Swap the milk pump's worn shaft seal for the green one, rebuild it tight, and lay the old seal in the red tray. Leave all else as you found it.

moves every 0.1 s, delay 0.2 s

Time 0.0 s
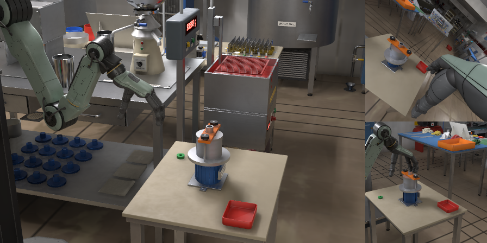C522 R466663656500600500598500480115t519487648i527625649m505626650r484626645e392674686

hold
B502500495
B508500483
B516500468
R502501498 B521499457
R502502497 B523499453
B521499458
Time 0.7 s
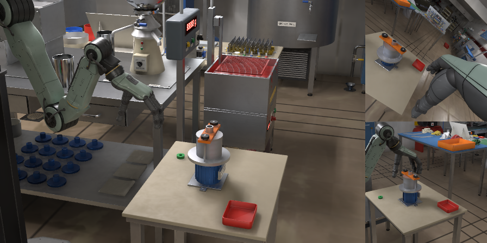C522 R466663643500600500596500471115t519487648i527625649m505626650r484626645e395674680

B515500470
R498498502 B507500485
R499498503
hold
hold
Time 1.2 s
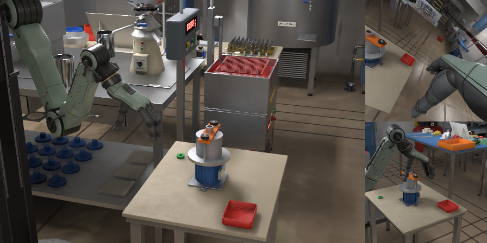C522 R465663629500600500593500463115t519487648i527625649m505626650r484626645e398674672

hold
hold
hold
Ri501500500m501500500r500482501
Ri503500500m502500500r500449490
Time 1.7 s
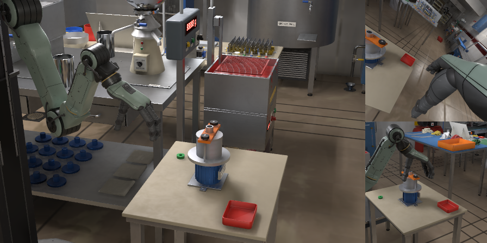C522 R465663629500600500593500463115t519487648i527625649m505626650r484626645e398674672

Rm503500500r502426457
Rr503444438
Rr503475447
Rr501497474
hold
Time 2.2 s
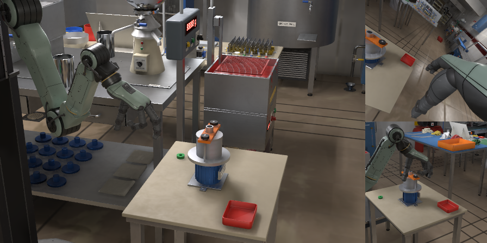C522 R465663629500600500593500463115t519487647i530625649m508626650r486548588e398674672

Rt500501500i500496501m500499500r500500498
R504501503500501500500t500504501i500493501m500496500
R509502508500502500500t500507501i501490501m500492500
R515503514500503500500t500510501i501490500m500490500
R520504518500505500500t500511500i500490499m500489500
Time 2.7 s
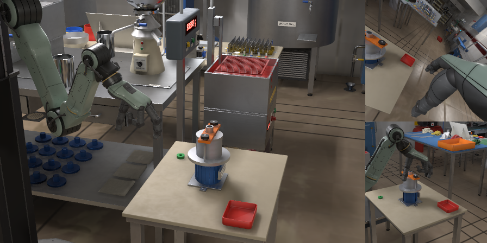C522 R467664631500600500592500461110t520491648i530617650m508622650r487548580e398674673

R526506523500507500500t500511500i500490500m500489500
R532507527500509500500t500510500i500490500m500489500
R535508530500512500500t500511500i500490500m500489500
R536508532500513500500t500511500i500489500m500489500
R536508532499514499500t500511500i500489500m500489500
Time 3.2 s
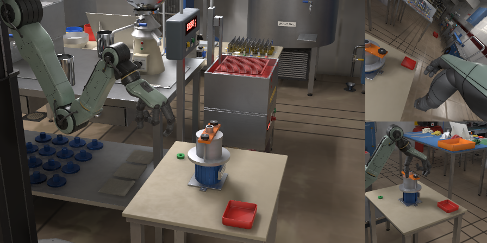C522 R482667643499600501585501447076t520508649i531601650m508604650r487548580e405674683

R536507531499515499500t500510500i500489500m500489500
R535508531500514500500t500510500i500495500m500489500
R536509531500514500500t500509500i500495500m500495500
R535509530500513499500t500502500m500495500
R533509529500512499500t500503500m500498500
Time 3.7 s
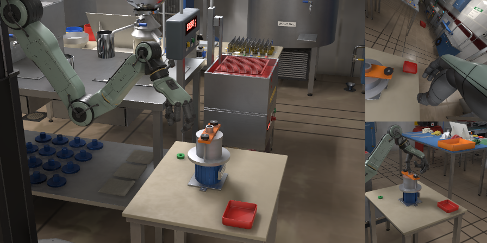C522 R502672661499600500567501426046t520523649i531588650m508588650r487548580e416671694

R529508527500510499500t500504499i500497499m500496499r500500499
R526507523500508499500t499500500i500499500m500499500r500501500
R521507519500506500500t500501500i500501500
R517507515500504500500i500501500
R513506511500502499500
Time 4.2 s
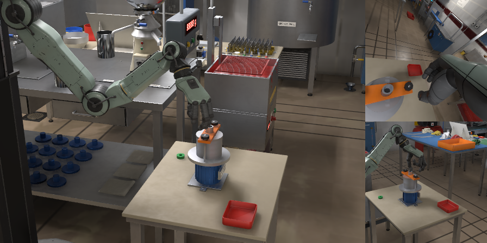C522 R517676674499600500553500415040t519526649i531585650m508585650r487549580e425665703

R509505507500502499500r500499500
R504504504
hold
hold
hold
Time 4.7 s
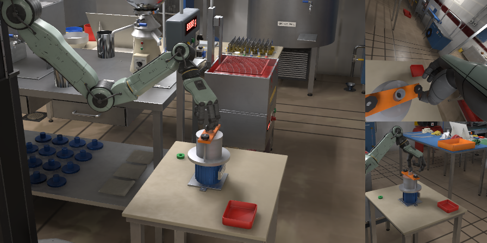C522 R522679678500600500550500413040t520527649i531585650m508585650r487548580e427663705

hold
hold
hold
R500500499
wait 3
R500506500
R500512500
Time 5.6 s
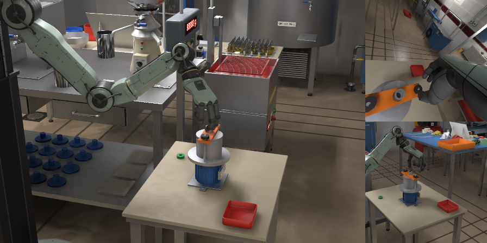C522 R522679678500600500550500414040t520527649i531585650m508585650r487548580e427663705

R499518500
R499520500
R500517500
R500512500
R500506500
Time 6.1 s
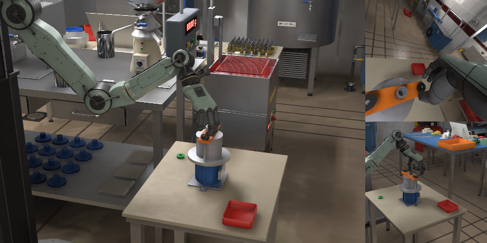C522 R522687678500600500550500414040t520527649i531585650m508585650r487548580e424666705

R500502500
hold
hold
Rt500503500i500498500m500496500
R499500501500499500500t500507500i500494500m500493500
Rt500510500i500491500m500490500
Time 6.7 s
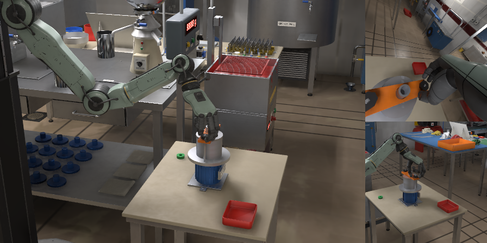C522 R522689678500600500550500414039t520527649i531585650m508585650r487548580e424666705

Rt500510500i500490500m500495500
R501499500500499500500t500499500i500496500m500495500
R501500499500496500500t500507498m500496498
R500500499500483500500t502525492i498490497m499488495r500501497
R500500500500468500500t505540484i497483494m499483492r500500496
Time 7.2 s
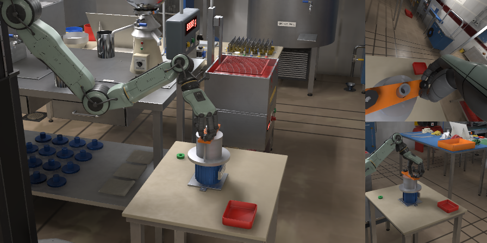C522 R522689678500600500553500415025t519532649i531577650m508576650r487548580e423667704

R500499500500461500500t505544480i497480492m499481490
R500499499500461500500t505543481i497479492m499480491r500500496
R501499499501461499500t504541482
R501499500501467499500t504539483m500482492r500500497
R501499500500483499500t503537485i498481493m501485493r500501497
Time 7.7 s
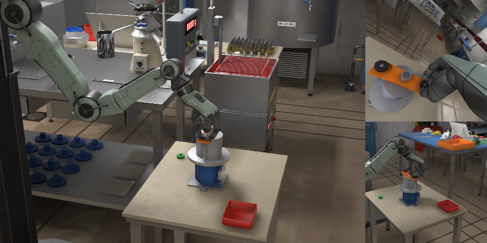C522 R521689678499600500595500468020t521536648i530577650m506573649r487549574e416671697

Rt502534487i499482494m501486494r500501497
R501499500501500500500t501532488i499484494m500487494r500501497
Rt500530489i498485495m500488495r500501497
Rt500528490i497486495m500489495
Rt500517495i498492498m500493497
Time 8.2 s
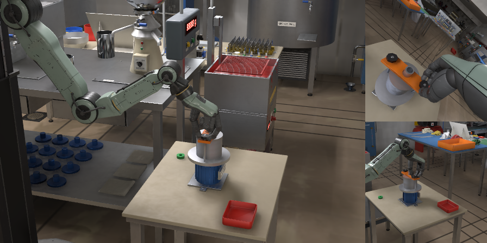C522 R521689678500600500599500483021t521535648i531576650m507574649r487550570e416671695

R503498500t500503500i500499500m500499500r500499501
R506497499t501500500i501500500m499500500r500499502
R508497498t500501500i501501500m500501500
R509498496t500503499i501502500m500502500
R507499495t500505499i500502500
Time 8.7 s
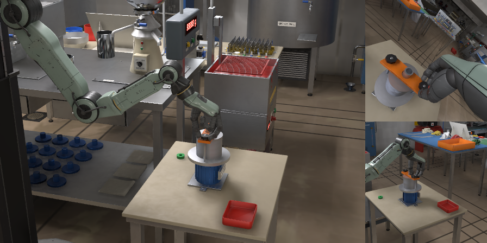C522 R523689678500600500599500483028t521528650i531576650m507574650r487549570e417670694

R506499493t500506498i500505500m500504500
R506500492t498505498i500508500m500508500r500499504
R506500491t497508497i500506500m501508500r500499506
R506499491t496511497i499502500r500499507
R507499493t497514497r500500505
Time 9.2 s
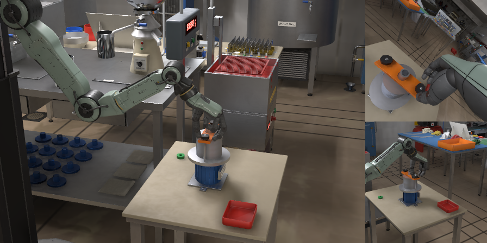C522 R525689675500600500599500483044t521520649i532584650m507582650r487548574e419668693

R508500497t500514498
R508501499t502512499r500500502
R509500500t504509499r500500501
R508501501t505506500
R507501502t505503500
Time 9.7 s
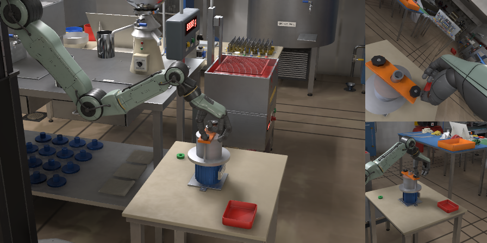C522 R529688672500600500599500483032t516533647i531584650m508584650r487548579e422666692

R506502504t505500501
R506500505t505498501
R505500506t504496501
R504500507t503494502
R502500508t503493502
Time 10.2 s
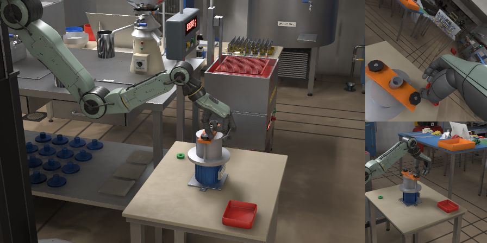C522 R532688674500600500599500483029t520536647i531584650m508584650r487548579e424664692

R500500508t502492502
R499501508t502492501
R497501508t501492501
R495501508t501491501
R494502507t501490501
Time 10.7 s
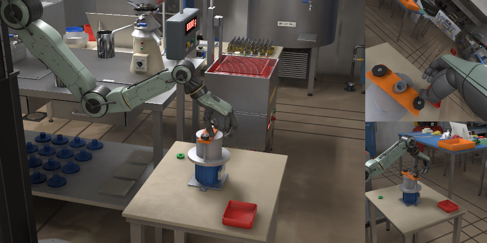C522 R533688678500600500599500483032t521533648i531584650m508584650r487548579e425664694

R493502506t500489501
R491501504t499488501
R490501502t497488501
R490501499t495490501
R491501497t494492501
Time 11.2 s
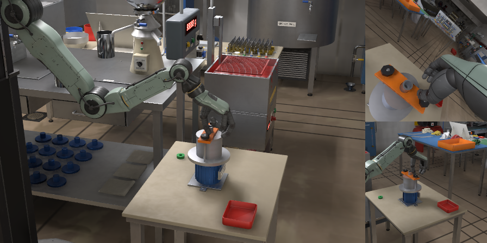C522 R531688681501600500599500483037t524528649i531584650m508584650r487548579e422666696

R491501496t493494500
R492501495t492497500
R493501494t492500500
R494501493t493502500
R495500492t494505499
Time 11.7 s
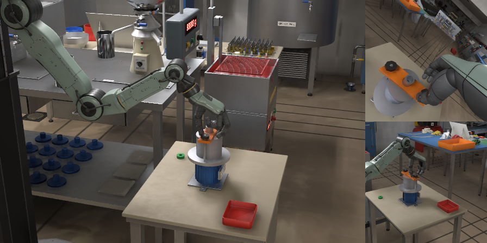C522 R526688680500600500599500483045t521520650i531584650m508584650r487548579e420668695

R497500491t495507499
R499500491t496508499
R500500491t497509499
R502500491t498510498
R504500492t500511498
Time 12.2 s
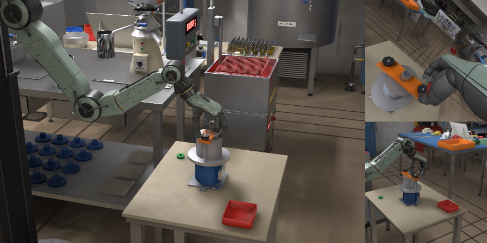C522 R525689676500600500599500483044t516521649i531584650m508584650r487548579e419669694

R505500493t501511498
R506499494t503511499
R507499495t504511499
R508499497t505510499
R508500499t506509499
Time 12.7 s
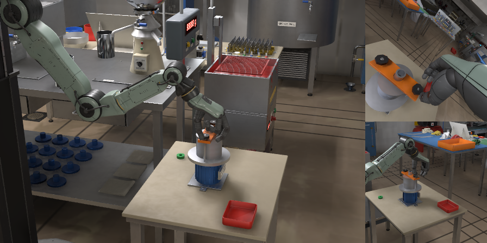C522 R527689673500600500599500483037t514528648i531584650m508584650r487548579e421667692

R508500501t507506499
R508500502t507503500
R507500503
R506500505t506498501
R506500506t505496501
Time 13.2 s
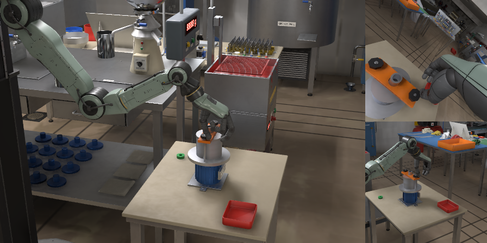C522 R531688673500600500599500483029t519536647i531584650m508584650r487548579e424665692

R504500507t505495501
R502501508t504494501
R501501509t503493501
R500500509t502492501
R498501508t501491501
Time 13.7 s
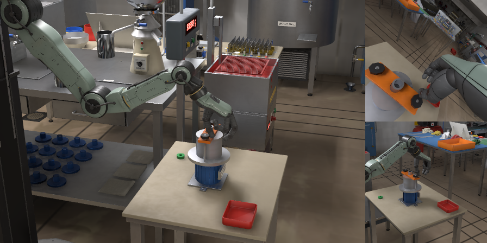C522 R533688676500600500599500483031t522534648i531584650m508584650r487548579e425664693

R496501507t500491502
R494502507t500491502
R494502506t499490502
R495501502t498488501
Rt496489501
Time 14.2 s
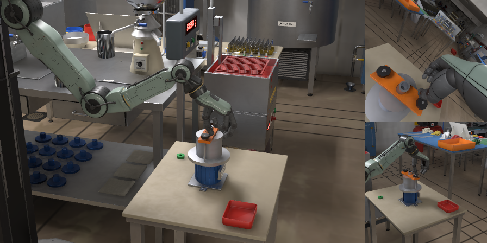C522 R533688680500600500599500483033t524532649i531584650m508584650r487548579e424665695

Rt495490501
Rt493491500
R497501498t492491500
R494501499t491492500
R491501500t491492500
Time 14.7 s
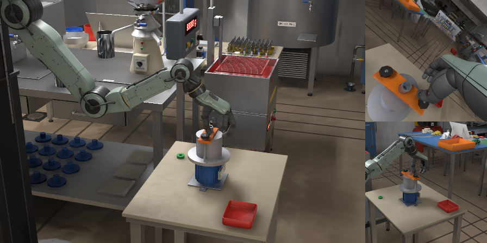C522 R532688680500600501599500483037t524528649i531584650m508584650r487548579e424665695

R490501499t490492500
R490501498t490492500
R490501496t490493500
R490501494t489494500
R492501492t489497500
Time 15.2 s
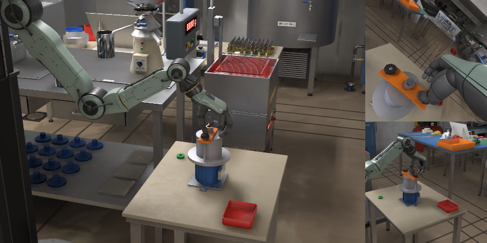C522 R529688682500600501599500483041t522524649i531584650m508584650r487548580e421667696

R493501491t490501499
R495500492t493505499
R497500493t496507499
R498500492t499509499
R499500491t501510499
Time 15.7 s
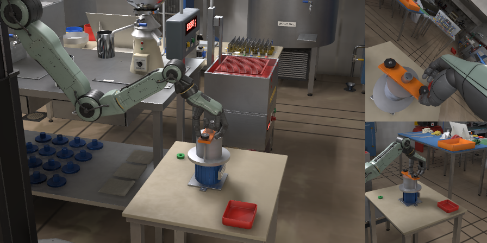C522 R525688678500600500598500483045t513520649i531584650m508584650r487548580e419669695

R501499491t502510499
R503499492t503510499
R504500493t504510499
R506500494t504511499
R507499495t505511499
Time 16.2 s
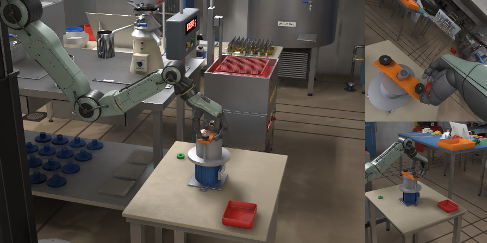C522 R525688674500600500599500483041t515524649i531584650m508584650r487548580e419668693

R508499496t506512499
R509500498t507511499
R509499500t508509499
R508499502
R507500503t507502499
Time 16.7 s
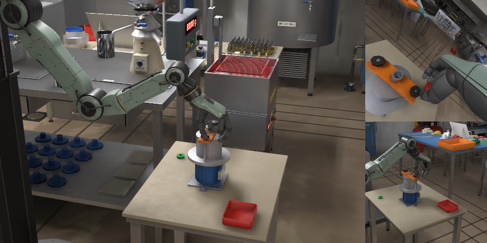C522 R529688672500600500599500483032t517533648i531584650m508584650r487548580e422666692

R506501504t506499500
R506501505t505496500
R505500507t504495501
R503500508t503494501
R502500508t503493502
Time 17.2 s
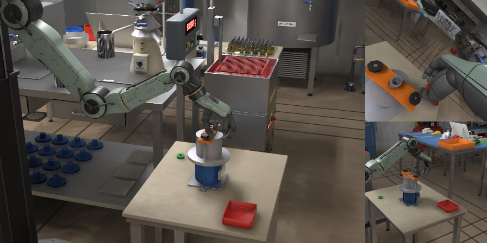C522 R533688674500600500599500483030t521535647i531584650m508584650r487548580e425664692

R500500508t502492502
R498501508t501492502
R497501508t500491501
R495502508
R494502507t499490501
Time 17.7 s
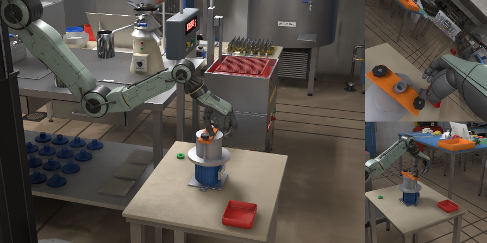C522 R533688678500600500599500483032t522532648i531584650m508584650r487548580e425664694

R493501505t498489502
R491501503t497488502
R490501501t496489501
R490501499t494490500
R491501497t493492500
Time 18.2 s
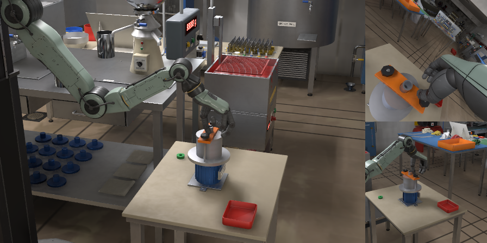C522 R530688681501600500599499483037t524528649i531584650m508584650r487548580e423666696

R491501496t493494500
R492500495t492498500
R493500493t492500500
R494500492t493503499
R495501492t494505499
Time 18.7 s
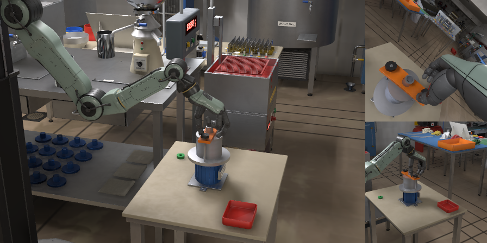C522 R526688680500600500599500483045t520519650i531584650m508584650r487548580e420668695

R497501492t495507499
R499500492t497508499
R501500491t498510499
R502500491t499510499
R503500492t501511499
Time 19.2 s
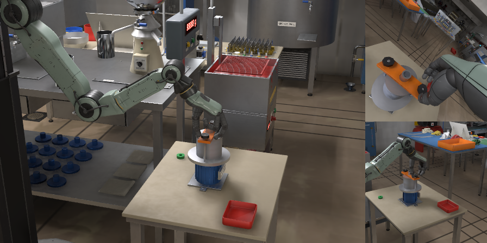C522 R525688676500600500599500483043t515522649i531584650m508584650r487548579e419668694

R505500494t504510499
R506500495t506509499
R506500496t507507499
R505500495t507503500
R503500494t507500500
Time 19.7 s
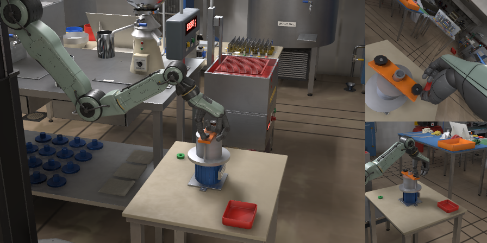C522 R527688672500600500599500483032t515533648i531584650m508584650r487548580e421667692

R502500492t506499501
R498500494t504498501
R490500498t500496501
R485500504t497496500
R485499510t497496500
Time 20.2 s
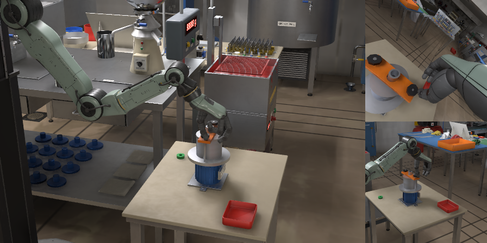C522 R526688670500600500599500483033t523532649i531584650m508584650r487548580e420667691

R488501515
R495502517
R499503515
R500501508
R500500503
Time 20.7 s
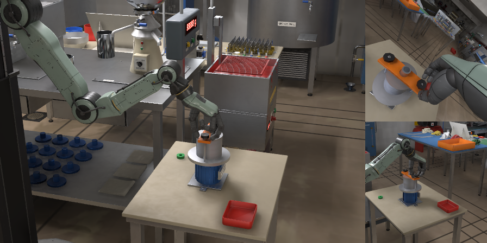C522 R521689677500600500599500483037t520528649i531584650m508584650r487548580e416670694

hold
hold
R501500500500499500500t500503500i500498500m500498500
Rt500506500i500495500m500494500
R500499500t500509500i500492500m500491500
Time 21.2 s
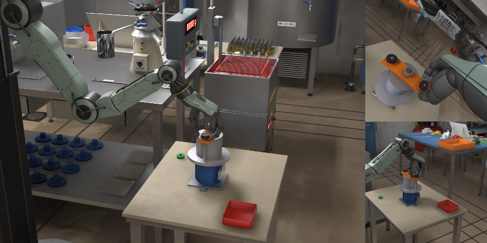C522 R522689678500600500599500483036t520528649i531583650m508584650r487548580e416670695

Rt500504500i500496500m500495500
R500499500500499500500t500498500i500496500m500495500
R500500500500496500500t500504498i500498499m500498499
R500500500500483500500t501514497i499495499m500495498r500501497
R500500500500469500500t502523493i499492497m500492496r500500496
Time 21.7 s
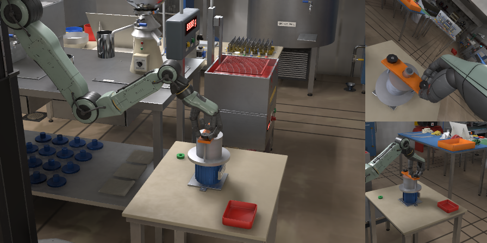C522 R522688678500600500599500486025t520532649i531577650m508576650r487548580e416670694

R500500499500462500500t502523493i499490497m499491496
R500500500500461500500i499489497m499490496r500500497
R500500500501461500500t502521494r500500497
R501499500501460500500r500500497
R500498500501463500500i498489497r500501497
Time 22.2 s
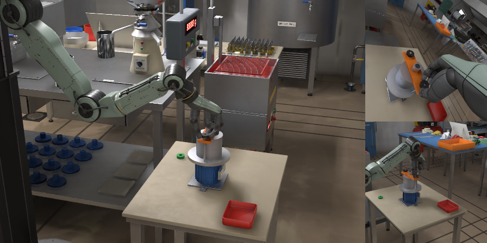C522 R521689678500600499586500551022t520536648i531577650m508575649r487549574e423664685

R500497500501477500500r500501497
R500496500500491500500
Rr500501497
R500498501
hold
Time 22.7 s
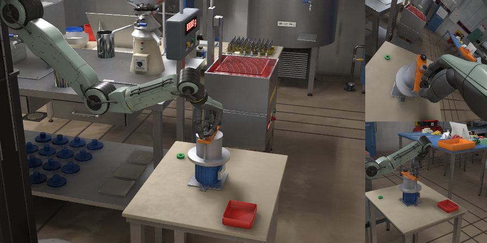C522 R522687678500600500561500579022t520535648i531577650m508575649r487550570e430656680

Rr500502498
R500498500
R500491500t501520494m500492497
R503486498
R512486493500503500500
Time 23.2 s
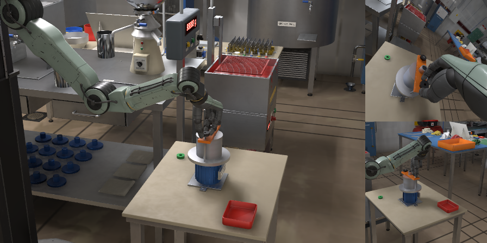C522 R522686678500600500562500579022t520535648i531577650m508575649r487552567e431655680

R520490487500506501500
R523497481500508500500
R520507476500510500500
R509520475500512500500t502519495i498490497
R498532477500514499500
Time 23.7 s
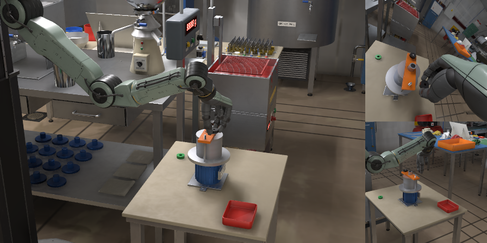C522 R531683670499600500570501571022t520535648i531577650m508575649r487552567e437647676

R489542480500517499500
R486547484500519499500m500492497
R486549488499519499500
R488550491499519500500
R490551494499519500500
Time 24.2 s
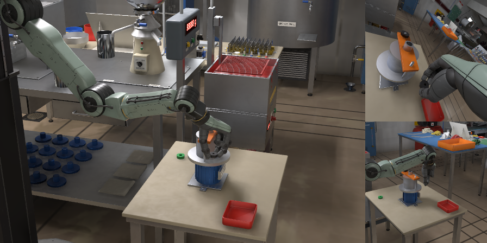C522 R527705660500600501589500546022t520535648i530577650m508575649r487552567e425659677

R492551496499517499500
R495547498499514499500
R497542499499511500500
R498535500500508500500
R498529500500506499500
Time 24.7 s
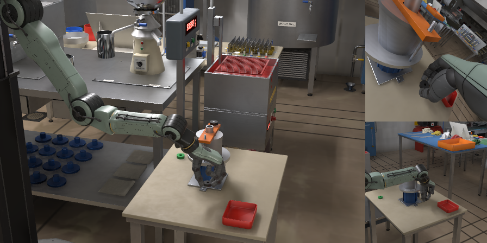C522 R523730657499600500598500518022t520535648i530577650m508575649r487552567e417667682

R499522500
R499515501499501500500
hold
hold
R500500500
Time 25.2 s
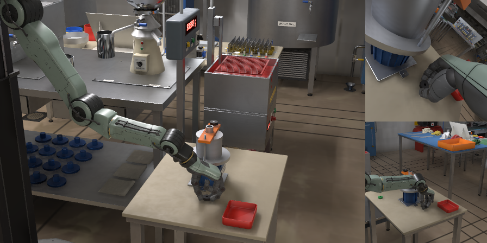C522 R523741657500600500599500512022t520535648i530577650m508575649r487552567e416668683

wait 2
Rt501513497i499493498m500495498
Rt500503500i500498500m500499500
R500500500500501500500t500499500i500501500m500501500
hold
Ri500501500m500501500
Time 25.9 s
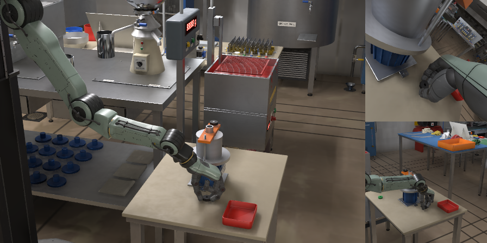C522 R523741657500600500599500512024t519534649i531578650m508576650r487552567e416668683

R500499500t500500499i500501500m500501500
R500492500t500497500i500504500m500504500
R500483500t500492500i500508500m500509500r500498505
R500472501t500493500i500506500r500497508
R501463501t500496500i500503500m500505500r500497509
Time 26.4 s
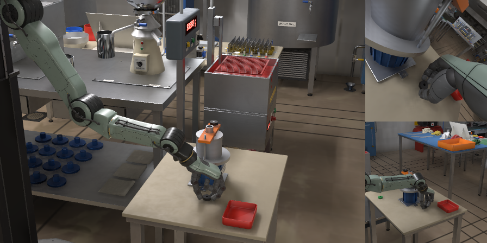C522 R523737657500600500599500512033t519530649i531583650m508581650r487552568e416668683

R502453502m500501500r500499506
R503447504r500499505
R506444506
R508442508
R510442511501502500500
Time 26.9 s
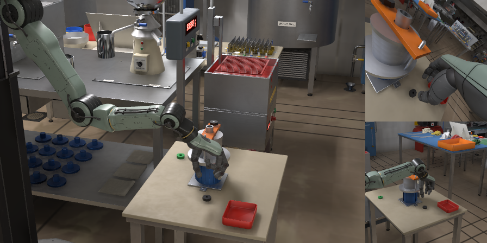C522 R524712659500600500599500511041t519526649i531586650m508586650r487548579e416668684

R512445514501504501500
R515450518500509501500
R516455522500515500500
R516461527500519500500
R515466530500521500500
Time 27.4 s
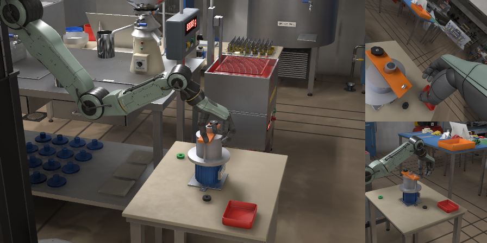C522 R531683668500600500600500497041t519526649i531586650m508586650r487548579e426662687

R513474535500522501500
R509482539500523501500
R504492543499524500500
R498501545499523500500
R493509544500522500500
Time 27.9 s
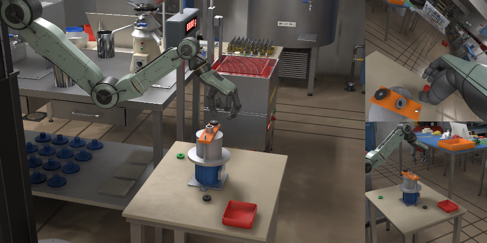C522 R537670687500600500589500455041t519526649i531586650m508586650r487548579e434657702

R490516540500521500500
R489522533500517501500
R490525526500513501500
R493526515500509500500
R496525507500505500500
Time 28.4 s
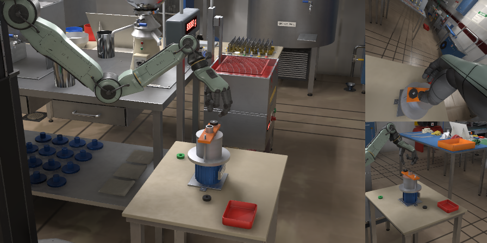C522 R532680707500600500568500427041t519526649i531586650m508586650r487548579e431659716

R498521502
R500515501
R500508500500500500500
hold
R500500500
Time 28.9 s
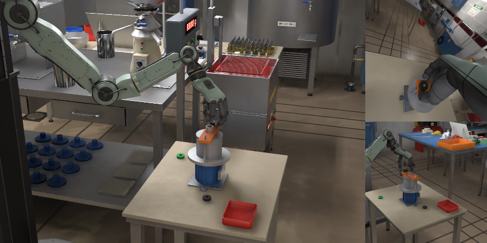C522 R531689709500600500565500424041t519526649i531586650m508586650r487548579e428662717

hold
Rt500502500i500498500m500498500
Rt500505500i500494500m500495500
Rt500508500i500491500m500492500
R500500500500499500500t500510500m500490500
Rt500505500i500494500m500495500
Rt500498500i500499500m500495500
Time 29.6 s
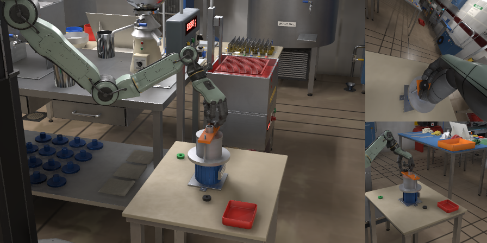C522 R531689710500600500565500424026t519533649i531578650m508578650r487548579e428662717

R500500499500497500500t501515496i499491498m500493497r500500499
R500500500500483500500t503532488i498484494m499486493r500500497
R499500500500468500500t505544481i497479491m499482490r500500496
R499499500501462500500t505541482i497480492m499483491
R500499499501462500500t504540483i497479492m500483492r500500497
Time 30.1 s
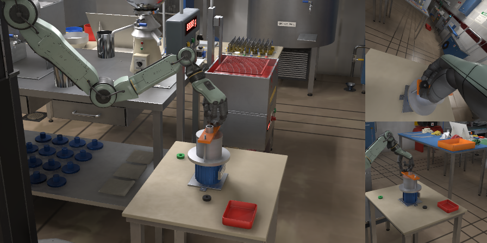C522 R531690710500600500582500443020t520536648i531576650m507574649r487548577e425665714

R501499499500463499500t503539484r500500497
R501499500500466499500t503538484i496480493r500500497
R501499500501480500500t503536486i496482494m499484493r500501497
R501499500501494500500t502533488i496483495m499485494r500501497
Rt502531489i497484495m499487495r500501497
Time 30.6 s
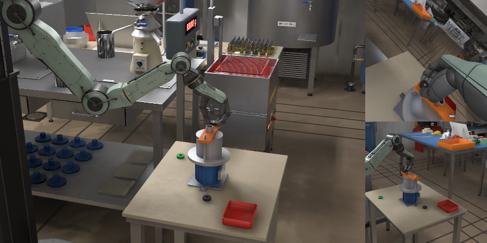C522 R531690709500600500600500500020t521536648i532575650m508575649r487548572e422667706

Rt501529490i497485495m499488495r500501497
R501499500t501520494i498490497m500492497r500501499
R503498500t500506499i499497499m500497499r500500501
R505497500t501500500i500501500m501500500r500499502
R508497499t500500499m500501500
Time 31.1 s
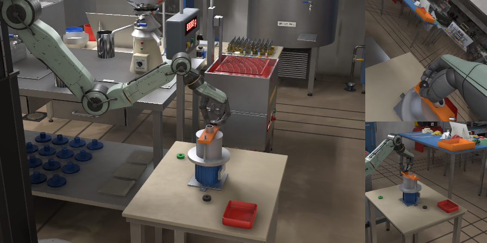C522 R531689709500600500600500500022t520534649i532575650m508574649r487550569e423667706

R509498498t500502499i500502500m500502500
R508499496t500504499i500502500m500502500
R507499494t500505499i500504500m500504500
R507499493t498505498i500507500m500507500r500500503
R508499492t497507498m500507500r500499506
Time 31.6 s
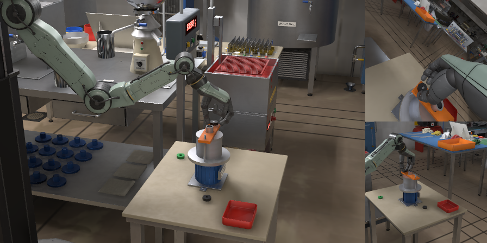C522 R534689708500600500600500501035t522523650i532578650m508577649r487549570e425665705

R508499492t497510498i499504500r500499507
R508499495t498512498r500500505
R509500499t500513498r500500503
R509500500t502512498r500500502
R508500502
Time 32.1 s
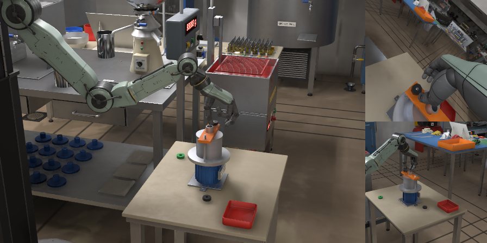C522 R538689705500600500600500501039t516525648i531584650m508584649r487548578e428663704

R508500503t505507500
R507500504t505504500
R506500505t505502501
R505501507t504498501
R504500508t505497501
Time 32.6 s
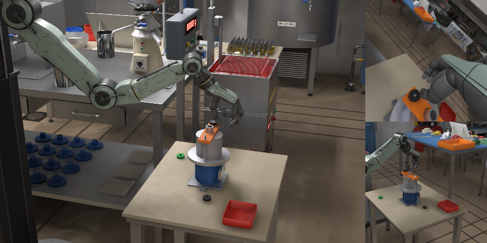C522 R542689706500600500600500501030t518535647i531584650m508584649r487548579e431660704

R503501509t505496501
R501501509t505494501
R499501508t504493501
R497501507t502493501
R496501507t500492501
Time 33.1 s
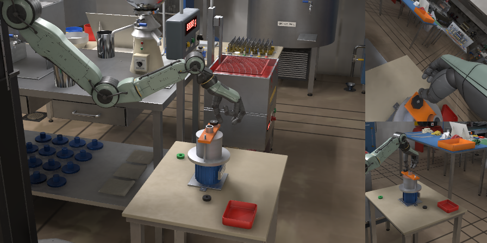C522 R543688710500600500600500501032t522533648i531584650m508584649r487548579e432659706

R495501506t499492501
R493501505t499491502
R491501504t498489502
R491501502t497488502
R491501500t496488501
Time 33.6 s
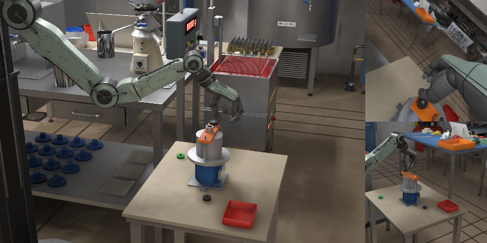C522 R541688713500600500600500500032t524533648i531584650m508584649r487548579e430661708

R491501498t494489501
R491501496t493490500
R492501494t493493500
R493500493t492496500
R494500492t492500499
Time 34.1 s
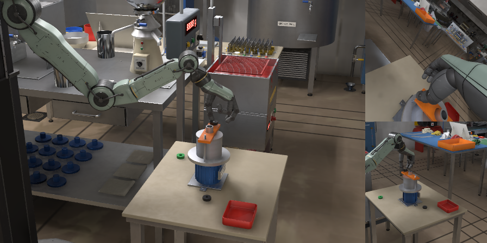C522 R537689714500600500600500500043t523521650i531584650m508584649r487548579e427664708

R496500491t493503499
R497500491t494505499
R499500492t496507499
R501500492t497508499
R502499491t499509499
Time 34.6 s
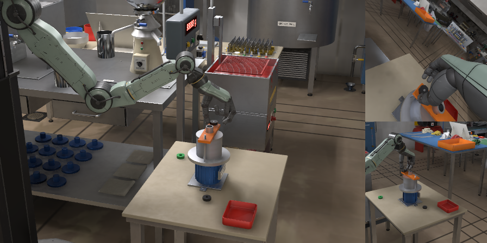C522 R534689710500600500600500500045t516520649i531584650m508584649r487548579e425665706

R504499491t500510499
R506499492t501511499
R507499494t502511499
R507500496t503511499
R508500498t504511499
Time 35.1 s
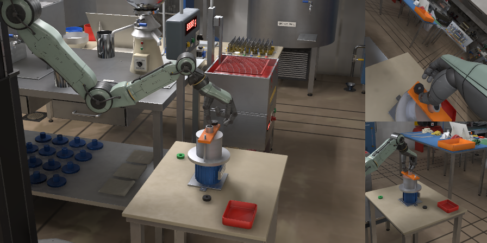C522 R536689706500600500600500500040t515525649i531584650m508584649r487548579e427664704

R509499500t505510499
R509499501t506508499
R508499503t506506499
R507500505t506503499
R507500506t506501500
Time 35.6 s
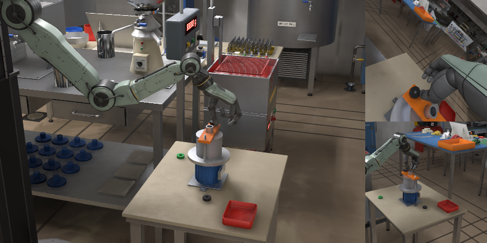C522 R540689705500600500600500501031t517533648i531584650m508584649r487548579e430661704

R505500507t506498500
R504499507t505496501
R503500508t504494501
R501500509t504493502
R499500508t503492502
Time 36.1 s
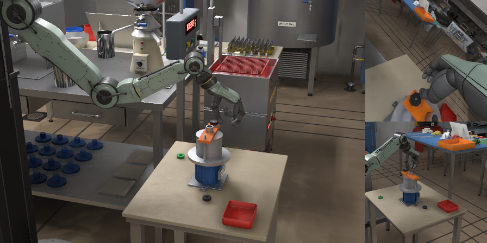C522 R543688708500600500600500501030t521535647i531584650m508584649r487548579e432659705

R497500508t502492502
R496501508t501491501
R494502507t500491501
R493501505t499490501
R493501503t499489501
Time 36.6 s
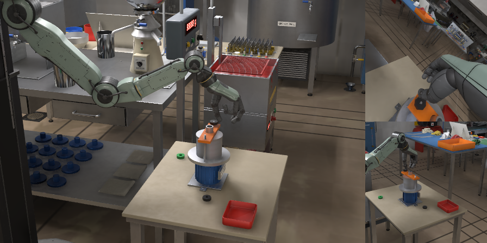C522 R542688712500600500600500500032t522533648i531584650m508584649r487548579e431660707

R494501501t497488501
Rt496488501
Rt494490501
Rt493491501
Rt492491501
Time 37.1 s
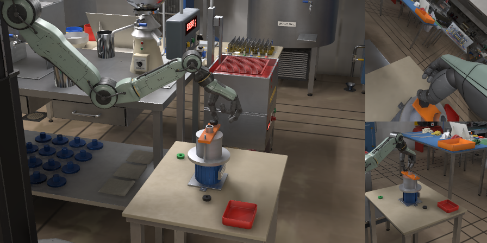C522 R541688714500600500600500500037t524528648i531584650m508584649r487548579e430661708

Rt492492501
R498501496t491493501
Rt491493500
R496501496t490493500
R493501497t489494500
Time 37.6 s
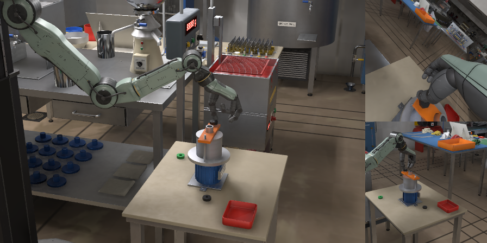C522 R541688714500600500600500500038t523527649i531584650m508584649r487548579e430661708

R490501496t489493500
R490501495t489493499
R491501493t488493499
R493501491
R494500490t489499499
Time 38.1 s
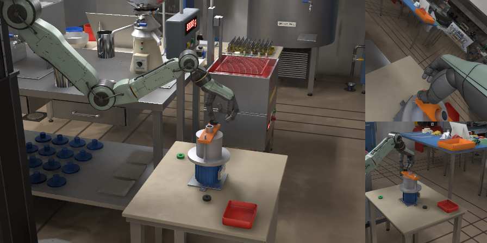C522 R537688714500600500600500500042t520523649i531584650m508584649r487548579e427663708

R496500491t492504499
R498500491t495507499
R499500491t499508499
R500500492t501509499
R502499492t502510499
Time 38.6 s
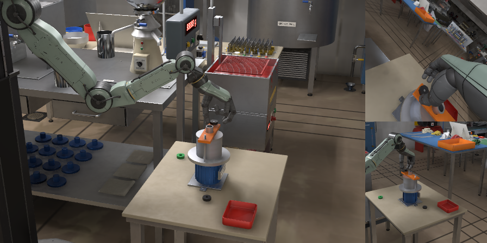C522 R534688710500600500600500500044t512521649i531584650m508584649r487548579e425665706

R504499491t503510500
R505499492t504510500
R507499494t504510499
R508499496t505510499
R508499497t506510499
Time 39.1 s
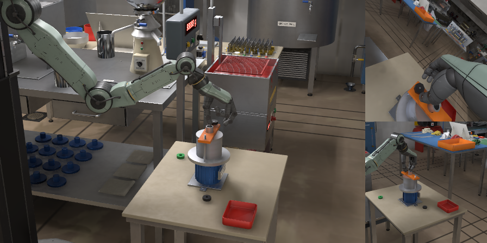C522 R536688706500600500600500500040t515525649i531584650m508584649r487548579e427664704

R508499499
R509499501t507508499
R509499503
R508500505t507504499
R507500506t507502499
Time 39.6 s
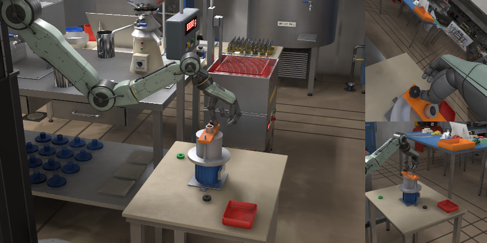C522 R540688705500600500600500501032t517533648i531584650m508584649r487548579e430661704

R505500507t506499500
R504500508t505496501
R503500508t504494501
R501500508t504493502
R499500508t503492502
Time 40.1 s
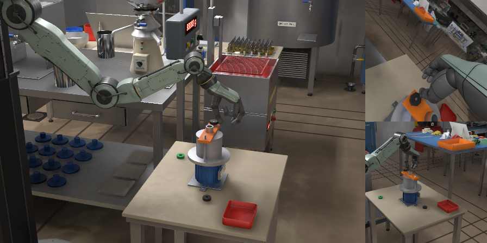C522 R543688708500600500600500501030t521535647i531584650m508584649r487548579e432659705

R498500508t501492502
R496501508t500491501
R495501507t500491501
R493501506t499490501
R492501504t498489501
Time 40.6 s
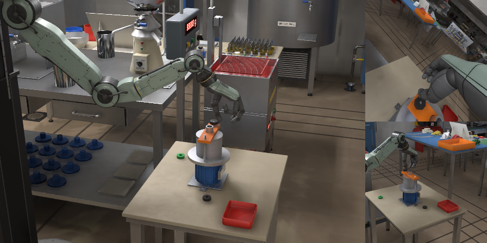C522 R543688712500600500600500500032t523533648i531584650m508584649r487548579e431660707

R491501502t497488501
R491501500t496488501
R491501498t494490501
R491501496t493491501
R492501494t493494501
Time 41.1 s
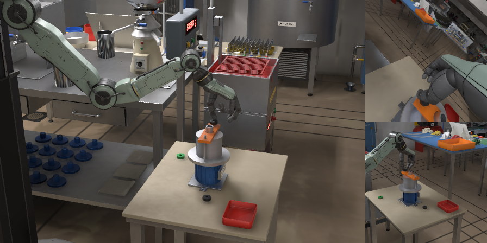C522 R539688714500600500600500500039t524526649i531584650m508584649r487548579e428662708

R493500493t492497500
R494500493t492500500
R495500492t493503499
R497500491t494505499
R499500492t496507499
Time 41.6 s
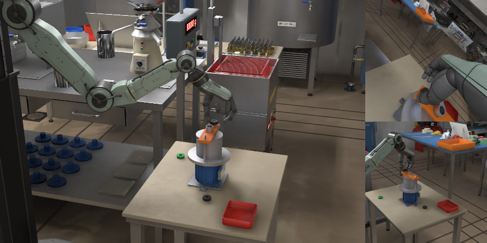C522 R535688712500600500600500500045t519519650i531584650m508584649r487548579e426664707

R501500492t497508499
R502500491t498509499
R504499491t499510499
R505499493t502510499
R506500495t504510499
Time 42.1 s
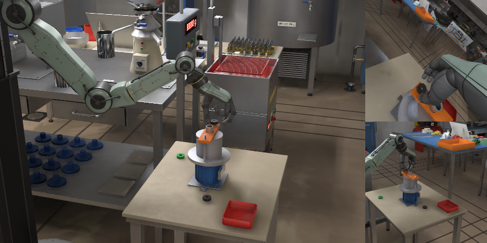C522 R535688707500600500600500500041t514524649i531584650m508584649r487548579e426664705

R507500496t505509499
R506500496t506507499
R504500495t507504499
R503500493t506501500
R502499492t505499500
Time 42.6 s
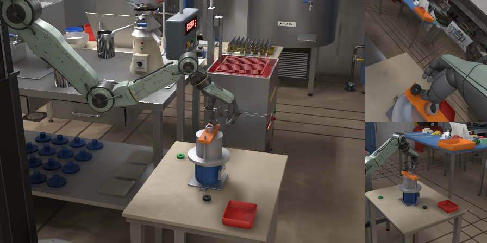C522 R538688704500600500600500500031t517534648i531584650m508584649r487548579e428663703

R495499495t503497501
R487500500t499495501
R484500506
R486500511t498497500
R491501514
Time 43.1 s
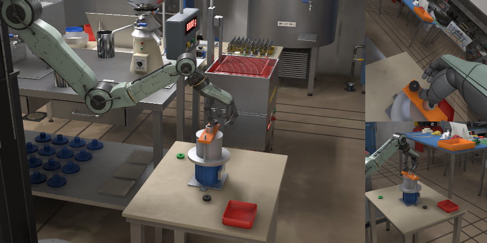C522 R534688703500600500600500500035t521530648i531584650m508584649r487548579e425665703

R495503515t499499500
R498502511
R500501505
hold
hold
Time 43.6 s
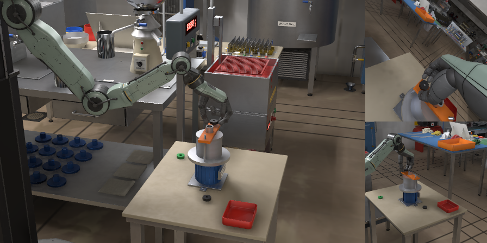C522 R531689710500600500600500500037t520528648i531584650m508584649r487548579e423667706

R500499499t500501500i500498500m500499500
R500499499500499500500t500504500i500495500m500496500
R500499500t500508500i500492500m500492500
R500499500500499500500t500510500i500495500m500494500
Rt500504500i500494500m500496500
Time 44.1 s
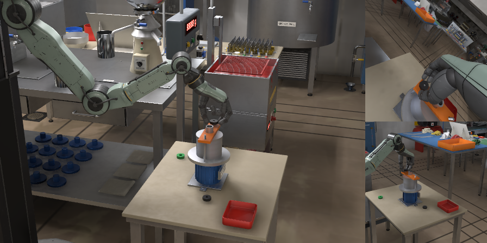C522 R531689709500600500600500501029t520531648i531579650m508580650r487548579e423667706

R500500500500497500500t500500499i500498500m500501500
R500500500500484500500t500508498i499494499m500496499r500501499
R500500500500470500500t502517495i498491497m499493497r500500497
R500500499500463500500t503523493i498488496m499490496r500500496
R500500499501462500500
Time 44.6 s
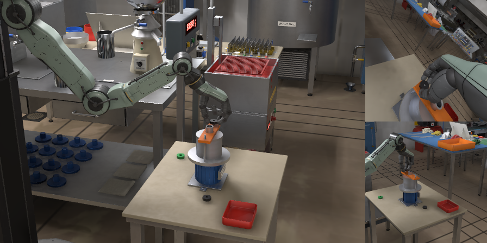C522 R531688710500600499597500525023t519534648i531577650m508576649r487549578e425665703

R500500500501462500500t502522494i498487496m500491497r500500497
R500500500501462500500r500500497
R500499500501463500500r500500497
R500497500500474500500r500501497
R500495500500488500500r500501497
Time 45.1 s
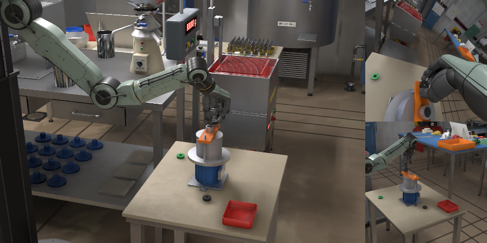C522 R531688709500600500556500583022t519535648i530577650m508575649r487548573e436654695

R500496500500496500500
Rr500501497
hold
hold
R500494500r500502499
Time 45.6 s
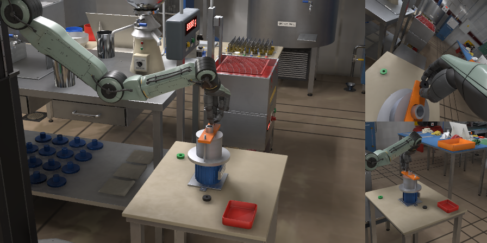C522 R531687709501600500546500589022t519535648i530577650m508575649r487550569e439650694

R499486502
R498484511500503500500t503520494
R497488521500506501500
R496498532500509501500
R495508540500513500500
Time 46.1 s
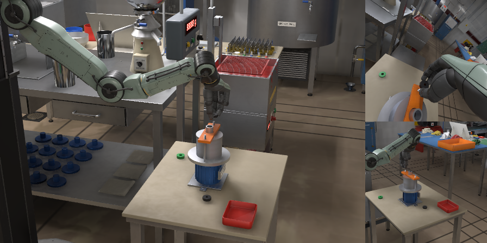C522 R530681714500600500550500586022t519535648i530577650m508575649r487552568e439651696

R495523539500516500500
R495534533500518500500t502520494i499488496m500492497
R496541526500520500500
R497544520500521499500
R498547514500520499500
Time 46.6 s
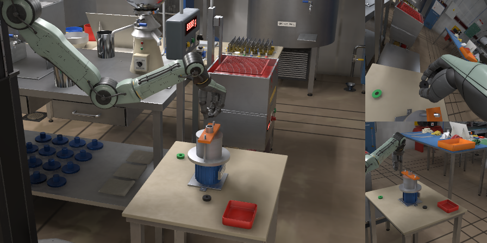C522 R528695733499600500575501567022t520535648i531577650m508575649r487552568e428663708

R498548511500520499500
R499549508500519499500
R499549505500518499500
R499546503500516499500
R500541502500513499500
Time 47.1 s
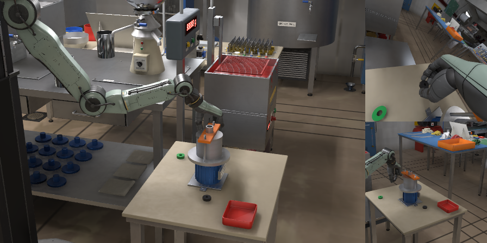C522 R527721739499600500594501535022t520535648i531576650m508575649r487552568e416671713

R500535501500509499500
R500529500500506499500
R500522499
R500515499499501500500
R500507500
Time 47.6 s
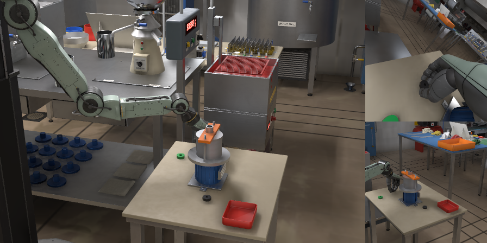C522 R527739739500600501598500520022t520535648i531576650m508575649r487552568e414672715

hold
hold
R499500499
Rt502515496i498491498m500494498
Rt501505499i499497499m500498499
R501500500500501500500t500499500i500501500m500501500
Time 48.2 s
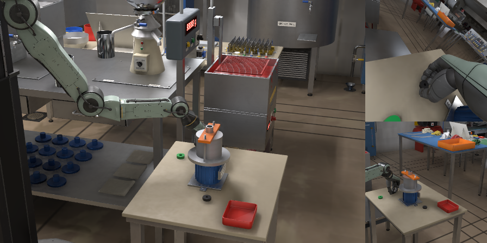C522 R527741739500600500598500520022t520535648i531576650m508575649r487552568e414672715

hold
Ri500501500m500501500
R499500500500501500500t500499500i500501500m500501500
R499499500t500497500i500503500m500503500
R500494500t500493500i500507500m500508500r500499503
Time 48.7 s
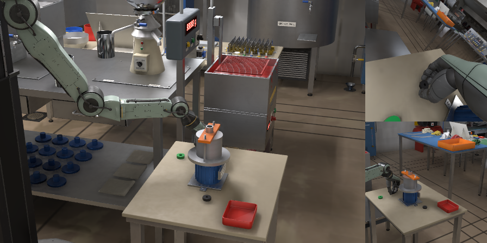C522 R527741739500600500598500519026t520533649i531579650m508577650r487552568e414672716

R500488500t500491500i500510500m500510500r500499506
R500481500500501500500t500490500i499510500m500511500r500499506
R500475499500502500500t500490500i499510500m500511500r500499507
R500468498500503500500t500489500i500510500m500511500r500498505
R500463498500504500500t500489500i500511500m500511500r500498505
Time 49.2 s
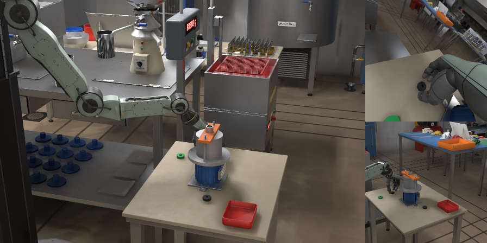C522 R527734739500600500599500517048t519523649i531590650m508589650r487551574e413673716

R500459496500505501500t500488500i500511500m500511500
R500456494500506501500t500488500i500511500m500511500
R500455491500507500500t500488500i500511500m500511500
R500456488500508500500t500489500i500511499m500511500
R500457485500509501500t500489500i500511499m500511500
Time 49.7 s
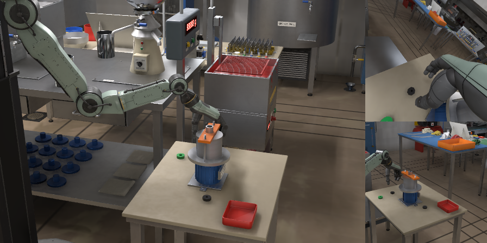C522 R527713737501600500600499508083t519505649i531607650m508607650r487548579e414672716

R501458482500509501500t500489499i500511499m500511500
R501461478500508501500i500505501m500508500
R500463473500508501500i500502501
R500468468500508501500i500501500
R500473464499508500500
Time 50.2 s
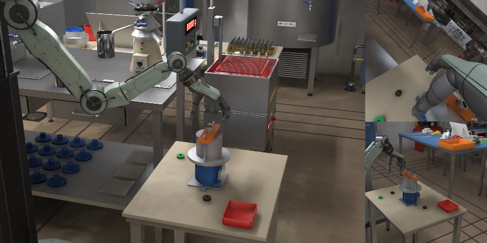C522 R527690727500600501600500492115t519489648i531623650m509623650r487548579e420669714

R500480460499508500500
R499488457500507501500
R500497457500506501500
R500504459499506500500
R500511469499505500500
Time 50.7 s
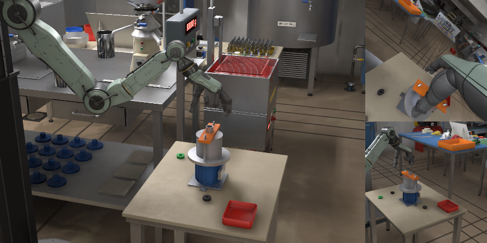C522 R527679706500600501597500477115t519488648i531621651m509623650r487548579e423667706

R500517480500503500500
R500521490
R499523497
R499522500
R500519501
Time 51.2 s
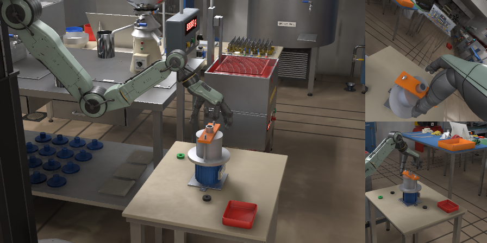C522 R527687693500600501596500471115t519488648i531621651m508623650r487548579e420669703

R500515501
R500511500
R500505500
R500502500
hold
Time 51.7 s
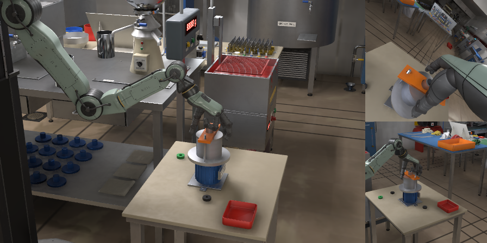C522 R527696693500600500596500471115t519488648i531621651m508623650r487548579e417671703

hold
Rt500505501i500501500m500498500
R500499500500501500500t500508501i500497500m500495500
Rt500511501i500494500m500492500
Rt500510500i500491499m500490500
R500500500500501500500t500498500i500492499m500495500
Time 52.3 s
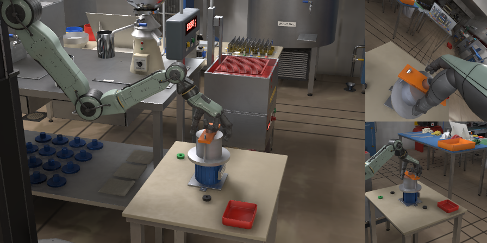C522 R527696694500600500596500471106t519495649i531619651m508620650r487548579e417671703

Ri500498499m500495500
Rt500509501i500498501
Rt501529500i499490501m500488499r500500497
R499500500500501500500t502546497i499481501m499481498r500500496
Rt503550494i498476500m499476497
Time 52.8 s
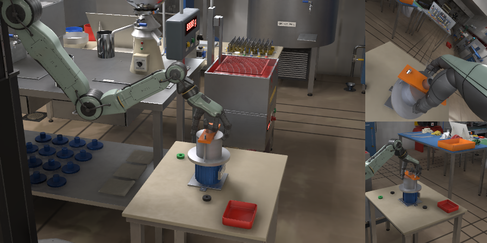C522 R527696694500600500595500470095t519498649i531612650m508612650r487548579e417671703

Rt502547495r500500497
R501500500500501500500t502543495i498478500m500477497r500500497
Rt501540497i499479501m500478498r500500497
R500498499t502539497i499480500m500480498r500501497
R500492499t502536498i499482500m500481498r500501497
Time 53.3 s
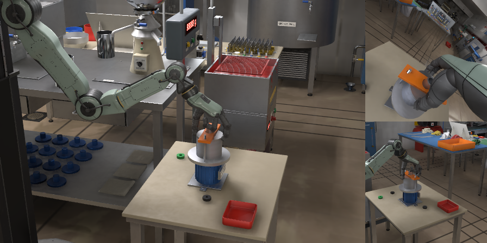C522 R527696694500600500595500468091t519501649i531611650m508611650r487548574e417671704

R500483500t501534499i498484501m500483499r500501497
R501468500t501532499r500501497
R499459500t501531499i499485501m500484499
R493457496r500501498
R486463491t501533499i499484500m500483498r499502499
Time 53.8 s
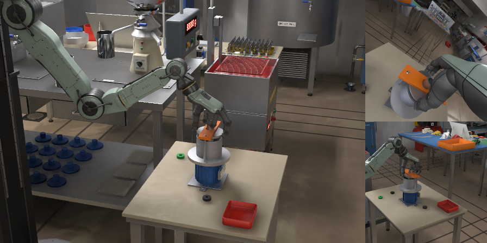C522 R527688693500600500595500468092t519500649i531611650m508611650r487550569e420669703

R475474483
R465486477
R460497474
R460507474t501531499i498485500m500484498
R463517476
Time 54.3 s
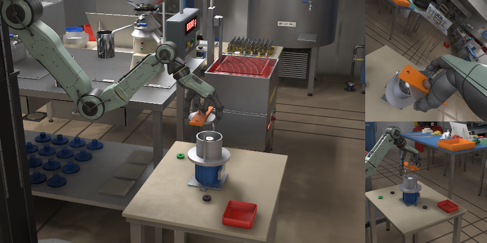C522 R515675685501600500595499468092t519500649i531611650m508611650r486552568e415672699

R466523478t501530500i499486501m500485499
R469529481t501529500i499487501m500486499
R472533483t501527500
R476536485t501528500
R480538487t501531500i499485501m500484499
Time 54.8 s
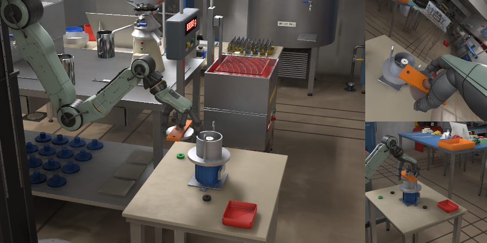C522 R496689673500600500595500468092t519500649i531611650m508611650r486552568e395681697

R483541490t501531499
R486542491t501532499m500484498
R489543493t501534499i498484501m500483498
R491543495t501535498i498483500m500482498
R494542497
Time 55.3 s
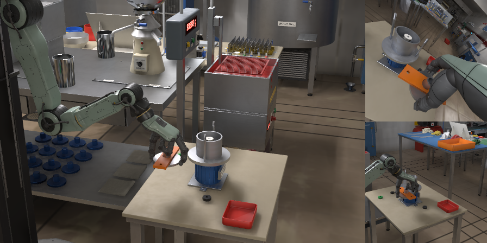C522 R486713667500600501595500468092t519501649i531611650m508611650r486552568e380685700

R496539498
R497534499
R498527500t501533499i499484501m500483498
R500518500
R500512500t501531499i499485501m500484498
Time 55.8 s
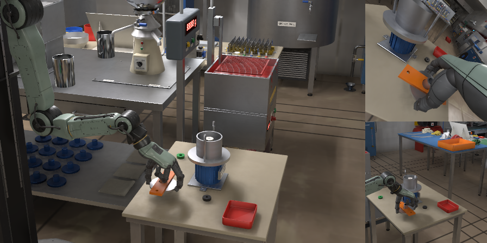C522 R484736665500600501595501468091t519501649i531611650m508611650r486552568e374686702

R499504500t501530499
Rt501531499
hold
hold
R500500501t501523500i499489500m500488499
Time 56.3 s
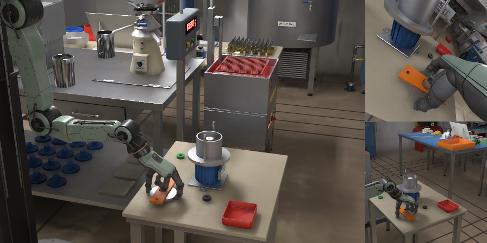C522 R484741665500600500595500468092t519501649i531611650m508612650r486552568e373686702

Rt500508501i500496501m500496500
R499500500500499501500t500500501i500501500m500501500
Rt500499500
R500500500i500501500m500501500
R500499500i500501500m500501500
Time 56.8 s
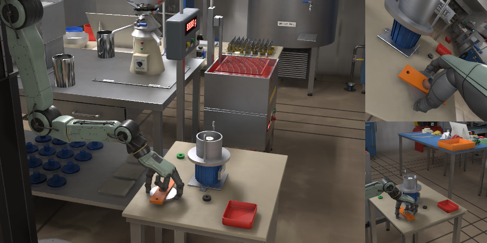C522 R484741665500600500595500469095t519498649i531612650m508612650r486552568e374686702

R499493500t500498500i500503500m500504500
R500485500t500494500i500507500m500509500r500498503
R501475500t500491499i499506500m500509500r501497507
R504467500500499500500t500494500i499506500r501497508
R510459500r500498507
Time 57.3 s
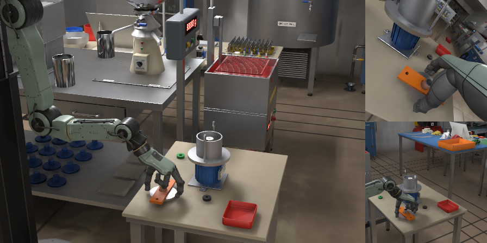C522 R484736665500600500595500469106t519493649i531619650m508619650r486551569e374686702

R516453500r500499505
R524452501
R531454502r500500502
R536457505
R538461509
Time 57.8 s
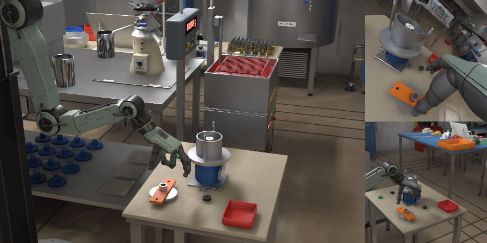C522 R492713666500600500595500470114t519489648i530623650m508623650r487548579e388683697

R539464515
R539467521
R538473529500499500500
R535479536
R529488540500499499500
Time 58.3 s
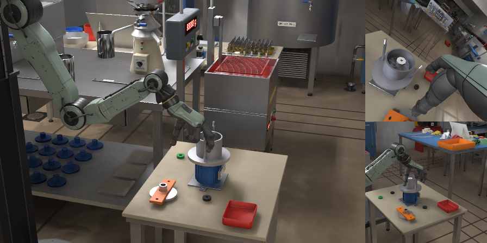C522 R514693674500600500595500470114t519489648i530623650m508623650r486548579e411674696

R522497540
R514508530
R508516517
R503523507
R501524502
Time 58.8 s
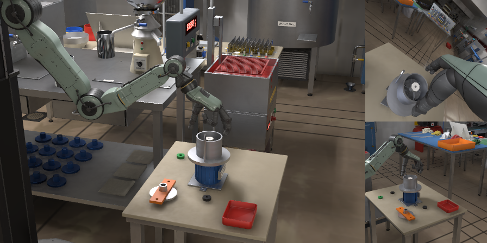C522 R526691692500600500596500471114t519489648i530623650m508623650r486548579e418670703

R500520500
R499514500
R499507500
hold
hold
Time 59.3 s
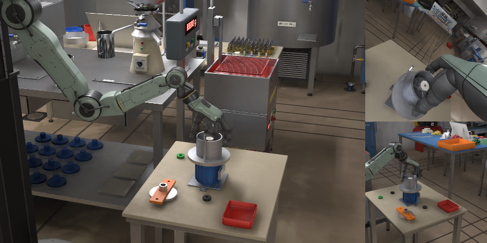C522 R527701694500600500596500471114t519489648i530623650m508623650r486548579e415672703

R500500500500499500500t500504501i500499500m500498500
Rt500508501i500495500m500494500
Rt500511500i500492500m500491500
Rt500511500i500490500m500490500
R500500500500499500500t500498500i500496500m500495500
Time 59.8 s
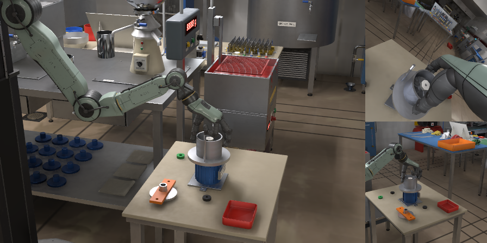C522 R527701694500600500596500472101t520497649i530617650m508617650r486548579e415672703

Rt500496500i500496500m500495500
R501499499t500503500i500501500m501500500
R500500500500499500500t500522501i500493501m500492500r500501499
R500500500t501539498i499485501m500485499r500500497
Rt503551493i499477500m499477497r500500496
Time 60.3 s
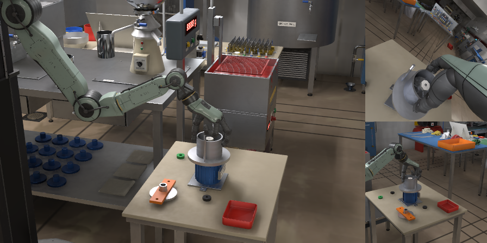C522 R527701694500600500596500473092t519500649i530611650m508611650r486548579e415672703

Rt503547494i499478500
R501500500500499500500t503543495i499480500m500479497r500500497
Rt502539496i499482500m500481498r500500497
R501498500t501535497i499484500m500483498r500501497
R501491500t501532498i499486500m500485499r500501497
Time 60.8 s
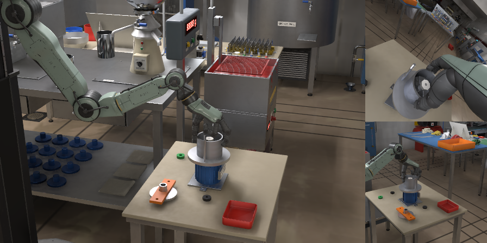C522 R527701693500600500597500474088t520503649i530610651m508610650r486548574e415672703

R501482500t501528499i499488500m500487499r500501497
R501468500t500524499i499489500m500488499r500501497
R500458500t500522500i499490501m500489499r500501497
R500449500t500520500r500501498
R500446500t500518500i500491501m500490499r500501498
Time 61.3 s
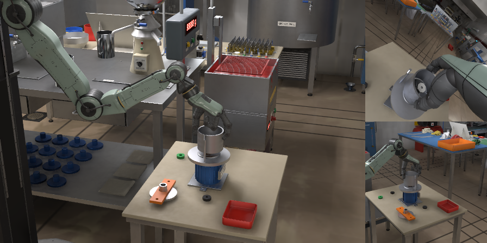C522 R527690694500600500597500474089t520503649i530611650m508611650r486550569e419670703

R502446501t500521500i500490501r500501499
R506448502t500524500i499489501m500488500
R512451505r500501500
R518457508t500525499m500487499
R524472513t501527499i499487500m501486498
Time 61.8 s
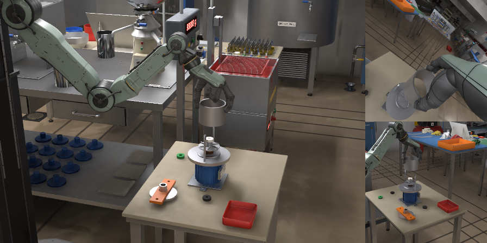C522 R530663695500600500597500474089t519503649i530611650m508611650r486551567e432659702

R528490516t501529499i499486500m500485498
R528509520
R527523524t501527499i499487501m500486499
R522533525t500525499i499488501m501487499
R517537525t500524500i499489501m501488499
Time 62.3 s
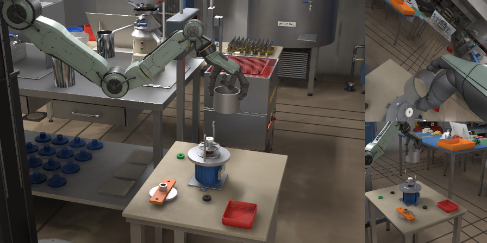C522 R545662704499600500597501474089t519503649i530611650m508610650r486552567e441649707

R513539524500501499500
R510540524m500488499
R506541524t501526500m500487499
R503543524t501527499i499488501
R502543523t501528499i499487501m500486499
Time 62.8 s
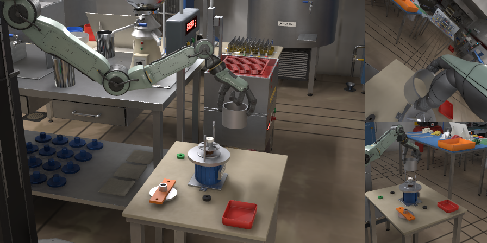C522 R552684717499600500596501474089t519502649i530611650m508610650r486552567e440650714

R501543522t501529499
R500543521i499486501m500485499
R499544520t501530498m500485498
R498543517t501531498i499485500m500484498
R498540514
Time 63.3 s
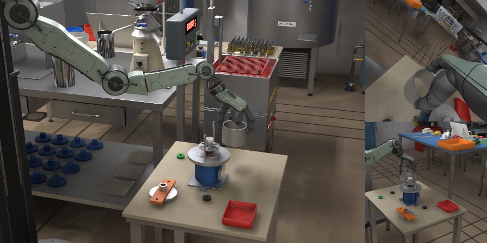C522 R553709729499600500596501474089t519503649i531611651m508610650r486552567e438652719

R499534509
R499528506501501499500t501529499i499486501m500485499
R499521502t501527499i499487501m500486499
R499514501500500499500t501525500i499488501m500487499
R499505500
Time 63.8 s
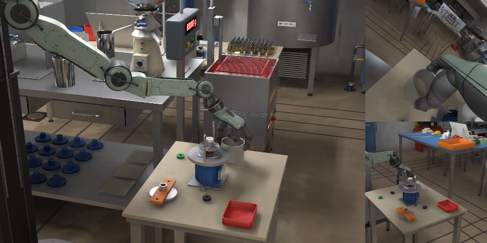C522 R553728734499600500596501473089t519503649i531611650m508610650r486552567e441648722

R499500500
Rt501527499
Rt501530499i498486501m500485499
R500500499t501523500i499489501m500489499
Rt500508500i500496500m500496500
R499500499500501500500t500499500i500501500m500501500
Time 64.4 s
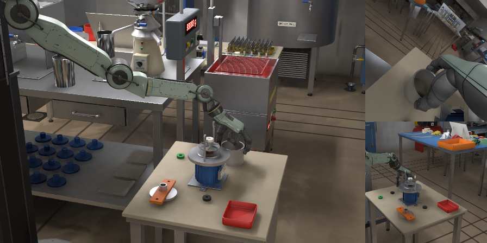C522 R553730734500600500596500473089t519502649i530611651m508610650r486552567e441647722

Ri500501500
Ri500501500m500501500
Rt500500501i500501500m500501500
R500499500500501500500t500498500i500503500m500503500
R500494500t500493500i500507500m500508500r500498503
R500489500t500492500i500508500m500508500r500497507
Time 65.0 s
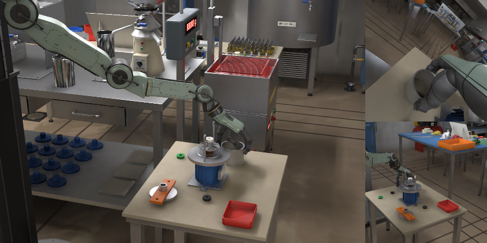C522 R553730734500600500596500472094t519500649i531613650m508613650r486552567e441647723

R499484500i500504500r500497508
R499481500r500498507
R500484500r500500505
R500489500r500500504
hold
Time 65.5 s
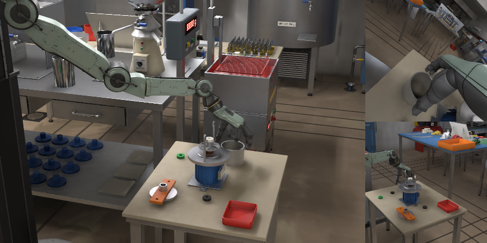C522 R553722734501600500596499471109t519492649i531620651m508621650r486548576e439650722

R500498500
hold
R500499500
R500499500t500502500m500499500
R499494500500501500500t500506500i500497499m500495500
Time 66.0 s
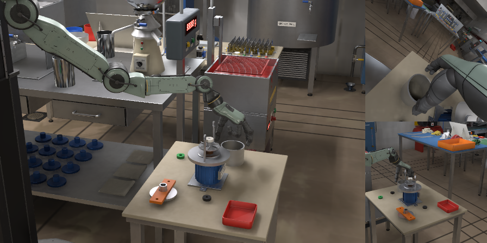C522 R553720734500600500596500471110t519491649i531620651m508621650r486548580e438651722

R499488499500502500500t500509500i500493499m500492500
R498481497500503501500t500510500i500491500m500490500
R497474494500505501500t500510500i500490500m500489500
R494469490500507500500t500511500i500490500m500489500
R491466486500510500500t500511500i500489500m500489500
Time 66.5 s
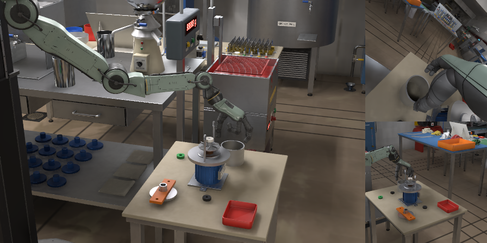C522 R552714733500600500595500468090t519502649i531612650m508611650r486548580e437652722

R488465482500512500500t500511500i500489500m500489500
R487464479500513501500t500510500i500489500m500489500
R485466476500514501500t500509500i500489500m500489500
R483468473499515501500t500509500i500490500m500495500
R482472472499515501500t500507500i500495500m500495500
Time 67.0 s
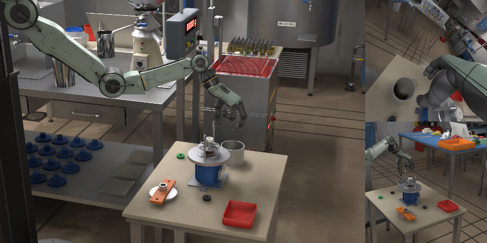C522 R546695724501600501586500449057t519518649i531594650m508594650r486548580e434656720

R481474471500515501500t500502500i500496500m500496500
R480479467500515501500t500499500i500499500m500499500
R479484466499514501500t500506499i500495499m500496499r500500499
R479494467499513501500t500501500i500499500m500499500r500500501
R480504469500512501500t500504500i500498500m500497500r501500500
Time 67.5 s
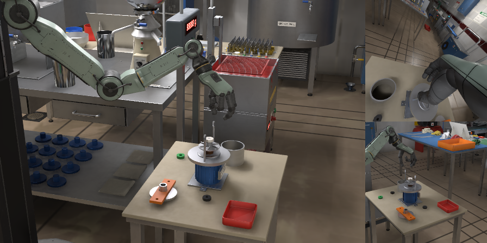C522 R536681708501600501568500427043t519524649i531586650m508587650r486548580e432658716

R484515475500510501500t500499500i500502500m500501500r500500501
R489524481499509501500i500501500
R494529489499507501500m500501500
R497530495500505501500
R498526498500504500500
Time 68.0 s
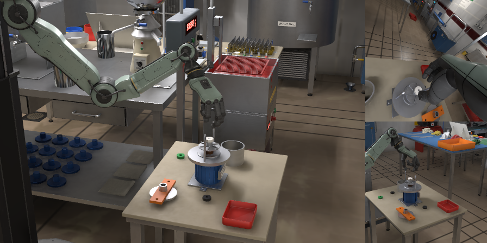C522 R527687694500600500553500415039t519527648i531585650m508586650r486548580e427663712

R499521499
R499516500
R500511500
R500506500
hold
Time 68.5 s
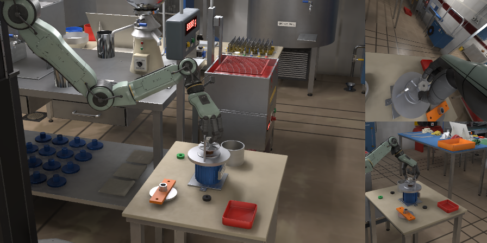C522 R526699694500600500549500413040t519527648i531585650m508586650r486548580e425665712

R500500500
hold
Rt500501500i500498500m500498500
Rt500505500i500495500m500495500
Rt500508500i500492500m500492500
R500499500500499500500t500511500i500490500m500490500
Rt500503500i500495500m500495500
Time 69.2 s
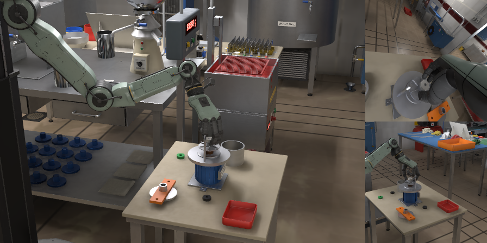C522 R526700694500600500549500413034t519529648i531582650m508583650r486548580e425665712

Rt500497500i500495500m500495500
R500500499500497500500t501516496i499493498m500493497r500500498
R500500500500484500500t503534488i497485494m499486493r500500496
R499500501500470500500t505545481i497481492m499482491
R500500500500464500500t505542482m499484492r500500496
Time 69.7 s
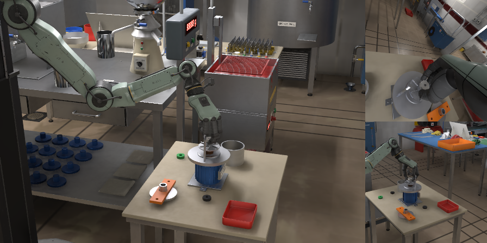C522 R526700694500600500554500416023t519533649i531575650m508575650r486548579e423667711

R500499500500463499500i497478492m499482492r500500497
R501499500501464499500t504540483i497479492m499483492r500500497
R501499500501466500500t503536486i497480493m500484493r500501497
R501499500500477500500t503534487i497482494m500486494r500501497
Rt503531489i497483495m500487495r500501497
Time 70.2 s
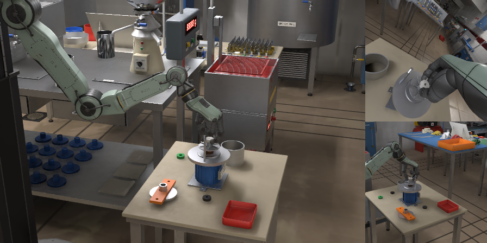C522 R526700694500600500595500467021t520535648i531576650m507574649r486548573e415672703

Rt503529490i497485495m499488495r500501497
Rt502528490m499489495r500501497
Rt502523493i498488496m499491496
R502499500t501510498i499495499m500496499r500500501
R504497499t501500500i501500500m501500500r500499502
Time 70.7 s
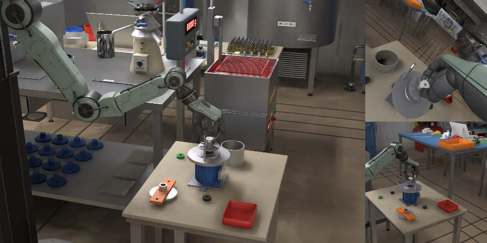C522 R526700694500600500598500481021t519535648i531576650m508575649r486550569e415672702

R507497498i500501500m501501500
R509498497t500501499i500502500m500502500
R508499495t500504499
R506499493t500505499i500503500m500503500
R505499492t499505498i500506500m500506500r500500502
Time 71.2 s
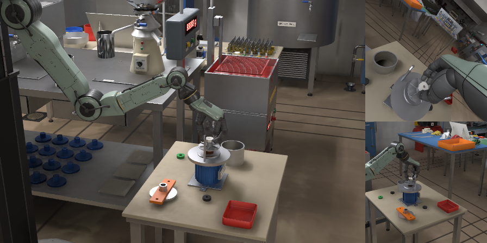C522 R528700693500600500598500481032t520525650i531577650m508576650r486549570e418670702

R505499491i500507500m500507500r500499505
R506500491t498509498r500499507
R507500493t499512498m500503500r500499506
R507500495t500513498r500500504
R508500497t502513498
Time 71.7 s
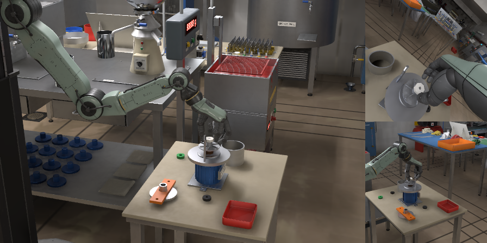C522 R530699689500600500598500481044t518521649i531584650m508583650r486548576e419669700

R509499499t504512499r500500502
R509499501t505510499r500500501
R508500503t506507500
R507501504t505503500
R506501505t505499501
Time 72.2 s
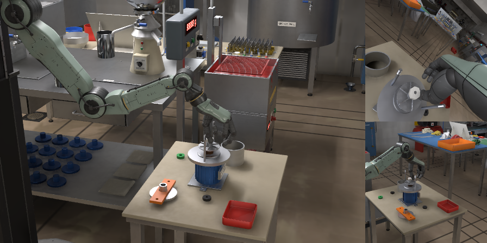C522 R535699688500600500598500481031t517534647i531585650m508584650r486548580e423666699

R505501505500500500500t503496501
R504501506t502494501
R502500507t501493501
R501500508t501492501
R500500508t501492501
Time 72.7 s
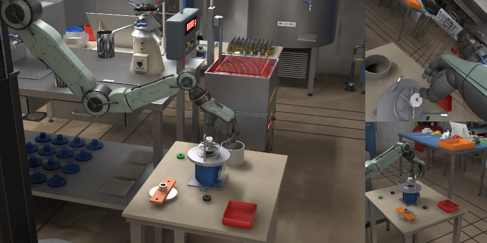C522 R538699690500600500598500481030t521535648i531585650m508584650r486548580e425665700

R498500508t501491502
R496501508t501490502
R494501507t501490502
R493501506t500489501
R491501505t499487501
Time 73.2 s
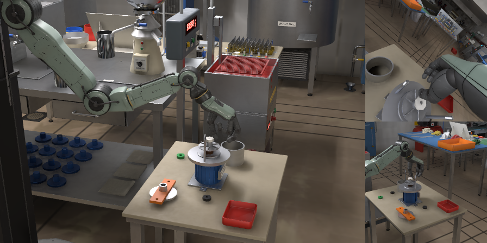C522 R538699694500600500598500481032t521533648i531585650m508584650r486548580e424665702

R490501504t497487501
R490501501t495488501
R491501498t494490501
R491501496t493494501
R492501495t493497500
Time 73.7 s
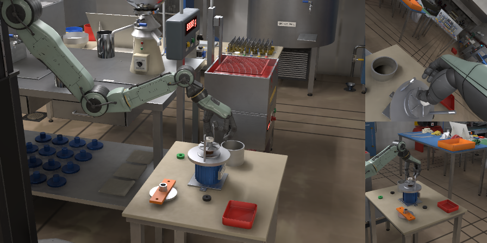C522 R534699697500600500598500481041t524524649i531585650m508584650r486548580e421668703

R493501494t493501500
R494500493t493503499
R495500492t494505499
R496500492t495507499
R498500492t496509499
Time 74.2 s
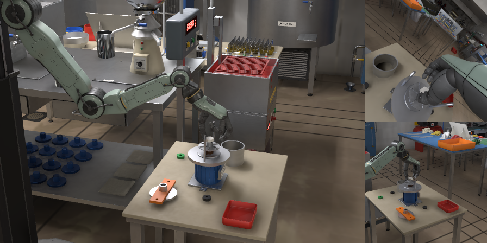C522 R531699695500600500598500481046t519519650i531585650m508584650r486548580e419670702

R500500491t497510499
R502500491t498510498
R503500492t500511498
R505500493t502511498
R506499493t503511499
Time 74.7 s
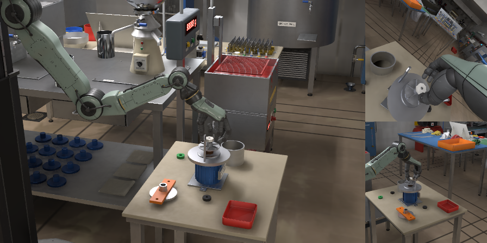C522 R530699691500600500598500481042t515523649i531585650m508584650r486548580e419670701

R507499495t504511499
R508499497t505510499
R509499499t506508499
R509499500t507506499
R508500502t507504500
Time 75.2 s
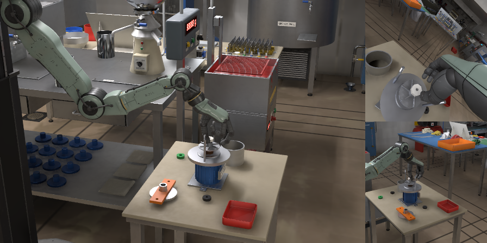C522 R533699688500600500598500481034t515531648i531585650m508584650r486548580e421667699

R507500504t506501500
R506500505t505499500
R506500506t505497501
R504500507t504495501
R503500508t504494502
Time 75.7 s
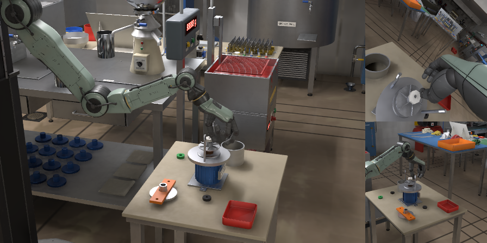C522 R537699689500600500598500481030t520536647i531585650m508584650r486548580e424665700

R501501509t503492501
R500501509t502492501
R498501508t502491501
R496501508t501490502
R494501507t500490502
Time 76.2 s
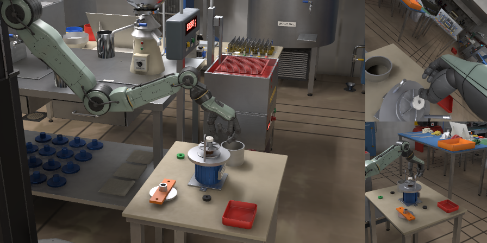C522 R538699693500600500598500481032t522533648i531585650m508584650r486548580e425665701

R493501506t499489502
Rt497488502
R496501500
Rt494490500
Rt493491500
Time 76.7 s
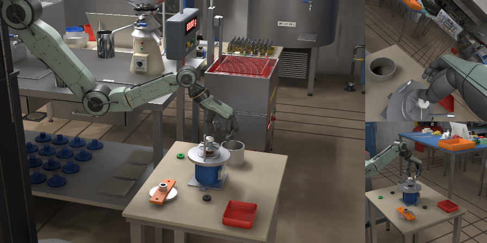C522 R537699696500600500598500481037t525529649i531585650m508584650r486548580e424666703

Rt492492500
R495501498t491492500
R492501499t490493500
R490501499t490493500
R489500498t489493500
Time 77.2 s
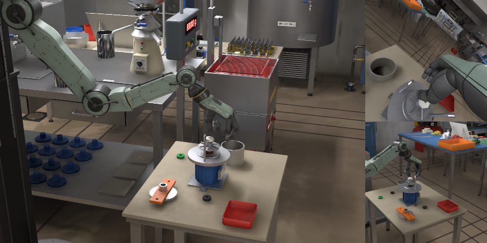C522 R536699696500600500598500481038t524528649i531585650m508584650r486548580e423667703

R490500496
R491501494t489494499
R492501492t489498499
R494500491t491502499
R496500492t494506499
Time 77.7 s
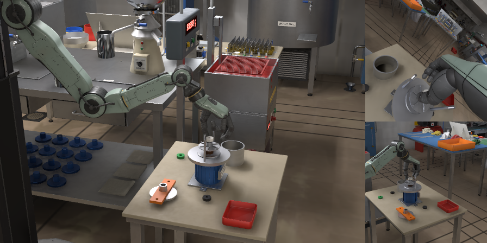C522 R532699696500600500598500481046t518519649i531585650m508584650r486548580e419669703

R497500493t497508499
R498500492t499509499
R499500491t501510499
R501500491t502510499
R503500492t503510499
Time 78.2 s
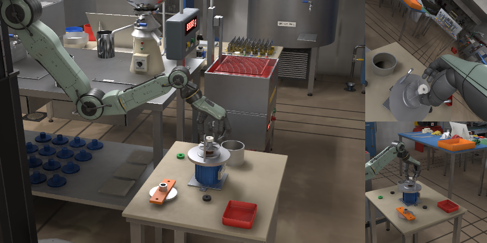C522 R530699693500600500598500481044t513522649i531585650m508584650r486548580e418670701

R505499493t503510499
R506499493t504511499
R508500495t505511499
R508500497t506510499
R508499499t507509499
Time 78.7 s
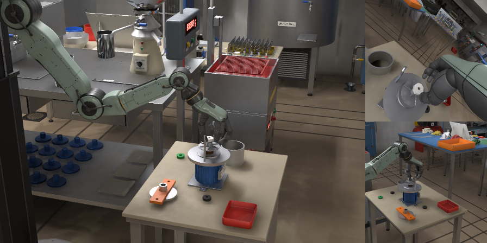C522 R531699689500600500598500481039t515527648i531585650m508584650r486548580e420668700

R509499501t507507499
R509499502t507504500
R508500504t507501500
R506500505t506499501
R505500506t505497501
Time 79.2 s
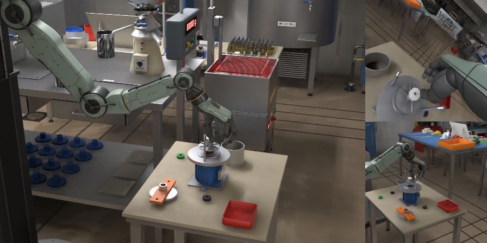C522 R535698688500600500598500481030t519535647i531585650m508584650r486548580e424666699

R504501507t504495501
R503501508t503493501
R501500508t503492501
R500500509t502492501
R498501509t501491501
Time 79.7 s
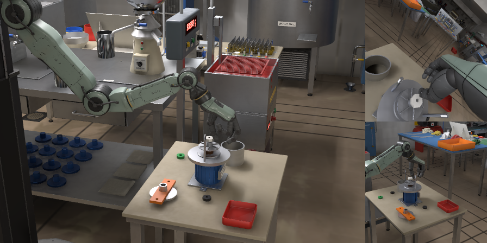C522 R538698691500600500598500481031t522534648i531585650m508584650r486548580e425665701

R496501508t500491501
R494501507t500490502
R493501506t499489502
R492501504t498488502
R491501502t496489501
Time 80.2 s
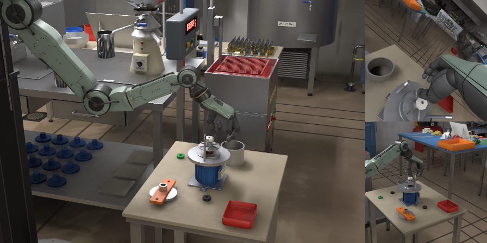C522 R537698695500600500598500481033t524532648i531585650m508584650r486548580e424666702

R490501500t494490501
R490501498t493492500
R491501497t492494500
R492501496t491497499
R493500494
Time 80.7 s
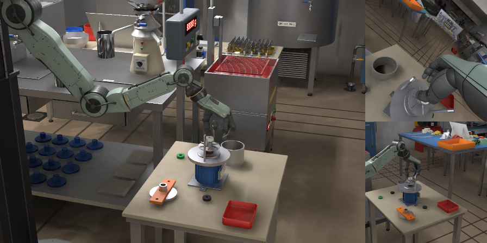C522 R533698697500600500598500481042t524523650i531585650m508584650r486548580e421668703

R494500493t492502499
R495500492t493505499
R496500491t495507499
R498500491t496508499
R500500491t498510499
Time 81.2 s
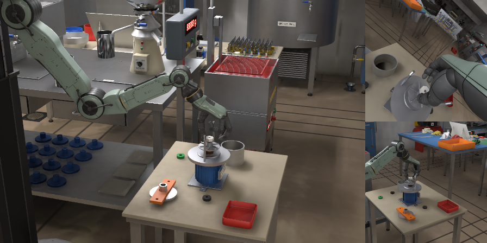C522 R530698694500600500598500481046t517520649i531585650m508584650r486548580e418670702

R501500492t499510499
R503500492t500511499
R505500493t503510499
R506500494t505509499
R505500494t507507500
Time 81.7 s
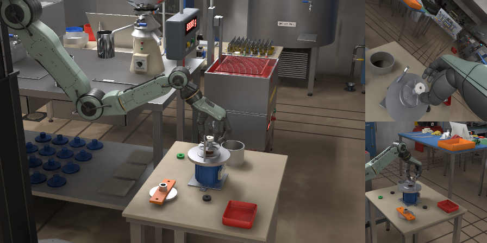C522 R530698690500600500598500481039t513526648i531585650m508584650r486548580e419669700

R503500494t507505500
R501500493t506501500
R500500493t505499500
R495500496t502496501
R488500502t499495501
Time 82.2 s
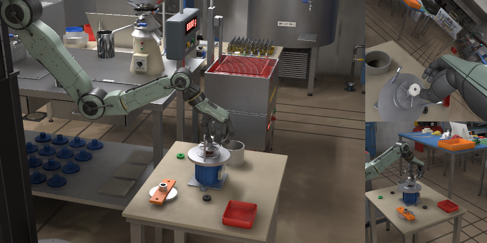C522 R532699686500600500598500481031t520534648i531585650m508584650r486548580e421668698

R486500508t498495501
R488500513t498497500
R493501516
R498503517
R501502511
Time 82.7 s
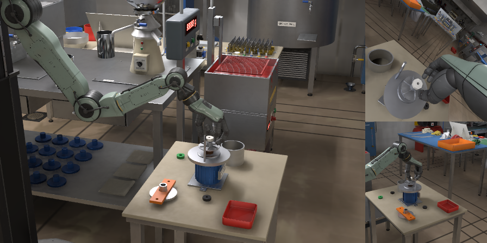C522 R526698690500600500598500481037t520528649i531585650m508584650r486548580e416672701

hold
R500500500
hold
Rt500501500i500498500m500499500
R500499500t500505500i500495500m500496500
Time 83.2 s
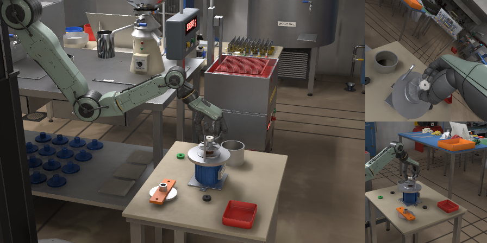C522 R526699694500600500598500481037t520528649i531585650m508584650r486548580e415672702

R500498500t500508500i500492500m500492500
R500498500500499500500i500494500m500490500
Ri500494500m500495500
Rt500501500i499498500m500499500
R500500500500499500500t501511497i499495498m500497498r500500498
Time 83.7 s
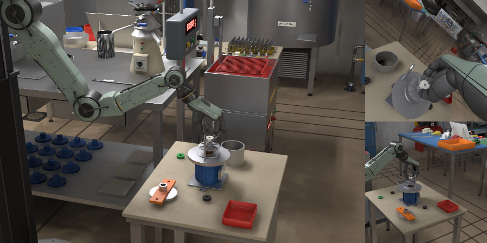C522 R526699694500600500598500482025t520533649i531578650m508577650r486548580e416672702

R500500500500487500500t502520494i498491497m500493496r500500496
R500500500500473500500t502524492i498489496m499490495
R500500500500466500500t502522493m499490496r500500496
R500500500501464500500t502522493i498488496r500500497
R500499500501463500500r500500497
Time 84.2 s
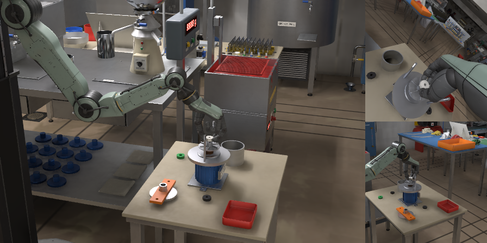C522 R526699694500600499600500509021t520536648i531577650m508576649r486548576e417670698

R500499500501463500500r500501497
R500499499501462500500
R500498500501469500500r500501497
R500496500500483500500
R500496500500493500500r500501497
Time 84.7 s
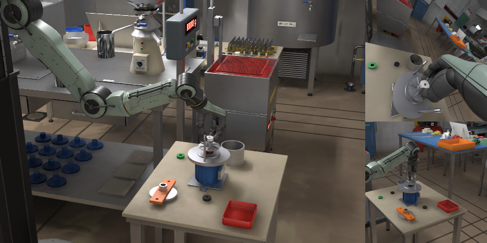C522 R526699694500600500571500571021t520536648i531577650m507576649r486549571e428660689

hold
R500499500
Rt501521493r500502499
hold
R500496500
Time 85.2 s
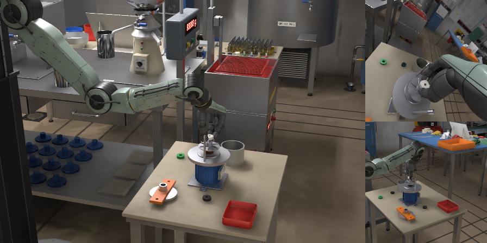C522 R526697694500600500563500578021t520536648i531577650m507576649r486550568e430658688

R499489500
R493486500t501520494i499489497m500491497
R483490499
R471498500
R459507503
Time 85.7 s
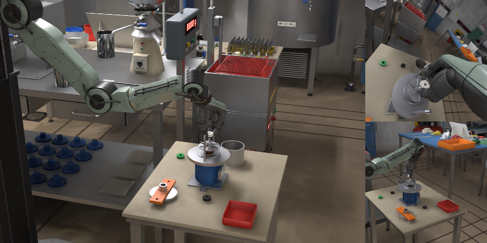C522 R524693694500600500563500578021t519536648i531576650m507576649r486552567e428660688

R454517510
R456527520500499501500t502519494
R464535528
R473541533
R482544533
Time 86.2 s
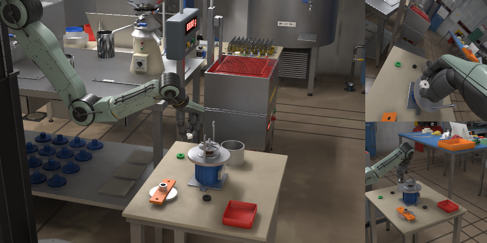C522 R502701700501600500562500578021t519536648i532576650m507576649r486552567e408675695

R488546530500499500500
R492546524
R495543517
R497538510
R498532505
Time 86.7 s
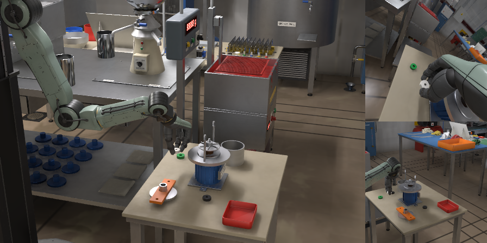C522 R494726715500600500562500579021t519536648i532576650m507576649r486552567e395681702

R500525502
R500518500
R500510500
R500504500
hold
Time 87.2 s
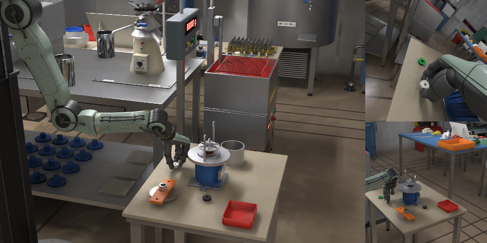C522 R494741717500600500562500579021t519536648i532576650m507576649r486552567e394682702

hold
Rt502514496i498492498m500493497
Rt501505499i499497499m500497499
Rt500499500i500501500m500501500
hold
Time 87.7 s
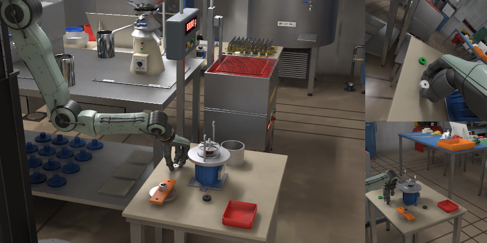C522 R494741717500600500562500579022t519535648i531576650m507576649r486552567e394682702

R500500500500501500500i500501500m500501500
R500498500t500499500m500501500
R500492500t500498500i500503500m500503500
R500484500500501500500t500493500i500507500m500507500r500498503
R501474498500505500500r500497507
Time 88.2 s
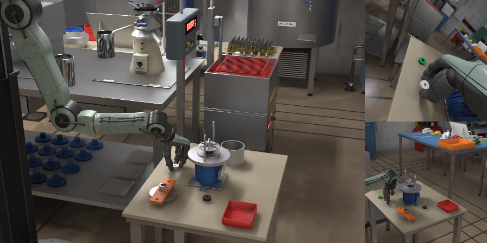C522 R494740717500600500562500578027t519533648i532579650m507579650r486552567e394682702

R501466496500510500500t500496500i499504500m501504500r500497508
R502460492500515500500r500498508
R502458487500519501500
R505458482500523501500r500500504
R507461479500525500500t501500500
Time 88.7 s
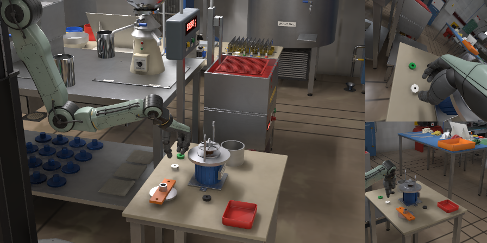C522 R495720714500600500578500562038t519527648i531585650m508585650r486548578e391683703

R510464477500526500500
R512467476500526500500
R516468476500526500500
R521471477500526501500
R528473480499526501500
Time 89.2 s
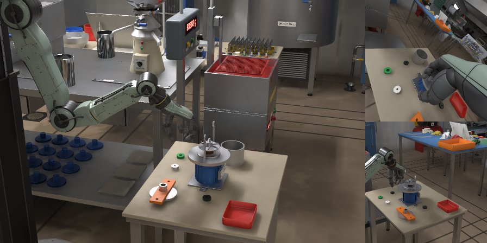C522 R500701701500600501598499518038t520527648i531585650m508585650r486549580e395681702

R533478483499525500500
R539484490499523500500
R542492495499521500500
R536504499499516500500
R526515501499511500500
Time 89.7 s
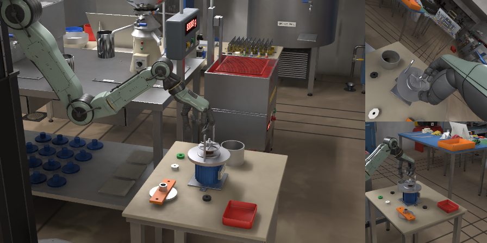C522 R519690693500600501596501472038t520527648i531585650m508585650r486549580e413673703

R514523502499506499500
R504527501
R500524501
R499517501500500500500
R500509501
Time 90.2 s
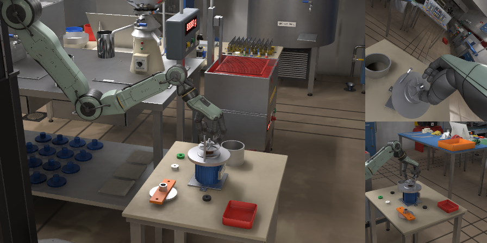C522 R526701694500600500592500462039t520527648i531585650m508585650r486549580e415672705

hold
hold
R500502500t500501500i500498500m500499500
Rt500505500i500494500m500496500
R500501500500499500500t500508500i500491500m500492501
R500501500t500511500i500490500m500489501
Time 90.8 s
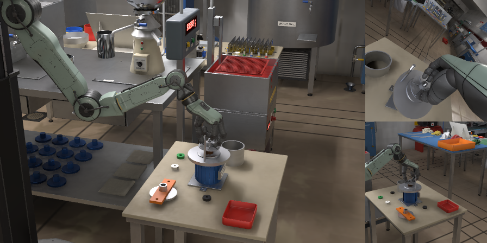C522 R526703694500600500592500461037t520528648i531584650m508584649r486549580e415672705

Rt500511500i500494500m500489500
R501501500500499500500t500505500i500494500m500495500
Rt500499500i500499500m500499500
Rt501506498i499496499m500497498r500500499
R501501499500499500500t502514496i499494498m499494497r500500496
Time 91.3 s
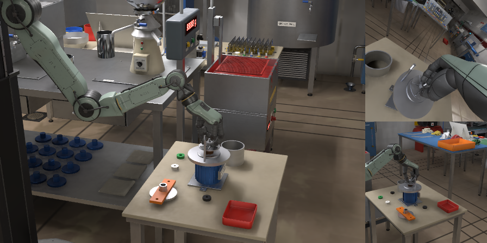C522 R526703694500600500593500463017t519537649i531573650m508573650r486549580e415672704

Rt502518494i499492497m499492496
Rr500500496
R501499500t502518495i499492498m500493498r500500497
R501493500i499492497r500500497
R501484500r500501497
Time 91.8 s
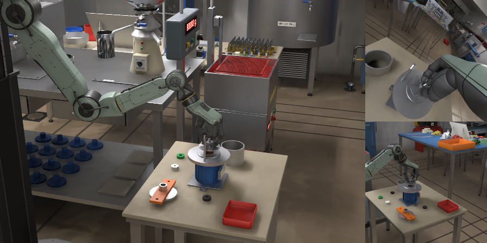C522 R526703693500600500593500464014t519538648i531572650m507571649r486549575e415672704

R501472500500499500500i498491497r500501497
R501462500
R500453498r500501497
R499447496500499500500
R496446490
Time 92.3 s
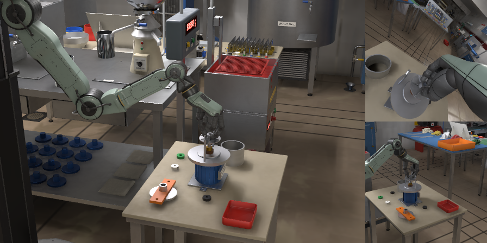C522 R526691693500600500594500465014t519539648i531572650m508571650r486550571e420669704

R494450483500498500500r500501498
R491463476
R489479470
R487499465500498501500
R486514461
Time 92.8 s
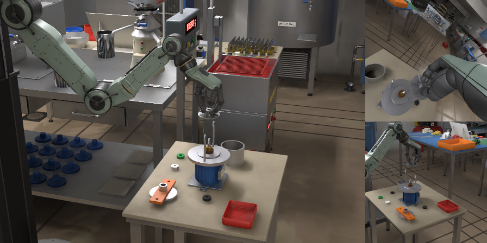C522 R523666685501600500594499467014t519539648i531572650m508571650r486551567e427663698

R485528461500498500500
R485537462500498500500
R486543465500498500500
R488545468500498500500
R489546471500498500500
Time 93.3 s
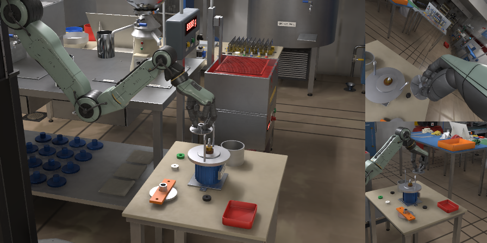C522 R515680664500600500596500470014t519539648i531572650m508571650r486551567e415670689

R490548474500498500500
R491550476500498499500
R491551478499498499500
R492550481499498499500
R494549484500498500500
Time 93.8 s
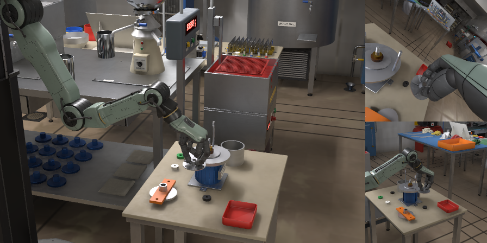C522 R510706649500600501597500475014t519539648i531572650m508571650r486551567e405675686

R496545488
R497540493499499499500
R498533496499499499500
R499526498
R500519500
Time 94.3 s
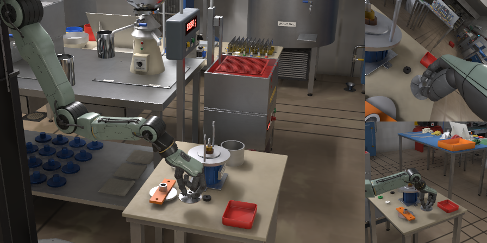C522 R507732642500600500597501478014t519539648i531572650m508571650r486551567e401677685

R500514500
R500506500
R500500500
hold
hold
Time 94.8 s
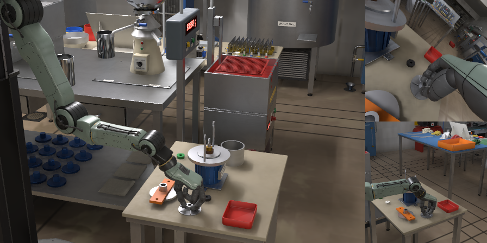C522 R507740641500600500598500478014t519539648i531572650m508570649r486551567e401676685

R500501500t502513496i498492497m500496498
R500501500500499500500t501504499i499497499m500499499
Rt500499500i500501500m500501500
hold
Rt500499500i500501500m500501500
R500499501500499500500t500499500i500501500m500501500
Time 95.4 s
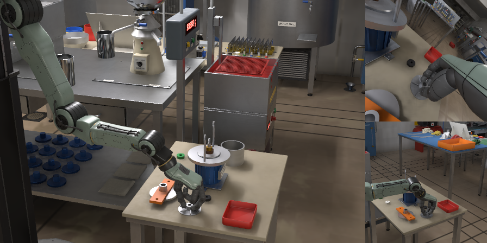C522 R507740641500600500598500479016t519537649i531574650m508571649r486551567e401676685

R500493501t500497500i500503500m500503500
R500484500t500493500i500507500m500509500r500499503
R501472500t500492500i500508500m500511500r500497507
R501462501t500496500m500508500r500498509
R502453504i500502500m500503500r500498507
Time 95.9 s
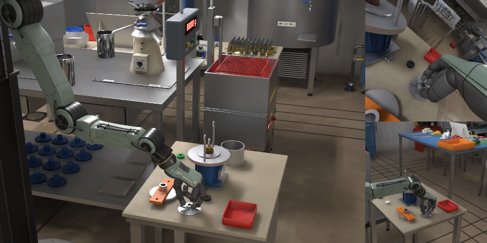C522 R507735642500600500598500480027t519532649i531579650m508578649r486551569e401677685

R503447506500499501500r500500505
R504444510r500500503
R505444515501499501500r500500502
R508446521
R510448526501499500500r500500501
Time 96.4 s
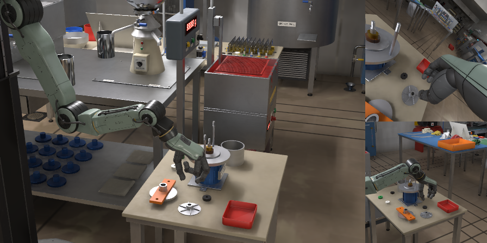C522 R508707645500600499598500480034t519530649i531583650m508583649r486548579e405675685

R513453533500498500500
R515460540
R517469547500499501500
R519480551501499501500
R520494553
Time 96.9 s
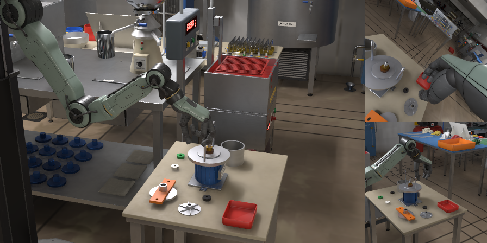C522 R515682663501600499598499482034t519530649i531583650m508583649r486548580e416670689

R519508552500498500500
R516523545
R512534535
R507540521
R503541509
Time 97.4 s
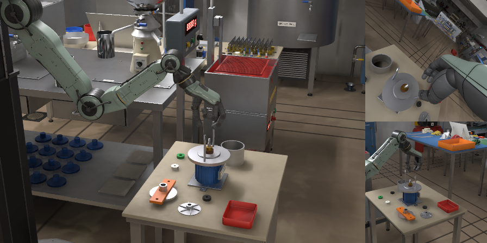C522 R525686690499600499599500485034t519530649i531583650m508583649r486548580e419669700

R501538502
R500531499
R499523499
R499515500
R500508500
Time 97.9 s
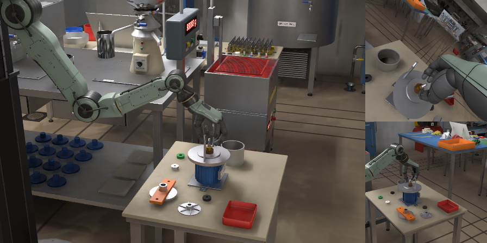C522 R526705694499600500599500485034t519530649i531583650m508583649r486548580e414673702

hold
hold
hold
Rt500503500i499495500m500497500
R500499500500499500500t500507500i499492500m500494500
Rt500510500i500489499m500491500
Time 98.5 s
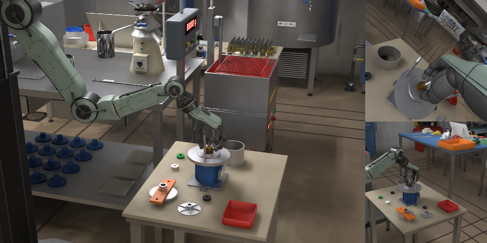C522 R526708694500600500599500485034t519530649i531582650m508583649r486548580e413673702

R500500499t500510500i500494499m500490500
R500500500500499500500t500503500i500495500m500496500
R500500500t501500500i499500500
Rt501506498i499497499m500499499r500500499
R500501500500499500500t501512496i499495498m500496498r500500496
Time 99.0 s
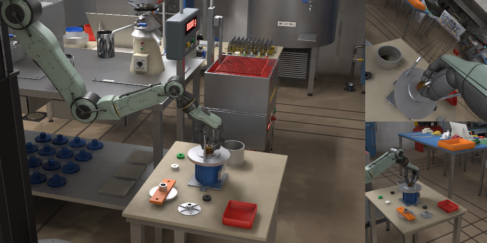C522 R526708694500600500599500486017t519537649i531573650m508573650r486548580e413673702

Rt501516495i499492497m500494497
R500498500r500500496
R500492500r500500497
R500483500r500500497
R500471500i499493498r500501497
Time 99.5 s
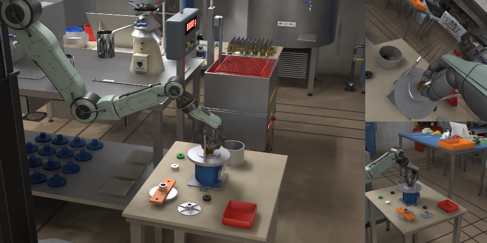C522 R526707694500600500599500487014t519539648i531573649m508572649r486548575e413673702

R500462500r500501497
R496459504
R490461511500499501500r500501497
R482473521
R475488529
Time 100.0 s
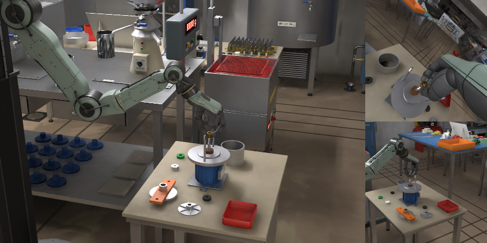C522 R525690695500600500599500487014t519540648i531572650m508572649r486550571e418670702

R471506538500499500500r500501498
R470519544
R473529546501498501500
R479533546
R485537545500499501500
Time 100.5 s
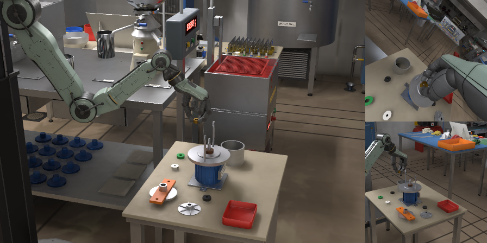C522 R511690714501600500599499489014t519540648i531572650m508572649r486551568e405678710

R489539545500498501500
R493540545
R497541544501499500500
R500542542501499499500
R502543539
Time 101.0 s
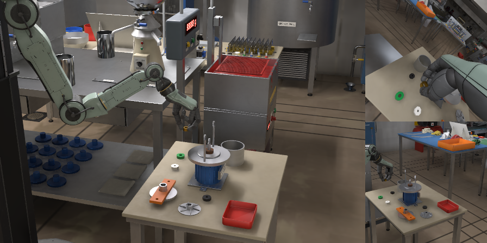C522 R504711739499600500600501492014t519540648i531572650m508572649r486551567e395681717

R503540533500499500500
R504536527
R504531520501499499500
R502527512
R501521505
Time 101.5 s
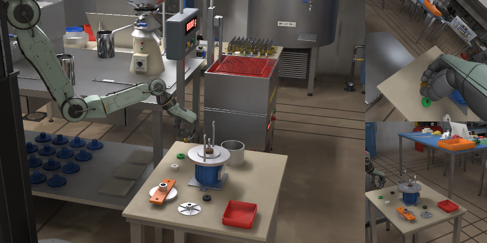C522 R506732758499600499600501493014t519540648i531572650m508572649r486551567e397680722

R501514501
R501507499
hold
hold
hold
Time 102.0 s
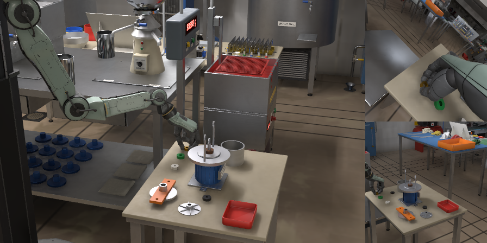C522 R506741760500600500600500494014t519540648i531572650m508572649r486551567e397680723

hold
R500500500t500510498i499494499m500496499
R500500500500501500500t500503499i500498499m500499499
Rt500499500i500501500m500501500
hold
Ri500501500m500501500
R500499500500501500500t500499500i500501500m500501500
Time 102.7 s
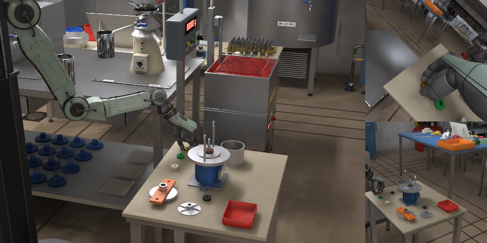C522 R506741760500600500600500493016t519538648i531574650m508574649r486551567e397680723

R500493500t500497500i500503500m500503500
R500484499t500492500i499508500m500508500r500499503
R499475494t500489500i499511500m500511500r500498507
R498469488t500490500i500510500m500510501r500498509
R497464478i500506500r500498508
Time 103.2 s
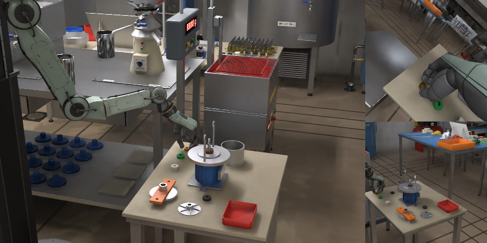C522 R506736759500600500600500492027t519533648i531579650m508579649r486550569e396680722

R496460470
R496458464500501501500r500500503
R498459461
R500461460500501500500
R503462459499501500500
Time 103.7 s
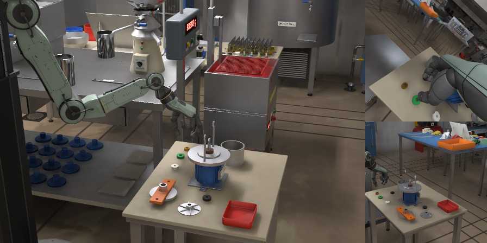C522 R504715745500600501600500491043t519525648i531587650m508587650r486548579e395681717

R507463457499501501500
R511464456500502501500
R515466456
R518469457
R524473457499501500500
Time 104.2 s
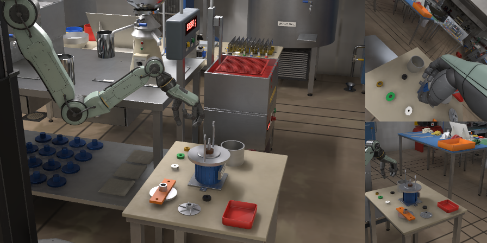C522 R508695721500600501599500489043t519525648i531587650m508587650r486549579e404678711

R528479457
R529492461
R527505468500501500500
R519520478
R512531487
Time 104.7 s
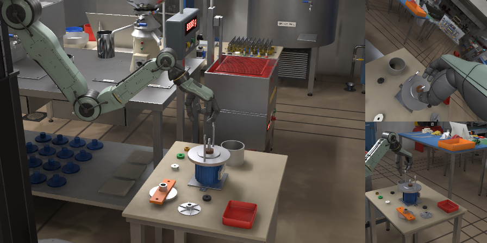C522 R522685699500600500599500488043t519525648i531587650m508587650r486549579e418670702

R505538495
R501540500
R499536501
R499530501
R500521501
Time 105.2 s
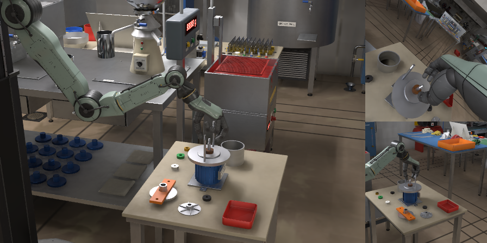C522 R526702693499600500599501487043t519525648i531587650m508587650r486549579e414672701

R499515501
R499508501
hold
R500501500
Rm500501500
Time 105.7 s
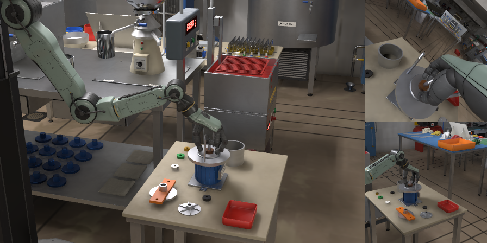C522 R526711694500600500599500487043t519525648i531587650m508587650r486549579e412673702

Rt500501500i500499500m500498500
R500501500500501500500t500505500i500495500m500495500
Rt500508500i500492500m500491500
Rt500511500i500490500m500495500
R501501500500501500500i500495500m500495500
Rt500503500i500496500m500496500
Rt501502499i500498499m500498499
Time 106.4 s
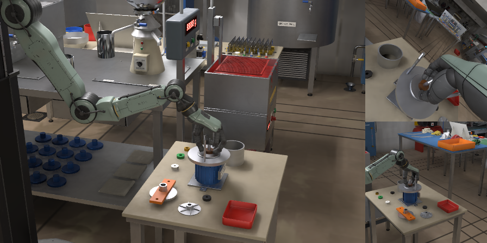C522 R526711694500600500599500486028t519532649i531579650m508580650r486549579e413673702

Rt502509497i499495498m500496498r500500497
R500501500500501500500t502516495i499493497m500494497
Rt502517496i499492498r500500496
R500499500t501513497r500500497
R500493500t501510498i499493499m500496499r500500497
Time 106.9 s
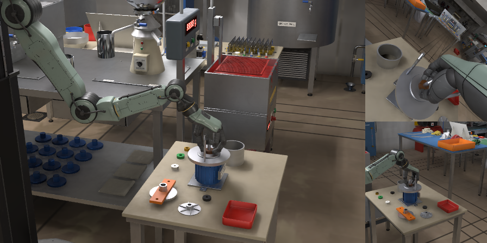C522 R526711694500600500599500484025t519534648i531578649m508577649r486549577e413673702

R500484500i499494499r500500497
R501473500r500501497
R500464500500501500500r500501497
R501458497500503500500r500501497
R503457492500505500500t502513497i499493498m500495498r500501497
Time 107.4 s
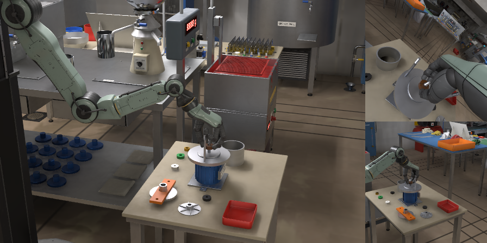C522 R526702694500600500599500484025t519534648i531578650m508577649r486549572e415672702

R507463480500508501500t502515496i499492497m500494498
R512471467500511501500i498491497r500501498
R515482458500513501500t501513497i499493498m500495498r500501498
R516491453499516500500t501510498i499494499m500496499r500501499
R517497452499517500500
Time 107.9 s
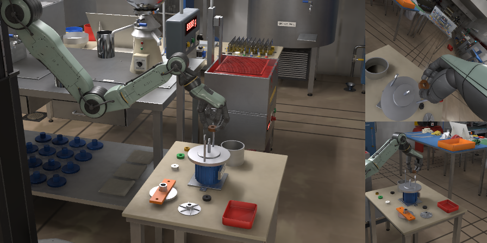C522 R530683683500600501595500470024t519534648i531578649m508577649r486551568e426664697

R517502453500518500500t501513497i499492498m499495498
R516506453500518499500t502515496
R516510453499518499500i498491498m499494498
R516513454499517500500t502517496i498490498m500492498
R515516457499516500500i498489497
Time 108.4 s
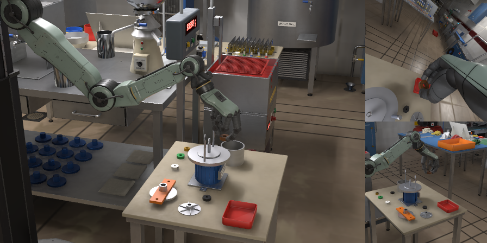C522 R539683657499600501580501440024t519534648i531578650m508577649r486551567e435654689

R513518462499514499500
R512520467499511499500
R509520475499508499500
R507519482499506499500
R504517489499504499500
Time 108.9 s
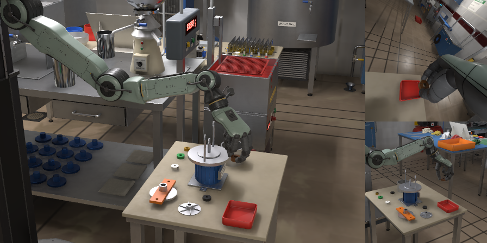C522 R547693636499600501562502422024t519534648i530577650m508576650r486551567e443641681

R502514496499502499500
R500508499t501515496i499492498m500495498
Rt501512497i499493498m500496498
hold
hold
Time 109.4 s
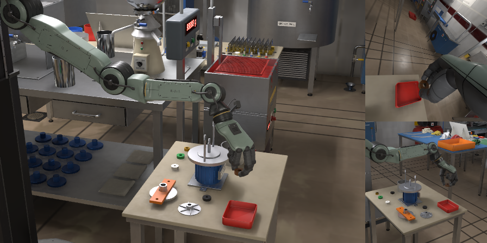C522 R548699631500600500558500419024t519534648i531577650m508577650r486551567e445638680

R500502501
R500507501e501506500
R500514500e501514500
R500520500e501519500
R500525500e501519500
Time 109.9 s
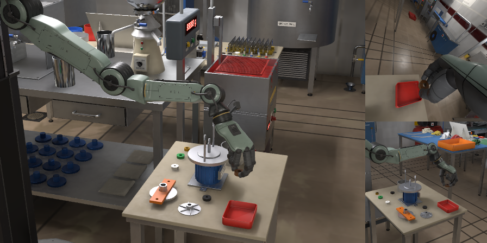C522 R548702632500600500558500419025t519534648i531578650m508577650r486551567e445640680

R500522500e501518500
R500518500e501518500
R500517500e501518500
R500518500e500519500
R500519500e500519500
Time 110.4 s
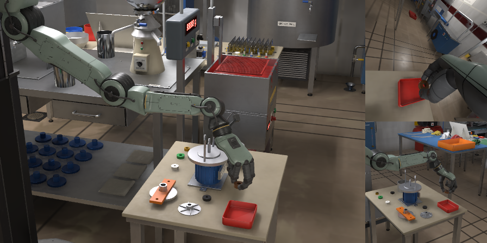C522 R548714631500600500558500419025t519534648i531578650m508577650r486551567e445651680

R500517500e500519500
R500517500e500519500
R500518500e500519500
R500519500e500519500
R500516500e500520500
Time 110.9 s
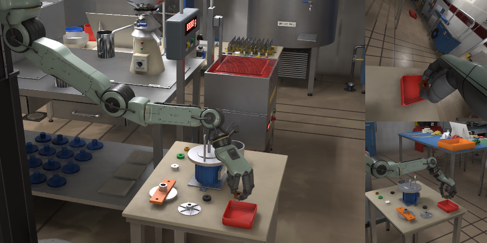C522 R548724631500600500558500419025t519534648i531578650m508577650r486551567e445661680

R500510500e500517500
hold
hold
hold
hold
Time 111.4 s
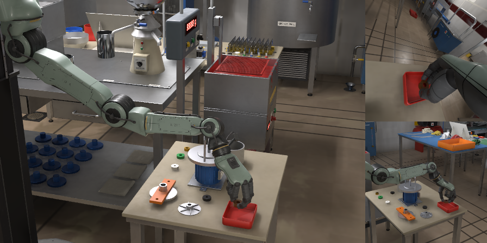C522 R548729631500600500558500419025t519534648i531578650m508577650r486551567e445667680

hold
R500506500
R501513499
R501518499
R500520500i499492498
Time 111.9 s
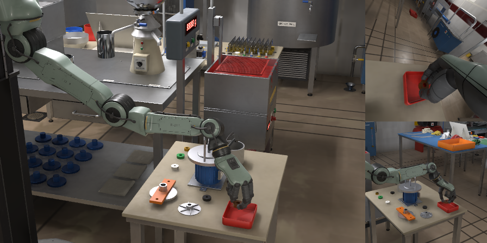C522 R548732631500600500558500419025t519534648i531578650m508577650r486551567e445666680

R500517500t500512497m500496499
R500512500
R500507500
hold
Rt502512497
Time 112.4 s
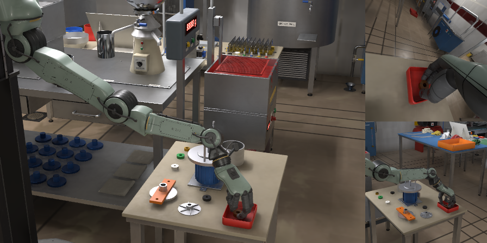C522 R548740631500600500558500419025t518534648i531577650m508577650r486551567e447663679

hold
Rt501509498i499494499m500496499
R500501500500501500500t500503500i500498500m500499500
Rt500499500i500501500m500501500
hold
Ri500501500m500501500
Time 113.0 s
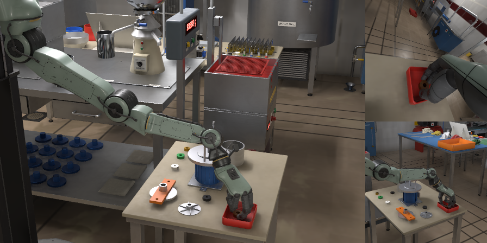C522 R548740631500600500557500418026t518532649i531578650m508578650r486551567e448662679

Rt500499500i500501500m500501500
Rt500497500i500504500m500504500
Rt501493500i500509500m500508500r500499503
Rt501491500i500510500r500499506
R500499500t502491500i500509499r500499507
R500494500m500502500r500499507e500494500
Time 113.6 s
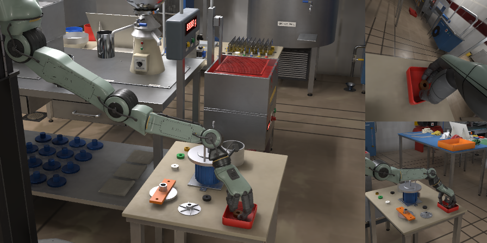C522 R548740631500600500557500418037t518528648i531584650m508584650r486551569e448662679

R500486500t501497500i500501500r500499506e500485500
R500478500t500502501i500497501r500498505e500480500
R499473500t500504501e498482501
R499473500t500504500i500497500e498482501
R500476500e500479500
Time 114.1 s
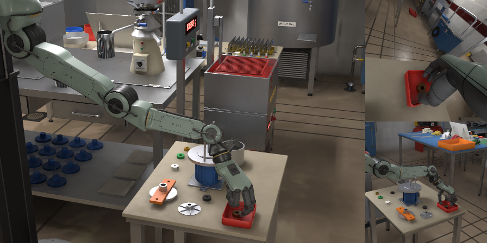C522 R549733631500600500557500418046t520522649i531589650m508587650r487549579e447656679

R500479500e500478500
R500480500e501478500
R500480500e500478500
R500479500e500479500
R500479500e500479500
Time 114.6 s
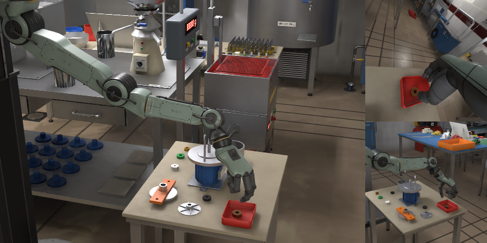C522 R548720631500600500557500418042t520526649i531586650m508587650r487548580e447644679

R499481500e501478500
R499486500e503474499
R500492500
hold
hold
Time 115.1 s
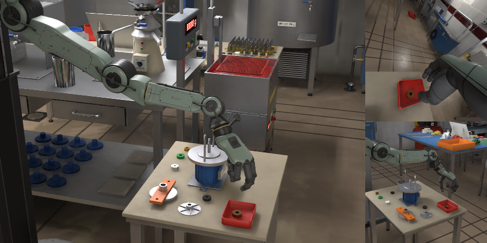C522 R548710631500600500557500418042t520526649i531586650m508587650r487548580e448632679

hold
hold
Rt499499500i500501500
R496496503m500501500
R492493505
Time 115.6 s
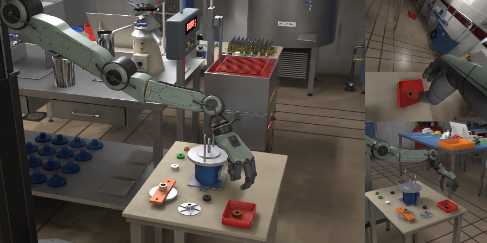C522 R548710631500600500557500418042t520525649i531587650m508587650r487548580e447633679

R488494508
R484494511
R481495513
R479495515
R475496518
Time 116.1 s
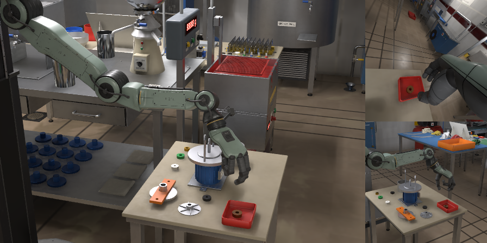C522 R541707636501600500557499418044t519525649i531587650m508588650r487548580e438649684

R472496521
R469496525
R465496530
R462498535
R462499540
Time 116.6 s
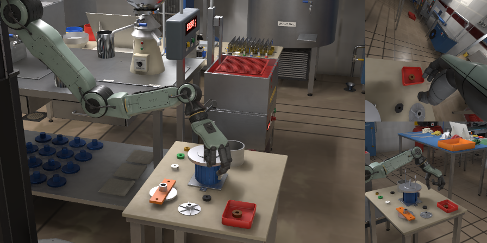C522 R525704648501600500557499418044t519525649i531587650m508588650r487548580e422666692

R463500544
R466501547
R469502549
R474504551
R478505553
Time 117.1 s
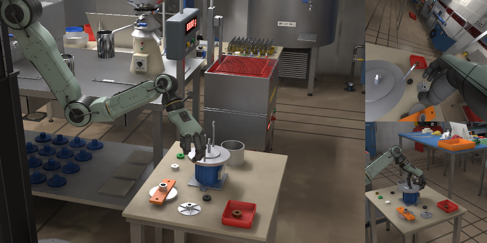C522 R506704672501600500557499418044t519525649i531587650m508588650r487548580e404678703

R482507555
R487508556
R491510557
R495512557
R498515556
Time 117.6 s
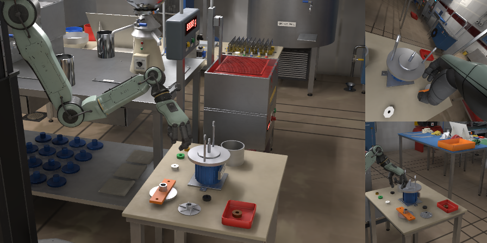C522 R497707702501600499557499418044t519525649i531587650m508588650r487548580e396681712

R501517554
R504520552
R505523548
R504526540
R504526531
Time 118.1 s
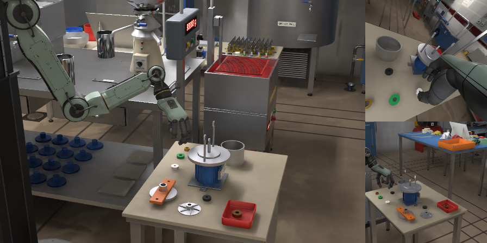C522 R498718731500600499557499418044t519525649i531587650m508588650r487548580e399679722

R503526521501499500500
R502523513
R501519506
R501514503
R500507501
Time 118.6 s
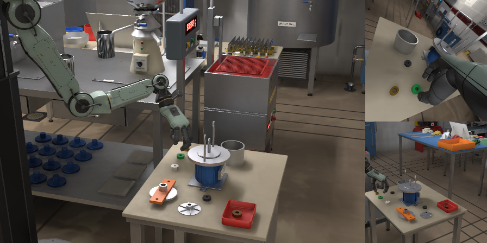C522 R499731742500600500558500418044t519525649i531587650m508588650r487548580e401677727

hold
hold
hold
R500505500
R501511500
R501514500
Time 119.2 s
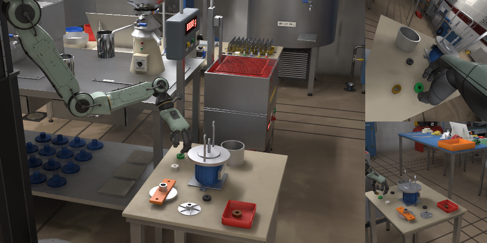C522 R499733743500600500558500419044t519525649i531587650m508588650r487548580e401677727

R501515500
R500513500
R500509500
R500505500
hold
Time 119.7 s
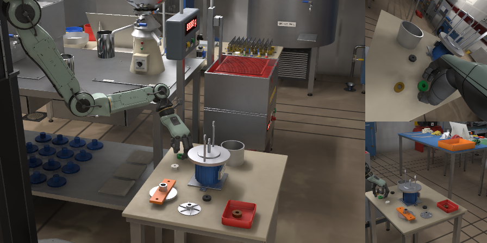C522 R499741743500600500558500418044t519525649i531587650m508588650r487548580e401677727

hold
Rt501504500i500497500m500496500
Rt501507500i500493500m500493500
Rt501511500i500490500m500490500
R500501499500499500500t500503500i500499500m500499500
Rt501510498i499496499m500496498r500501498
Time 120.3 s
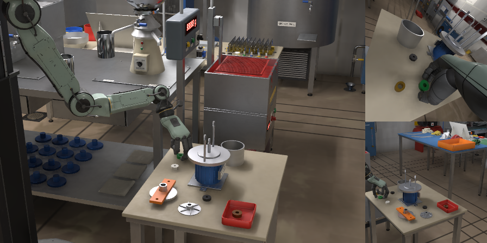C522 R500741743500600500558500419036t519528649i531583650m508583650r487548580e401677727

Rt501517496i499493498m500492497r500500496
R499501500499499500500t501518495i499490498m500490497
R499501500r500500496
Rr500500497
R500500499r500500497
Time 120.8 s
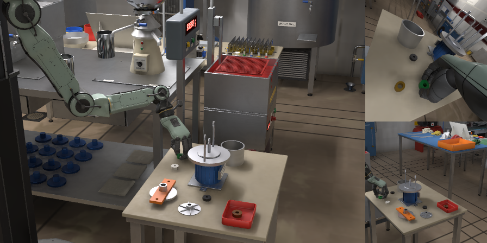C522 R500741743500600500559500420024t520535648i531579650m508579649r487548576e401677727

R500493500r500501497
R500485499500499500500r500501497
R500475497500497500500
R500467492500496500500r500501497
R500460484500494500500
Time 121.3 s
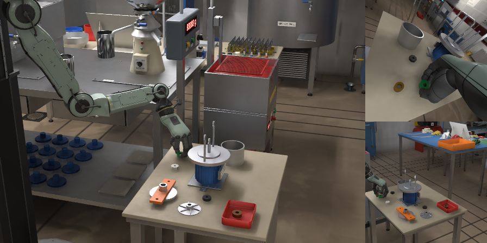C522 R500737742500600500561500420024t520535648i531579650m508579649r486549571e400678726

R500458475500491501500
R500459468500488501500t501515496r500502498
R503461463500487500500
R506464461500487500500
R510466461500487500500
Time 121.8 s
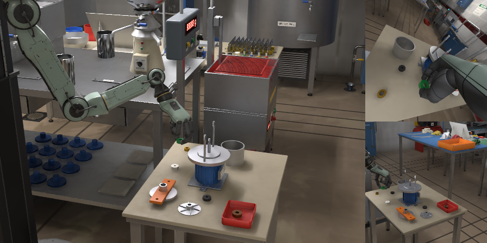C522 R500715730500600500573500432024t520535648i531579650m508579649r486551568e396680719

R515468461500486500500
R520470462500486500500
R525473464499487500500
R530477467499489499500
R531483472500491499500
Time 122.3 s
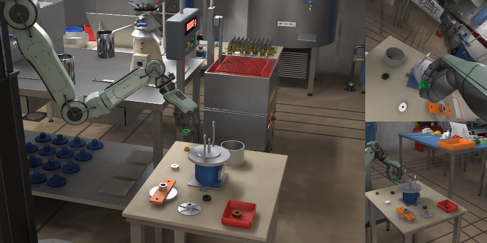C522 R507697709500600501588501453024t520535648i531579650m508578649r486552567e404678710

R530489477500492500500
R527496481499494500500
R522503486500496499500
R514508493500497499500
R506510497
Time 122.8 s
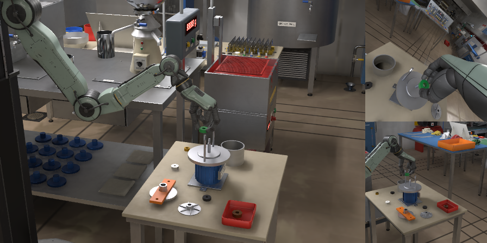C522 R523691695499600500594501467024t520535648i531579650m508578649r486552567e417671704

R502507500
R500503500500500499500
hold
hold
R499502501
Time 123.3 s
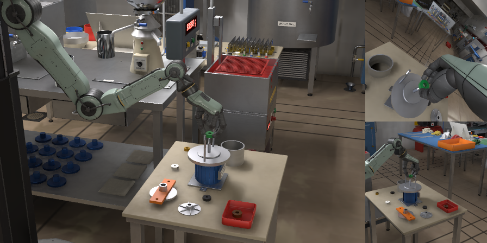C522 R526694694500600500595500469024t520535648i531579650m508578649r486552567e417671703

R499504502
R499508501
R499513500
R500520500
R500524500
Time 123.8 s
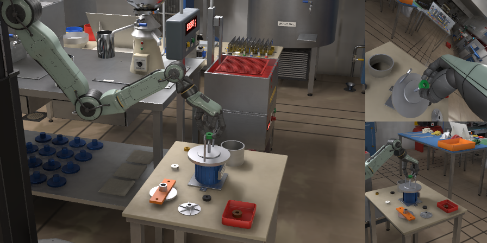C522 R526697694500600500595500469024t520535648i531579650m508578649r486552567e416672704

R500523500
R499521500
R499517500
R500512500
hold
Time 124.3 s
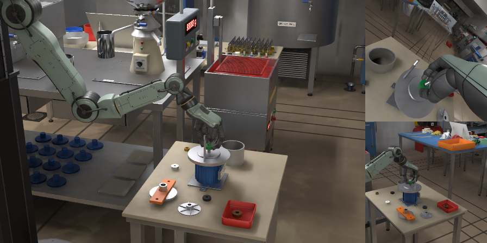C522 R526709694500600500595500469024t520535648i531579650m508579649r486552567e412674704

R500501500
hold
hold
Rt501511497i499493498m500494498
Rt500504499i500498499m500498499
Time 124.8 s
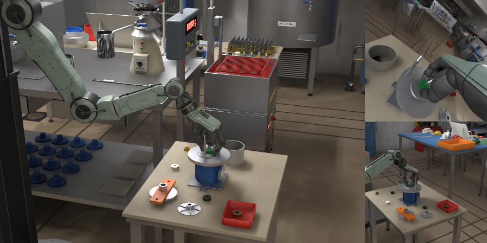C522 R526711694500600500595500469024t520535648i531579650m508579649r486552567e412674704

Rt500499500i500501500m500501500
R500500500500501500500
Rt500499500i500501500m500501500
R500499500i500501500m500501500
R500494500t500497500i500503500m500503500
R500487500t500493500i500507500m500507500r500498504
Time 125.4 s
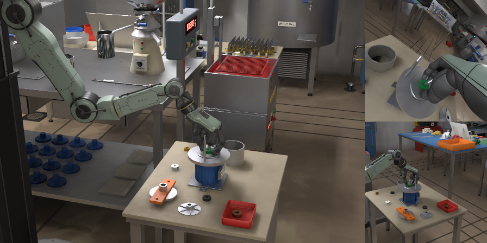C522 R526711694500600500595500468029t520533648i531581650m508581649r486552567e412674704

R500479500m500506500r500497507
R500474500i500503500m500503500r500497509
R499474500r500499507
R499477500r500500505
R500482500r500500503
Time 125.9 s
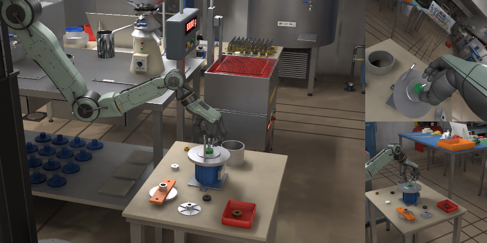C522 R526700694501600500595499468041t520526648i531587650m508587649r487549576e415672704

R501488500
R500494500r500500501
Rr500500501
hold
hold
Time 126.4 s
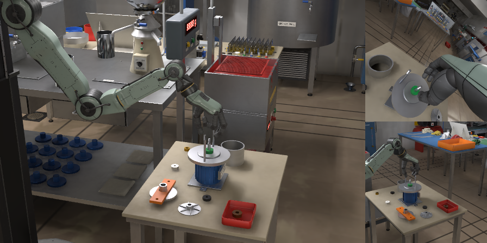C522 R526694694500600500595500468041t520526648i531586650m508587649r487549579e417671704

R498493502t500502500i500497500m500497500
R495486506t500503500i499498500m500499500
R487482515t501517497i499492498m500492498r500500498
R478484525t500500501i500498500m500498500r500499500
R471489537t500502500i500498500r500499500
R468495545t501512497i499493499m500493498r500500498
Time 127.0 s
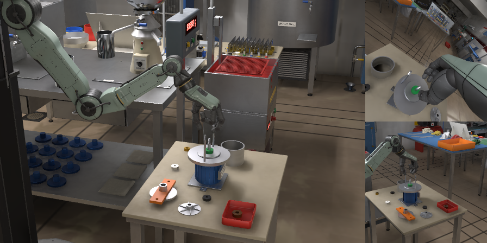C522 R522688699501600500595499468027t520535647i530581649m508582649r487549579e415672706

R470503551t500497501i500501501m500501501r500501500
R475509555
R482517556i501505501r500500502
R488523555
R494530553501499501500
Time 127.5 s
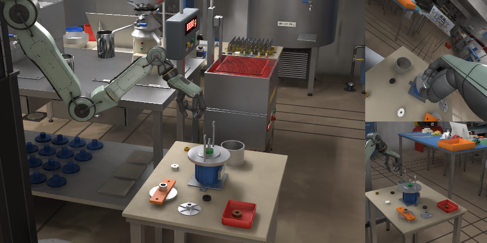C522 R507688725501600500595499468031t520532649i530582650m508582650r487549579e404677717

R499535549
R503541543
R504546536
R504547528
R503545519
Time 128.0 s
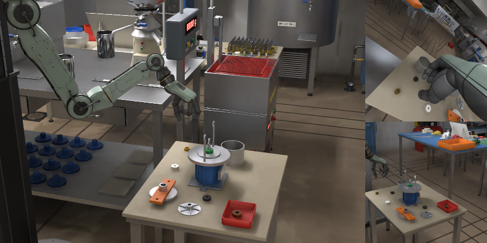C522 R505708752500600500595500469034t520529649i531582650m508583650r487548580e400678725

R503539511
R502533506
R501525502
R500518500
R500510500
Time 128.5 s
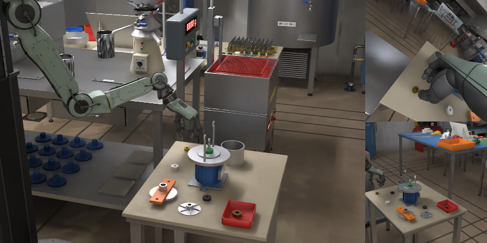C522 R506729760500600500595500469034t520529649i531582650m508583650r487548580e400678726

R500503500500499500500
hold
hold
hold
hold
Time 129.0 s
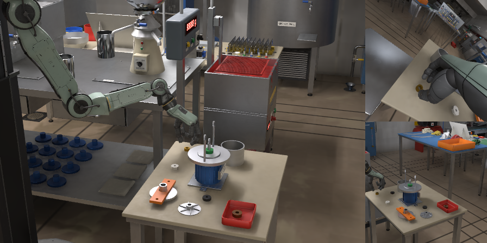C522 R506733760500600500595500470034t520529649i531582650m508583650r487548580e399678726

R500505500
R500510500
R500514499
R500515500
R499513500
R500509500
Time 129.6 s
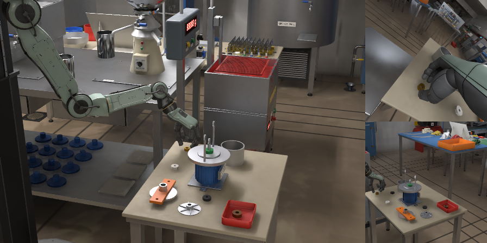C522 R506739760500600500595500470034t520529649i531582650m508583650r487548580e399678726

R500505500
R500501500
hold
R500501500
Rt500504500i500499500m500498500
Rt500507500i500495500m500494500
R500501500500501500500t500510500i500492500m500491500
Rt500507500i500489500
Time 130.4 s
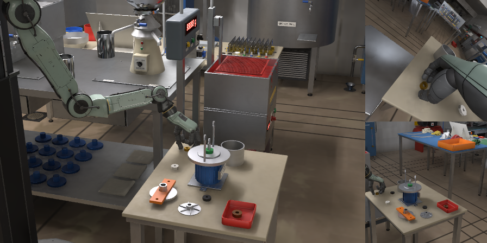C522 R506741760500600500595500470033t520530649i531582650m508582650r487548580e400678726

Rt500506500i500495500m500494500
R500501499500501499500t500503499m500498500
Rt501508498i499499499m500498499r500500499
R500502500499501500500t501513496i499495498m500496497r500500496
Rt501516495i499493498m499493497
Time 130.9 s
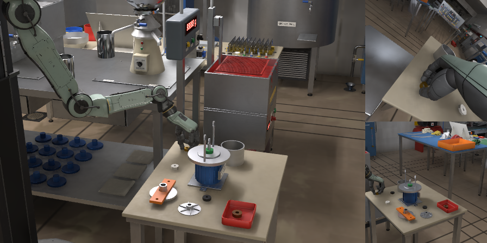C522 R506741760500600501595500468018t520537649i531574650m508573650r487548580e399678726

R500501500500501500500i499493498r500500496
R500500499i499492498r500500497
R500493499m500493497r500500497
R500485499r500501497
R499477494r500501497
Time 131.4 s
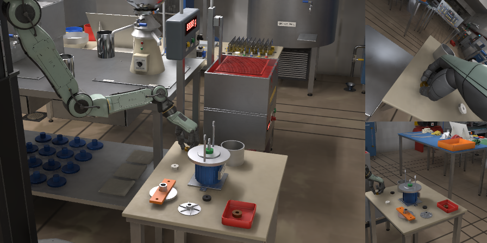C522 R506741760500600500594500467013t520540648i531573650m507573650r487548574e400678726

R498471486
R497465476r500501497
R496461467
R496460462
R498459460t500513496r500501498
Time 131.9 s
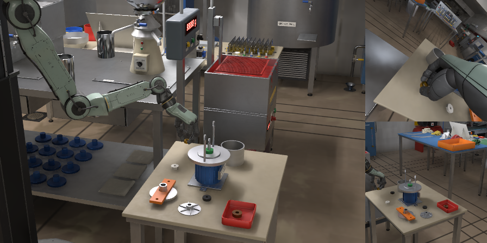C522 R505725752500600500594500467013t520540648i531572650m508573649r487550570e397680722

R501459459499499501500
R504460458
R508461457
R511462457500500500500
R516464457500499500500
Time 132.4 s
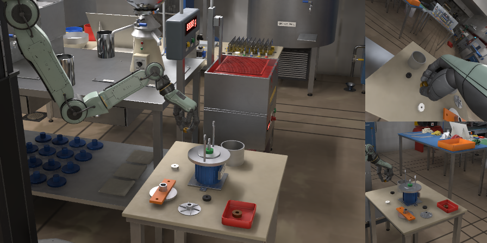C522 R505703730500600500595500468013t520540648i531572650m508573649r486551567e399680715

R520467457
R524472457
R527479459
R528491464
R525502470
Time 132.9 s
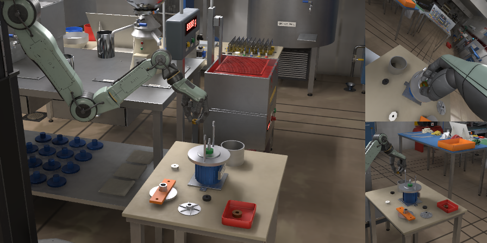C522 R516686706500600500595500469013t520540648i531572650m508573649r486551567e414673708

R518514480t499513496i498493497r500501500
R510521489
R504522496
R501517499
R500509500
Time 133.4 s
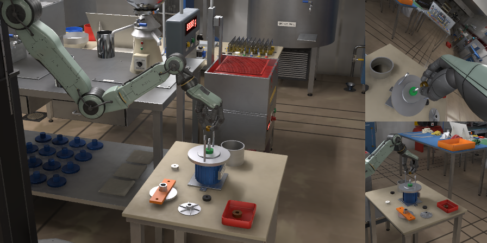C522 R526691694499600500595501469013t520540648i531572649m508573649r486552567e418670703

R500503500
hold
hold
R499502501
R498505502500499500500
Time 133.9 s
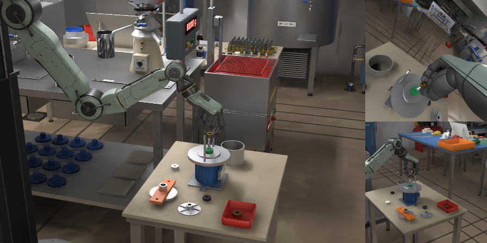C522 R526694694500600500595500469013t520540648i531572649m508573649r486552567e417671703

R498510502
R499515501
R500521500
R500524500
R500521500
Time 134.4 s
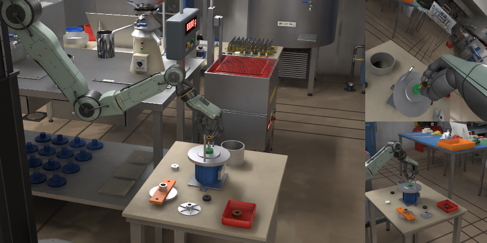C522 R526701694500600500595500470013t520540648i531572649m508573649r486552567e415672704

R499515500
R499507500t498513496
hold
hold
R500500500
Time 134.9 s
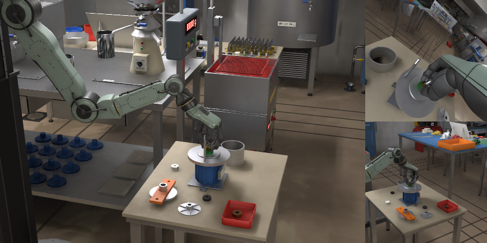C522 R526708694500600500595500470013t519540648i531572649m508573649r486552567e413673704

Rt500509498i499495499m500494498
Rt500503499i500498499m500498499
Rt500500499i500501500m500501500
Rt500499500
R500500500500499500500i500501500m500501500
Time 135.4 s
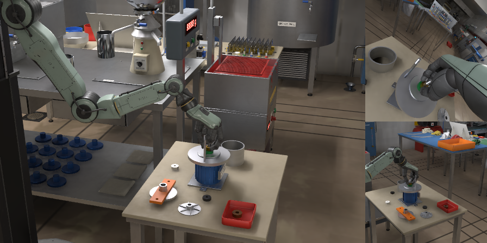C522 R526708694500600500595500470015t519539648i531573649m508574650r486552567e413673704

Rt500499500i500501500m500501500
R500498500t500497500i500503500m500503500
R500491500t500493500i500508500m500507500r500498503
R500483500t501493500i499508500m500508500r500497507
R500472500i500505500m500505500r500497508
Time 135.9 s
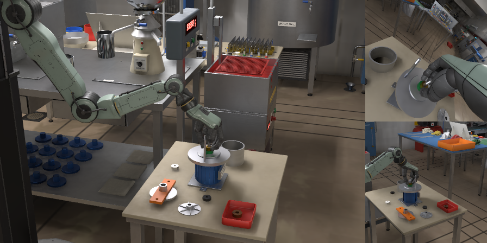C522 R526706694500600500596500471023t519535648i531577649m508578650r486552568e413673704

R499462498t501497500r500498507
R497455491500499500500r500500505
R493453481m501500500r500500504
R488460466500499501500
R485470453500498501500
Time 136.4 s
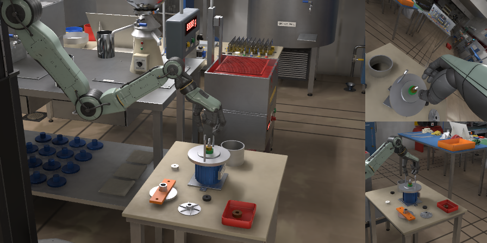C522 R524686690501600500596499471034t520530648i531582649m508583650r487549578e418670701

R482486446
R481500444500498500500
R481516447500498500500
R483528451
R486540458500498501500
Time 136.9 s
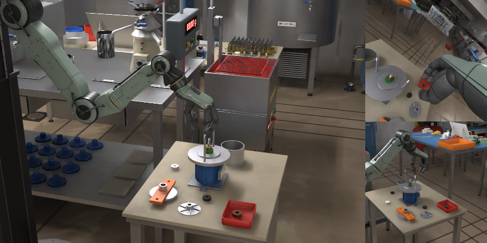C522 R515681662501600500597499475034t520530648i531582649m509583650r487548580e415670689

R489547466
R491553474500499500500
R492555480499499499500
R494554487499499499500
R497549492
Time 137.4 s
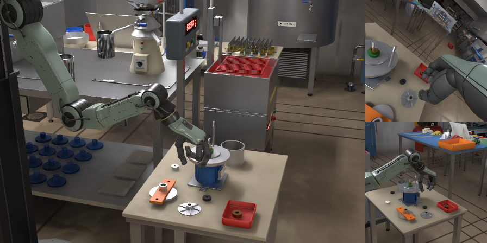C522 R508707644500600501598501478034t520530648i531582649m509583650r487548580e405674684

R499542495499499500500
R500535498
R500527500
R499520501500500499500
R500511501
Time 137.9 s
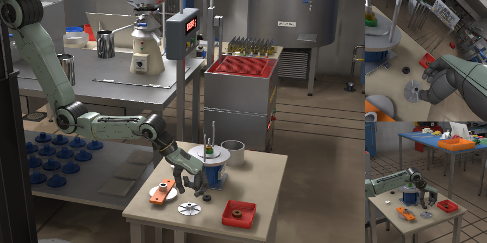C522 R507728642499600500598501479034t520530648i531582649m509583650r487548580e402676685

hold
hold
R500500500
R499501500
R499505501500499500500
R500509501500498500500
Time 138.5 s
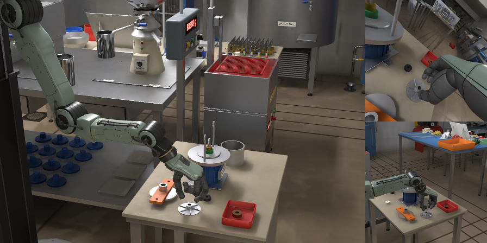C522 R507731642500600500598500479034t520530648i531582649m509583650r487548580e401676685

R500514501500497500500
R500516501
R500515501500499500500
R500510500
R500504500
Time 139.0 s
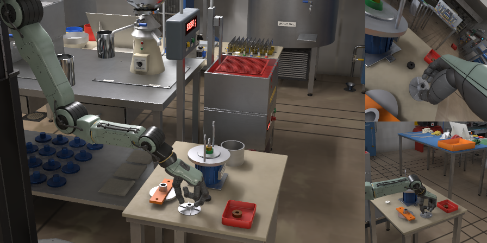C522 R507738642500600500598500483034t520530648i531582649m509583650r487548580e402676684

hold
Rm499501501
hold
Rt500501501m500499501
Rt500504500i500496500m500496500
Rt500508500i500493500m500493500
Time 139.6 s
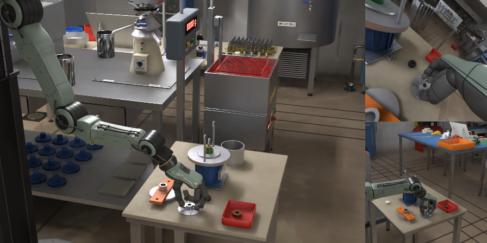C522 R507739642500600500599500483033t520530648i531582649m508582650r487548580e402676684

R500501500500501500500t500510500i500490501m500490500
Rt500510500i499491500m500495500
Rt500504500i499496500m500495500
Rt501503499i499497499m500498499
R500501500500501500500t501509497i499494498m500495498r500500498
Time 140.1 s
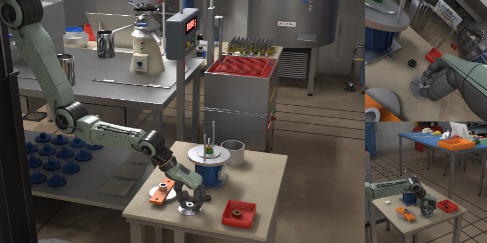C522 R507740642500600500598500482017t519538649i531574651m508574650r487548580e402676685

Rt502516494i499491497m500493496r500500496
R500500500500501500500t502518494i499490497m500492496
R500499500t502518495r500500496
R500493500t501512497i498493498m500495499r500500497
R500484500r500500497
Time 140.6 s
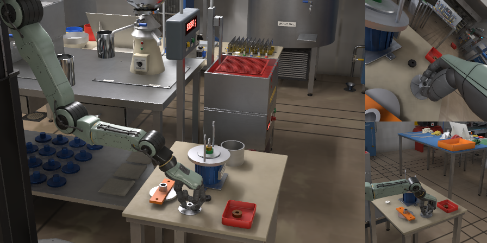C522 R507740642500600500598500481014t519539648i532573650m508571649r487548576e402676685

R501472501i498492497r500501497
R503464502r500501497
R507455505t502513496i498491497r500501497
R511449508t502515495i498491497m499494497r500501497
R515447512t502517495i498490497m499493497
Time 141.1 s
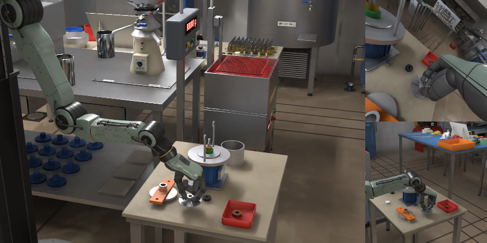C522 R508727643500600500598500481014t519539648i531573650m508571650r487549571e402676685

R519447516r500501498
R521449519500499501500r500502499
R522450522
R522452526
R521454530
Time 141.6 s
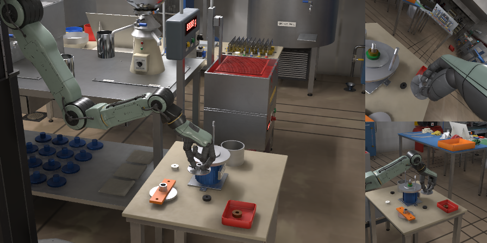C522 R517699651500600500598500481013t519540648i531573650m507571649r486552568e414670685

R518458535500499500500
R515461540
R510469545
R505478548
R500494545501499500500
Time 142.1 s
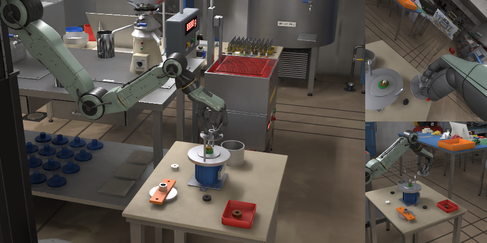C522 R527676670500600500598500482013t519540648i531573650m507571649r486552568e426662691

R496509539
R495524530
R496532521
R498534512
R499529506
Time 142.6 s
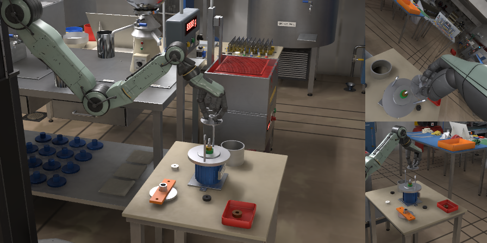C522 R527679691500600500599500483013t519540648i531573650m507571649r486552568e422667700

R499523502
R499516501
R499509500
hold
hold
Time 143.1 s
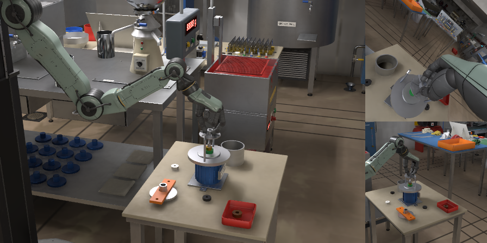C522 R526693694500600500599500483013t519540648i531573650m507571649r486552568e418670702

hold
R499501499
R498503499
R498507499
R499511500
R500516500
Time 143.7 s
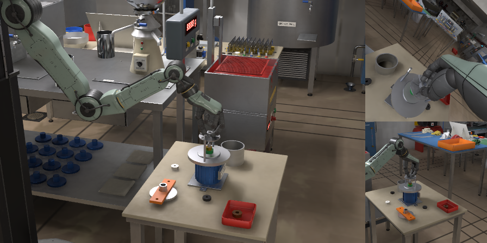C522 R526694693500600500599500483013t519540648i531573650m507571649r486552568e416671701

R500518500
R500515500
R500510500
R500505500
hold
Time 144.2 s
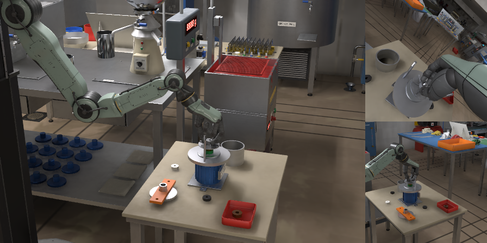C522 R526703693500600500599500483013t519540648i531573650m507571649r486552568e414672702

hold
Rt501508498i499494499m500497499
R500500500500499500500t499500500i500499500m500499500
Rt500499500i500501500m500501500
R499500500500499500500
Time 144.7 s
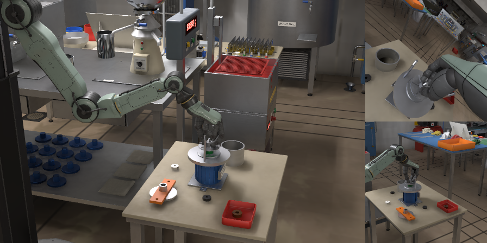C522 R526703693500600500599500483014t519539649i531573651m507571649r486552568e414673702

Rt501500500i500501500m500502500
R500499500t500499500i500501500
R500493500t500495500i500505500m500506500r500500501
R500484500t500491500i499509499m500510500r500498505
R498475500500498500500t501489500i499510499m500512500r500499506
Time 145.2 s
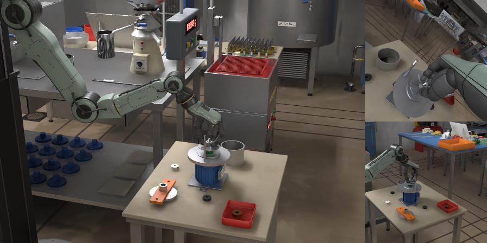C522 R526703693500600500599500484019t519537649i531576651m507573650r486552568e414672702

R495471500500496500500t501493500r500499506
R483476499500494500500m501504500r500499506
R470486500500491500500r500498505
R460499504500486501500r500498504
R456509510500481501500
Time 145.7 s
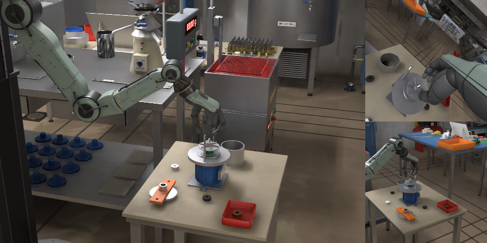C522 R520691693501600500600499492041t520526649i530586650m508586650r487550576e412673700

R460519517500479501500
R467527523500478501500r500500501
R476532528501478501500
R482535529501478501500
R487538528500478501500
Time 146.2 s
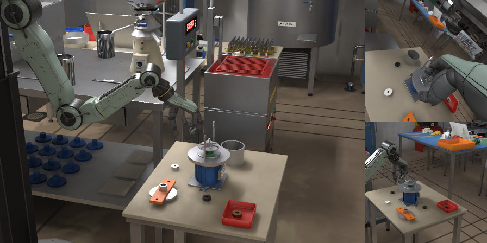C522 R500699702501600499596500528041t520526649i530586650m508586650r487548580e396681702

R491539525500480500500
R494539520501483500500
R496537515501485500500
R498533510501488500500
R499528506501492500500
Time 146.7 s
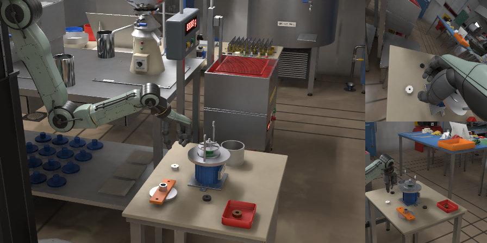C522 R495720715500600500579500561041t520526649i530586650m508586650r487548580e391683703

R500522502500495500500
R500516500500496500500
R500508500
hold
hold
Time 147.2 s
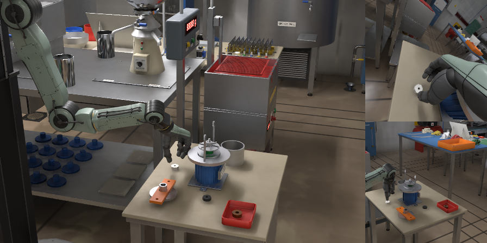C522 R494732718499600500570500571041t520526649i530586650m508586650r487548580e392682703

hold
R499505500
R499511500500499500500
R499515499
R499516499500499499500
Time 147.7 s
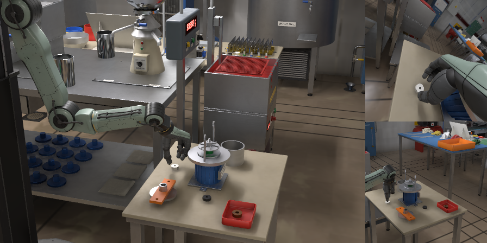C522 R494735718499600500570500572041t520526649i530586650m508586650r487548580e392683703

R499514500
R500510500
R500505500
hold
hold
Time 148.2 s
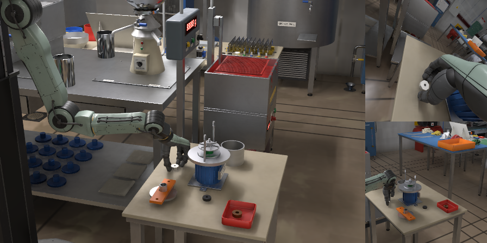C522 R494741717500600500569500572041t520526649i530586650m508586650r487548580e391683703

Rt500504500i500498500m500497500
R500501500500499500500t500507500i500494500m500493500
Rt500510500i500491500m500490500
Rt500511500i500489500m500493500
R500501501500499500500t500505500i500496500m500495500
Rt500501499i500501500m500499500
Rt500508497i499498499m499496498r500500498
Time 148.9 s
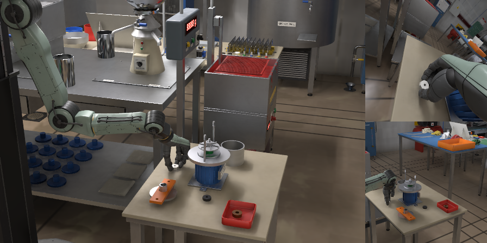C522 R494741717500600500568500573025t520533650i531577650m508577650r487548580e392683703

Rt501516495i499493498m499493497r500500496
R500501500500499500500t501518495i499492498m499493497
R500500500t501513497i499494498m500494498r500500496
R500494500i499493498r500500497
R500485500r500500497
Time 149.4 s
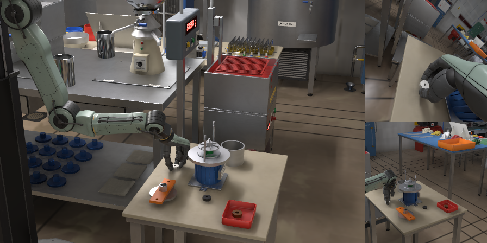C522 R494741717500600500567500574022t520535648i530578650m508576649r487548576e392682703

R500474498500499500500r500501497
R501466496
R503458491500498500500t501514496r500501497
R504453484500497500500t501516496i499492498m500493497r500501497
R507452477501496501500t501518495i499491498m500492497r500501497
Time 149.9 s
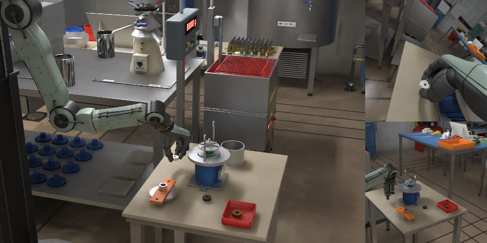C522 R494726716501600500566500575023t520535648i530577650m508576649r487550571e394682702

R511454472501496501500t501519495m500491497r500501498
R517457468500496501500r500501498
R523460467500495500500i499490497r500501499
R530465471500495500500
R536472478499496501500t501516495i499491497
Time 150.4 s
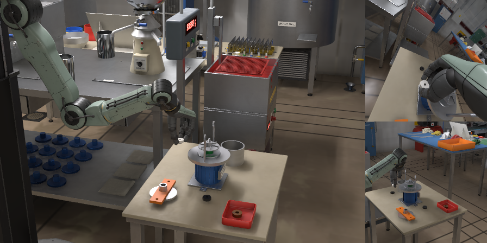C522 R502701700501600501560499580022t520536648i531578650m508576650r486551567e410674694

R538480486499497501500t502518495i498490497m499491496
R537487493500498500500i498491497
R532494498500499499500
R526499501500499499500
R517505502
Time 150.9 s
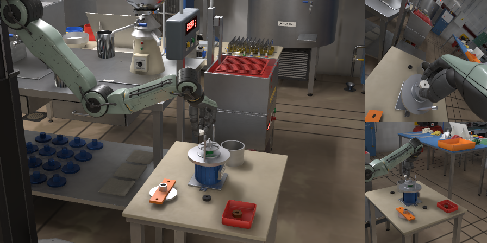C522 R521692693499600500555500583022t520535648i531577650m508575649r487551567e430659687

R510508501
R504506500499500499500
hold
hold
R499502500
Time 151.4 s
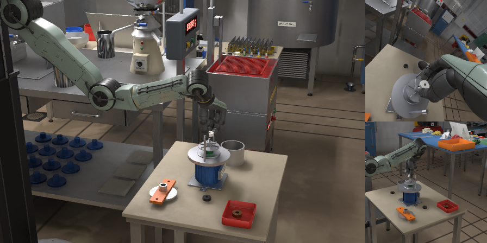C522 R526694694500600500554500584022t520535648i531577649m508575649r487551567e433655687

R499504499
R499505499
R500504500
R500504500
R500504500
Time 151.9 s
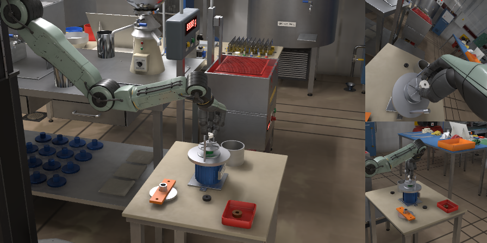C522 R526696693500600500554500584022t520535648i531577649m508575649r487551567e433656687

R500503500
hold
hold
R500503500t502529489i498485495m500487494r500500501
R500505500t504541482i497479492m499481491
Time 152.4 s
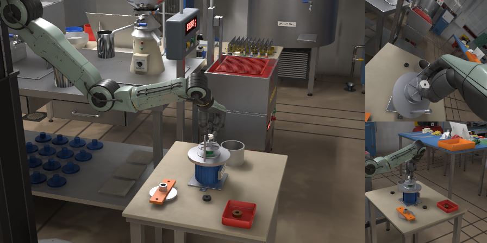C522 R526697693500600500554500584022t520535648i531577649m508575649r487551567e432656687

R500505500
R500503500500502500500t504535486i497481494m499483493r500500499
R499502500500516500500t503534486
R499500500500531500500t503536485i497480493m500483492
R499500500500537500500
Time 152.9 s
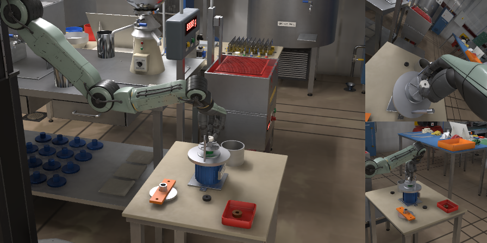C522 R526699693500600500563500578020t520536648i531577650m507575649r486551567e430659689

R499500500500537500500t504535486m500483492
R499500500500537500500t504533487i497481494m500483493
R500500500499535500500t504532488i498482494m500484493
R499500500499524500500t503531488i498483494
Rt503530489m500485494
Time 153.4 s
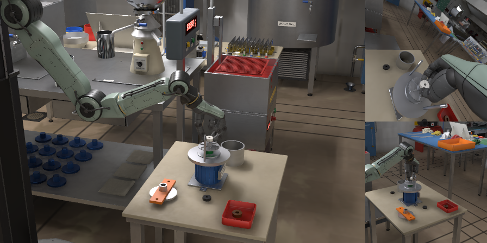C522 R526699694500600501598500521020t519536648i531577650m507575649r487551567e418670697

Rm500485494
R500500500500500500500t503529490i497484495m500486494
hold
Rt502525492i497487496m500488495
R502499500t501511497i499494498m500495498
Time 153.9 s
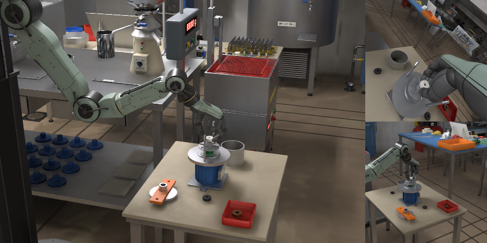C522 R526699694500600500599500512021t519536648i531577650m508575649r487551567e417671698

R504499501t500500499i501500500m499500500
R507498502t500500499i501501500m500501500
R509498503
R509499505t500503499i500502500m500502500
R507499506t501505499i500503500m500503500
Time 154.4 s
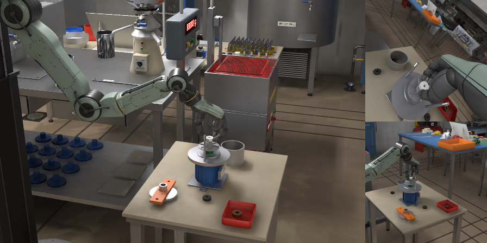C522 R528699694500600500599500512029t518528649i532577650m508576649r487551567e419669698

R506499507t502504499i500506500m500507500r500499502
R507499507i499506500m500507500r500499506
R508500507t503507499i499504500r500499506
R508499506t502510499m500502500r500499507
R508499504t501512499r500499506
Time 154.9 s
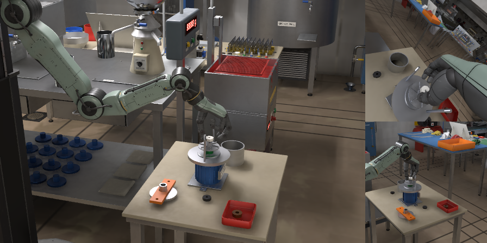C522 R530699697500600500599500512043t520521649i531584650m508583649r487550572e420668699

R509500503t499512498r500499505
R509500501t497512498r500499504
R509499498
R509499496t495506499
R508499494t494503500
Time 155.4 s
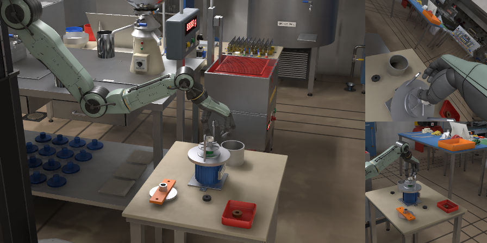C522 R534699699500600500599500512032t524532648i531584650m508584649r487549580e423666700

R506500493t494500500
R505500493t494497500
R504500492t494494501
R503500492t495493501
R501500493t496492501
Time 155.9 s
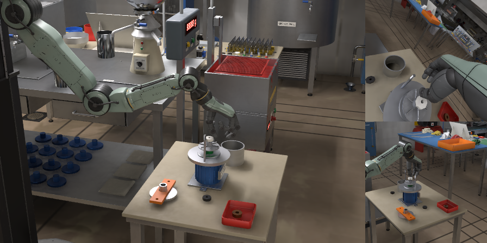C522 R538699696500600500599500512029t520536647i531584650m508584649r487548580e426664699

R499501492t497491501
R498501492t497490501
R496501492t498489501
R494501492t499488502
R493501493t500487502
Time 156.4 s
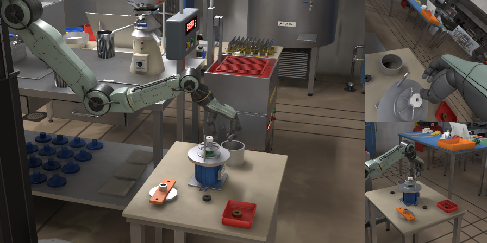C522 R538698693500600500599500512031t517534647i531584650m508584649r487548580e426664697

R492501496t501487502
R491502498t503489501
R491502500t504492501
R491501502t505495501
R491500503t506497501
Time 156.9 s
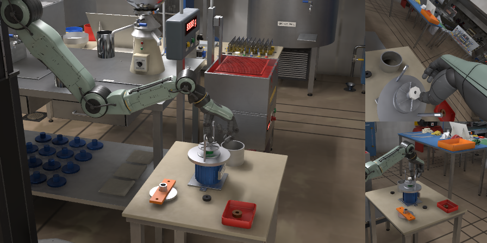C522 R534699690500600500599500512042t515523649i531584650m508584649r487548580e423666696

R492500504t507500500
R494500505t507502500
R495500507t506504500
R496500508t505505500
R497500509t505507499
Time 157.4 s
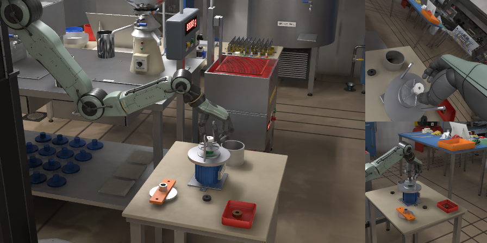C522 R530699692500600500599500512044t519521649i531584650m508584649r487548580e420668697

R499500509t505508499
R501500509t504509499
R503499509t503509499
R505499508t502510499
R506499507t501511498
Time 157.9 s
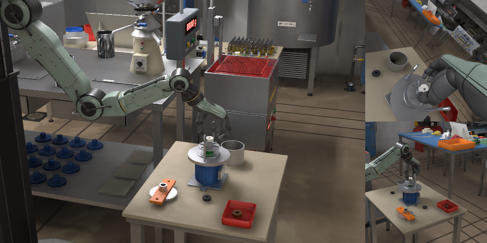C522 R529699696500600500599500512042t522523649i531584650m508584649r487548580e419669699

R507499506t499511498
R508499504t498511498
R509499502t497510499
R509500499t496508499
R509500498t494505499
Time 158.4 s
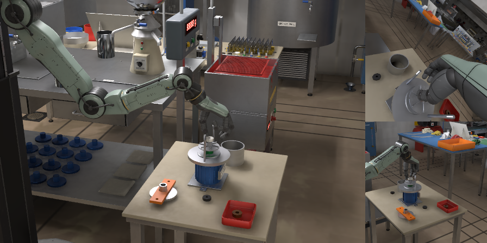C522 R532699699500600500599500512034t524531648i531584650m508584649r487548580e422667700

R508499497t494502499
R507499495t493499500
R506500494t493497500
R505500493t493495501
R504500492t494494501
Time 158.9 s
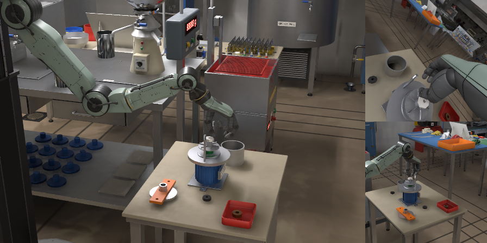C522 R537699698500600500599500512029t521536647i531584650m508584649r487548580e425665699

R503500491t495492501
R501501492t496491501
R499501492t496490501
R498501494t497490501
Rt498489501
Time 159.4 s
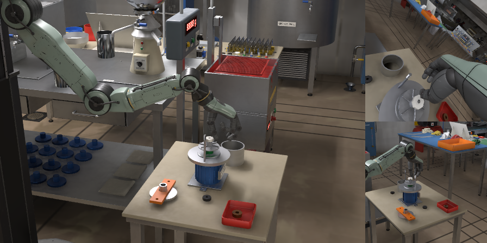C522 R538699694500600500599500512031t518534648i531584650m508584649r487548580e426663698

Rt499488501
Rt500487502
Rt501487502
Rt501486502
R496501497t502486502
R494502494t502485502
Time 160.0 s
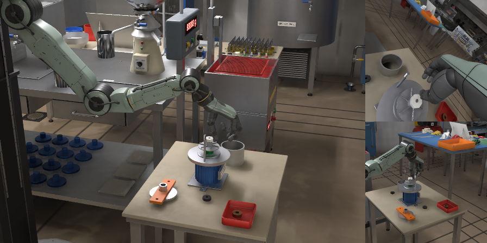C522 R539699694501600500599499512033t517532648i531584650m508584649r487548580e426663697

R492502493t502484502
R491502495t502484502
R490502497t503484501
R490502499t505486501
R491502501t506491500
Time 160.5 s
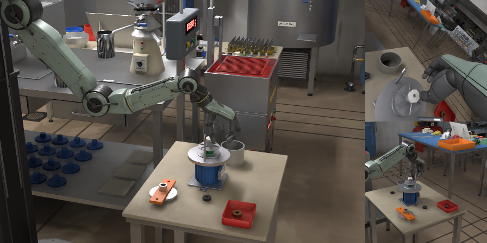C522 R536699690500600500599500512041t516524649i531584650m508584649r487548580e425665696

R492500502t507497500
R492500503t506501500
R492500504t505504500
R494500505t504507500
R495500507t504508500
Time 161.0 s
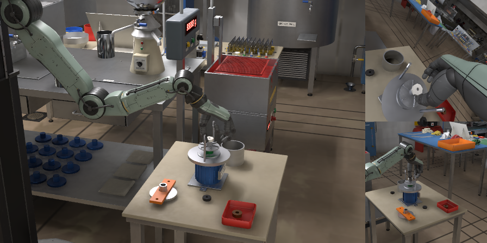C522 R532699691500600500599500512048t520517649i531584650m508584649r487548580e421667696

R496500508t503509500
R497500508t503510500
R500500508t502510499
R501500509t502510499
R503500509t502511499
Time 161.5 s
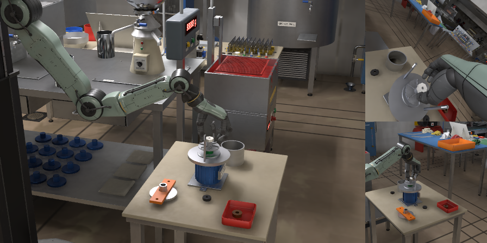C522 R529699694500600500599500512043t520522650i531584650m508584649r487548580e419669698

R505500509t502512498
R507499507t501513498
R508499506t500513498
R509499504t498513498
R509499501t496511498
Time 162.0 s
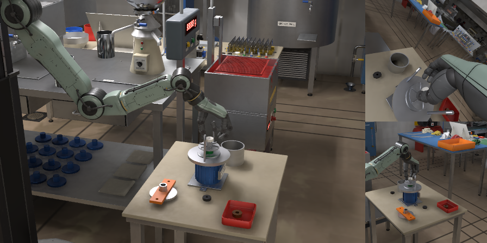C522 R531699698500600500599500512038t524527649i531584650m508584649r487548580e420668700

R508499499
R508499498t494504499
R508500496t493501499
R508500495t493498500
R506500494t494495500
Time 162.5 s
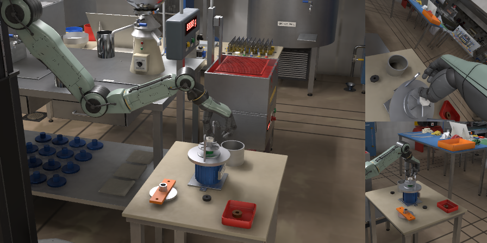C522 R535699699500600500599500512028t522537647i531584650m508584649r487548580e424666700

R505500493t494494501
R504500492t495492501
R503500492t495491501
R501500492t495490501
R499501492t496489501
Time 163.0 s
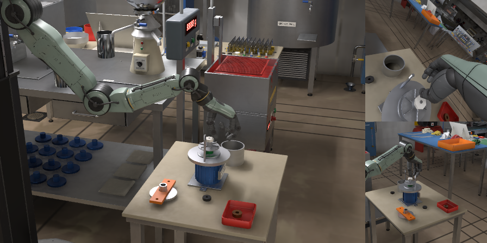C522 R538699696500600500599500512030t519535647i531584650m508584649r487548580e426664698

R497501492t497489501
R495501492t498488502
R494501492t499487502
R492501494t501487502
R491502496t503488502
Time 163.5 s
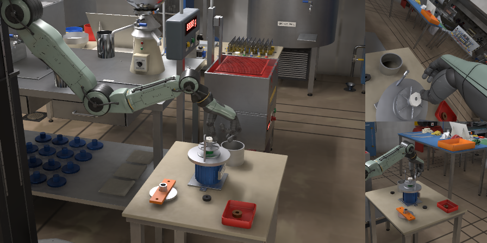C522 R537699692500600500599500512034t515531648i531584650m508584649r487548580e426664696

R491502498
R492501500t505493501
R492501502t506496500
R492501503t507499500
R492500504t507501500
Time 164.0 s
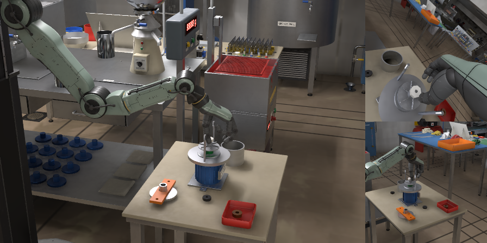C522 R533699690500600500599500512044t515521649i531584650m508584649r487548580e423666696

R494499505t506503500
R495500507t506505500
R496500508t505506500
R497500509t505508499
R497500509t505509499
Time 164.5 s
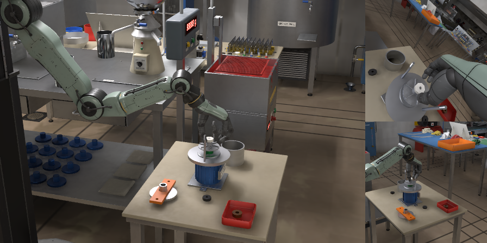C522 R530699692500600500599500512044t519521649i531584650m508584649r487548580e420668697

R496500508t504509499
R495499506t503509499
R494499505t502509499
R494500502
R495500499t500504499
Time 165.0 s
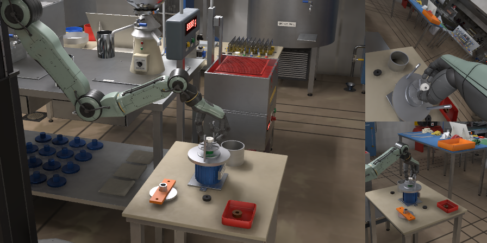C522 R527699696500600500599500512035t523529649i531584650m508584649r487548580e417670699

R497500496t497498500
R499500495t496496500
R500501495t497495501
R501502496
R501502498
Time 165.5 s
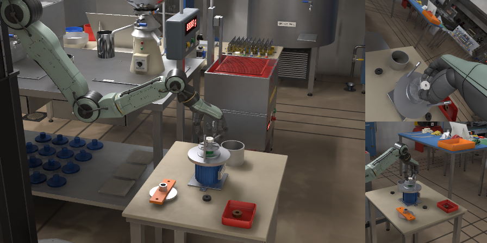C522 R526700694500600500599500512035t520530648i531584650m508584649r487548580e416671698

R501501500
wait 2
Rt500502500
Rt500505500i500497501m501496501
R500499500500501500500t500509500i500493501m501493501
Rt500505500i500490500m500490500
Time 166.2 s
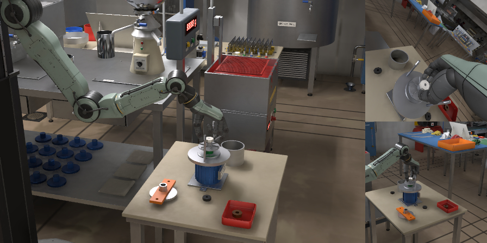C522 R526700694500600500599500512035t520530649i531584650m508583650r487548580e416671698

R500500500t500505500i500494500m500495500
R500500500500503500500t500501499i500498499m500498499
R500500500500516500500t501518495i499492497m499492496r500500498
R499501500500528500500t503533488i498485495m499484493r500500496
R499500500500534500500t505537485i497483494m499483492
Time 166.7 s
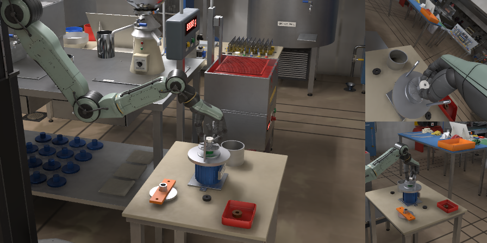C522 R526700694500600501600500501023t519534649i531576650m508577650r487548580e416671699

R500499500499535500500t506540483i496480493m499481492r500500496
R501499500499535500500t506538484r500500497
R501499500500536500500t506533487i497483494m499483493r500500497
R500500498500537501500t506527491i498487496m500487495r500501497
R500500498499538501500t508525491i498488496m500488495r500501497
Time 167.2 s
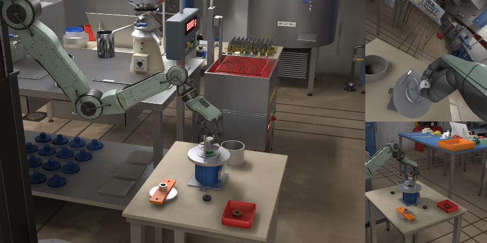C522 R526700694501600501580500440020t516537648i531575650m507576650r487549574e418670708

R500500498499538501500t509526491r500501497
R499500498500539500500t509525492r500501497
R499499498500538500500t511524492i497489496m500488495r500501497
R499499498500525501500r500501498
R500499499500510501500t514523493i497490497m500489496r500501498
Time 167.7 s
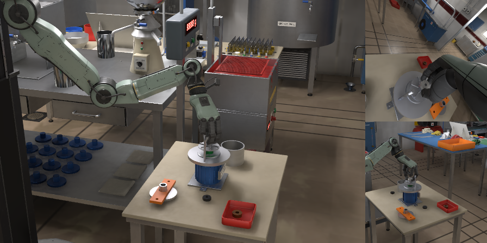C522 R526700694501600500521500402020t513537648i532574650m508576650r487550569e431660714

R500499500t516524493
Rt516525492i497489497m499488495
Rt514520494i497491497m499490496
Rt505508499i499497499m500496499
R500499500500500500500t499500500i501500500m501500500
Rt500499500i500501500m500501500
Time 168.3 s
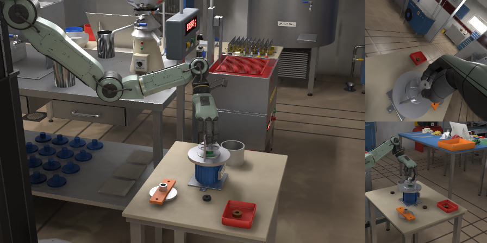C522 R526700694500600500513500401020t512536648i531575650m508576650r487551567e434657715

R500500500i500501500
Rt501500500i500501500m499501500
R500499500500500500500t502498500i500503500m500503500
R500493500t504494500i500507500m500506500r500499503
R500486500500499500500t507490500i499510500m500509500r500497507
R500477501500496500500t506489501i499511500m500510500r500497508
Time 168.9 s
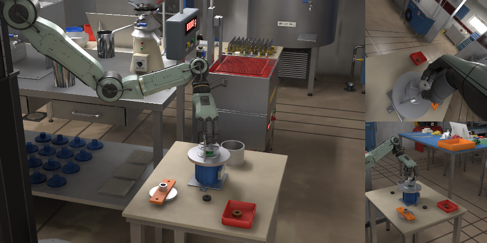C522 R526699694500600500513500401029t512532648i532579650m508581650r487551567e434657715

R501469503500493500500t504490501i499511500m500511500r500498508
R505465508500490500500t502490500i500511500m500511499r500500506
R510465515500486500500t501490500i500511500m500511500
R516475524500483501500t501489500i500511500m500511500
R520487531500481501500t501489500i500511500m500511500r500500501
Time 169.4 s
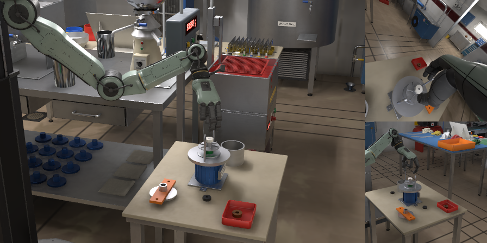C522 R529683697501600500529500404062t519516648i531596650m508597650r487548579e435655716

R522501534500479500500t501488500i500511500m500511500
R523511534501478499500t500488500i500511500m500511500
R521519532501477499500t500488500i500511500m500511500
R520524530500476499500t500489500i500511500m500511500
R518528529500476499500t500492500i499506501
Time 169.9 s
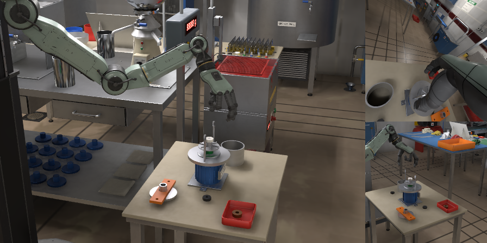C522 R540684715500600500564500423098t519498649i531614650m508615650r487548579e437652721

R517531527501477499500i500504500
R516534524501478499500
R514536521501480499500
R512535517501483499500
R509533513501485499500
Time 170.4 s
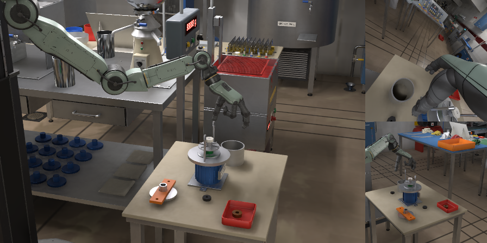C522 R550700729499600499590500457113t519490648i531622650m508622650r487548579e437652722

R506530509501488499500
R504526506501492499500
R502520503501495499500
R500516501501496499500
R500510500
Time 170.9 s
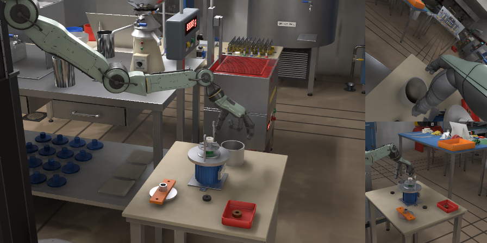C522 R553715734500600500597500476113t519490648i531622650m508622650r487548579e439651721

hold
hold
hold
R499504500500498500500
R500509500500496500500
R500513499500492500500
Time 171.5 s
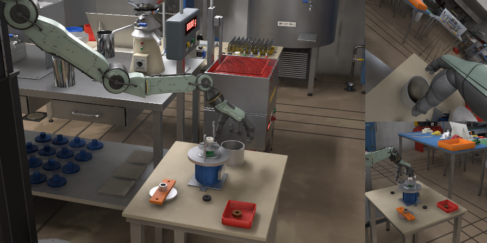C522 R553718735500600500598500478113t519490648i531622650m508622650r487548579e438651721

R500515499500489500500
R500518499500492500500
R500518499
R499515500
R500510501
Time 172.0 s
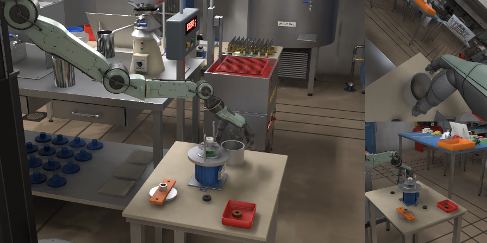C522 R553726734500600500600500492113t519490648i531622650m508622650r487548579e440649719

R500504500
R500501500
hold
hold
Rt500504501i500499500m500499500
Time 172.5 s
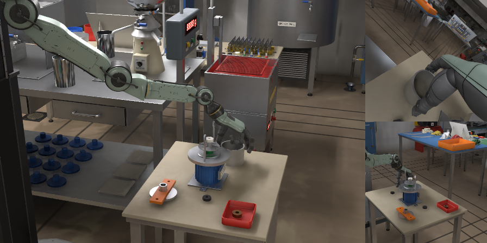C522 R553730734500600500600500492113t519490648i531622650m508622650r487548579e441648719

Rt500507501i500495500m500495500
R500500500500501500500t500510501i500492500m500492500
Rt500510500i500490500m500490500
Rt500502500i499500500m500499500
R500500500500501500500t500515502i499495501m500494500r500500498
R501499499t501533501i499487502m499487500r500500496
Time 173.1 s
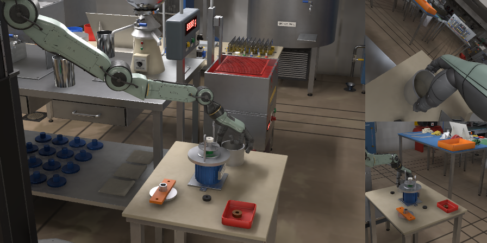C522 R553730734500600500600500491094t520499649i531612650m508613650r487548579e441648720

Rt502548497i499478502m499479498
R501500500500501500500i499480501m499480498r500500496
R501500500t502545494i499477500m500477497r500500497
Rr500500497
Rr500501497
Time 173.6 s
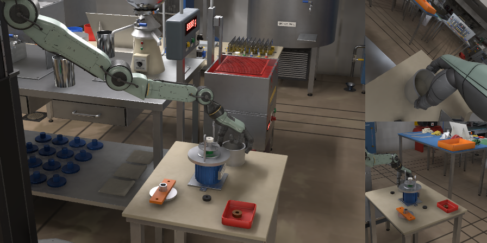C522 R553730734500600500599500489088t519505650i530612651m508612650r487548575e442647720

R500500500500501500500r500501497
R499498500
R499492500r500501497
R500482500
R501468500
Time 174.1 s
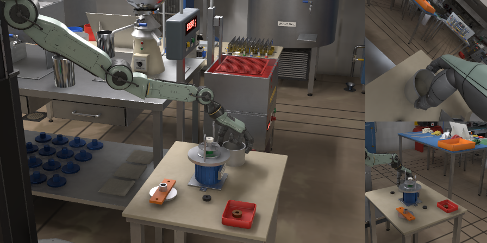C522 R553730734500600500599500488088t519505650i531611651m508612650r487549570e441648720

R501456500i498478500r500502499
R500451499
R500449497
R500450492
R501451486
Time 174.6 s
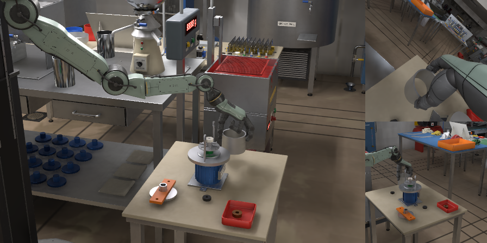C522 R553711734500600500599500488088t519505650i531611651m508612650r487552568e437652719

R501451481
R500452479
R498454477
R497455475
R496456473
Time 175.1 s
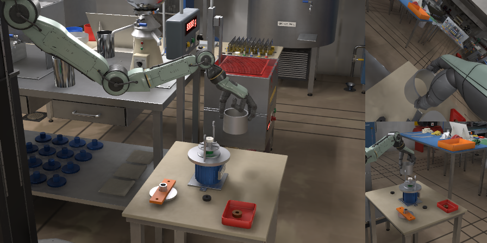C522 R553686725500600500599500488088t519505650i531611651m508612650r487552568e440650715

R494457473
R490458472500501500500
R486460472500502500500
R480464472500503501500
R475469472500503501500
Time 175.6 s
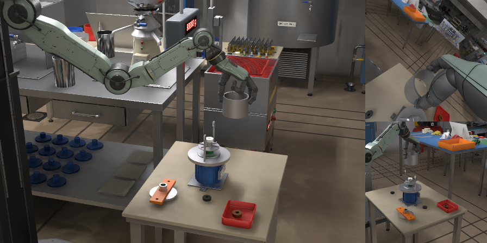C522 R550664711501600500599499487088t519505650i531611651m508612650r487552568e443647708

R470481474
R467495477499502500500
R469513483500503501500
R474528488500503501500
R482538493500502501500
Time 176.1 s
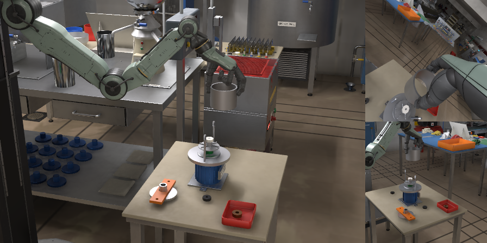C522 R535655697501600500598499483088t519505650i531611651m508612650r487552568e436655702

R488540496500502501500
R493536497
R496531498500501500500
R498523499500501500500
R498517500
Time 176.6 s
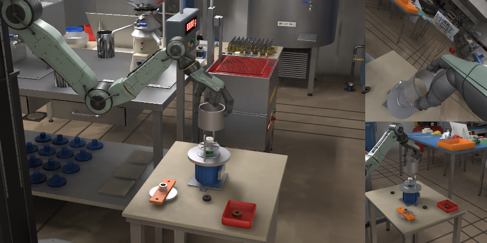C522 R527676694500600500598500479088t519505650i531611651m508612650r487552568e424666701

R499508501
hold
R499497500
hold
hold
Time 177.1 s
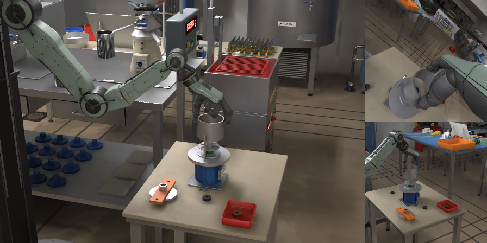C522 R527683694500600500598500479088t519505650i531611651m508612650r487552568e422667702

hold
Rt503544494i498478500
R499497500
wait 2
R497499500
R496501501
R497506501
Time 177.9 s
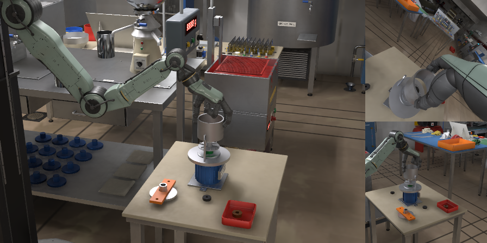C522 R527683694500600500598500478088t520505650i530611651m508612650r487552568e421668702

R499511500
R499518500
R499523500
R499525500
R500521500
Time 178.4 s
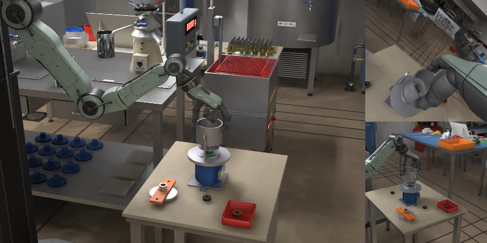C522 R526691694499600500598501479088t520505650i530611651m508612650r487552568e417670702

R499515500
R499509500
R500503500
hold
R499497500
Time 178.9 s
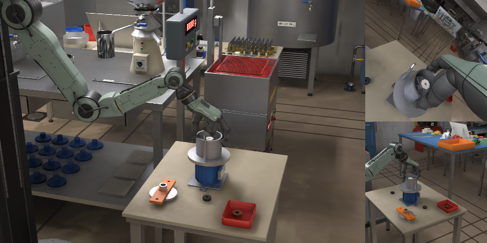C522 R526701694499600500598501479088t520505650i530611651m508612650r487552568e415672702

hold
R499499500t501533498i498483501m500483499
R500499500500501500500t500511501i499494501m500494500
Rt500499500i500501500m500501500
R500499500500501500500
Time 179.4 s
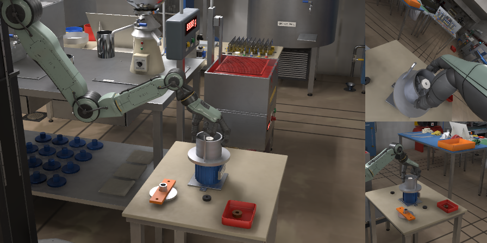C522 R526701694500600500598500478088t520504650i530611651m508612650r487552568e414672703

Ri500501500m500501500
Rt500501500i500501500m500501500
R499499500500501500500t500498500i500503500m500503500
R499492500t500492500i500507500m500508500r500499503
R500484500t500488498i500509499m500510500r500499506
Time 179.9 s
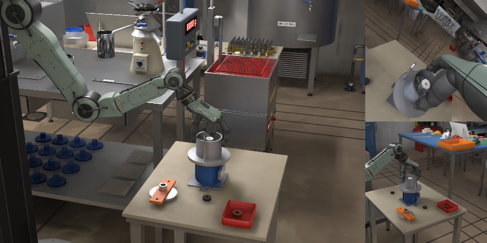C522 R526701694500600500597500477094t520501650i531614651m508615650r487552568e414672703

R499476498m500507500r500499506
R498471495t500495499r500499506
R493471483r500498505
R486474470r500498505
R477482460500501500500
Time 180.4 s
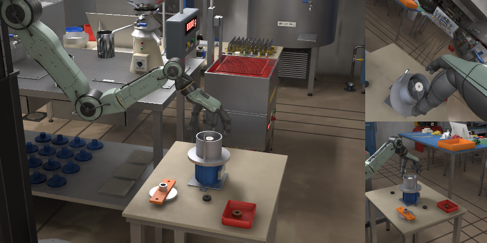C522 R524688690500600500597500476115t520489648i531623650m508624650r487550576e418670701

R470490455
R462502459500501501500
R455514467500502501500
R454525478
R455534487500501501500
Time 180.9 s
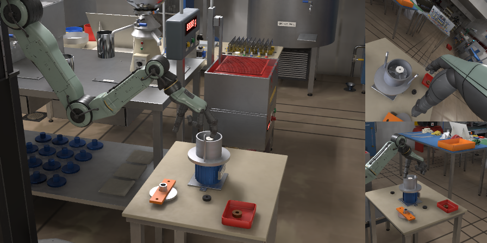C522 R506685669501600500597499474115t520489648i531623650m508624650r487548579e407676693

R461542494500501501500
R468546497
R477546499500501501500
R485544500
R491538500499501500500
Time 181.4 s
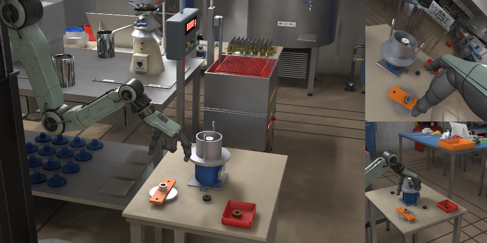C522 R487707665500600501596500473115t520489648i531623650m508624650r487548579e383684698

R495532500
R497525500500501500500
R499518500
R500509500
hold
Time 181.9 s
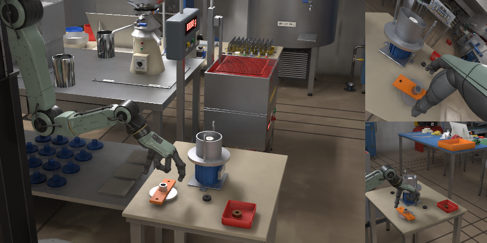C522 R484724665500600500596500471115t520489648i531623650m508624650r487548579e376686701

hold
R500506501
R500513501
R500521500
R500525500
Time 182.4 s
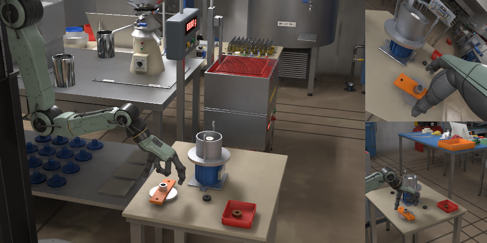C522 R484727665500600500596500471115t520489648i531623650m508624650r487548579e376686701

R500525500
R500522500
R500518500
R499512500
R500506500
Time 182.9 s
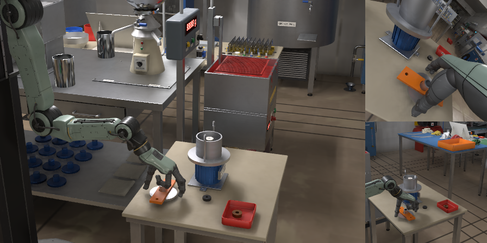C522 R484740665500600500596500471115t520489648i531623650m508624650r487548579e374686702

hold
hold
Rt500504501i500497501m500499500
R500500500500499500500t500507501i500494501m500495500
Rt500510500i500491500m500492500
Rt500510500i500490500m500489500
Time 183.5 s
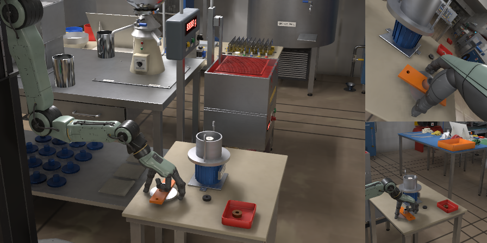C522 R484741665500600500596500471112t520491649i531622650m508623650r487548579e374686702

R500500500500499501500t500501500i500502500m500499500
Rt500515503i500498502m500494501r500500498
Rt501534502i499488502m500487500r500500496
Rt502548498i499478502m500479499
R501501500500499500500i499480501r500500496
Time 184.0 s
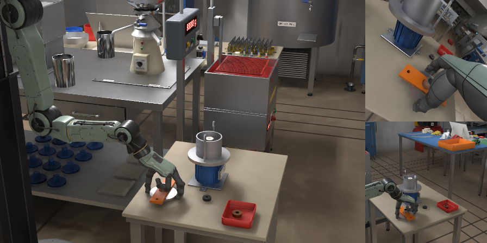C522 R484741665500600500596500473096t520500650i531614652m508615650r487549578e374686702

Rt502545495i499478500m500478498r500500497
R500501500r500500497
R500501500500499500500r500501497
Ri498477501r500501497
R499500500
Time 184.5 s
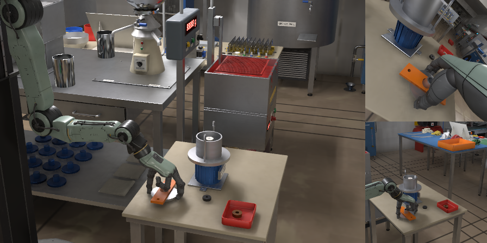C522 R484741665500600500596500474091t520504650i531614651m508614650r487549573e374686702

R499493500r500501497
R500485500
R501471499
R501460499r500502499
R501450500
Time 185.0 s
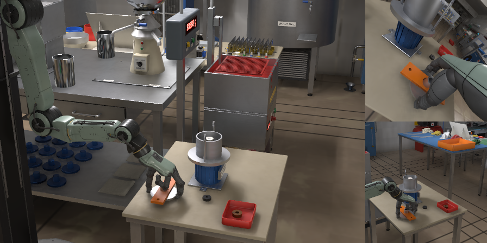C522 R484738665499600500597501474091t520504650i531614651m508614650r487550568e374686702

R502447501
R504447502
R505449504
R508450505
R511451507501501500500
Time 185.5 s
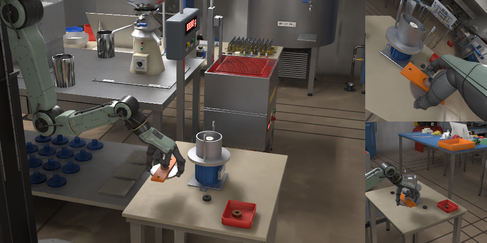C522 R485713666500600500597500474091t520504650i531614651m508614650r487552568e381685699

R514452509
R518454512
R522459515
R526463518500501500500
R531470521
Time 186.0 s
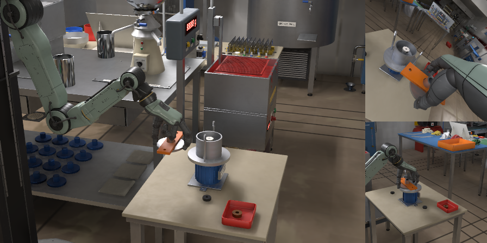C522 R493689671500600500596500473091t520504650i531614651m508614650r487552568e397680696

R535477524
R536486525
R537493526500500499500
R535501524500501499500
R532507522
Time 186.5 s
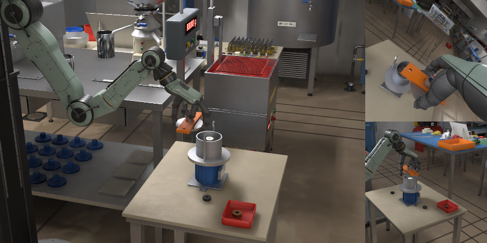C522 R511678683499600500596501472091t520504650i531614651m508614650r487552568e415672699

R525511518
R518511513
R511510507
R505508503
R501503501
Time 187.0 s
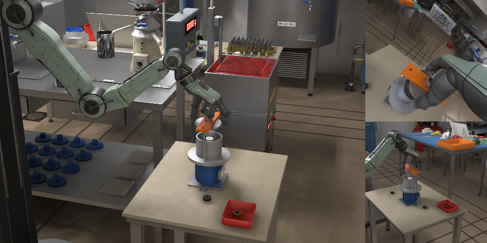C522 R526684693499600500596501472091t520504650i531614651m508614650r487552568e421668703

hold
R499496500
hold
hold
R497498501500497499500
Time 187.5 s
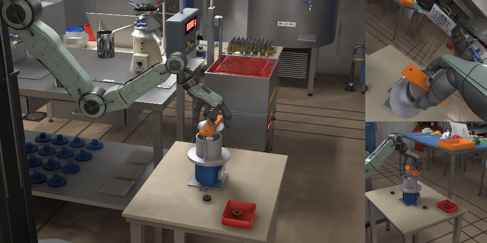C522 R527687694500600500596500472091t520504650i531614651m508614650r487552568e420669703

R495501502500494499500
R496505501500495500500
R498508500
R499510500
R499509500
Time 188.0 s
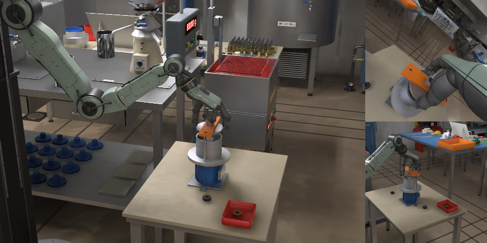C522 R526689694500600500597500478091t520504650i531614651m508614650r487552568e418670702

R499505500
R500502499
R499501499
R499501499
hold
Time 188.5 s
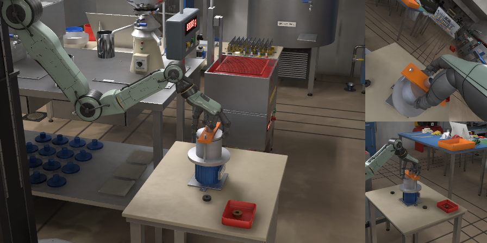C522 R526695694500600500597500478091t520504650i531614651m508614650r487552568e416671702

hold
hold
hold
R499500500t501533498i498482501m500483499
Rt500511501i499494501m500494500
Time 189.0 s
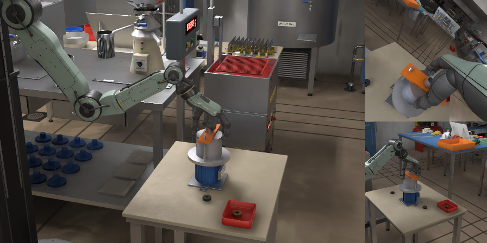C522 R526695694500600500597500478091t520504650i531614651m508614650r487552568e416671702

R499500500500499500500t500499500i500501500m500501500
hold
Ri500501500m500501500
R499499500t500500501i500501500m500501500
R500493500t500498500i500503500m500503500
R500487500t500498500
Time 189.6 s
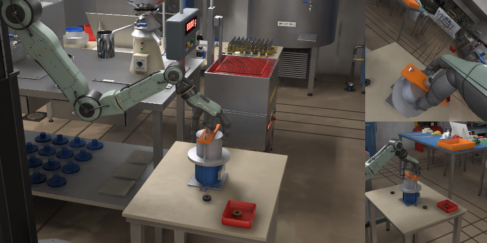C522 R526695694500600500598500478096t520501650i531616651m508616650r487552568e416671702

R500485500t500499500
R499487500t500497500m500503500r500498504
R500491500t500495499i500501500r500497507
Rt500495499r500497508
Rt499496499r500499507
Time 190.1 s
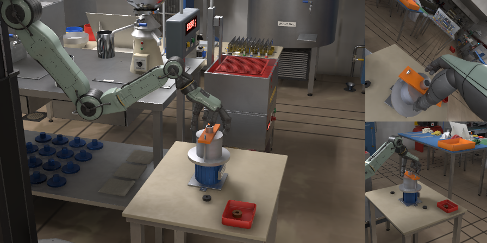C522 R525689694500600500598500478103t520497650i531619651m508620650r487551570e418670702

Rt500497499i500501499r500499505
hold
Rr500500502
Rt500499500
R501501500
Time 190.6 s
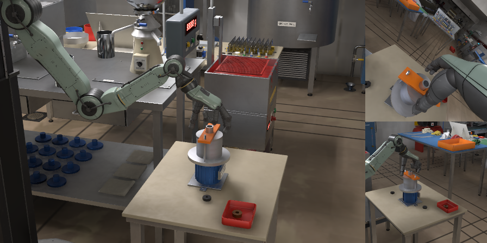C522 R525689694500600500598500478109t520492649i531620650m508621650r487548579e418670702

hold
R500500500
hold
hold
R501493502t500503500i500495500m500497500
R503485504t500506500i500492500m500494500
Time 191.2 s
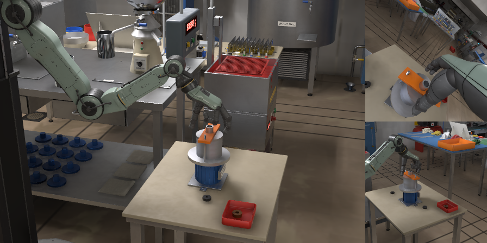C522 R526689694500600500598500478110t520492649i531621650m508621650r487549580e418670702

R509480511t500509500i500490500m500491500
R515479520t500510500i500490500m500489500
R520481533t500510500i500489501m500489500
R522487543t500510500i500489501m500489500
R516499548t500510500i500489500m500489500
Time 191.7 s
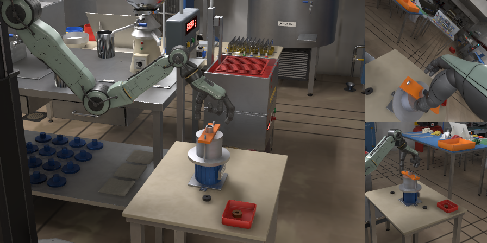C522 R532679703500600500598500478084t520504649i531606650m508608650r487549580e426664706

R507511549t500509500i500490500m500489500
R496525546t500509500i500490500m500489500
R489535541t500509500i500495500m500489500
R487543533t500509500i500494500m500495500
R487548526t500498500i500497500m500499500
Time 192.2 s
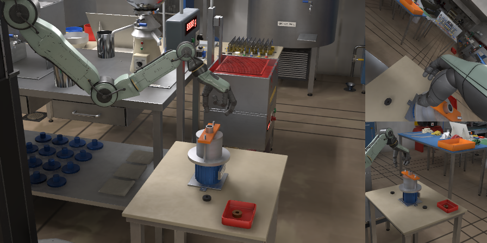C522 R534688728500600500598500478053t520518649i531590650m508591650r487549580e425664717

R488552520t500509498i499491498m500494498r500500499
R490552515t500501500i500498500m500498500r500499500
R493548510t500505500
R495544506t501511498i500496499m500496499r500500499
R497537504t500502500i500501500m501500500r500501500
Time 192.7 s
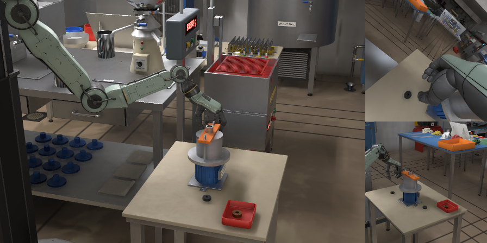C522 R528716739500600500598500478042t520524649i531585650m508586650r487548580e415671720

R498531502m500501500
R500524500t499495501m500503501r500500501
R500519500
R500510500
hold
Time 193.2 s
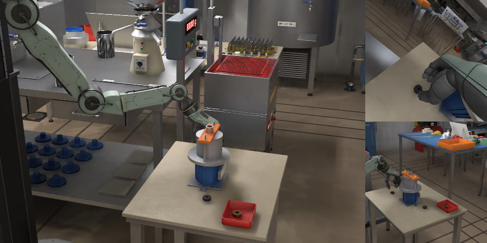C522 R528732740500600500598500478040t520527649i531586650m508586650r487549580e414672720

hold
R499505500
R499511500
R499515499
R500515500
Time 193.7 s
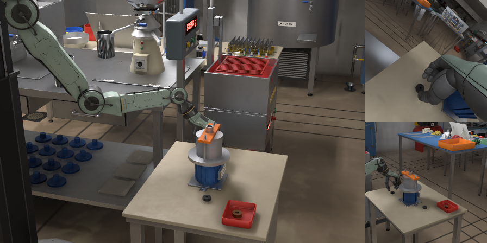C522 R527735740500600500598500478041t520526649i531586650m508586650r487548580e414672720

R500514500
R500510500
hold
R500501500
hold
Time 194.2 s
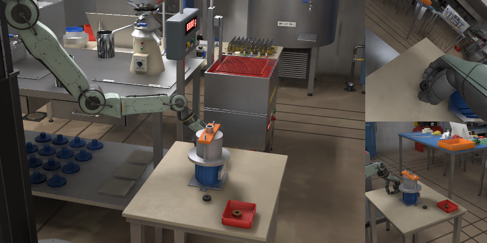C522 R527741740500600500598500478041t519526649i531586650m508586650r487548580e414671720

hold
Rt500505500i500496500m500496500
Rt500508500i500493500m500493500
Rt500511500i500489500m500490500
R500501499t500507500i500494500m500495500
R500501499500499500500t500505500i500494500m500495500
Rt500504499i500498499m500498499
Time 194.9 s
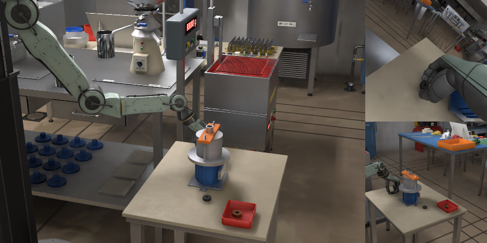C522 R527741740500600500598500478025t520533649i531577650m508578650r487548580e414671720

Rt501512496i499495498m500494497r500500497
R500502500500499500500t501519494i498492497m500491496r500500496
Rt501520493i498491497
R500500500t501520494m499490496r500500496
R500494500
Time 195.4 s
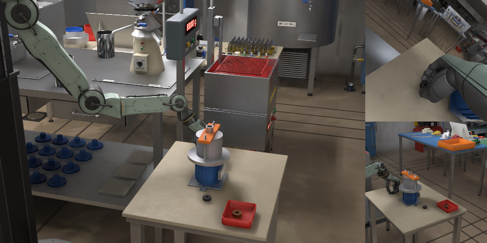C522 R527741740500600501598501480022t520535648i530575650m508577650r487549576e414671720

R500485500500499500500t501516496i499492498m499491497r500500497
R500475500500496500500t500513497i500494499m500493498r500501497
R500468499499494500500r500501497
R501461497500490500500t500514496i499493498m500492497r500501497
R501456495500486500500t501516496i498492498m500491497r500501497
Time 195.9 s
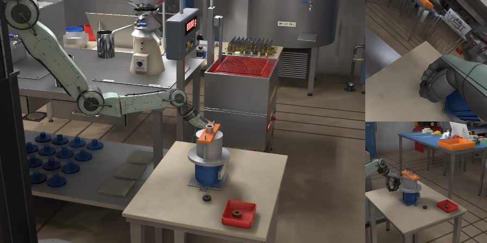C522 R527731740500600500599500485022t520535648i531575650m508578650r487549571e413672719

R501454493500483500500t501518495i498491497m500490496
R501455491500481500500t501519494r500501498
R502455487500480501500r500502499
R503456485500480501500
R503458482501479501500
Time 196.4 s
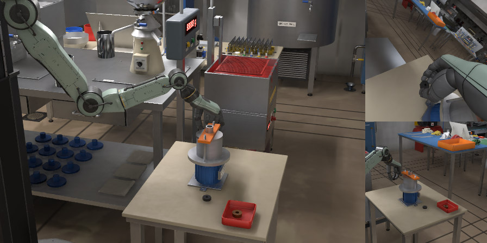C522 R528707735501600500598500517022t519535648i530575650m508577650r487551568e416671714

R503460478501479501500
R504463474500481500500
R504467472500483500500
R504474470500485501500
R504481470500488501500
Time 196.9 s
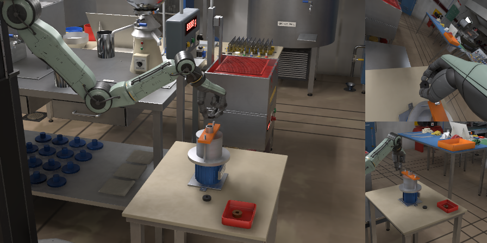C522 R529686723501600500586499552022t519535648i530575650m508577650r487552568e427664705

R504490473501491501500
R503497478501493501500
R502504485500496500500
R501508492500498500500
R500506498500499500500t501516496i499493498m499491497
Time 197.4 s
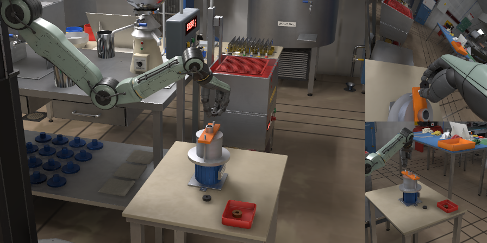C522 R531682710500600500576500565022t519535648i530575650m508577650r487552568e433658697

Rt501513497i499495498m499492497
R500500500
Rm500493497
hold
R500502500
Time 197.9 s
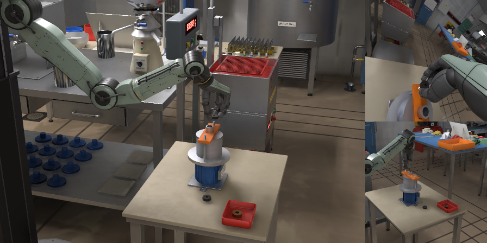C522 R531683709500600500575500566022t519535648i530575649m507577650r487552568e433658697

R499504500
R499504500
R499504500
R500505500
R500505500
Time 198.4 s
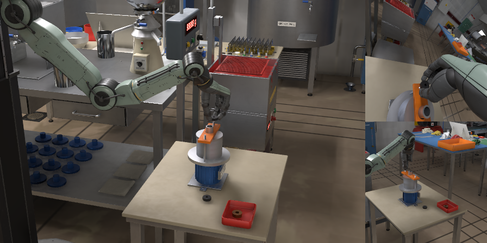C522 R531685709500600500575500566022t519535649i530575649m508577650r487552568e432659697

hold
hold
hold
R500502500t502521494i499491498m500489496r500499500
R500505500t503529490i499487496m500486494
R500506500m499485494
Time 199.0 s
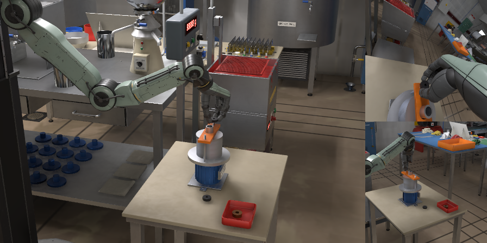C522 R531686709500600500575500566022t519535649i530575649m508577650r487552568e431659697

R500505500500502500500i498487496
R500503500500515500500
R500501500500530500500t502527491
R500501500499537500500t502530489i498486495m500484493
R500501500499538500500t503532488i497485495m500483493
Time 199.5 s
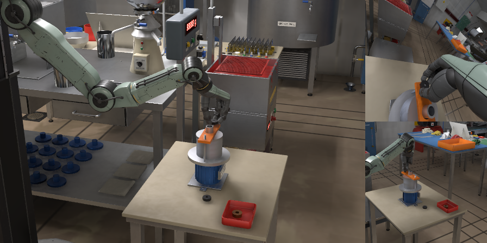C522 R531689710500600501585500553021t520536648i531574650m507577649r487551568e427663700

R500500500500537500500t504534486i497484494m500482492
R500500499500534500500t504534487i497485495
R500500499499521500500t504533488
R500500499499508500500t503532488m499483493
Rt503529490i498487496m499484494r500501499
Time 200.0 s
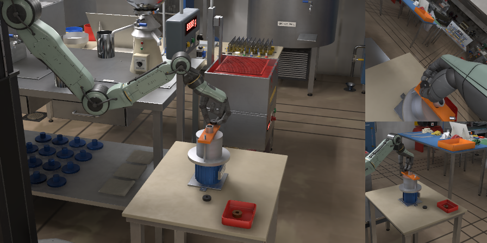C522 R531689710500600501599500489020t519536648i531574650m508577649r487551568e422667708

R500500500t502522493i498490497m499488495
Rt501518495i499492498m500490497
R502499499t500506499i499497499m500496499r500499500
R505498498t500500499i500500499m501500500r500499501
R508498499t500500499i500501500m500501500
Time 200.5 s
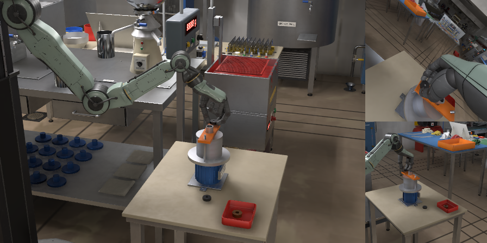C522 R531689710500600500599500486021t519535649i531574650m508577650r487552567e422667708

R509498500i500502500
R509499502t500504500m500502500
R508499503t500505499i500504500m500504500
R508499505t501504499i500507500m500507500r500499503
R508500506t502507498i500507500r500499506
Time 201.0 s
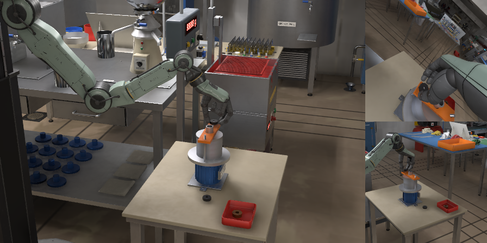C522 R534688710500600500599500486034t518524650i531576650m508578650r487551568e425665708

R509500506t503510498i500505500m500503500r500499506
R510499505t503513498r500499507
R510499503t502515498r500499506
R510499500t500516498r500499505
R509499497t498514498
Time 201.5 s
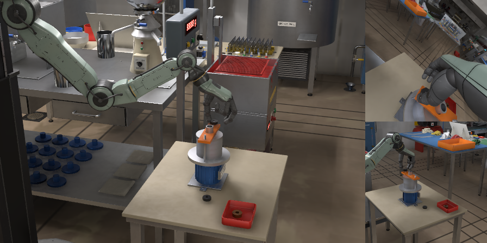C522 R537688713500600500599500486044t522521649i531584650m508584650r487549576e428663709

R509499495t497511498
R507500493t495506499
R506500493t494502500
R504500493t494498501
R503500493t495495501
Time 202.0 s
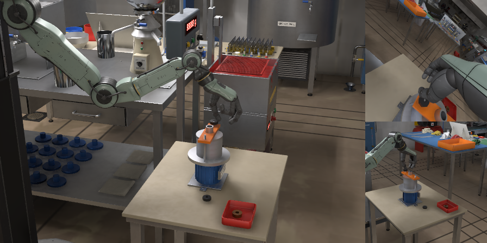C522 R541688711500600500599500486027t523538647i531584650m508584650r487549580e431660708

R502500494t497493501
R501500494t498492501
R499500493t499492501
R497501493t499492501
R495501493t499491501
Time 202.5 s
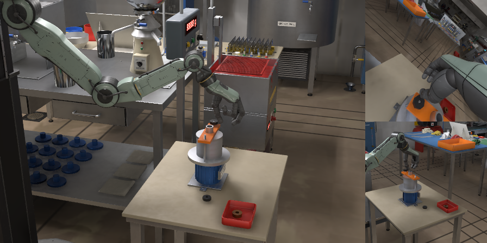C522 R543688708500600500599500486031t518534648i531584650m508584650r487549580e431660707

R493501494t499490501
R492501496t499489501
R491501497t500488502
R491501499t501488502
R491501501t502489502
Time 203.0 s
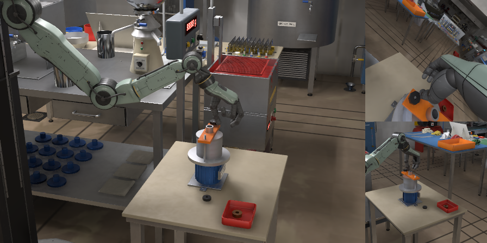C522 R541688704500600500599500486033t517532648i531584650m508584650r487549580e429662705

R491501503t503491501
R492501505t505494501
R493501506
R494500507t506499500
R495500508t506502500
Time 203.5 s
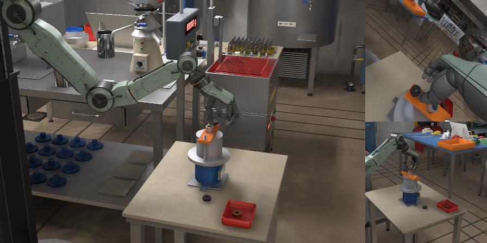C522 R537688704500600500599500486043t516522649i531584650m508584650r487549580e426664706

R497500509t506504500
R498500509t506505500
R500499509t505506499
R502499509t505508499
R504500509t504509499
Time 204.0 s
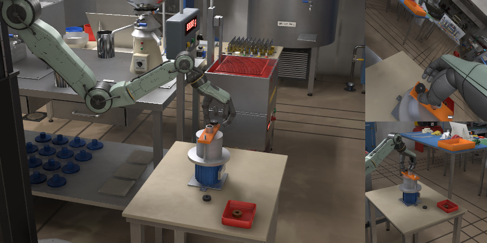C522 R534689708500600500599500487044t519521649i531584650m508584650r487549580e425665707

R505499508t503510499
R507499507t502511499
R508499506t501512498
R509499503t500513498
R509499501t498512498
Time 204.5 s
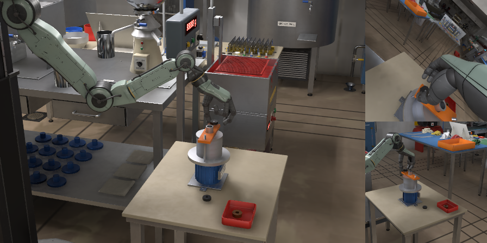C522 R536689712500600500599500486042t523523649i531584650m508584650r487549580e426664709

R509499499t496511498
R508499497t495508498
R508499495t494505499
R507500494t493501500
R506500494t493498500
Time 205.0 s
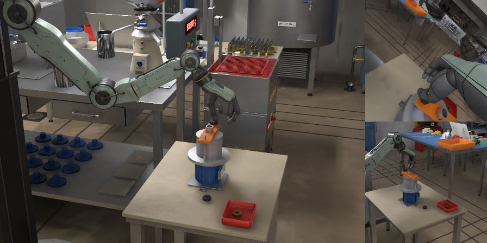C522 R540688712500600500599500486030t524535647i531584650m508584650r487549580e430661709

R504500493t493496501
R503500492t494494501
R501500493t495493501
R500500493t495492501
Rt496491501
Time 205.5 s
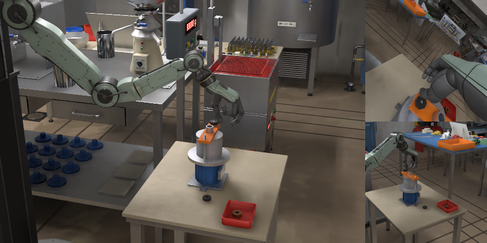C522 R543688709500600500599500486030t519535648i531584650m508584650r487549580e431660708

Rt497490501
Rt498490501
Rt499490501
Rt499489501
R497501499t500489502
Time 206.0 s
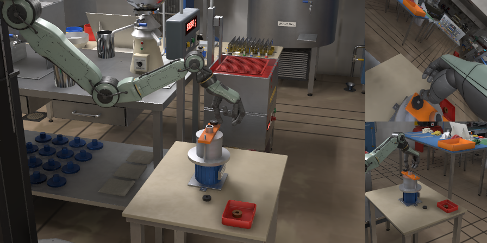C522 R543688708500600500599500486033t517532648i531584650m508584650r487549580e431660707

R496501497t500488502
R495501495t500487502
R493501494t500487501
R492501495t500486501
R491501497t500485501
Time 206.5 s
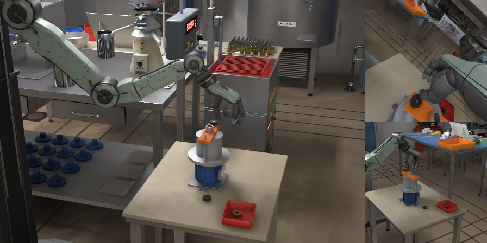C522 R543688705501600500599499486033t518532648i531584650m508584650r487549580e431660706

R490501499t502486501
R490502501t503487501
R491502502t505490501
R491501503t506494501
R492500504t506499501
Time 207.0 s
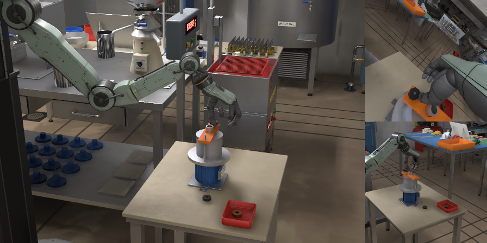C522 R538689704500600500599500486045t516520649i531584650m508584650r487549580e428663705

R494500506t506502501
R495500507t505504500
R496500508t505506500
R497500509t505507500
R498500510t504508500
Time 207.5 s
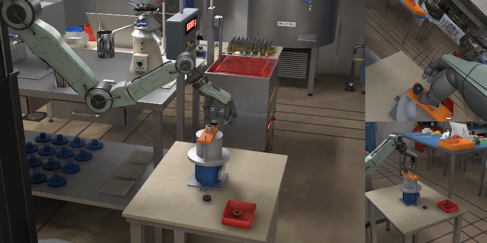C522 R535689706500600500599500487045t519520649i531584650m508584650r487549580e425665706

R500500510t504508499
R503500509t504509499
R504500509t504510499
R506499508t504512498
R508499507t503512498
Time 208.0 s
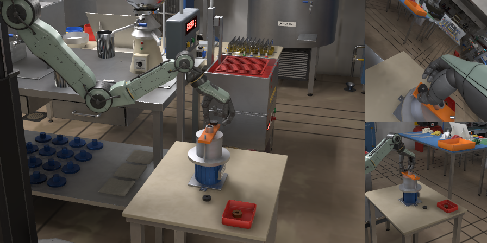C522 R534689710500600500599500487043t521522650i531584650m508584650r487549580e425665708

R509499505t501513498
R509499502t499513498
R509499500t497511498
R508499498t496509498
R508499497t494506499
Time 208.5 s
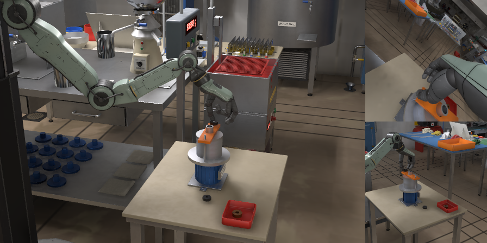C522 R538689713500600500599500486034t525531648i531584650m508584650r487549580e428663709

R508499496t493503499
R506500494t493500500
R505500493t493497500
R504500493t493494501
R503499494t494493501
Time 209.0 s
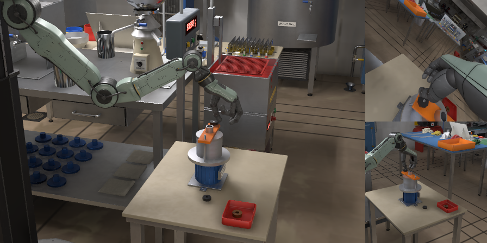C522 R542689711500600500599500486028t521537647i531584650m508584650r487549580e430660708

R501499493t495492501
R499500492t496491501
R498501492t497490501
R496501492t498490501
R494501493t498489501
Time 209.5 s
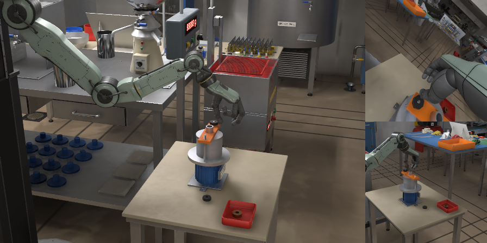C522 R543688707500600500599500486032t518533648i531584650m508584650r487549580e431660707

R493501494t498488501
R492500497t500488502
R492500498t502489502
R491501500t503491502
R491501502t504493501
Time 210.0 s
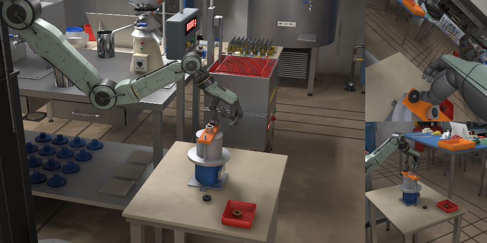C522 R540688704500600500599500486039t515526649i531584650m508584650r487549580e429662705

R492501503t505496501
R492500504t506498500
R492500503t506500500
R491500502t506501500
R490500502t506502500
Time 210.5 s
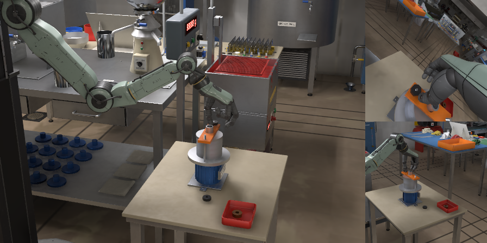C522 R536689704500600500599500486043t517522649i531584650m508584650r487549580e426665706

R490500503t504503500
R492500502t499504500
R495500502t497504500
R497500504t497503499
R498500507
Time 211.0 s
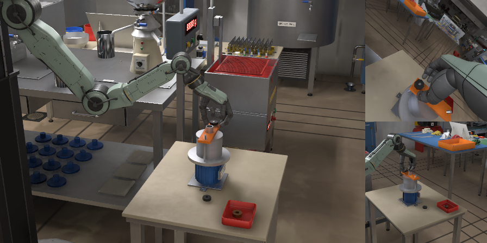C522 R531689706500600500599500486039t521526649i531584650m508584650r487549580e422667706

R499501508
R501502508
R501502505
R500501503
R500500501
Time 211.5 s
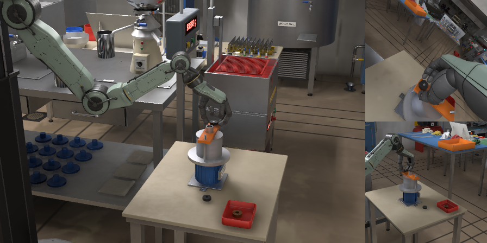C522 R531689709500600500599500486037t520528648i531584650m508584650r487549580e422667708

hold
R500498500t500498500i500502500m500502500
R500493500
R500486499
R499481494
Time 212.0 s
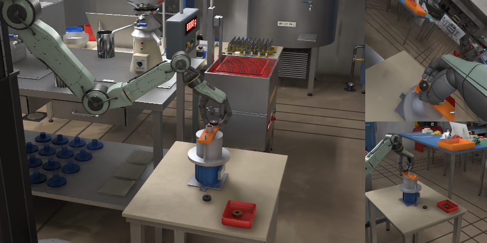C522 R531688709500600500599500486040t520527648i531585650m508586650r487549580e423667708

R498480487500499500500
R496479474
R494478462500498501500
R493481452500497501500
R493487447500497500500
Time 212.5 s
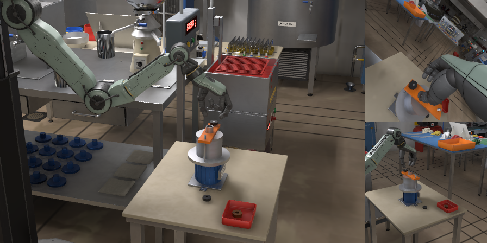C522 R529677699500600500599500488041t520526648i531586650m508586650r487549580e426665703

R492501445500497500500
R492514447500496500500
R493529454500496500500
R494540462500497500500
R495549471500497500500
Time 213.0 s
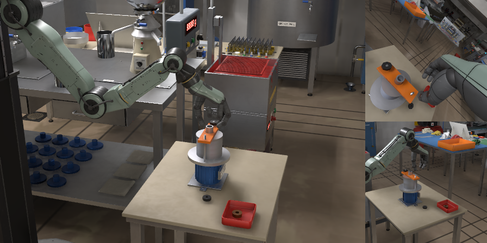C522 R525680671500600500600500495041t520526648i531586650m508586650r487549580e423665689

R496553478500496500500
R498555484499496500500
R499555489499497499500
R498552493500497499500
R499546496
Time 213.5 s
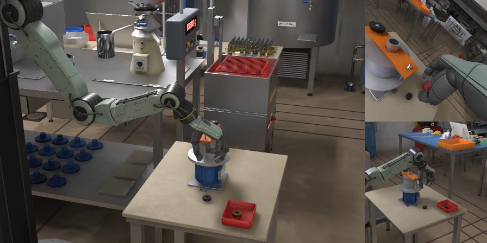C522 R524709659499600500600501502041t520526648i531586650m508586650r487549580e416669685

R500539498499499499500
R500533500499499499500
R500526500500499500500
R499521500500499500500
R500512500
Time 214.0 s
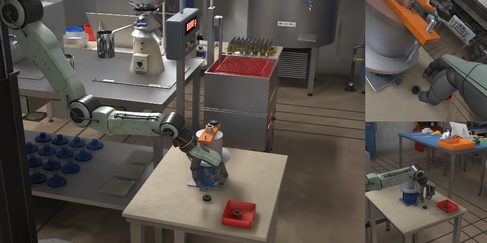C522 R523730657500600500600500505041t520526648i531586650m508586650r487549580e415669684

hold
hold
hold
R500505501
R500511501500501500500
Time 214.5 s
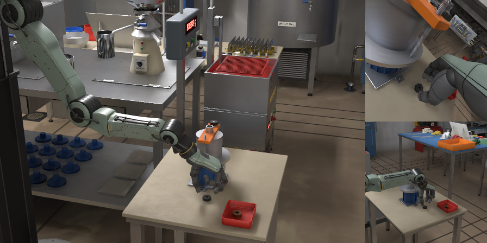C522 R523733657500600500600500506041t520526648i531586650m508586650r487549580e415669684

R500515501
R500516501500501500500
R500514500
R500510500
R499505500
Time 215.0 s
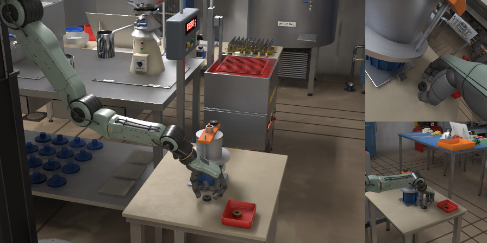C522 R523740658500600500600500504041t520526648i531586650m508586650r487549580e415669684

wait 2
R500501500
Rt500501500i500499500m500498500
Rt500505500i500496500m500495500
Rt500508500i500492500m500492500
Rt500511500i500490500m500490500
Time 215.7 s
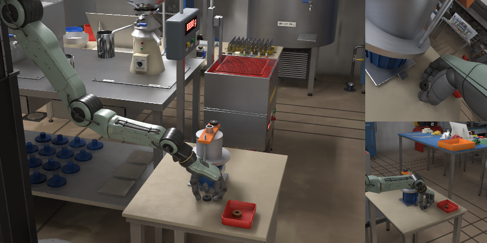C522 R523741658500600500600500504039t520527648i531584650m508584650r487549580e415669684

R500501500500499500500t500510500i499496500m500495500
Rt500503500i499496500m500495500
Rt500503499i499498500m500498499
Rt501510497i499494499m500494498r500500497
R501501500500499500500t501518494i499491497m500492496
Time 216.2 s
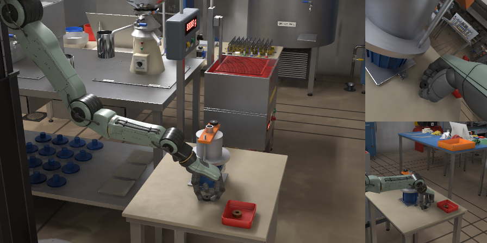C522 R523741658500600500600500505025t520533649i531577650m508577650r487549580e415669684

Rt501520494m500492496r500500496
R500500500t501517496m500491497r500500497
R500493500t501514497i499492498m500493498r500500497
R500484500500499500500t501513497r500500497
R500472500500498500500r500500497
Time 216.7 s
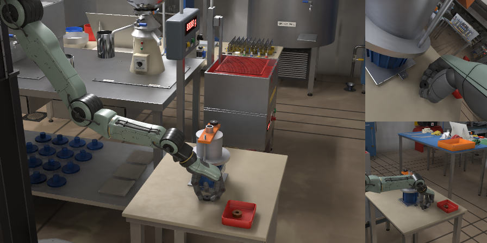C522 R523740658500600500600500506023t520534648i531576650m508576650r487549574e415669684

R501462500500497500500r500501497
R503453501500494500500t501515496r500501497
R504447503500492500500t501517496i499491498m499492497r500501497
R507444505500491500500t502519494i499490497m499491496r500501497
R510443507500490501500t502520494m499490496
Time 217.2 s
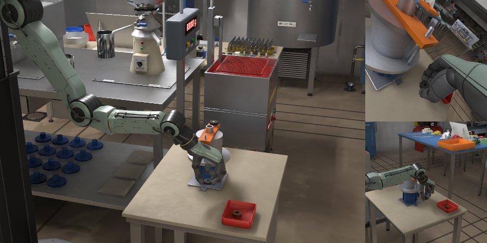C522 R524718658500600500599500515023t520534648i531576650m508576650r487550570e416668683

R513444511501489501500r499502499
R515445514501489500500
R514450519500490500500
R510457523500491501500
R499470525501492501500t501516495i498491497m500492497
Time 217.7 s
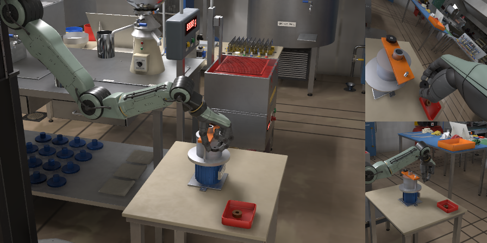C522 R531689665501600500594500533022t520535648i532576650m508575650r486552568e428658681

R488483524501494500500t501514497i498492498m500493498r500500499
R480496520500496500500t501516495i498491497m500492497
R478504515500497501500t501519495i498490497m500491497
R483508509501498501500t502520494m500491496
R489508505501498500500
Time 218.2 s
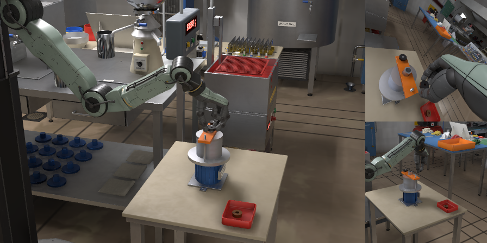C522 R524681676500600499590500543022t520534648i531576650m508575650r486552567e426661684

R495505502t501517496i499491498m500492497
Rt501513497i499493498m500494498
hold
Rt501514496
R500501500
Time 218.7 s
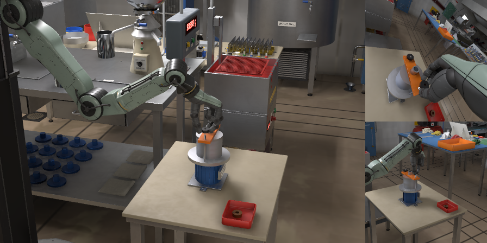C522 R521683678500600500589500545023t520534649i531576650m508575650r486552567e424663685

R500503500
R499504500
R499504500
R500505500
R500505500
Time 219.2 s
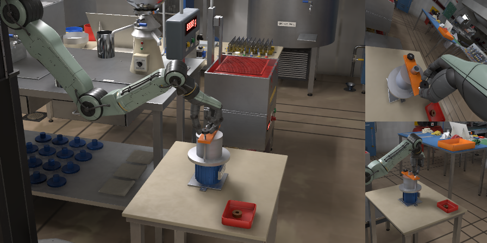C522 R521685678500600500589500545023t520534648i531576650m508576650r486552567e423664685

R500505500
hold
hold
hold
R500502500t502521494i498489497m499490496r500499501
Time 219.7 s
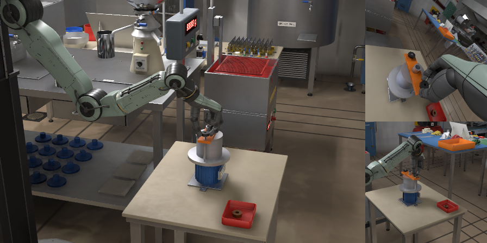C522 R521687678500600500589500545023t520534648i531576650m508576650r486552567e422664686

R500505500t502525492i498487496m499488495
R500506500t502527492i498486496m499487495
R500505500500503500500
R500503500500517500500t502526492r500501500
R500501500500531500500
R500501500500537500500t502528490i498485495m500487494
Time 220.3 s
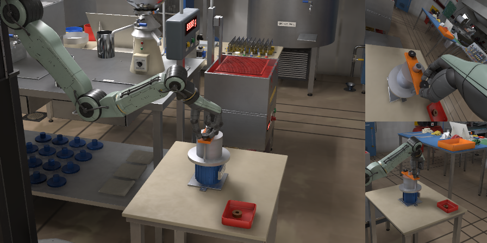C522 R521689678500600500592500540021t520535649i531576650m507575650r486551568e420666687

R500501500499538500500t503530489i498484495m500486494
R500501500499538500500
R500501500500536500500
R500501500499522500500t503528490i497485495m499487494
R500501500499508501500t503527491i497486495
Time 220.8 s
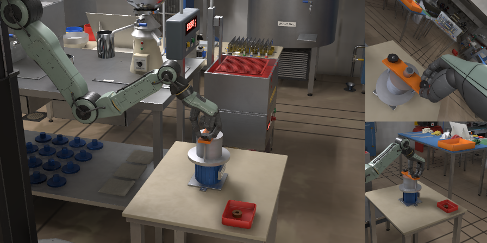C522 R521689678501600501596500472021t519535648i532576650m508575650r486552568e416671697

Rt503526491m499488495
Rt502523493i497488496m500489496
Rt502517495i498491497m500492497
R502499499t500506499i499497499m500497499
R505498498t500499500i501500500m499500500
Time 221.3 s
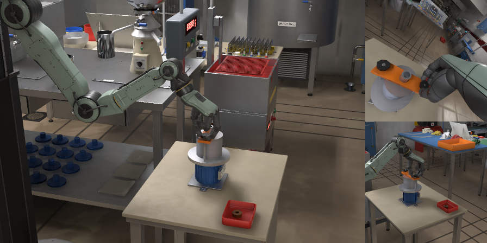C522 R521689678500600500591500459021t519535649i531576650m508575650r486552568e416671698

R507498498m500501500
R509498498i500502500m500502500
R509499499t500504499m500502500
R509500501t501505499i500504500m500504500
R509500503t501504498i500507500m500507500r500498503
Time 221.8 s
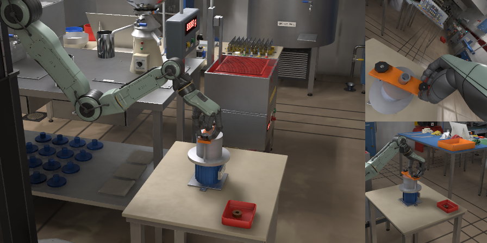C522 R524688677499600500591501460032t518525650i532577650m507576650r486552568e419669698

R510500504t502506498m501507500r501497507
R510500502t502509498i499504500r501497508
R509499501t502511498r500498507
R509499499t500512498r500500505
R509499497t499513498
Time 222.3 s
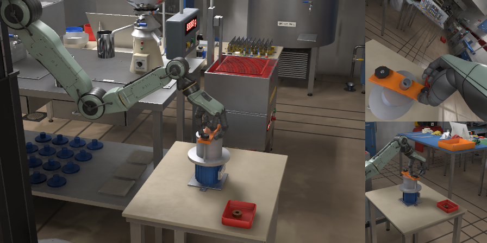C522 R527688679499600500591501459044t521521649i531584650m508584650r487549575e422667698

R509498495t497512499r500500502
R507499493t496509499
R505499492
R504500491t494502500
R502500491t493499500
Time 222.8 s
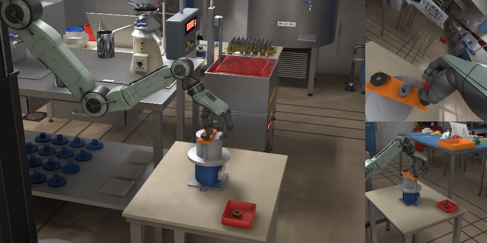C522 R532688678499600500591501459031t524534648i531584650m508584650r486548579e424665697

R501499491t493496501
R500499493t494494501
R498500493t495492501
R496501493t497491501
R495501494t498491501
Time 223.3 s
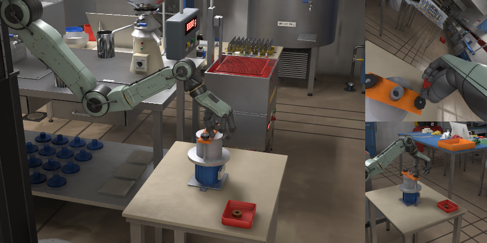C522 R533688674500600500591500459029t518535648i531584650m508584650r486548579e425664696

R494500495t500490501
R493500496t500489501
R492500497t501488502
R491501499t502489502
R491501502t503489502
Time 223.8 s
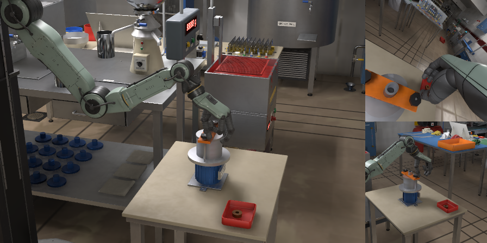C522 R530688671500600500591500459033t516531648i531584650m508584650r486548579e423665694

R492501504
R493501505t505492501
R493500506
R494500507t506497500
R496500508t506499500
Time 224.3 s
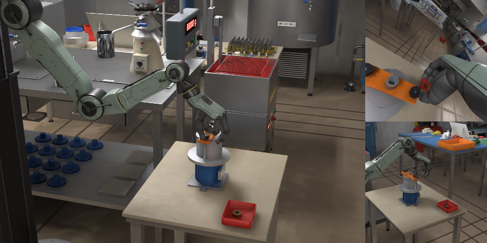C522 R526688671500600500591500460042t516523649i531584650m508584650r486548579e420668695

R498500509t506502500
R499500509t506503500
R500499509t506505500
R502499509t505506499
R504499508t504508499
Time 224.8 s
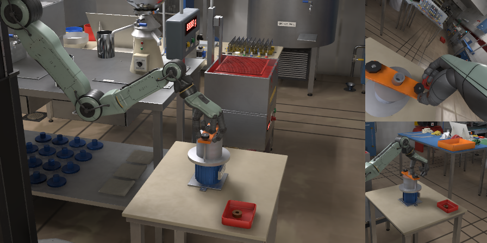C522 R524689674500600500591500460044t519520649i531584650m508584650r486548579e419669697

R505499508t503509499
R507499507t503510499
R508499505t502510499
R509499503t501511499
R509499501t500511499
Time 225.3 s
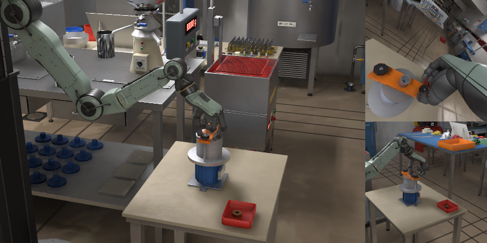C522 R526689678499600500591501460042t522522649i531584650m508584650r486548579e420668698

R509499498t498511498
R509500497t497510498
R508499495t495509498
R507499494t494506499
R506499493t493503499
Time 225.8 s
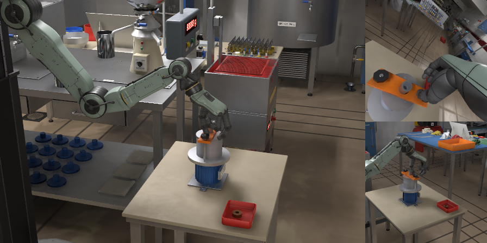C522 R530689679499600500591501459034t525531648i531584650m508584650r486548579e423666698

R504500492t493500500
R502500491t493497500
R501499491t493495501
R500499493t494493501
R499500494t495492501
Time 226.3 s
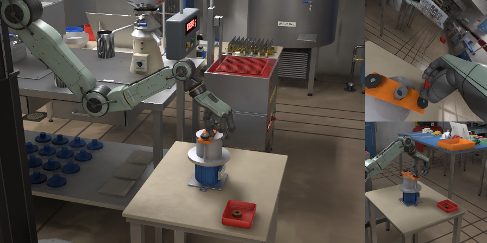C522 R533689676500600500591500459029t520536647i531584650m508584650r486548579e425664696

R498501495t496491501
Rt496490501
Rt497490501
Rt498489501
Rt498488502
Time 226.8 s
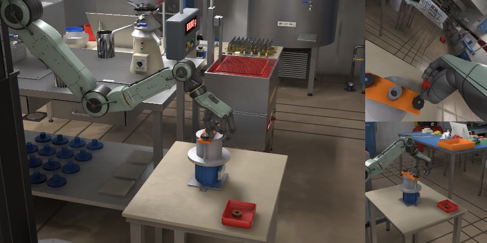C522 R533688673500600500591500459032t517533648i531584650m508584650r486548579e425664695

Rt499487502
R496501498t499487502
R494501496t500486501
R492501495t499485501
R491501496
R490501498t498483502
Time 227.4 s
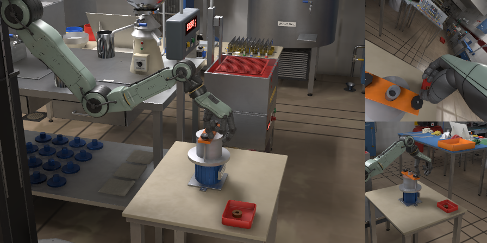C522 R532688672500600500591500459033t519532648i531584650m508584650r486548579e424665695

R490501500t500483502
R490501502t502484501
R491501504t504489501
R493501505t505494500
R494500505t506499500
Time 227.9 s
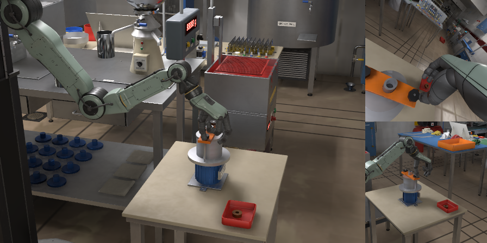C522 R528689670500600500591500460046t515519649i531584650m508584650r486548579e421667694

R495500506t506502500
R495500508t505505500
R497500509t505507500
R499499508t503508500
R500499507t503509500
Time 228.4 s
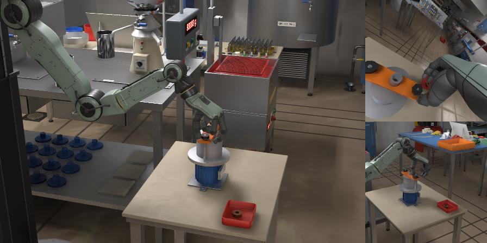C522 R524689673500600500591500460047t520518649i531584650m508584650r486548579e419669696

R502500507t503509499
R504500508t503509499
R505499508t503510499
R507499507t503511499
R508499505t503512499
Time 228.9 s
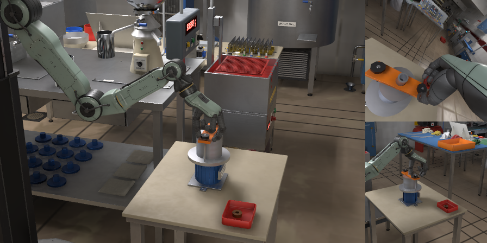C522 R524689677499600500592501460043t519522649i531584650m508584650r486548579e419669698

R509499503t502513498
R510499500t501513498
R509499498t499512498
R508500496t497511498
R508499495t495507498
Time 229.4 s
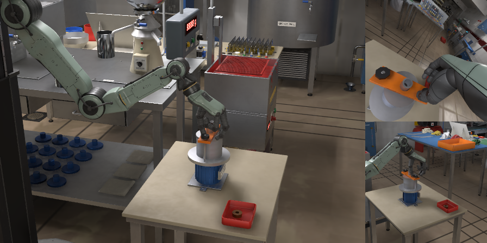C522 R528689680499600500591501460037t524528649i531584650m508584650r486548579e422667698

R507499494t494504499
R506499493t493501499
R504500492t494498500
R502500491t494496500
R501500491t494495501
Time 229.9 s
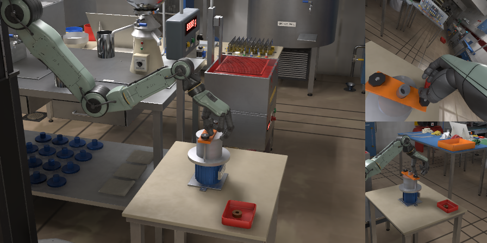C522 R532689678500600500591500459029t522536647i531584650m508584650r486548579e425665697

R500500492t493493501
R499500492t494492501
R497500492t495491501
R495500492t496490501
R494501493t497490501
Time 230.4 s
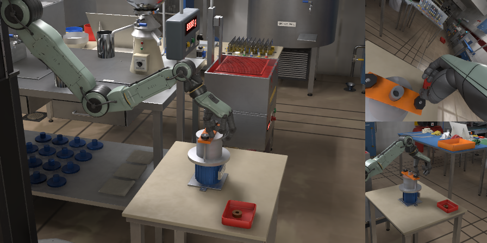C522 R533689674500600500591500459031t518534647i531584650m508584650r486548579e425664695

R493501495t498489501
R491501497t499488502
R491500498t500488502
R491500500t502488502
R491501502t503490501
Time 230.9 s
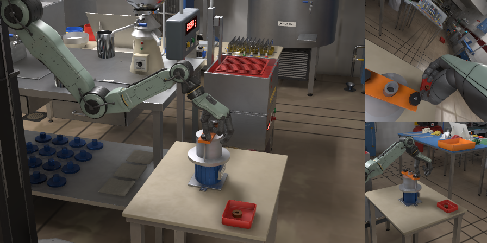C522 R530688670500600500591500459035t515530648i531584650m508584650r486548579e423666694

R492501504t505492501
R493501505t506495501
R493500504t506497501
R492500502t506500500
R491500502t506502500
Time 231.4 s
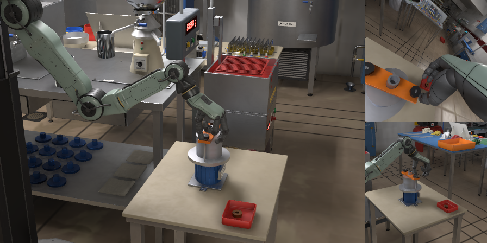C522 R526689671500600500591500460044t516521649i531584650m508584650r486548579e420668695

R490500503t504504500
R492500504t499506499
R494500504t497506499
R497500506
R499500509
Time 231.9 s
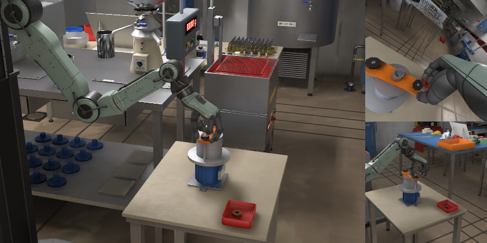C522 R521689673500600500591500460040t521525649i531584650m508584650r486548579e416671696

R501502511
R503503510
hold
R501500502
hold
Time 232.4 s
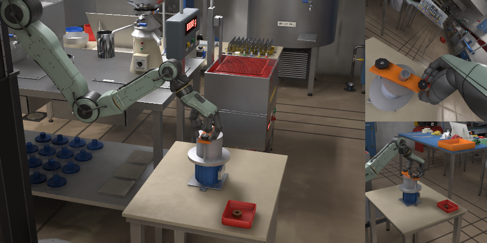C522 R521689678500600500591500460037t519528649i531584650m508584650r486548579e416671698

hold
hold
R500500500500499500500
hold
R500500500
R500500500500499500500
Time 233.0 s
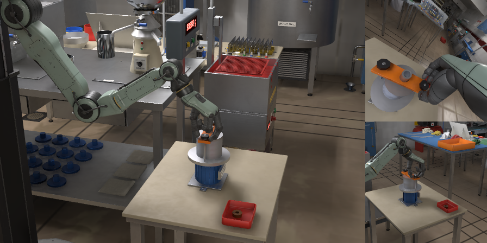C522 R521689678500600500592500460037t519528649i531584650m508584650r486548579e416671698

R500499500500496500500
R500497500500483500500
R500495500500469500500
R500494499500463500500
R500496499501461500500
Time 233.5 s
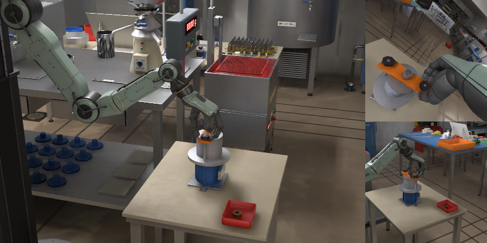C522 R521688678499600499599500485037t519528649i531584650m508584650r486548579e417670695

R500499499501460500500
R501499499501460499500
R500499500501460500500
R500500500501459500500
R500500499501460500500
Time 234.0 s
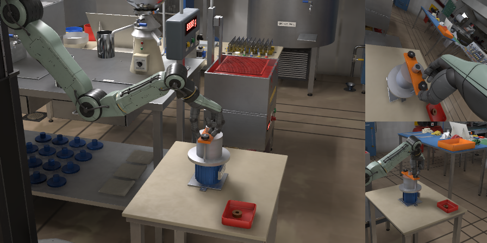C522 R521687678500600499583501556037t519528649i531584650m508584650r486548579e424662684

R500500499501463500500
R500500500500467500500
R500501500500469500500
R500501500500474500500
R500500500500482500500
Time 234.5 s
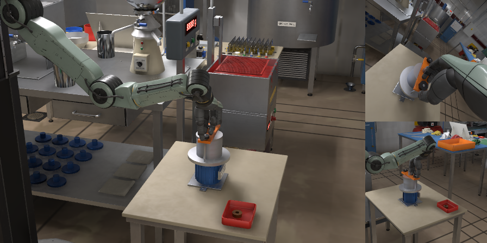C522 R521688678500600500528500596037t519528649i531584650m508584650r486548579e439645677

R500500500500488500500
R500501500500489500500
R500502501500488500500m500501500
R500501501500488501500
R501501501499489500500
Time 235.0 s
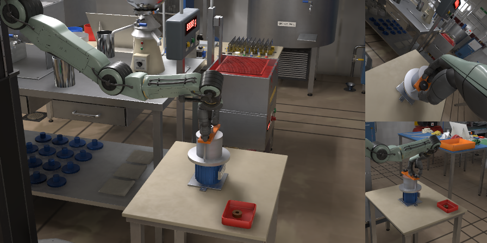C522 R521689678500600500501500600036t519528649i531584650m508583650r486548579e446634676

R501501500499489500500m500502500
R500501500500488500500
R500501500500489500500m500503501
R500500500500493500500
R500499500m500500501
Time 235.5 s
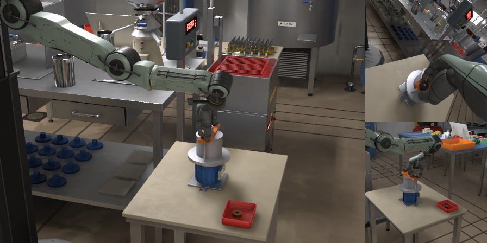C522 R521690678500600500479500598037t519528649i531584650m508585650r486548579e453620676

Rm500499500
hold
R500500500t500501500i500499500m500497499
Rt500505500i500495500m500494499
R500500500500501500500t500508500i500492500m500491500
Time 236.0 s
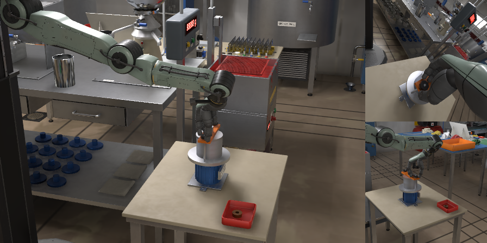C522 R521689678500600500477500597037t519528649i531584650m508584650r486548579e453617676

Rt500510500i500495500m500495500
R500500500500501500500t500500501i500495500m500496500
R500500500t501506498i499497499m500496498
R500501500500502500500t502523492i498489496m499488495r500500498
R500501500500506500500t504539483i497482493m499481491r500500496
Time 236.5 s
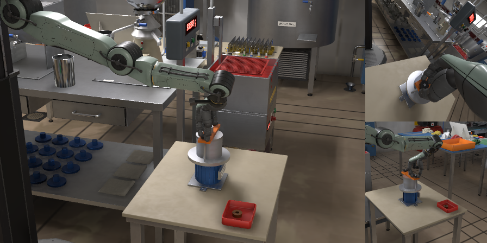C522 R521689678500600500478500598025t519533649i531576650m508578650r486548579e453619676

R500500500500511500500t504533487i498485495m499484493
R500499500500513500500r500500496
R500499501500513500500t504530489r500500497
R500500501500513500500r500500497
R500499501500514500500t503530489m500485494r500501497
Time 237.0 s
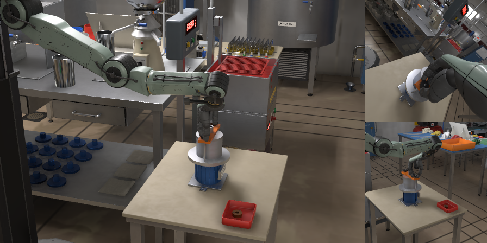C522 R522690678500600500497500600021t519536648i531575649m507576649r486548574e447632676

R500499501500514500500t504532487m500484493r500501497
R500499501500513500500
R500499501500517500500t504533487i497484495m499483493r500501497
R500500500500524500500t504534486
R500500500500530499500r500501498
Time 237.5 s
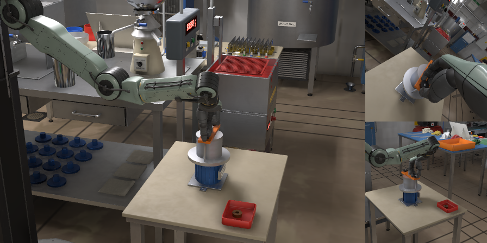C522 R521690678499600500525500597021t519536648i531575649m508576649r486550570e440644677

R500500500500533499500t504532487i498485494m500484493r500502499
R500500501500535500500t503531488m500485493
R501500501500538500500t503530489i498486495m500485494
R501500501499539500500
R500499500499539500500m500486494
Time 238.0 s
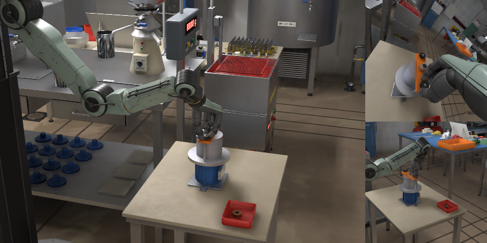C522 R521690678500600501578500563020t519536648i532575649m507576649r486552568e425661683

R501500500500539500500
R501500500500539500500
R501499500499538500500
R501500499499538500500
R501500499499539500500
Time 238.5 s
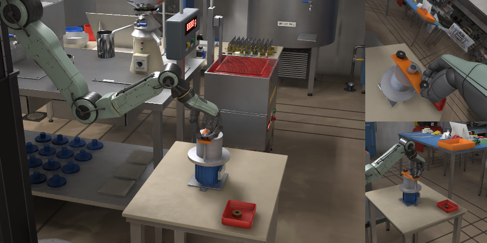C522 R521690678500600501600500494020t518536648i532575649m508576649r486552568e416670693

R501499499499539501500t505530489
R501499499499539501500
R500499499499537501500
R500499499499524500500
R500499499499509501500
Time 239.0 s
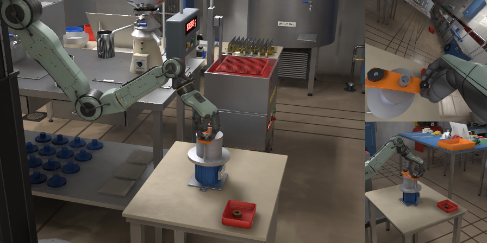C522 R521690678501600501570500429020t518536648i532575649m508576649r486552568e419669702

R500499499
hold
R500499499500500500500
hold
hold
Rt503518495i498492498m500491497
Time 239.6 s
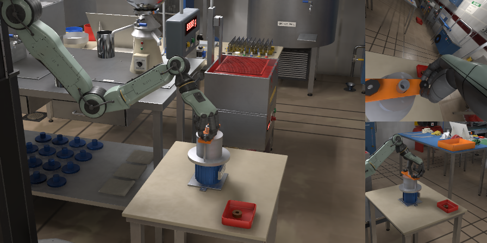C522 R521690678500600500564500423020t519536648i532575649m508576649r486552568e420668703

R500499499500499500500t501503500i500499500m500498500
Rt500499500i500501500m500501500
hold
R500500500500499501500t500500499i500501499m500501499
R500499500i500501500m500501500
R500492500t500497500i500504500m500504500
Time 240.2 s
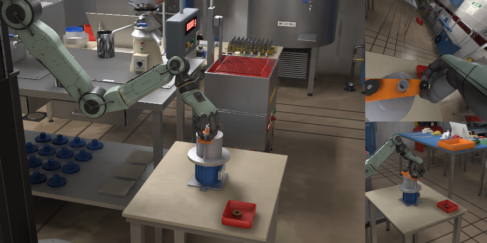C522 R521689678500600500566500424025t519533648i532576649m508577650r486552568e420668703

R500485500500499500500t500493500i499509500m500508500r500498505
R500481502500491500500i499508500r500497508
R501481504500483500500t501496500r500497508
R502482508500475500500r500499506
R503484512501469500500r500500504
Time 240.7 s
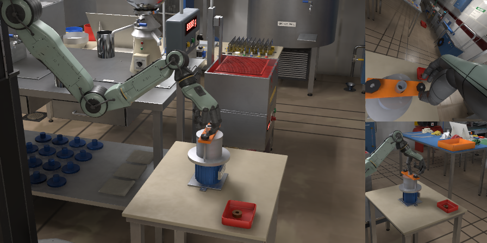C522 R522682679500600500575500434040t519526648i531585649m508585649r486549575e422667702

R504488514501466500500r500500503
R505492515500465500500i500500501
R505495516500464500500
R505497516501464500500
R505499516501464500500
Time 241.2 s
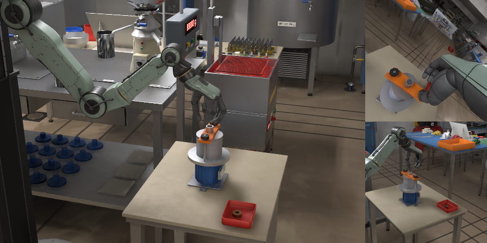C522 R524676686500600499600500492041t519526648i531586650m508586649r486549579e423666697

R505499515501464500500
R505500515501464500500
R505501515501463500500
R505503515501463500500
R504503516501464501500
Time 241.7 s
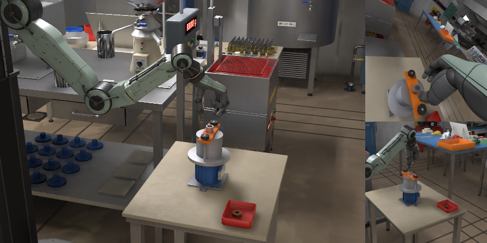C522 R527675695500600499582500557040t519526648i531585650m508586649r486549579e431658691

R504504516501464501500
R505505516501465500500
R505506515501468500500
R504506514501471500500
R503506512500475500500
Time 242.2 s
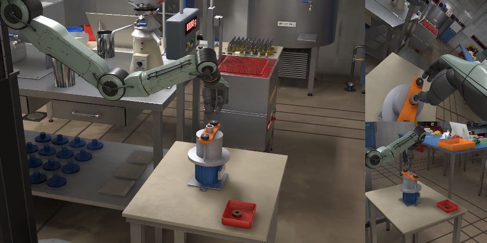C522 R529678703500600500529500596040t519526648i531585650m508586649r486549579e444642690

R503508510500480500500
R503509509500482500500
R502511507500485500500
R502513504500489499500
R500515502500493500500
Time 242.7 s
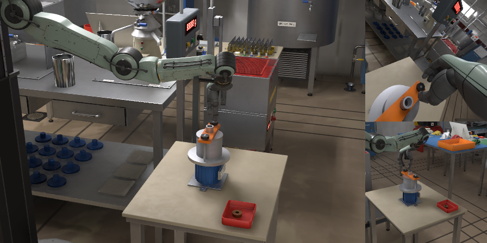C522 R531683709500600500490500599040t519526648i531585650m508586649r486549579e455624692

R500515500
R500511500
R500505499
hold
hold
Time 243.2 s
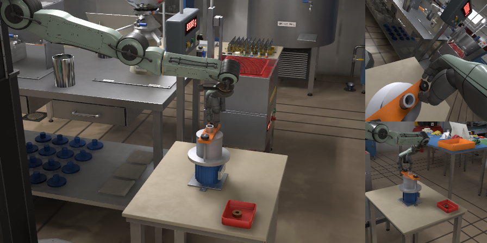C522 R531689710499600500484500599040t519526648i531585650m508586649r486549579e458615692

R500500500
Rt500502501i500496500m500498501
Rt500506501i500492500m500494501
R500500500500501500500t500509500i500489500m500491500
Rt500511500i500494500m500494500
Rt500505500i500495500m500494500
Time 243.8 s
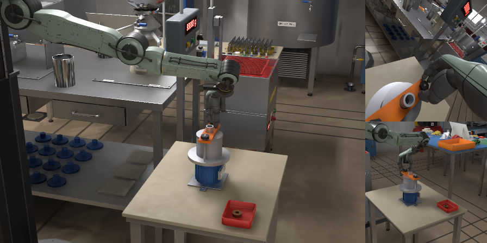C522 R531689709500600500484500599029t519531649i531578650m508580650r486549579e458616692

R500500500500501500500t500505499i499495499m500497499
R500501500500503500500t502521493i498486496m500490496r500500498
R500501500500507500500t503527490i497484494m500489494r500500496
R500500500500511500500t503524492i498486495m500491496
R500500500500512499500t503522493i497486495m500490496r500500497
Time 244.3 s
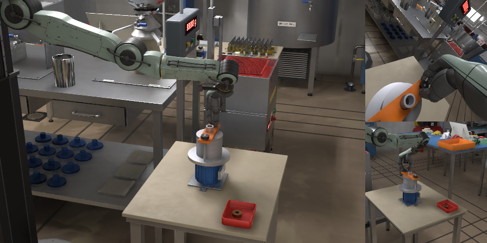C522 R531689709500600500490500599021t519535649i531575650m508575649r486549577e455623692

R500500500500512499500t503524493i497485496r500500497
R500500500500512500500t503526492i497484495m499489496r500500497
R500500500500512500500t504524492i498485495m499490496r500501497
R500500500500512500500t504520494i498487496m499492497r500501497
R500500500500512500500t504519494i497488496r500501497
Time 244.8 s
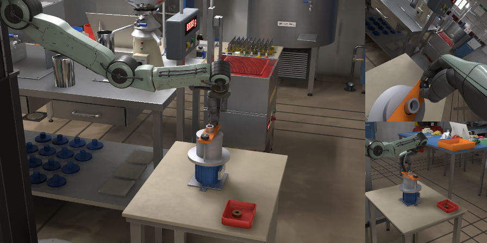C522 R531689709500600500513500599021t518535649i532575650m508575649r486549572e448638692

R500500500500515500500t504518495i497489497r500501497
R500500500500522500500r500501497
R500500500500529500500t503519494i498488496r500501498
R500500500500532500500t503522493i498486495m500492497r500501499
R500500500499534500500t503524493i497485495m500491497
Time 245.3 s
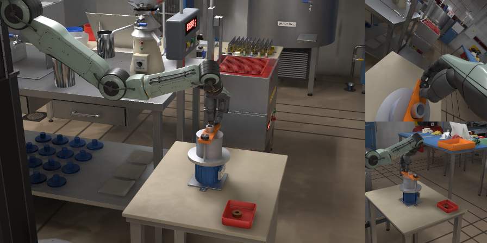C522 R531689709500600500548500587021t520535649i531575651m507575649r486551568e438651694

R500500500499537500500t503527491i497484495m500489496
R500500500500538500500t503528491i496483495
R500500500500538500500t503527491
R500500500500537500500i497484494
R500500500499537500500t503524492i497485494m500491496
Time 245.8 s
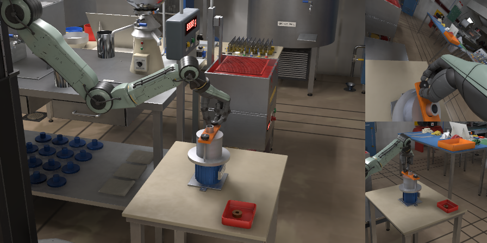C522 R531689710500600501593500536021t519535649i531575651m508575650r486551568e426664701

R500500500499537500500t503522493i497486495
R500500500499537500500m500492497
R500500500499538500500t504524493m500491497
R500500499500538500500t504525492i498485495m500491496
R500500499500539501500
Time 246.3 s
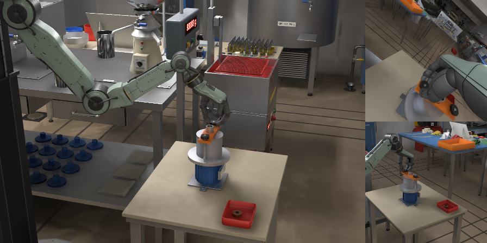C522 R531689710500600500594500466021t519535649i531575650m508575650r486551568e422667711

R500500500499539501500
R500500500499539501500t504522494i497487496m500492497
R500500500500540500500t504524493i496486496m500491497
R500500500500537500500t504519495i497488497m500493498
R499500500500533501500t504517496i497489497m500494498
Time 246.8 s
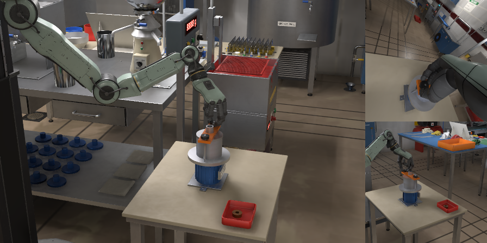C522 R531689709501600501546500411021t518535649i532574650m508575650r486551568e432658720

R499500500500531501500t505516496
R499500500500528501500
R499500500500521501500t507517495
R499500500500515500500t510518495m499492497
R499500500501513500500
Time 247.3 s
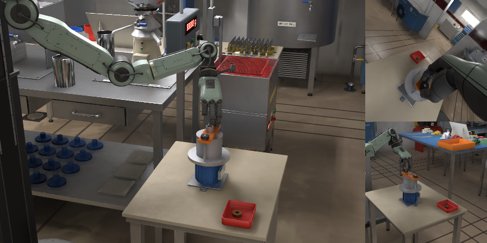C522 R531689709500600500494500400022t514534648i531574651m509576650r486551568e445642724

R499500500501513500500t512519495
R499500500501513501500t513519495i498489496
R500500500501513501500
R499500500501513500500t513520495m499490496
R498500500500513500500t508522493i497489496m499488495
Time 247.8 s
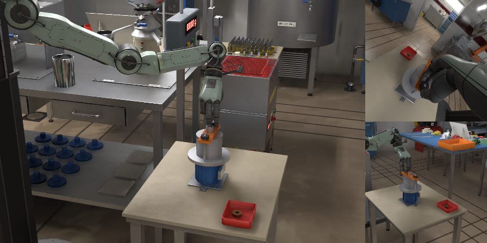C522 R532689709500600500471500404021t519535649i532572650m508577650r486551568e452630724

R498499501500510500500t508524493i497489496m499487495
Rt509525492i497489496
R498499500t509525492i497488496
R498499500501501500500
hold
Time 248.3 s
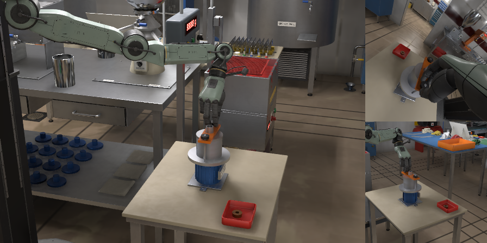C522 R532690709500600499459499409020t518535648i532572650m507576650r486551568e456620724

hold
Rt509522493i497489496m500489495
Rt505511497i498495498m500495498
Rt500499500i500501500m500499500
R498499501500500500500m500501500
Ri500501500
R499500501501499500500t501500500m500501500
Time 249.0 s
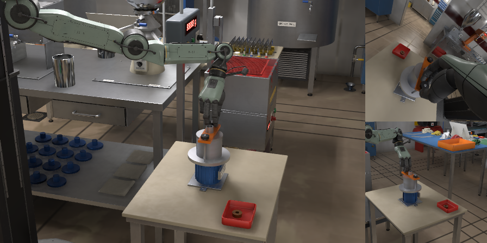C522 R531689709500600499459499409024t518533649i532574650m507577650r486551568e456619724

R500500500501498500500i500501500m500502500
R500500500501494500500t500496500i499505500m500505500r500499501
R500499501500489500500t501492500i500513500m500508500r500498506
R500499501500487500500t501489500i499515500m501510500r500497508
R500499500500487500500t501489500i499513500m501511500r500498508
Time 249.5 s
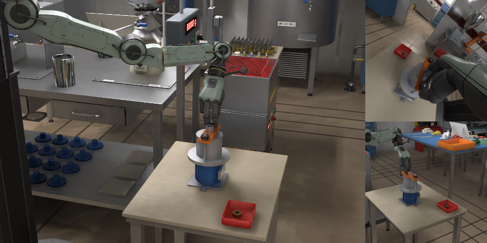C522 R531689709500600500467500406033t518529649i532580650m507582650r486550569e453628724

R500499499500484500500t500490500i499510500m501512500r500499506
R500499498500479500500t500490500i499509500m501517500r500500504
R500496497500481499500t500489500i500510500m501522500
R500491496500490499500t500489500i500511500m501526499
R500485495501494500500t500489500i500511500m500526499r500500501
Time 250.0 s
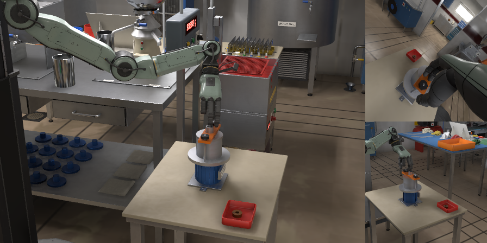C522 R531687710500600500498500400066t519513649i531599650m508596649r486548579e444643724

R497480494501490500500t500489500i500511500m500528498
R493479494500484500500t500488500i500511500m500517499
R489480494500479500500t500488500i500511500m500503501
R488482492500476500500t501489499m500499502
R486484490500473500500i500508499
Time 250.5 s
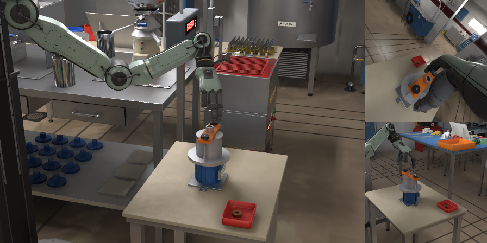C522 R528677707500600500522500403109t519494649i531617651m509628648r486548580e438651721

R485485488500470500500
R484486487500469500500
R484486487500469500500
R484487488500472500500
R484489489500476500500
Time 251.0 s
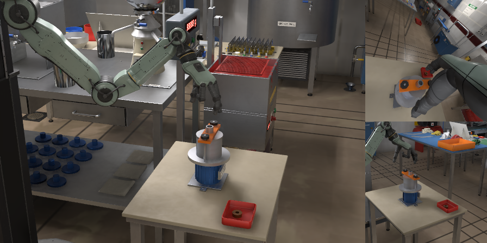C522 R520668701500600500571500430115t520487648i531625649m509626650r486548580e427663713

R486492489500481501500
R487495490500485501500
R490498492500489500500
R493500494501493500500
R496501497501496501500
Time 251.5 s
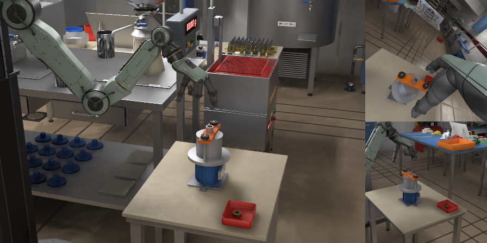C522 R512664696501600500591499458115t520487648i531625649m508626650r486548580e422668706

hold
hold
hold
hold
hold
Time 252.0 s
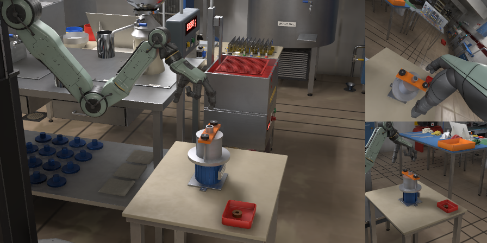C522 R511665695500600500592500462115t520487648i531625649m508626650r486548580e421668704

hold
hold
hold
hold
hold
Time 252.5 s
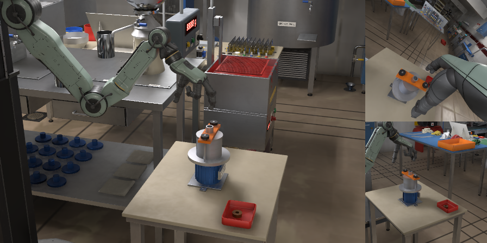C522 R511665695500600500592500462115t520487648i531625649m508626650r486548580e421668705

hold
hold
hold
hold
hold
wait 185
done
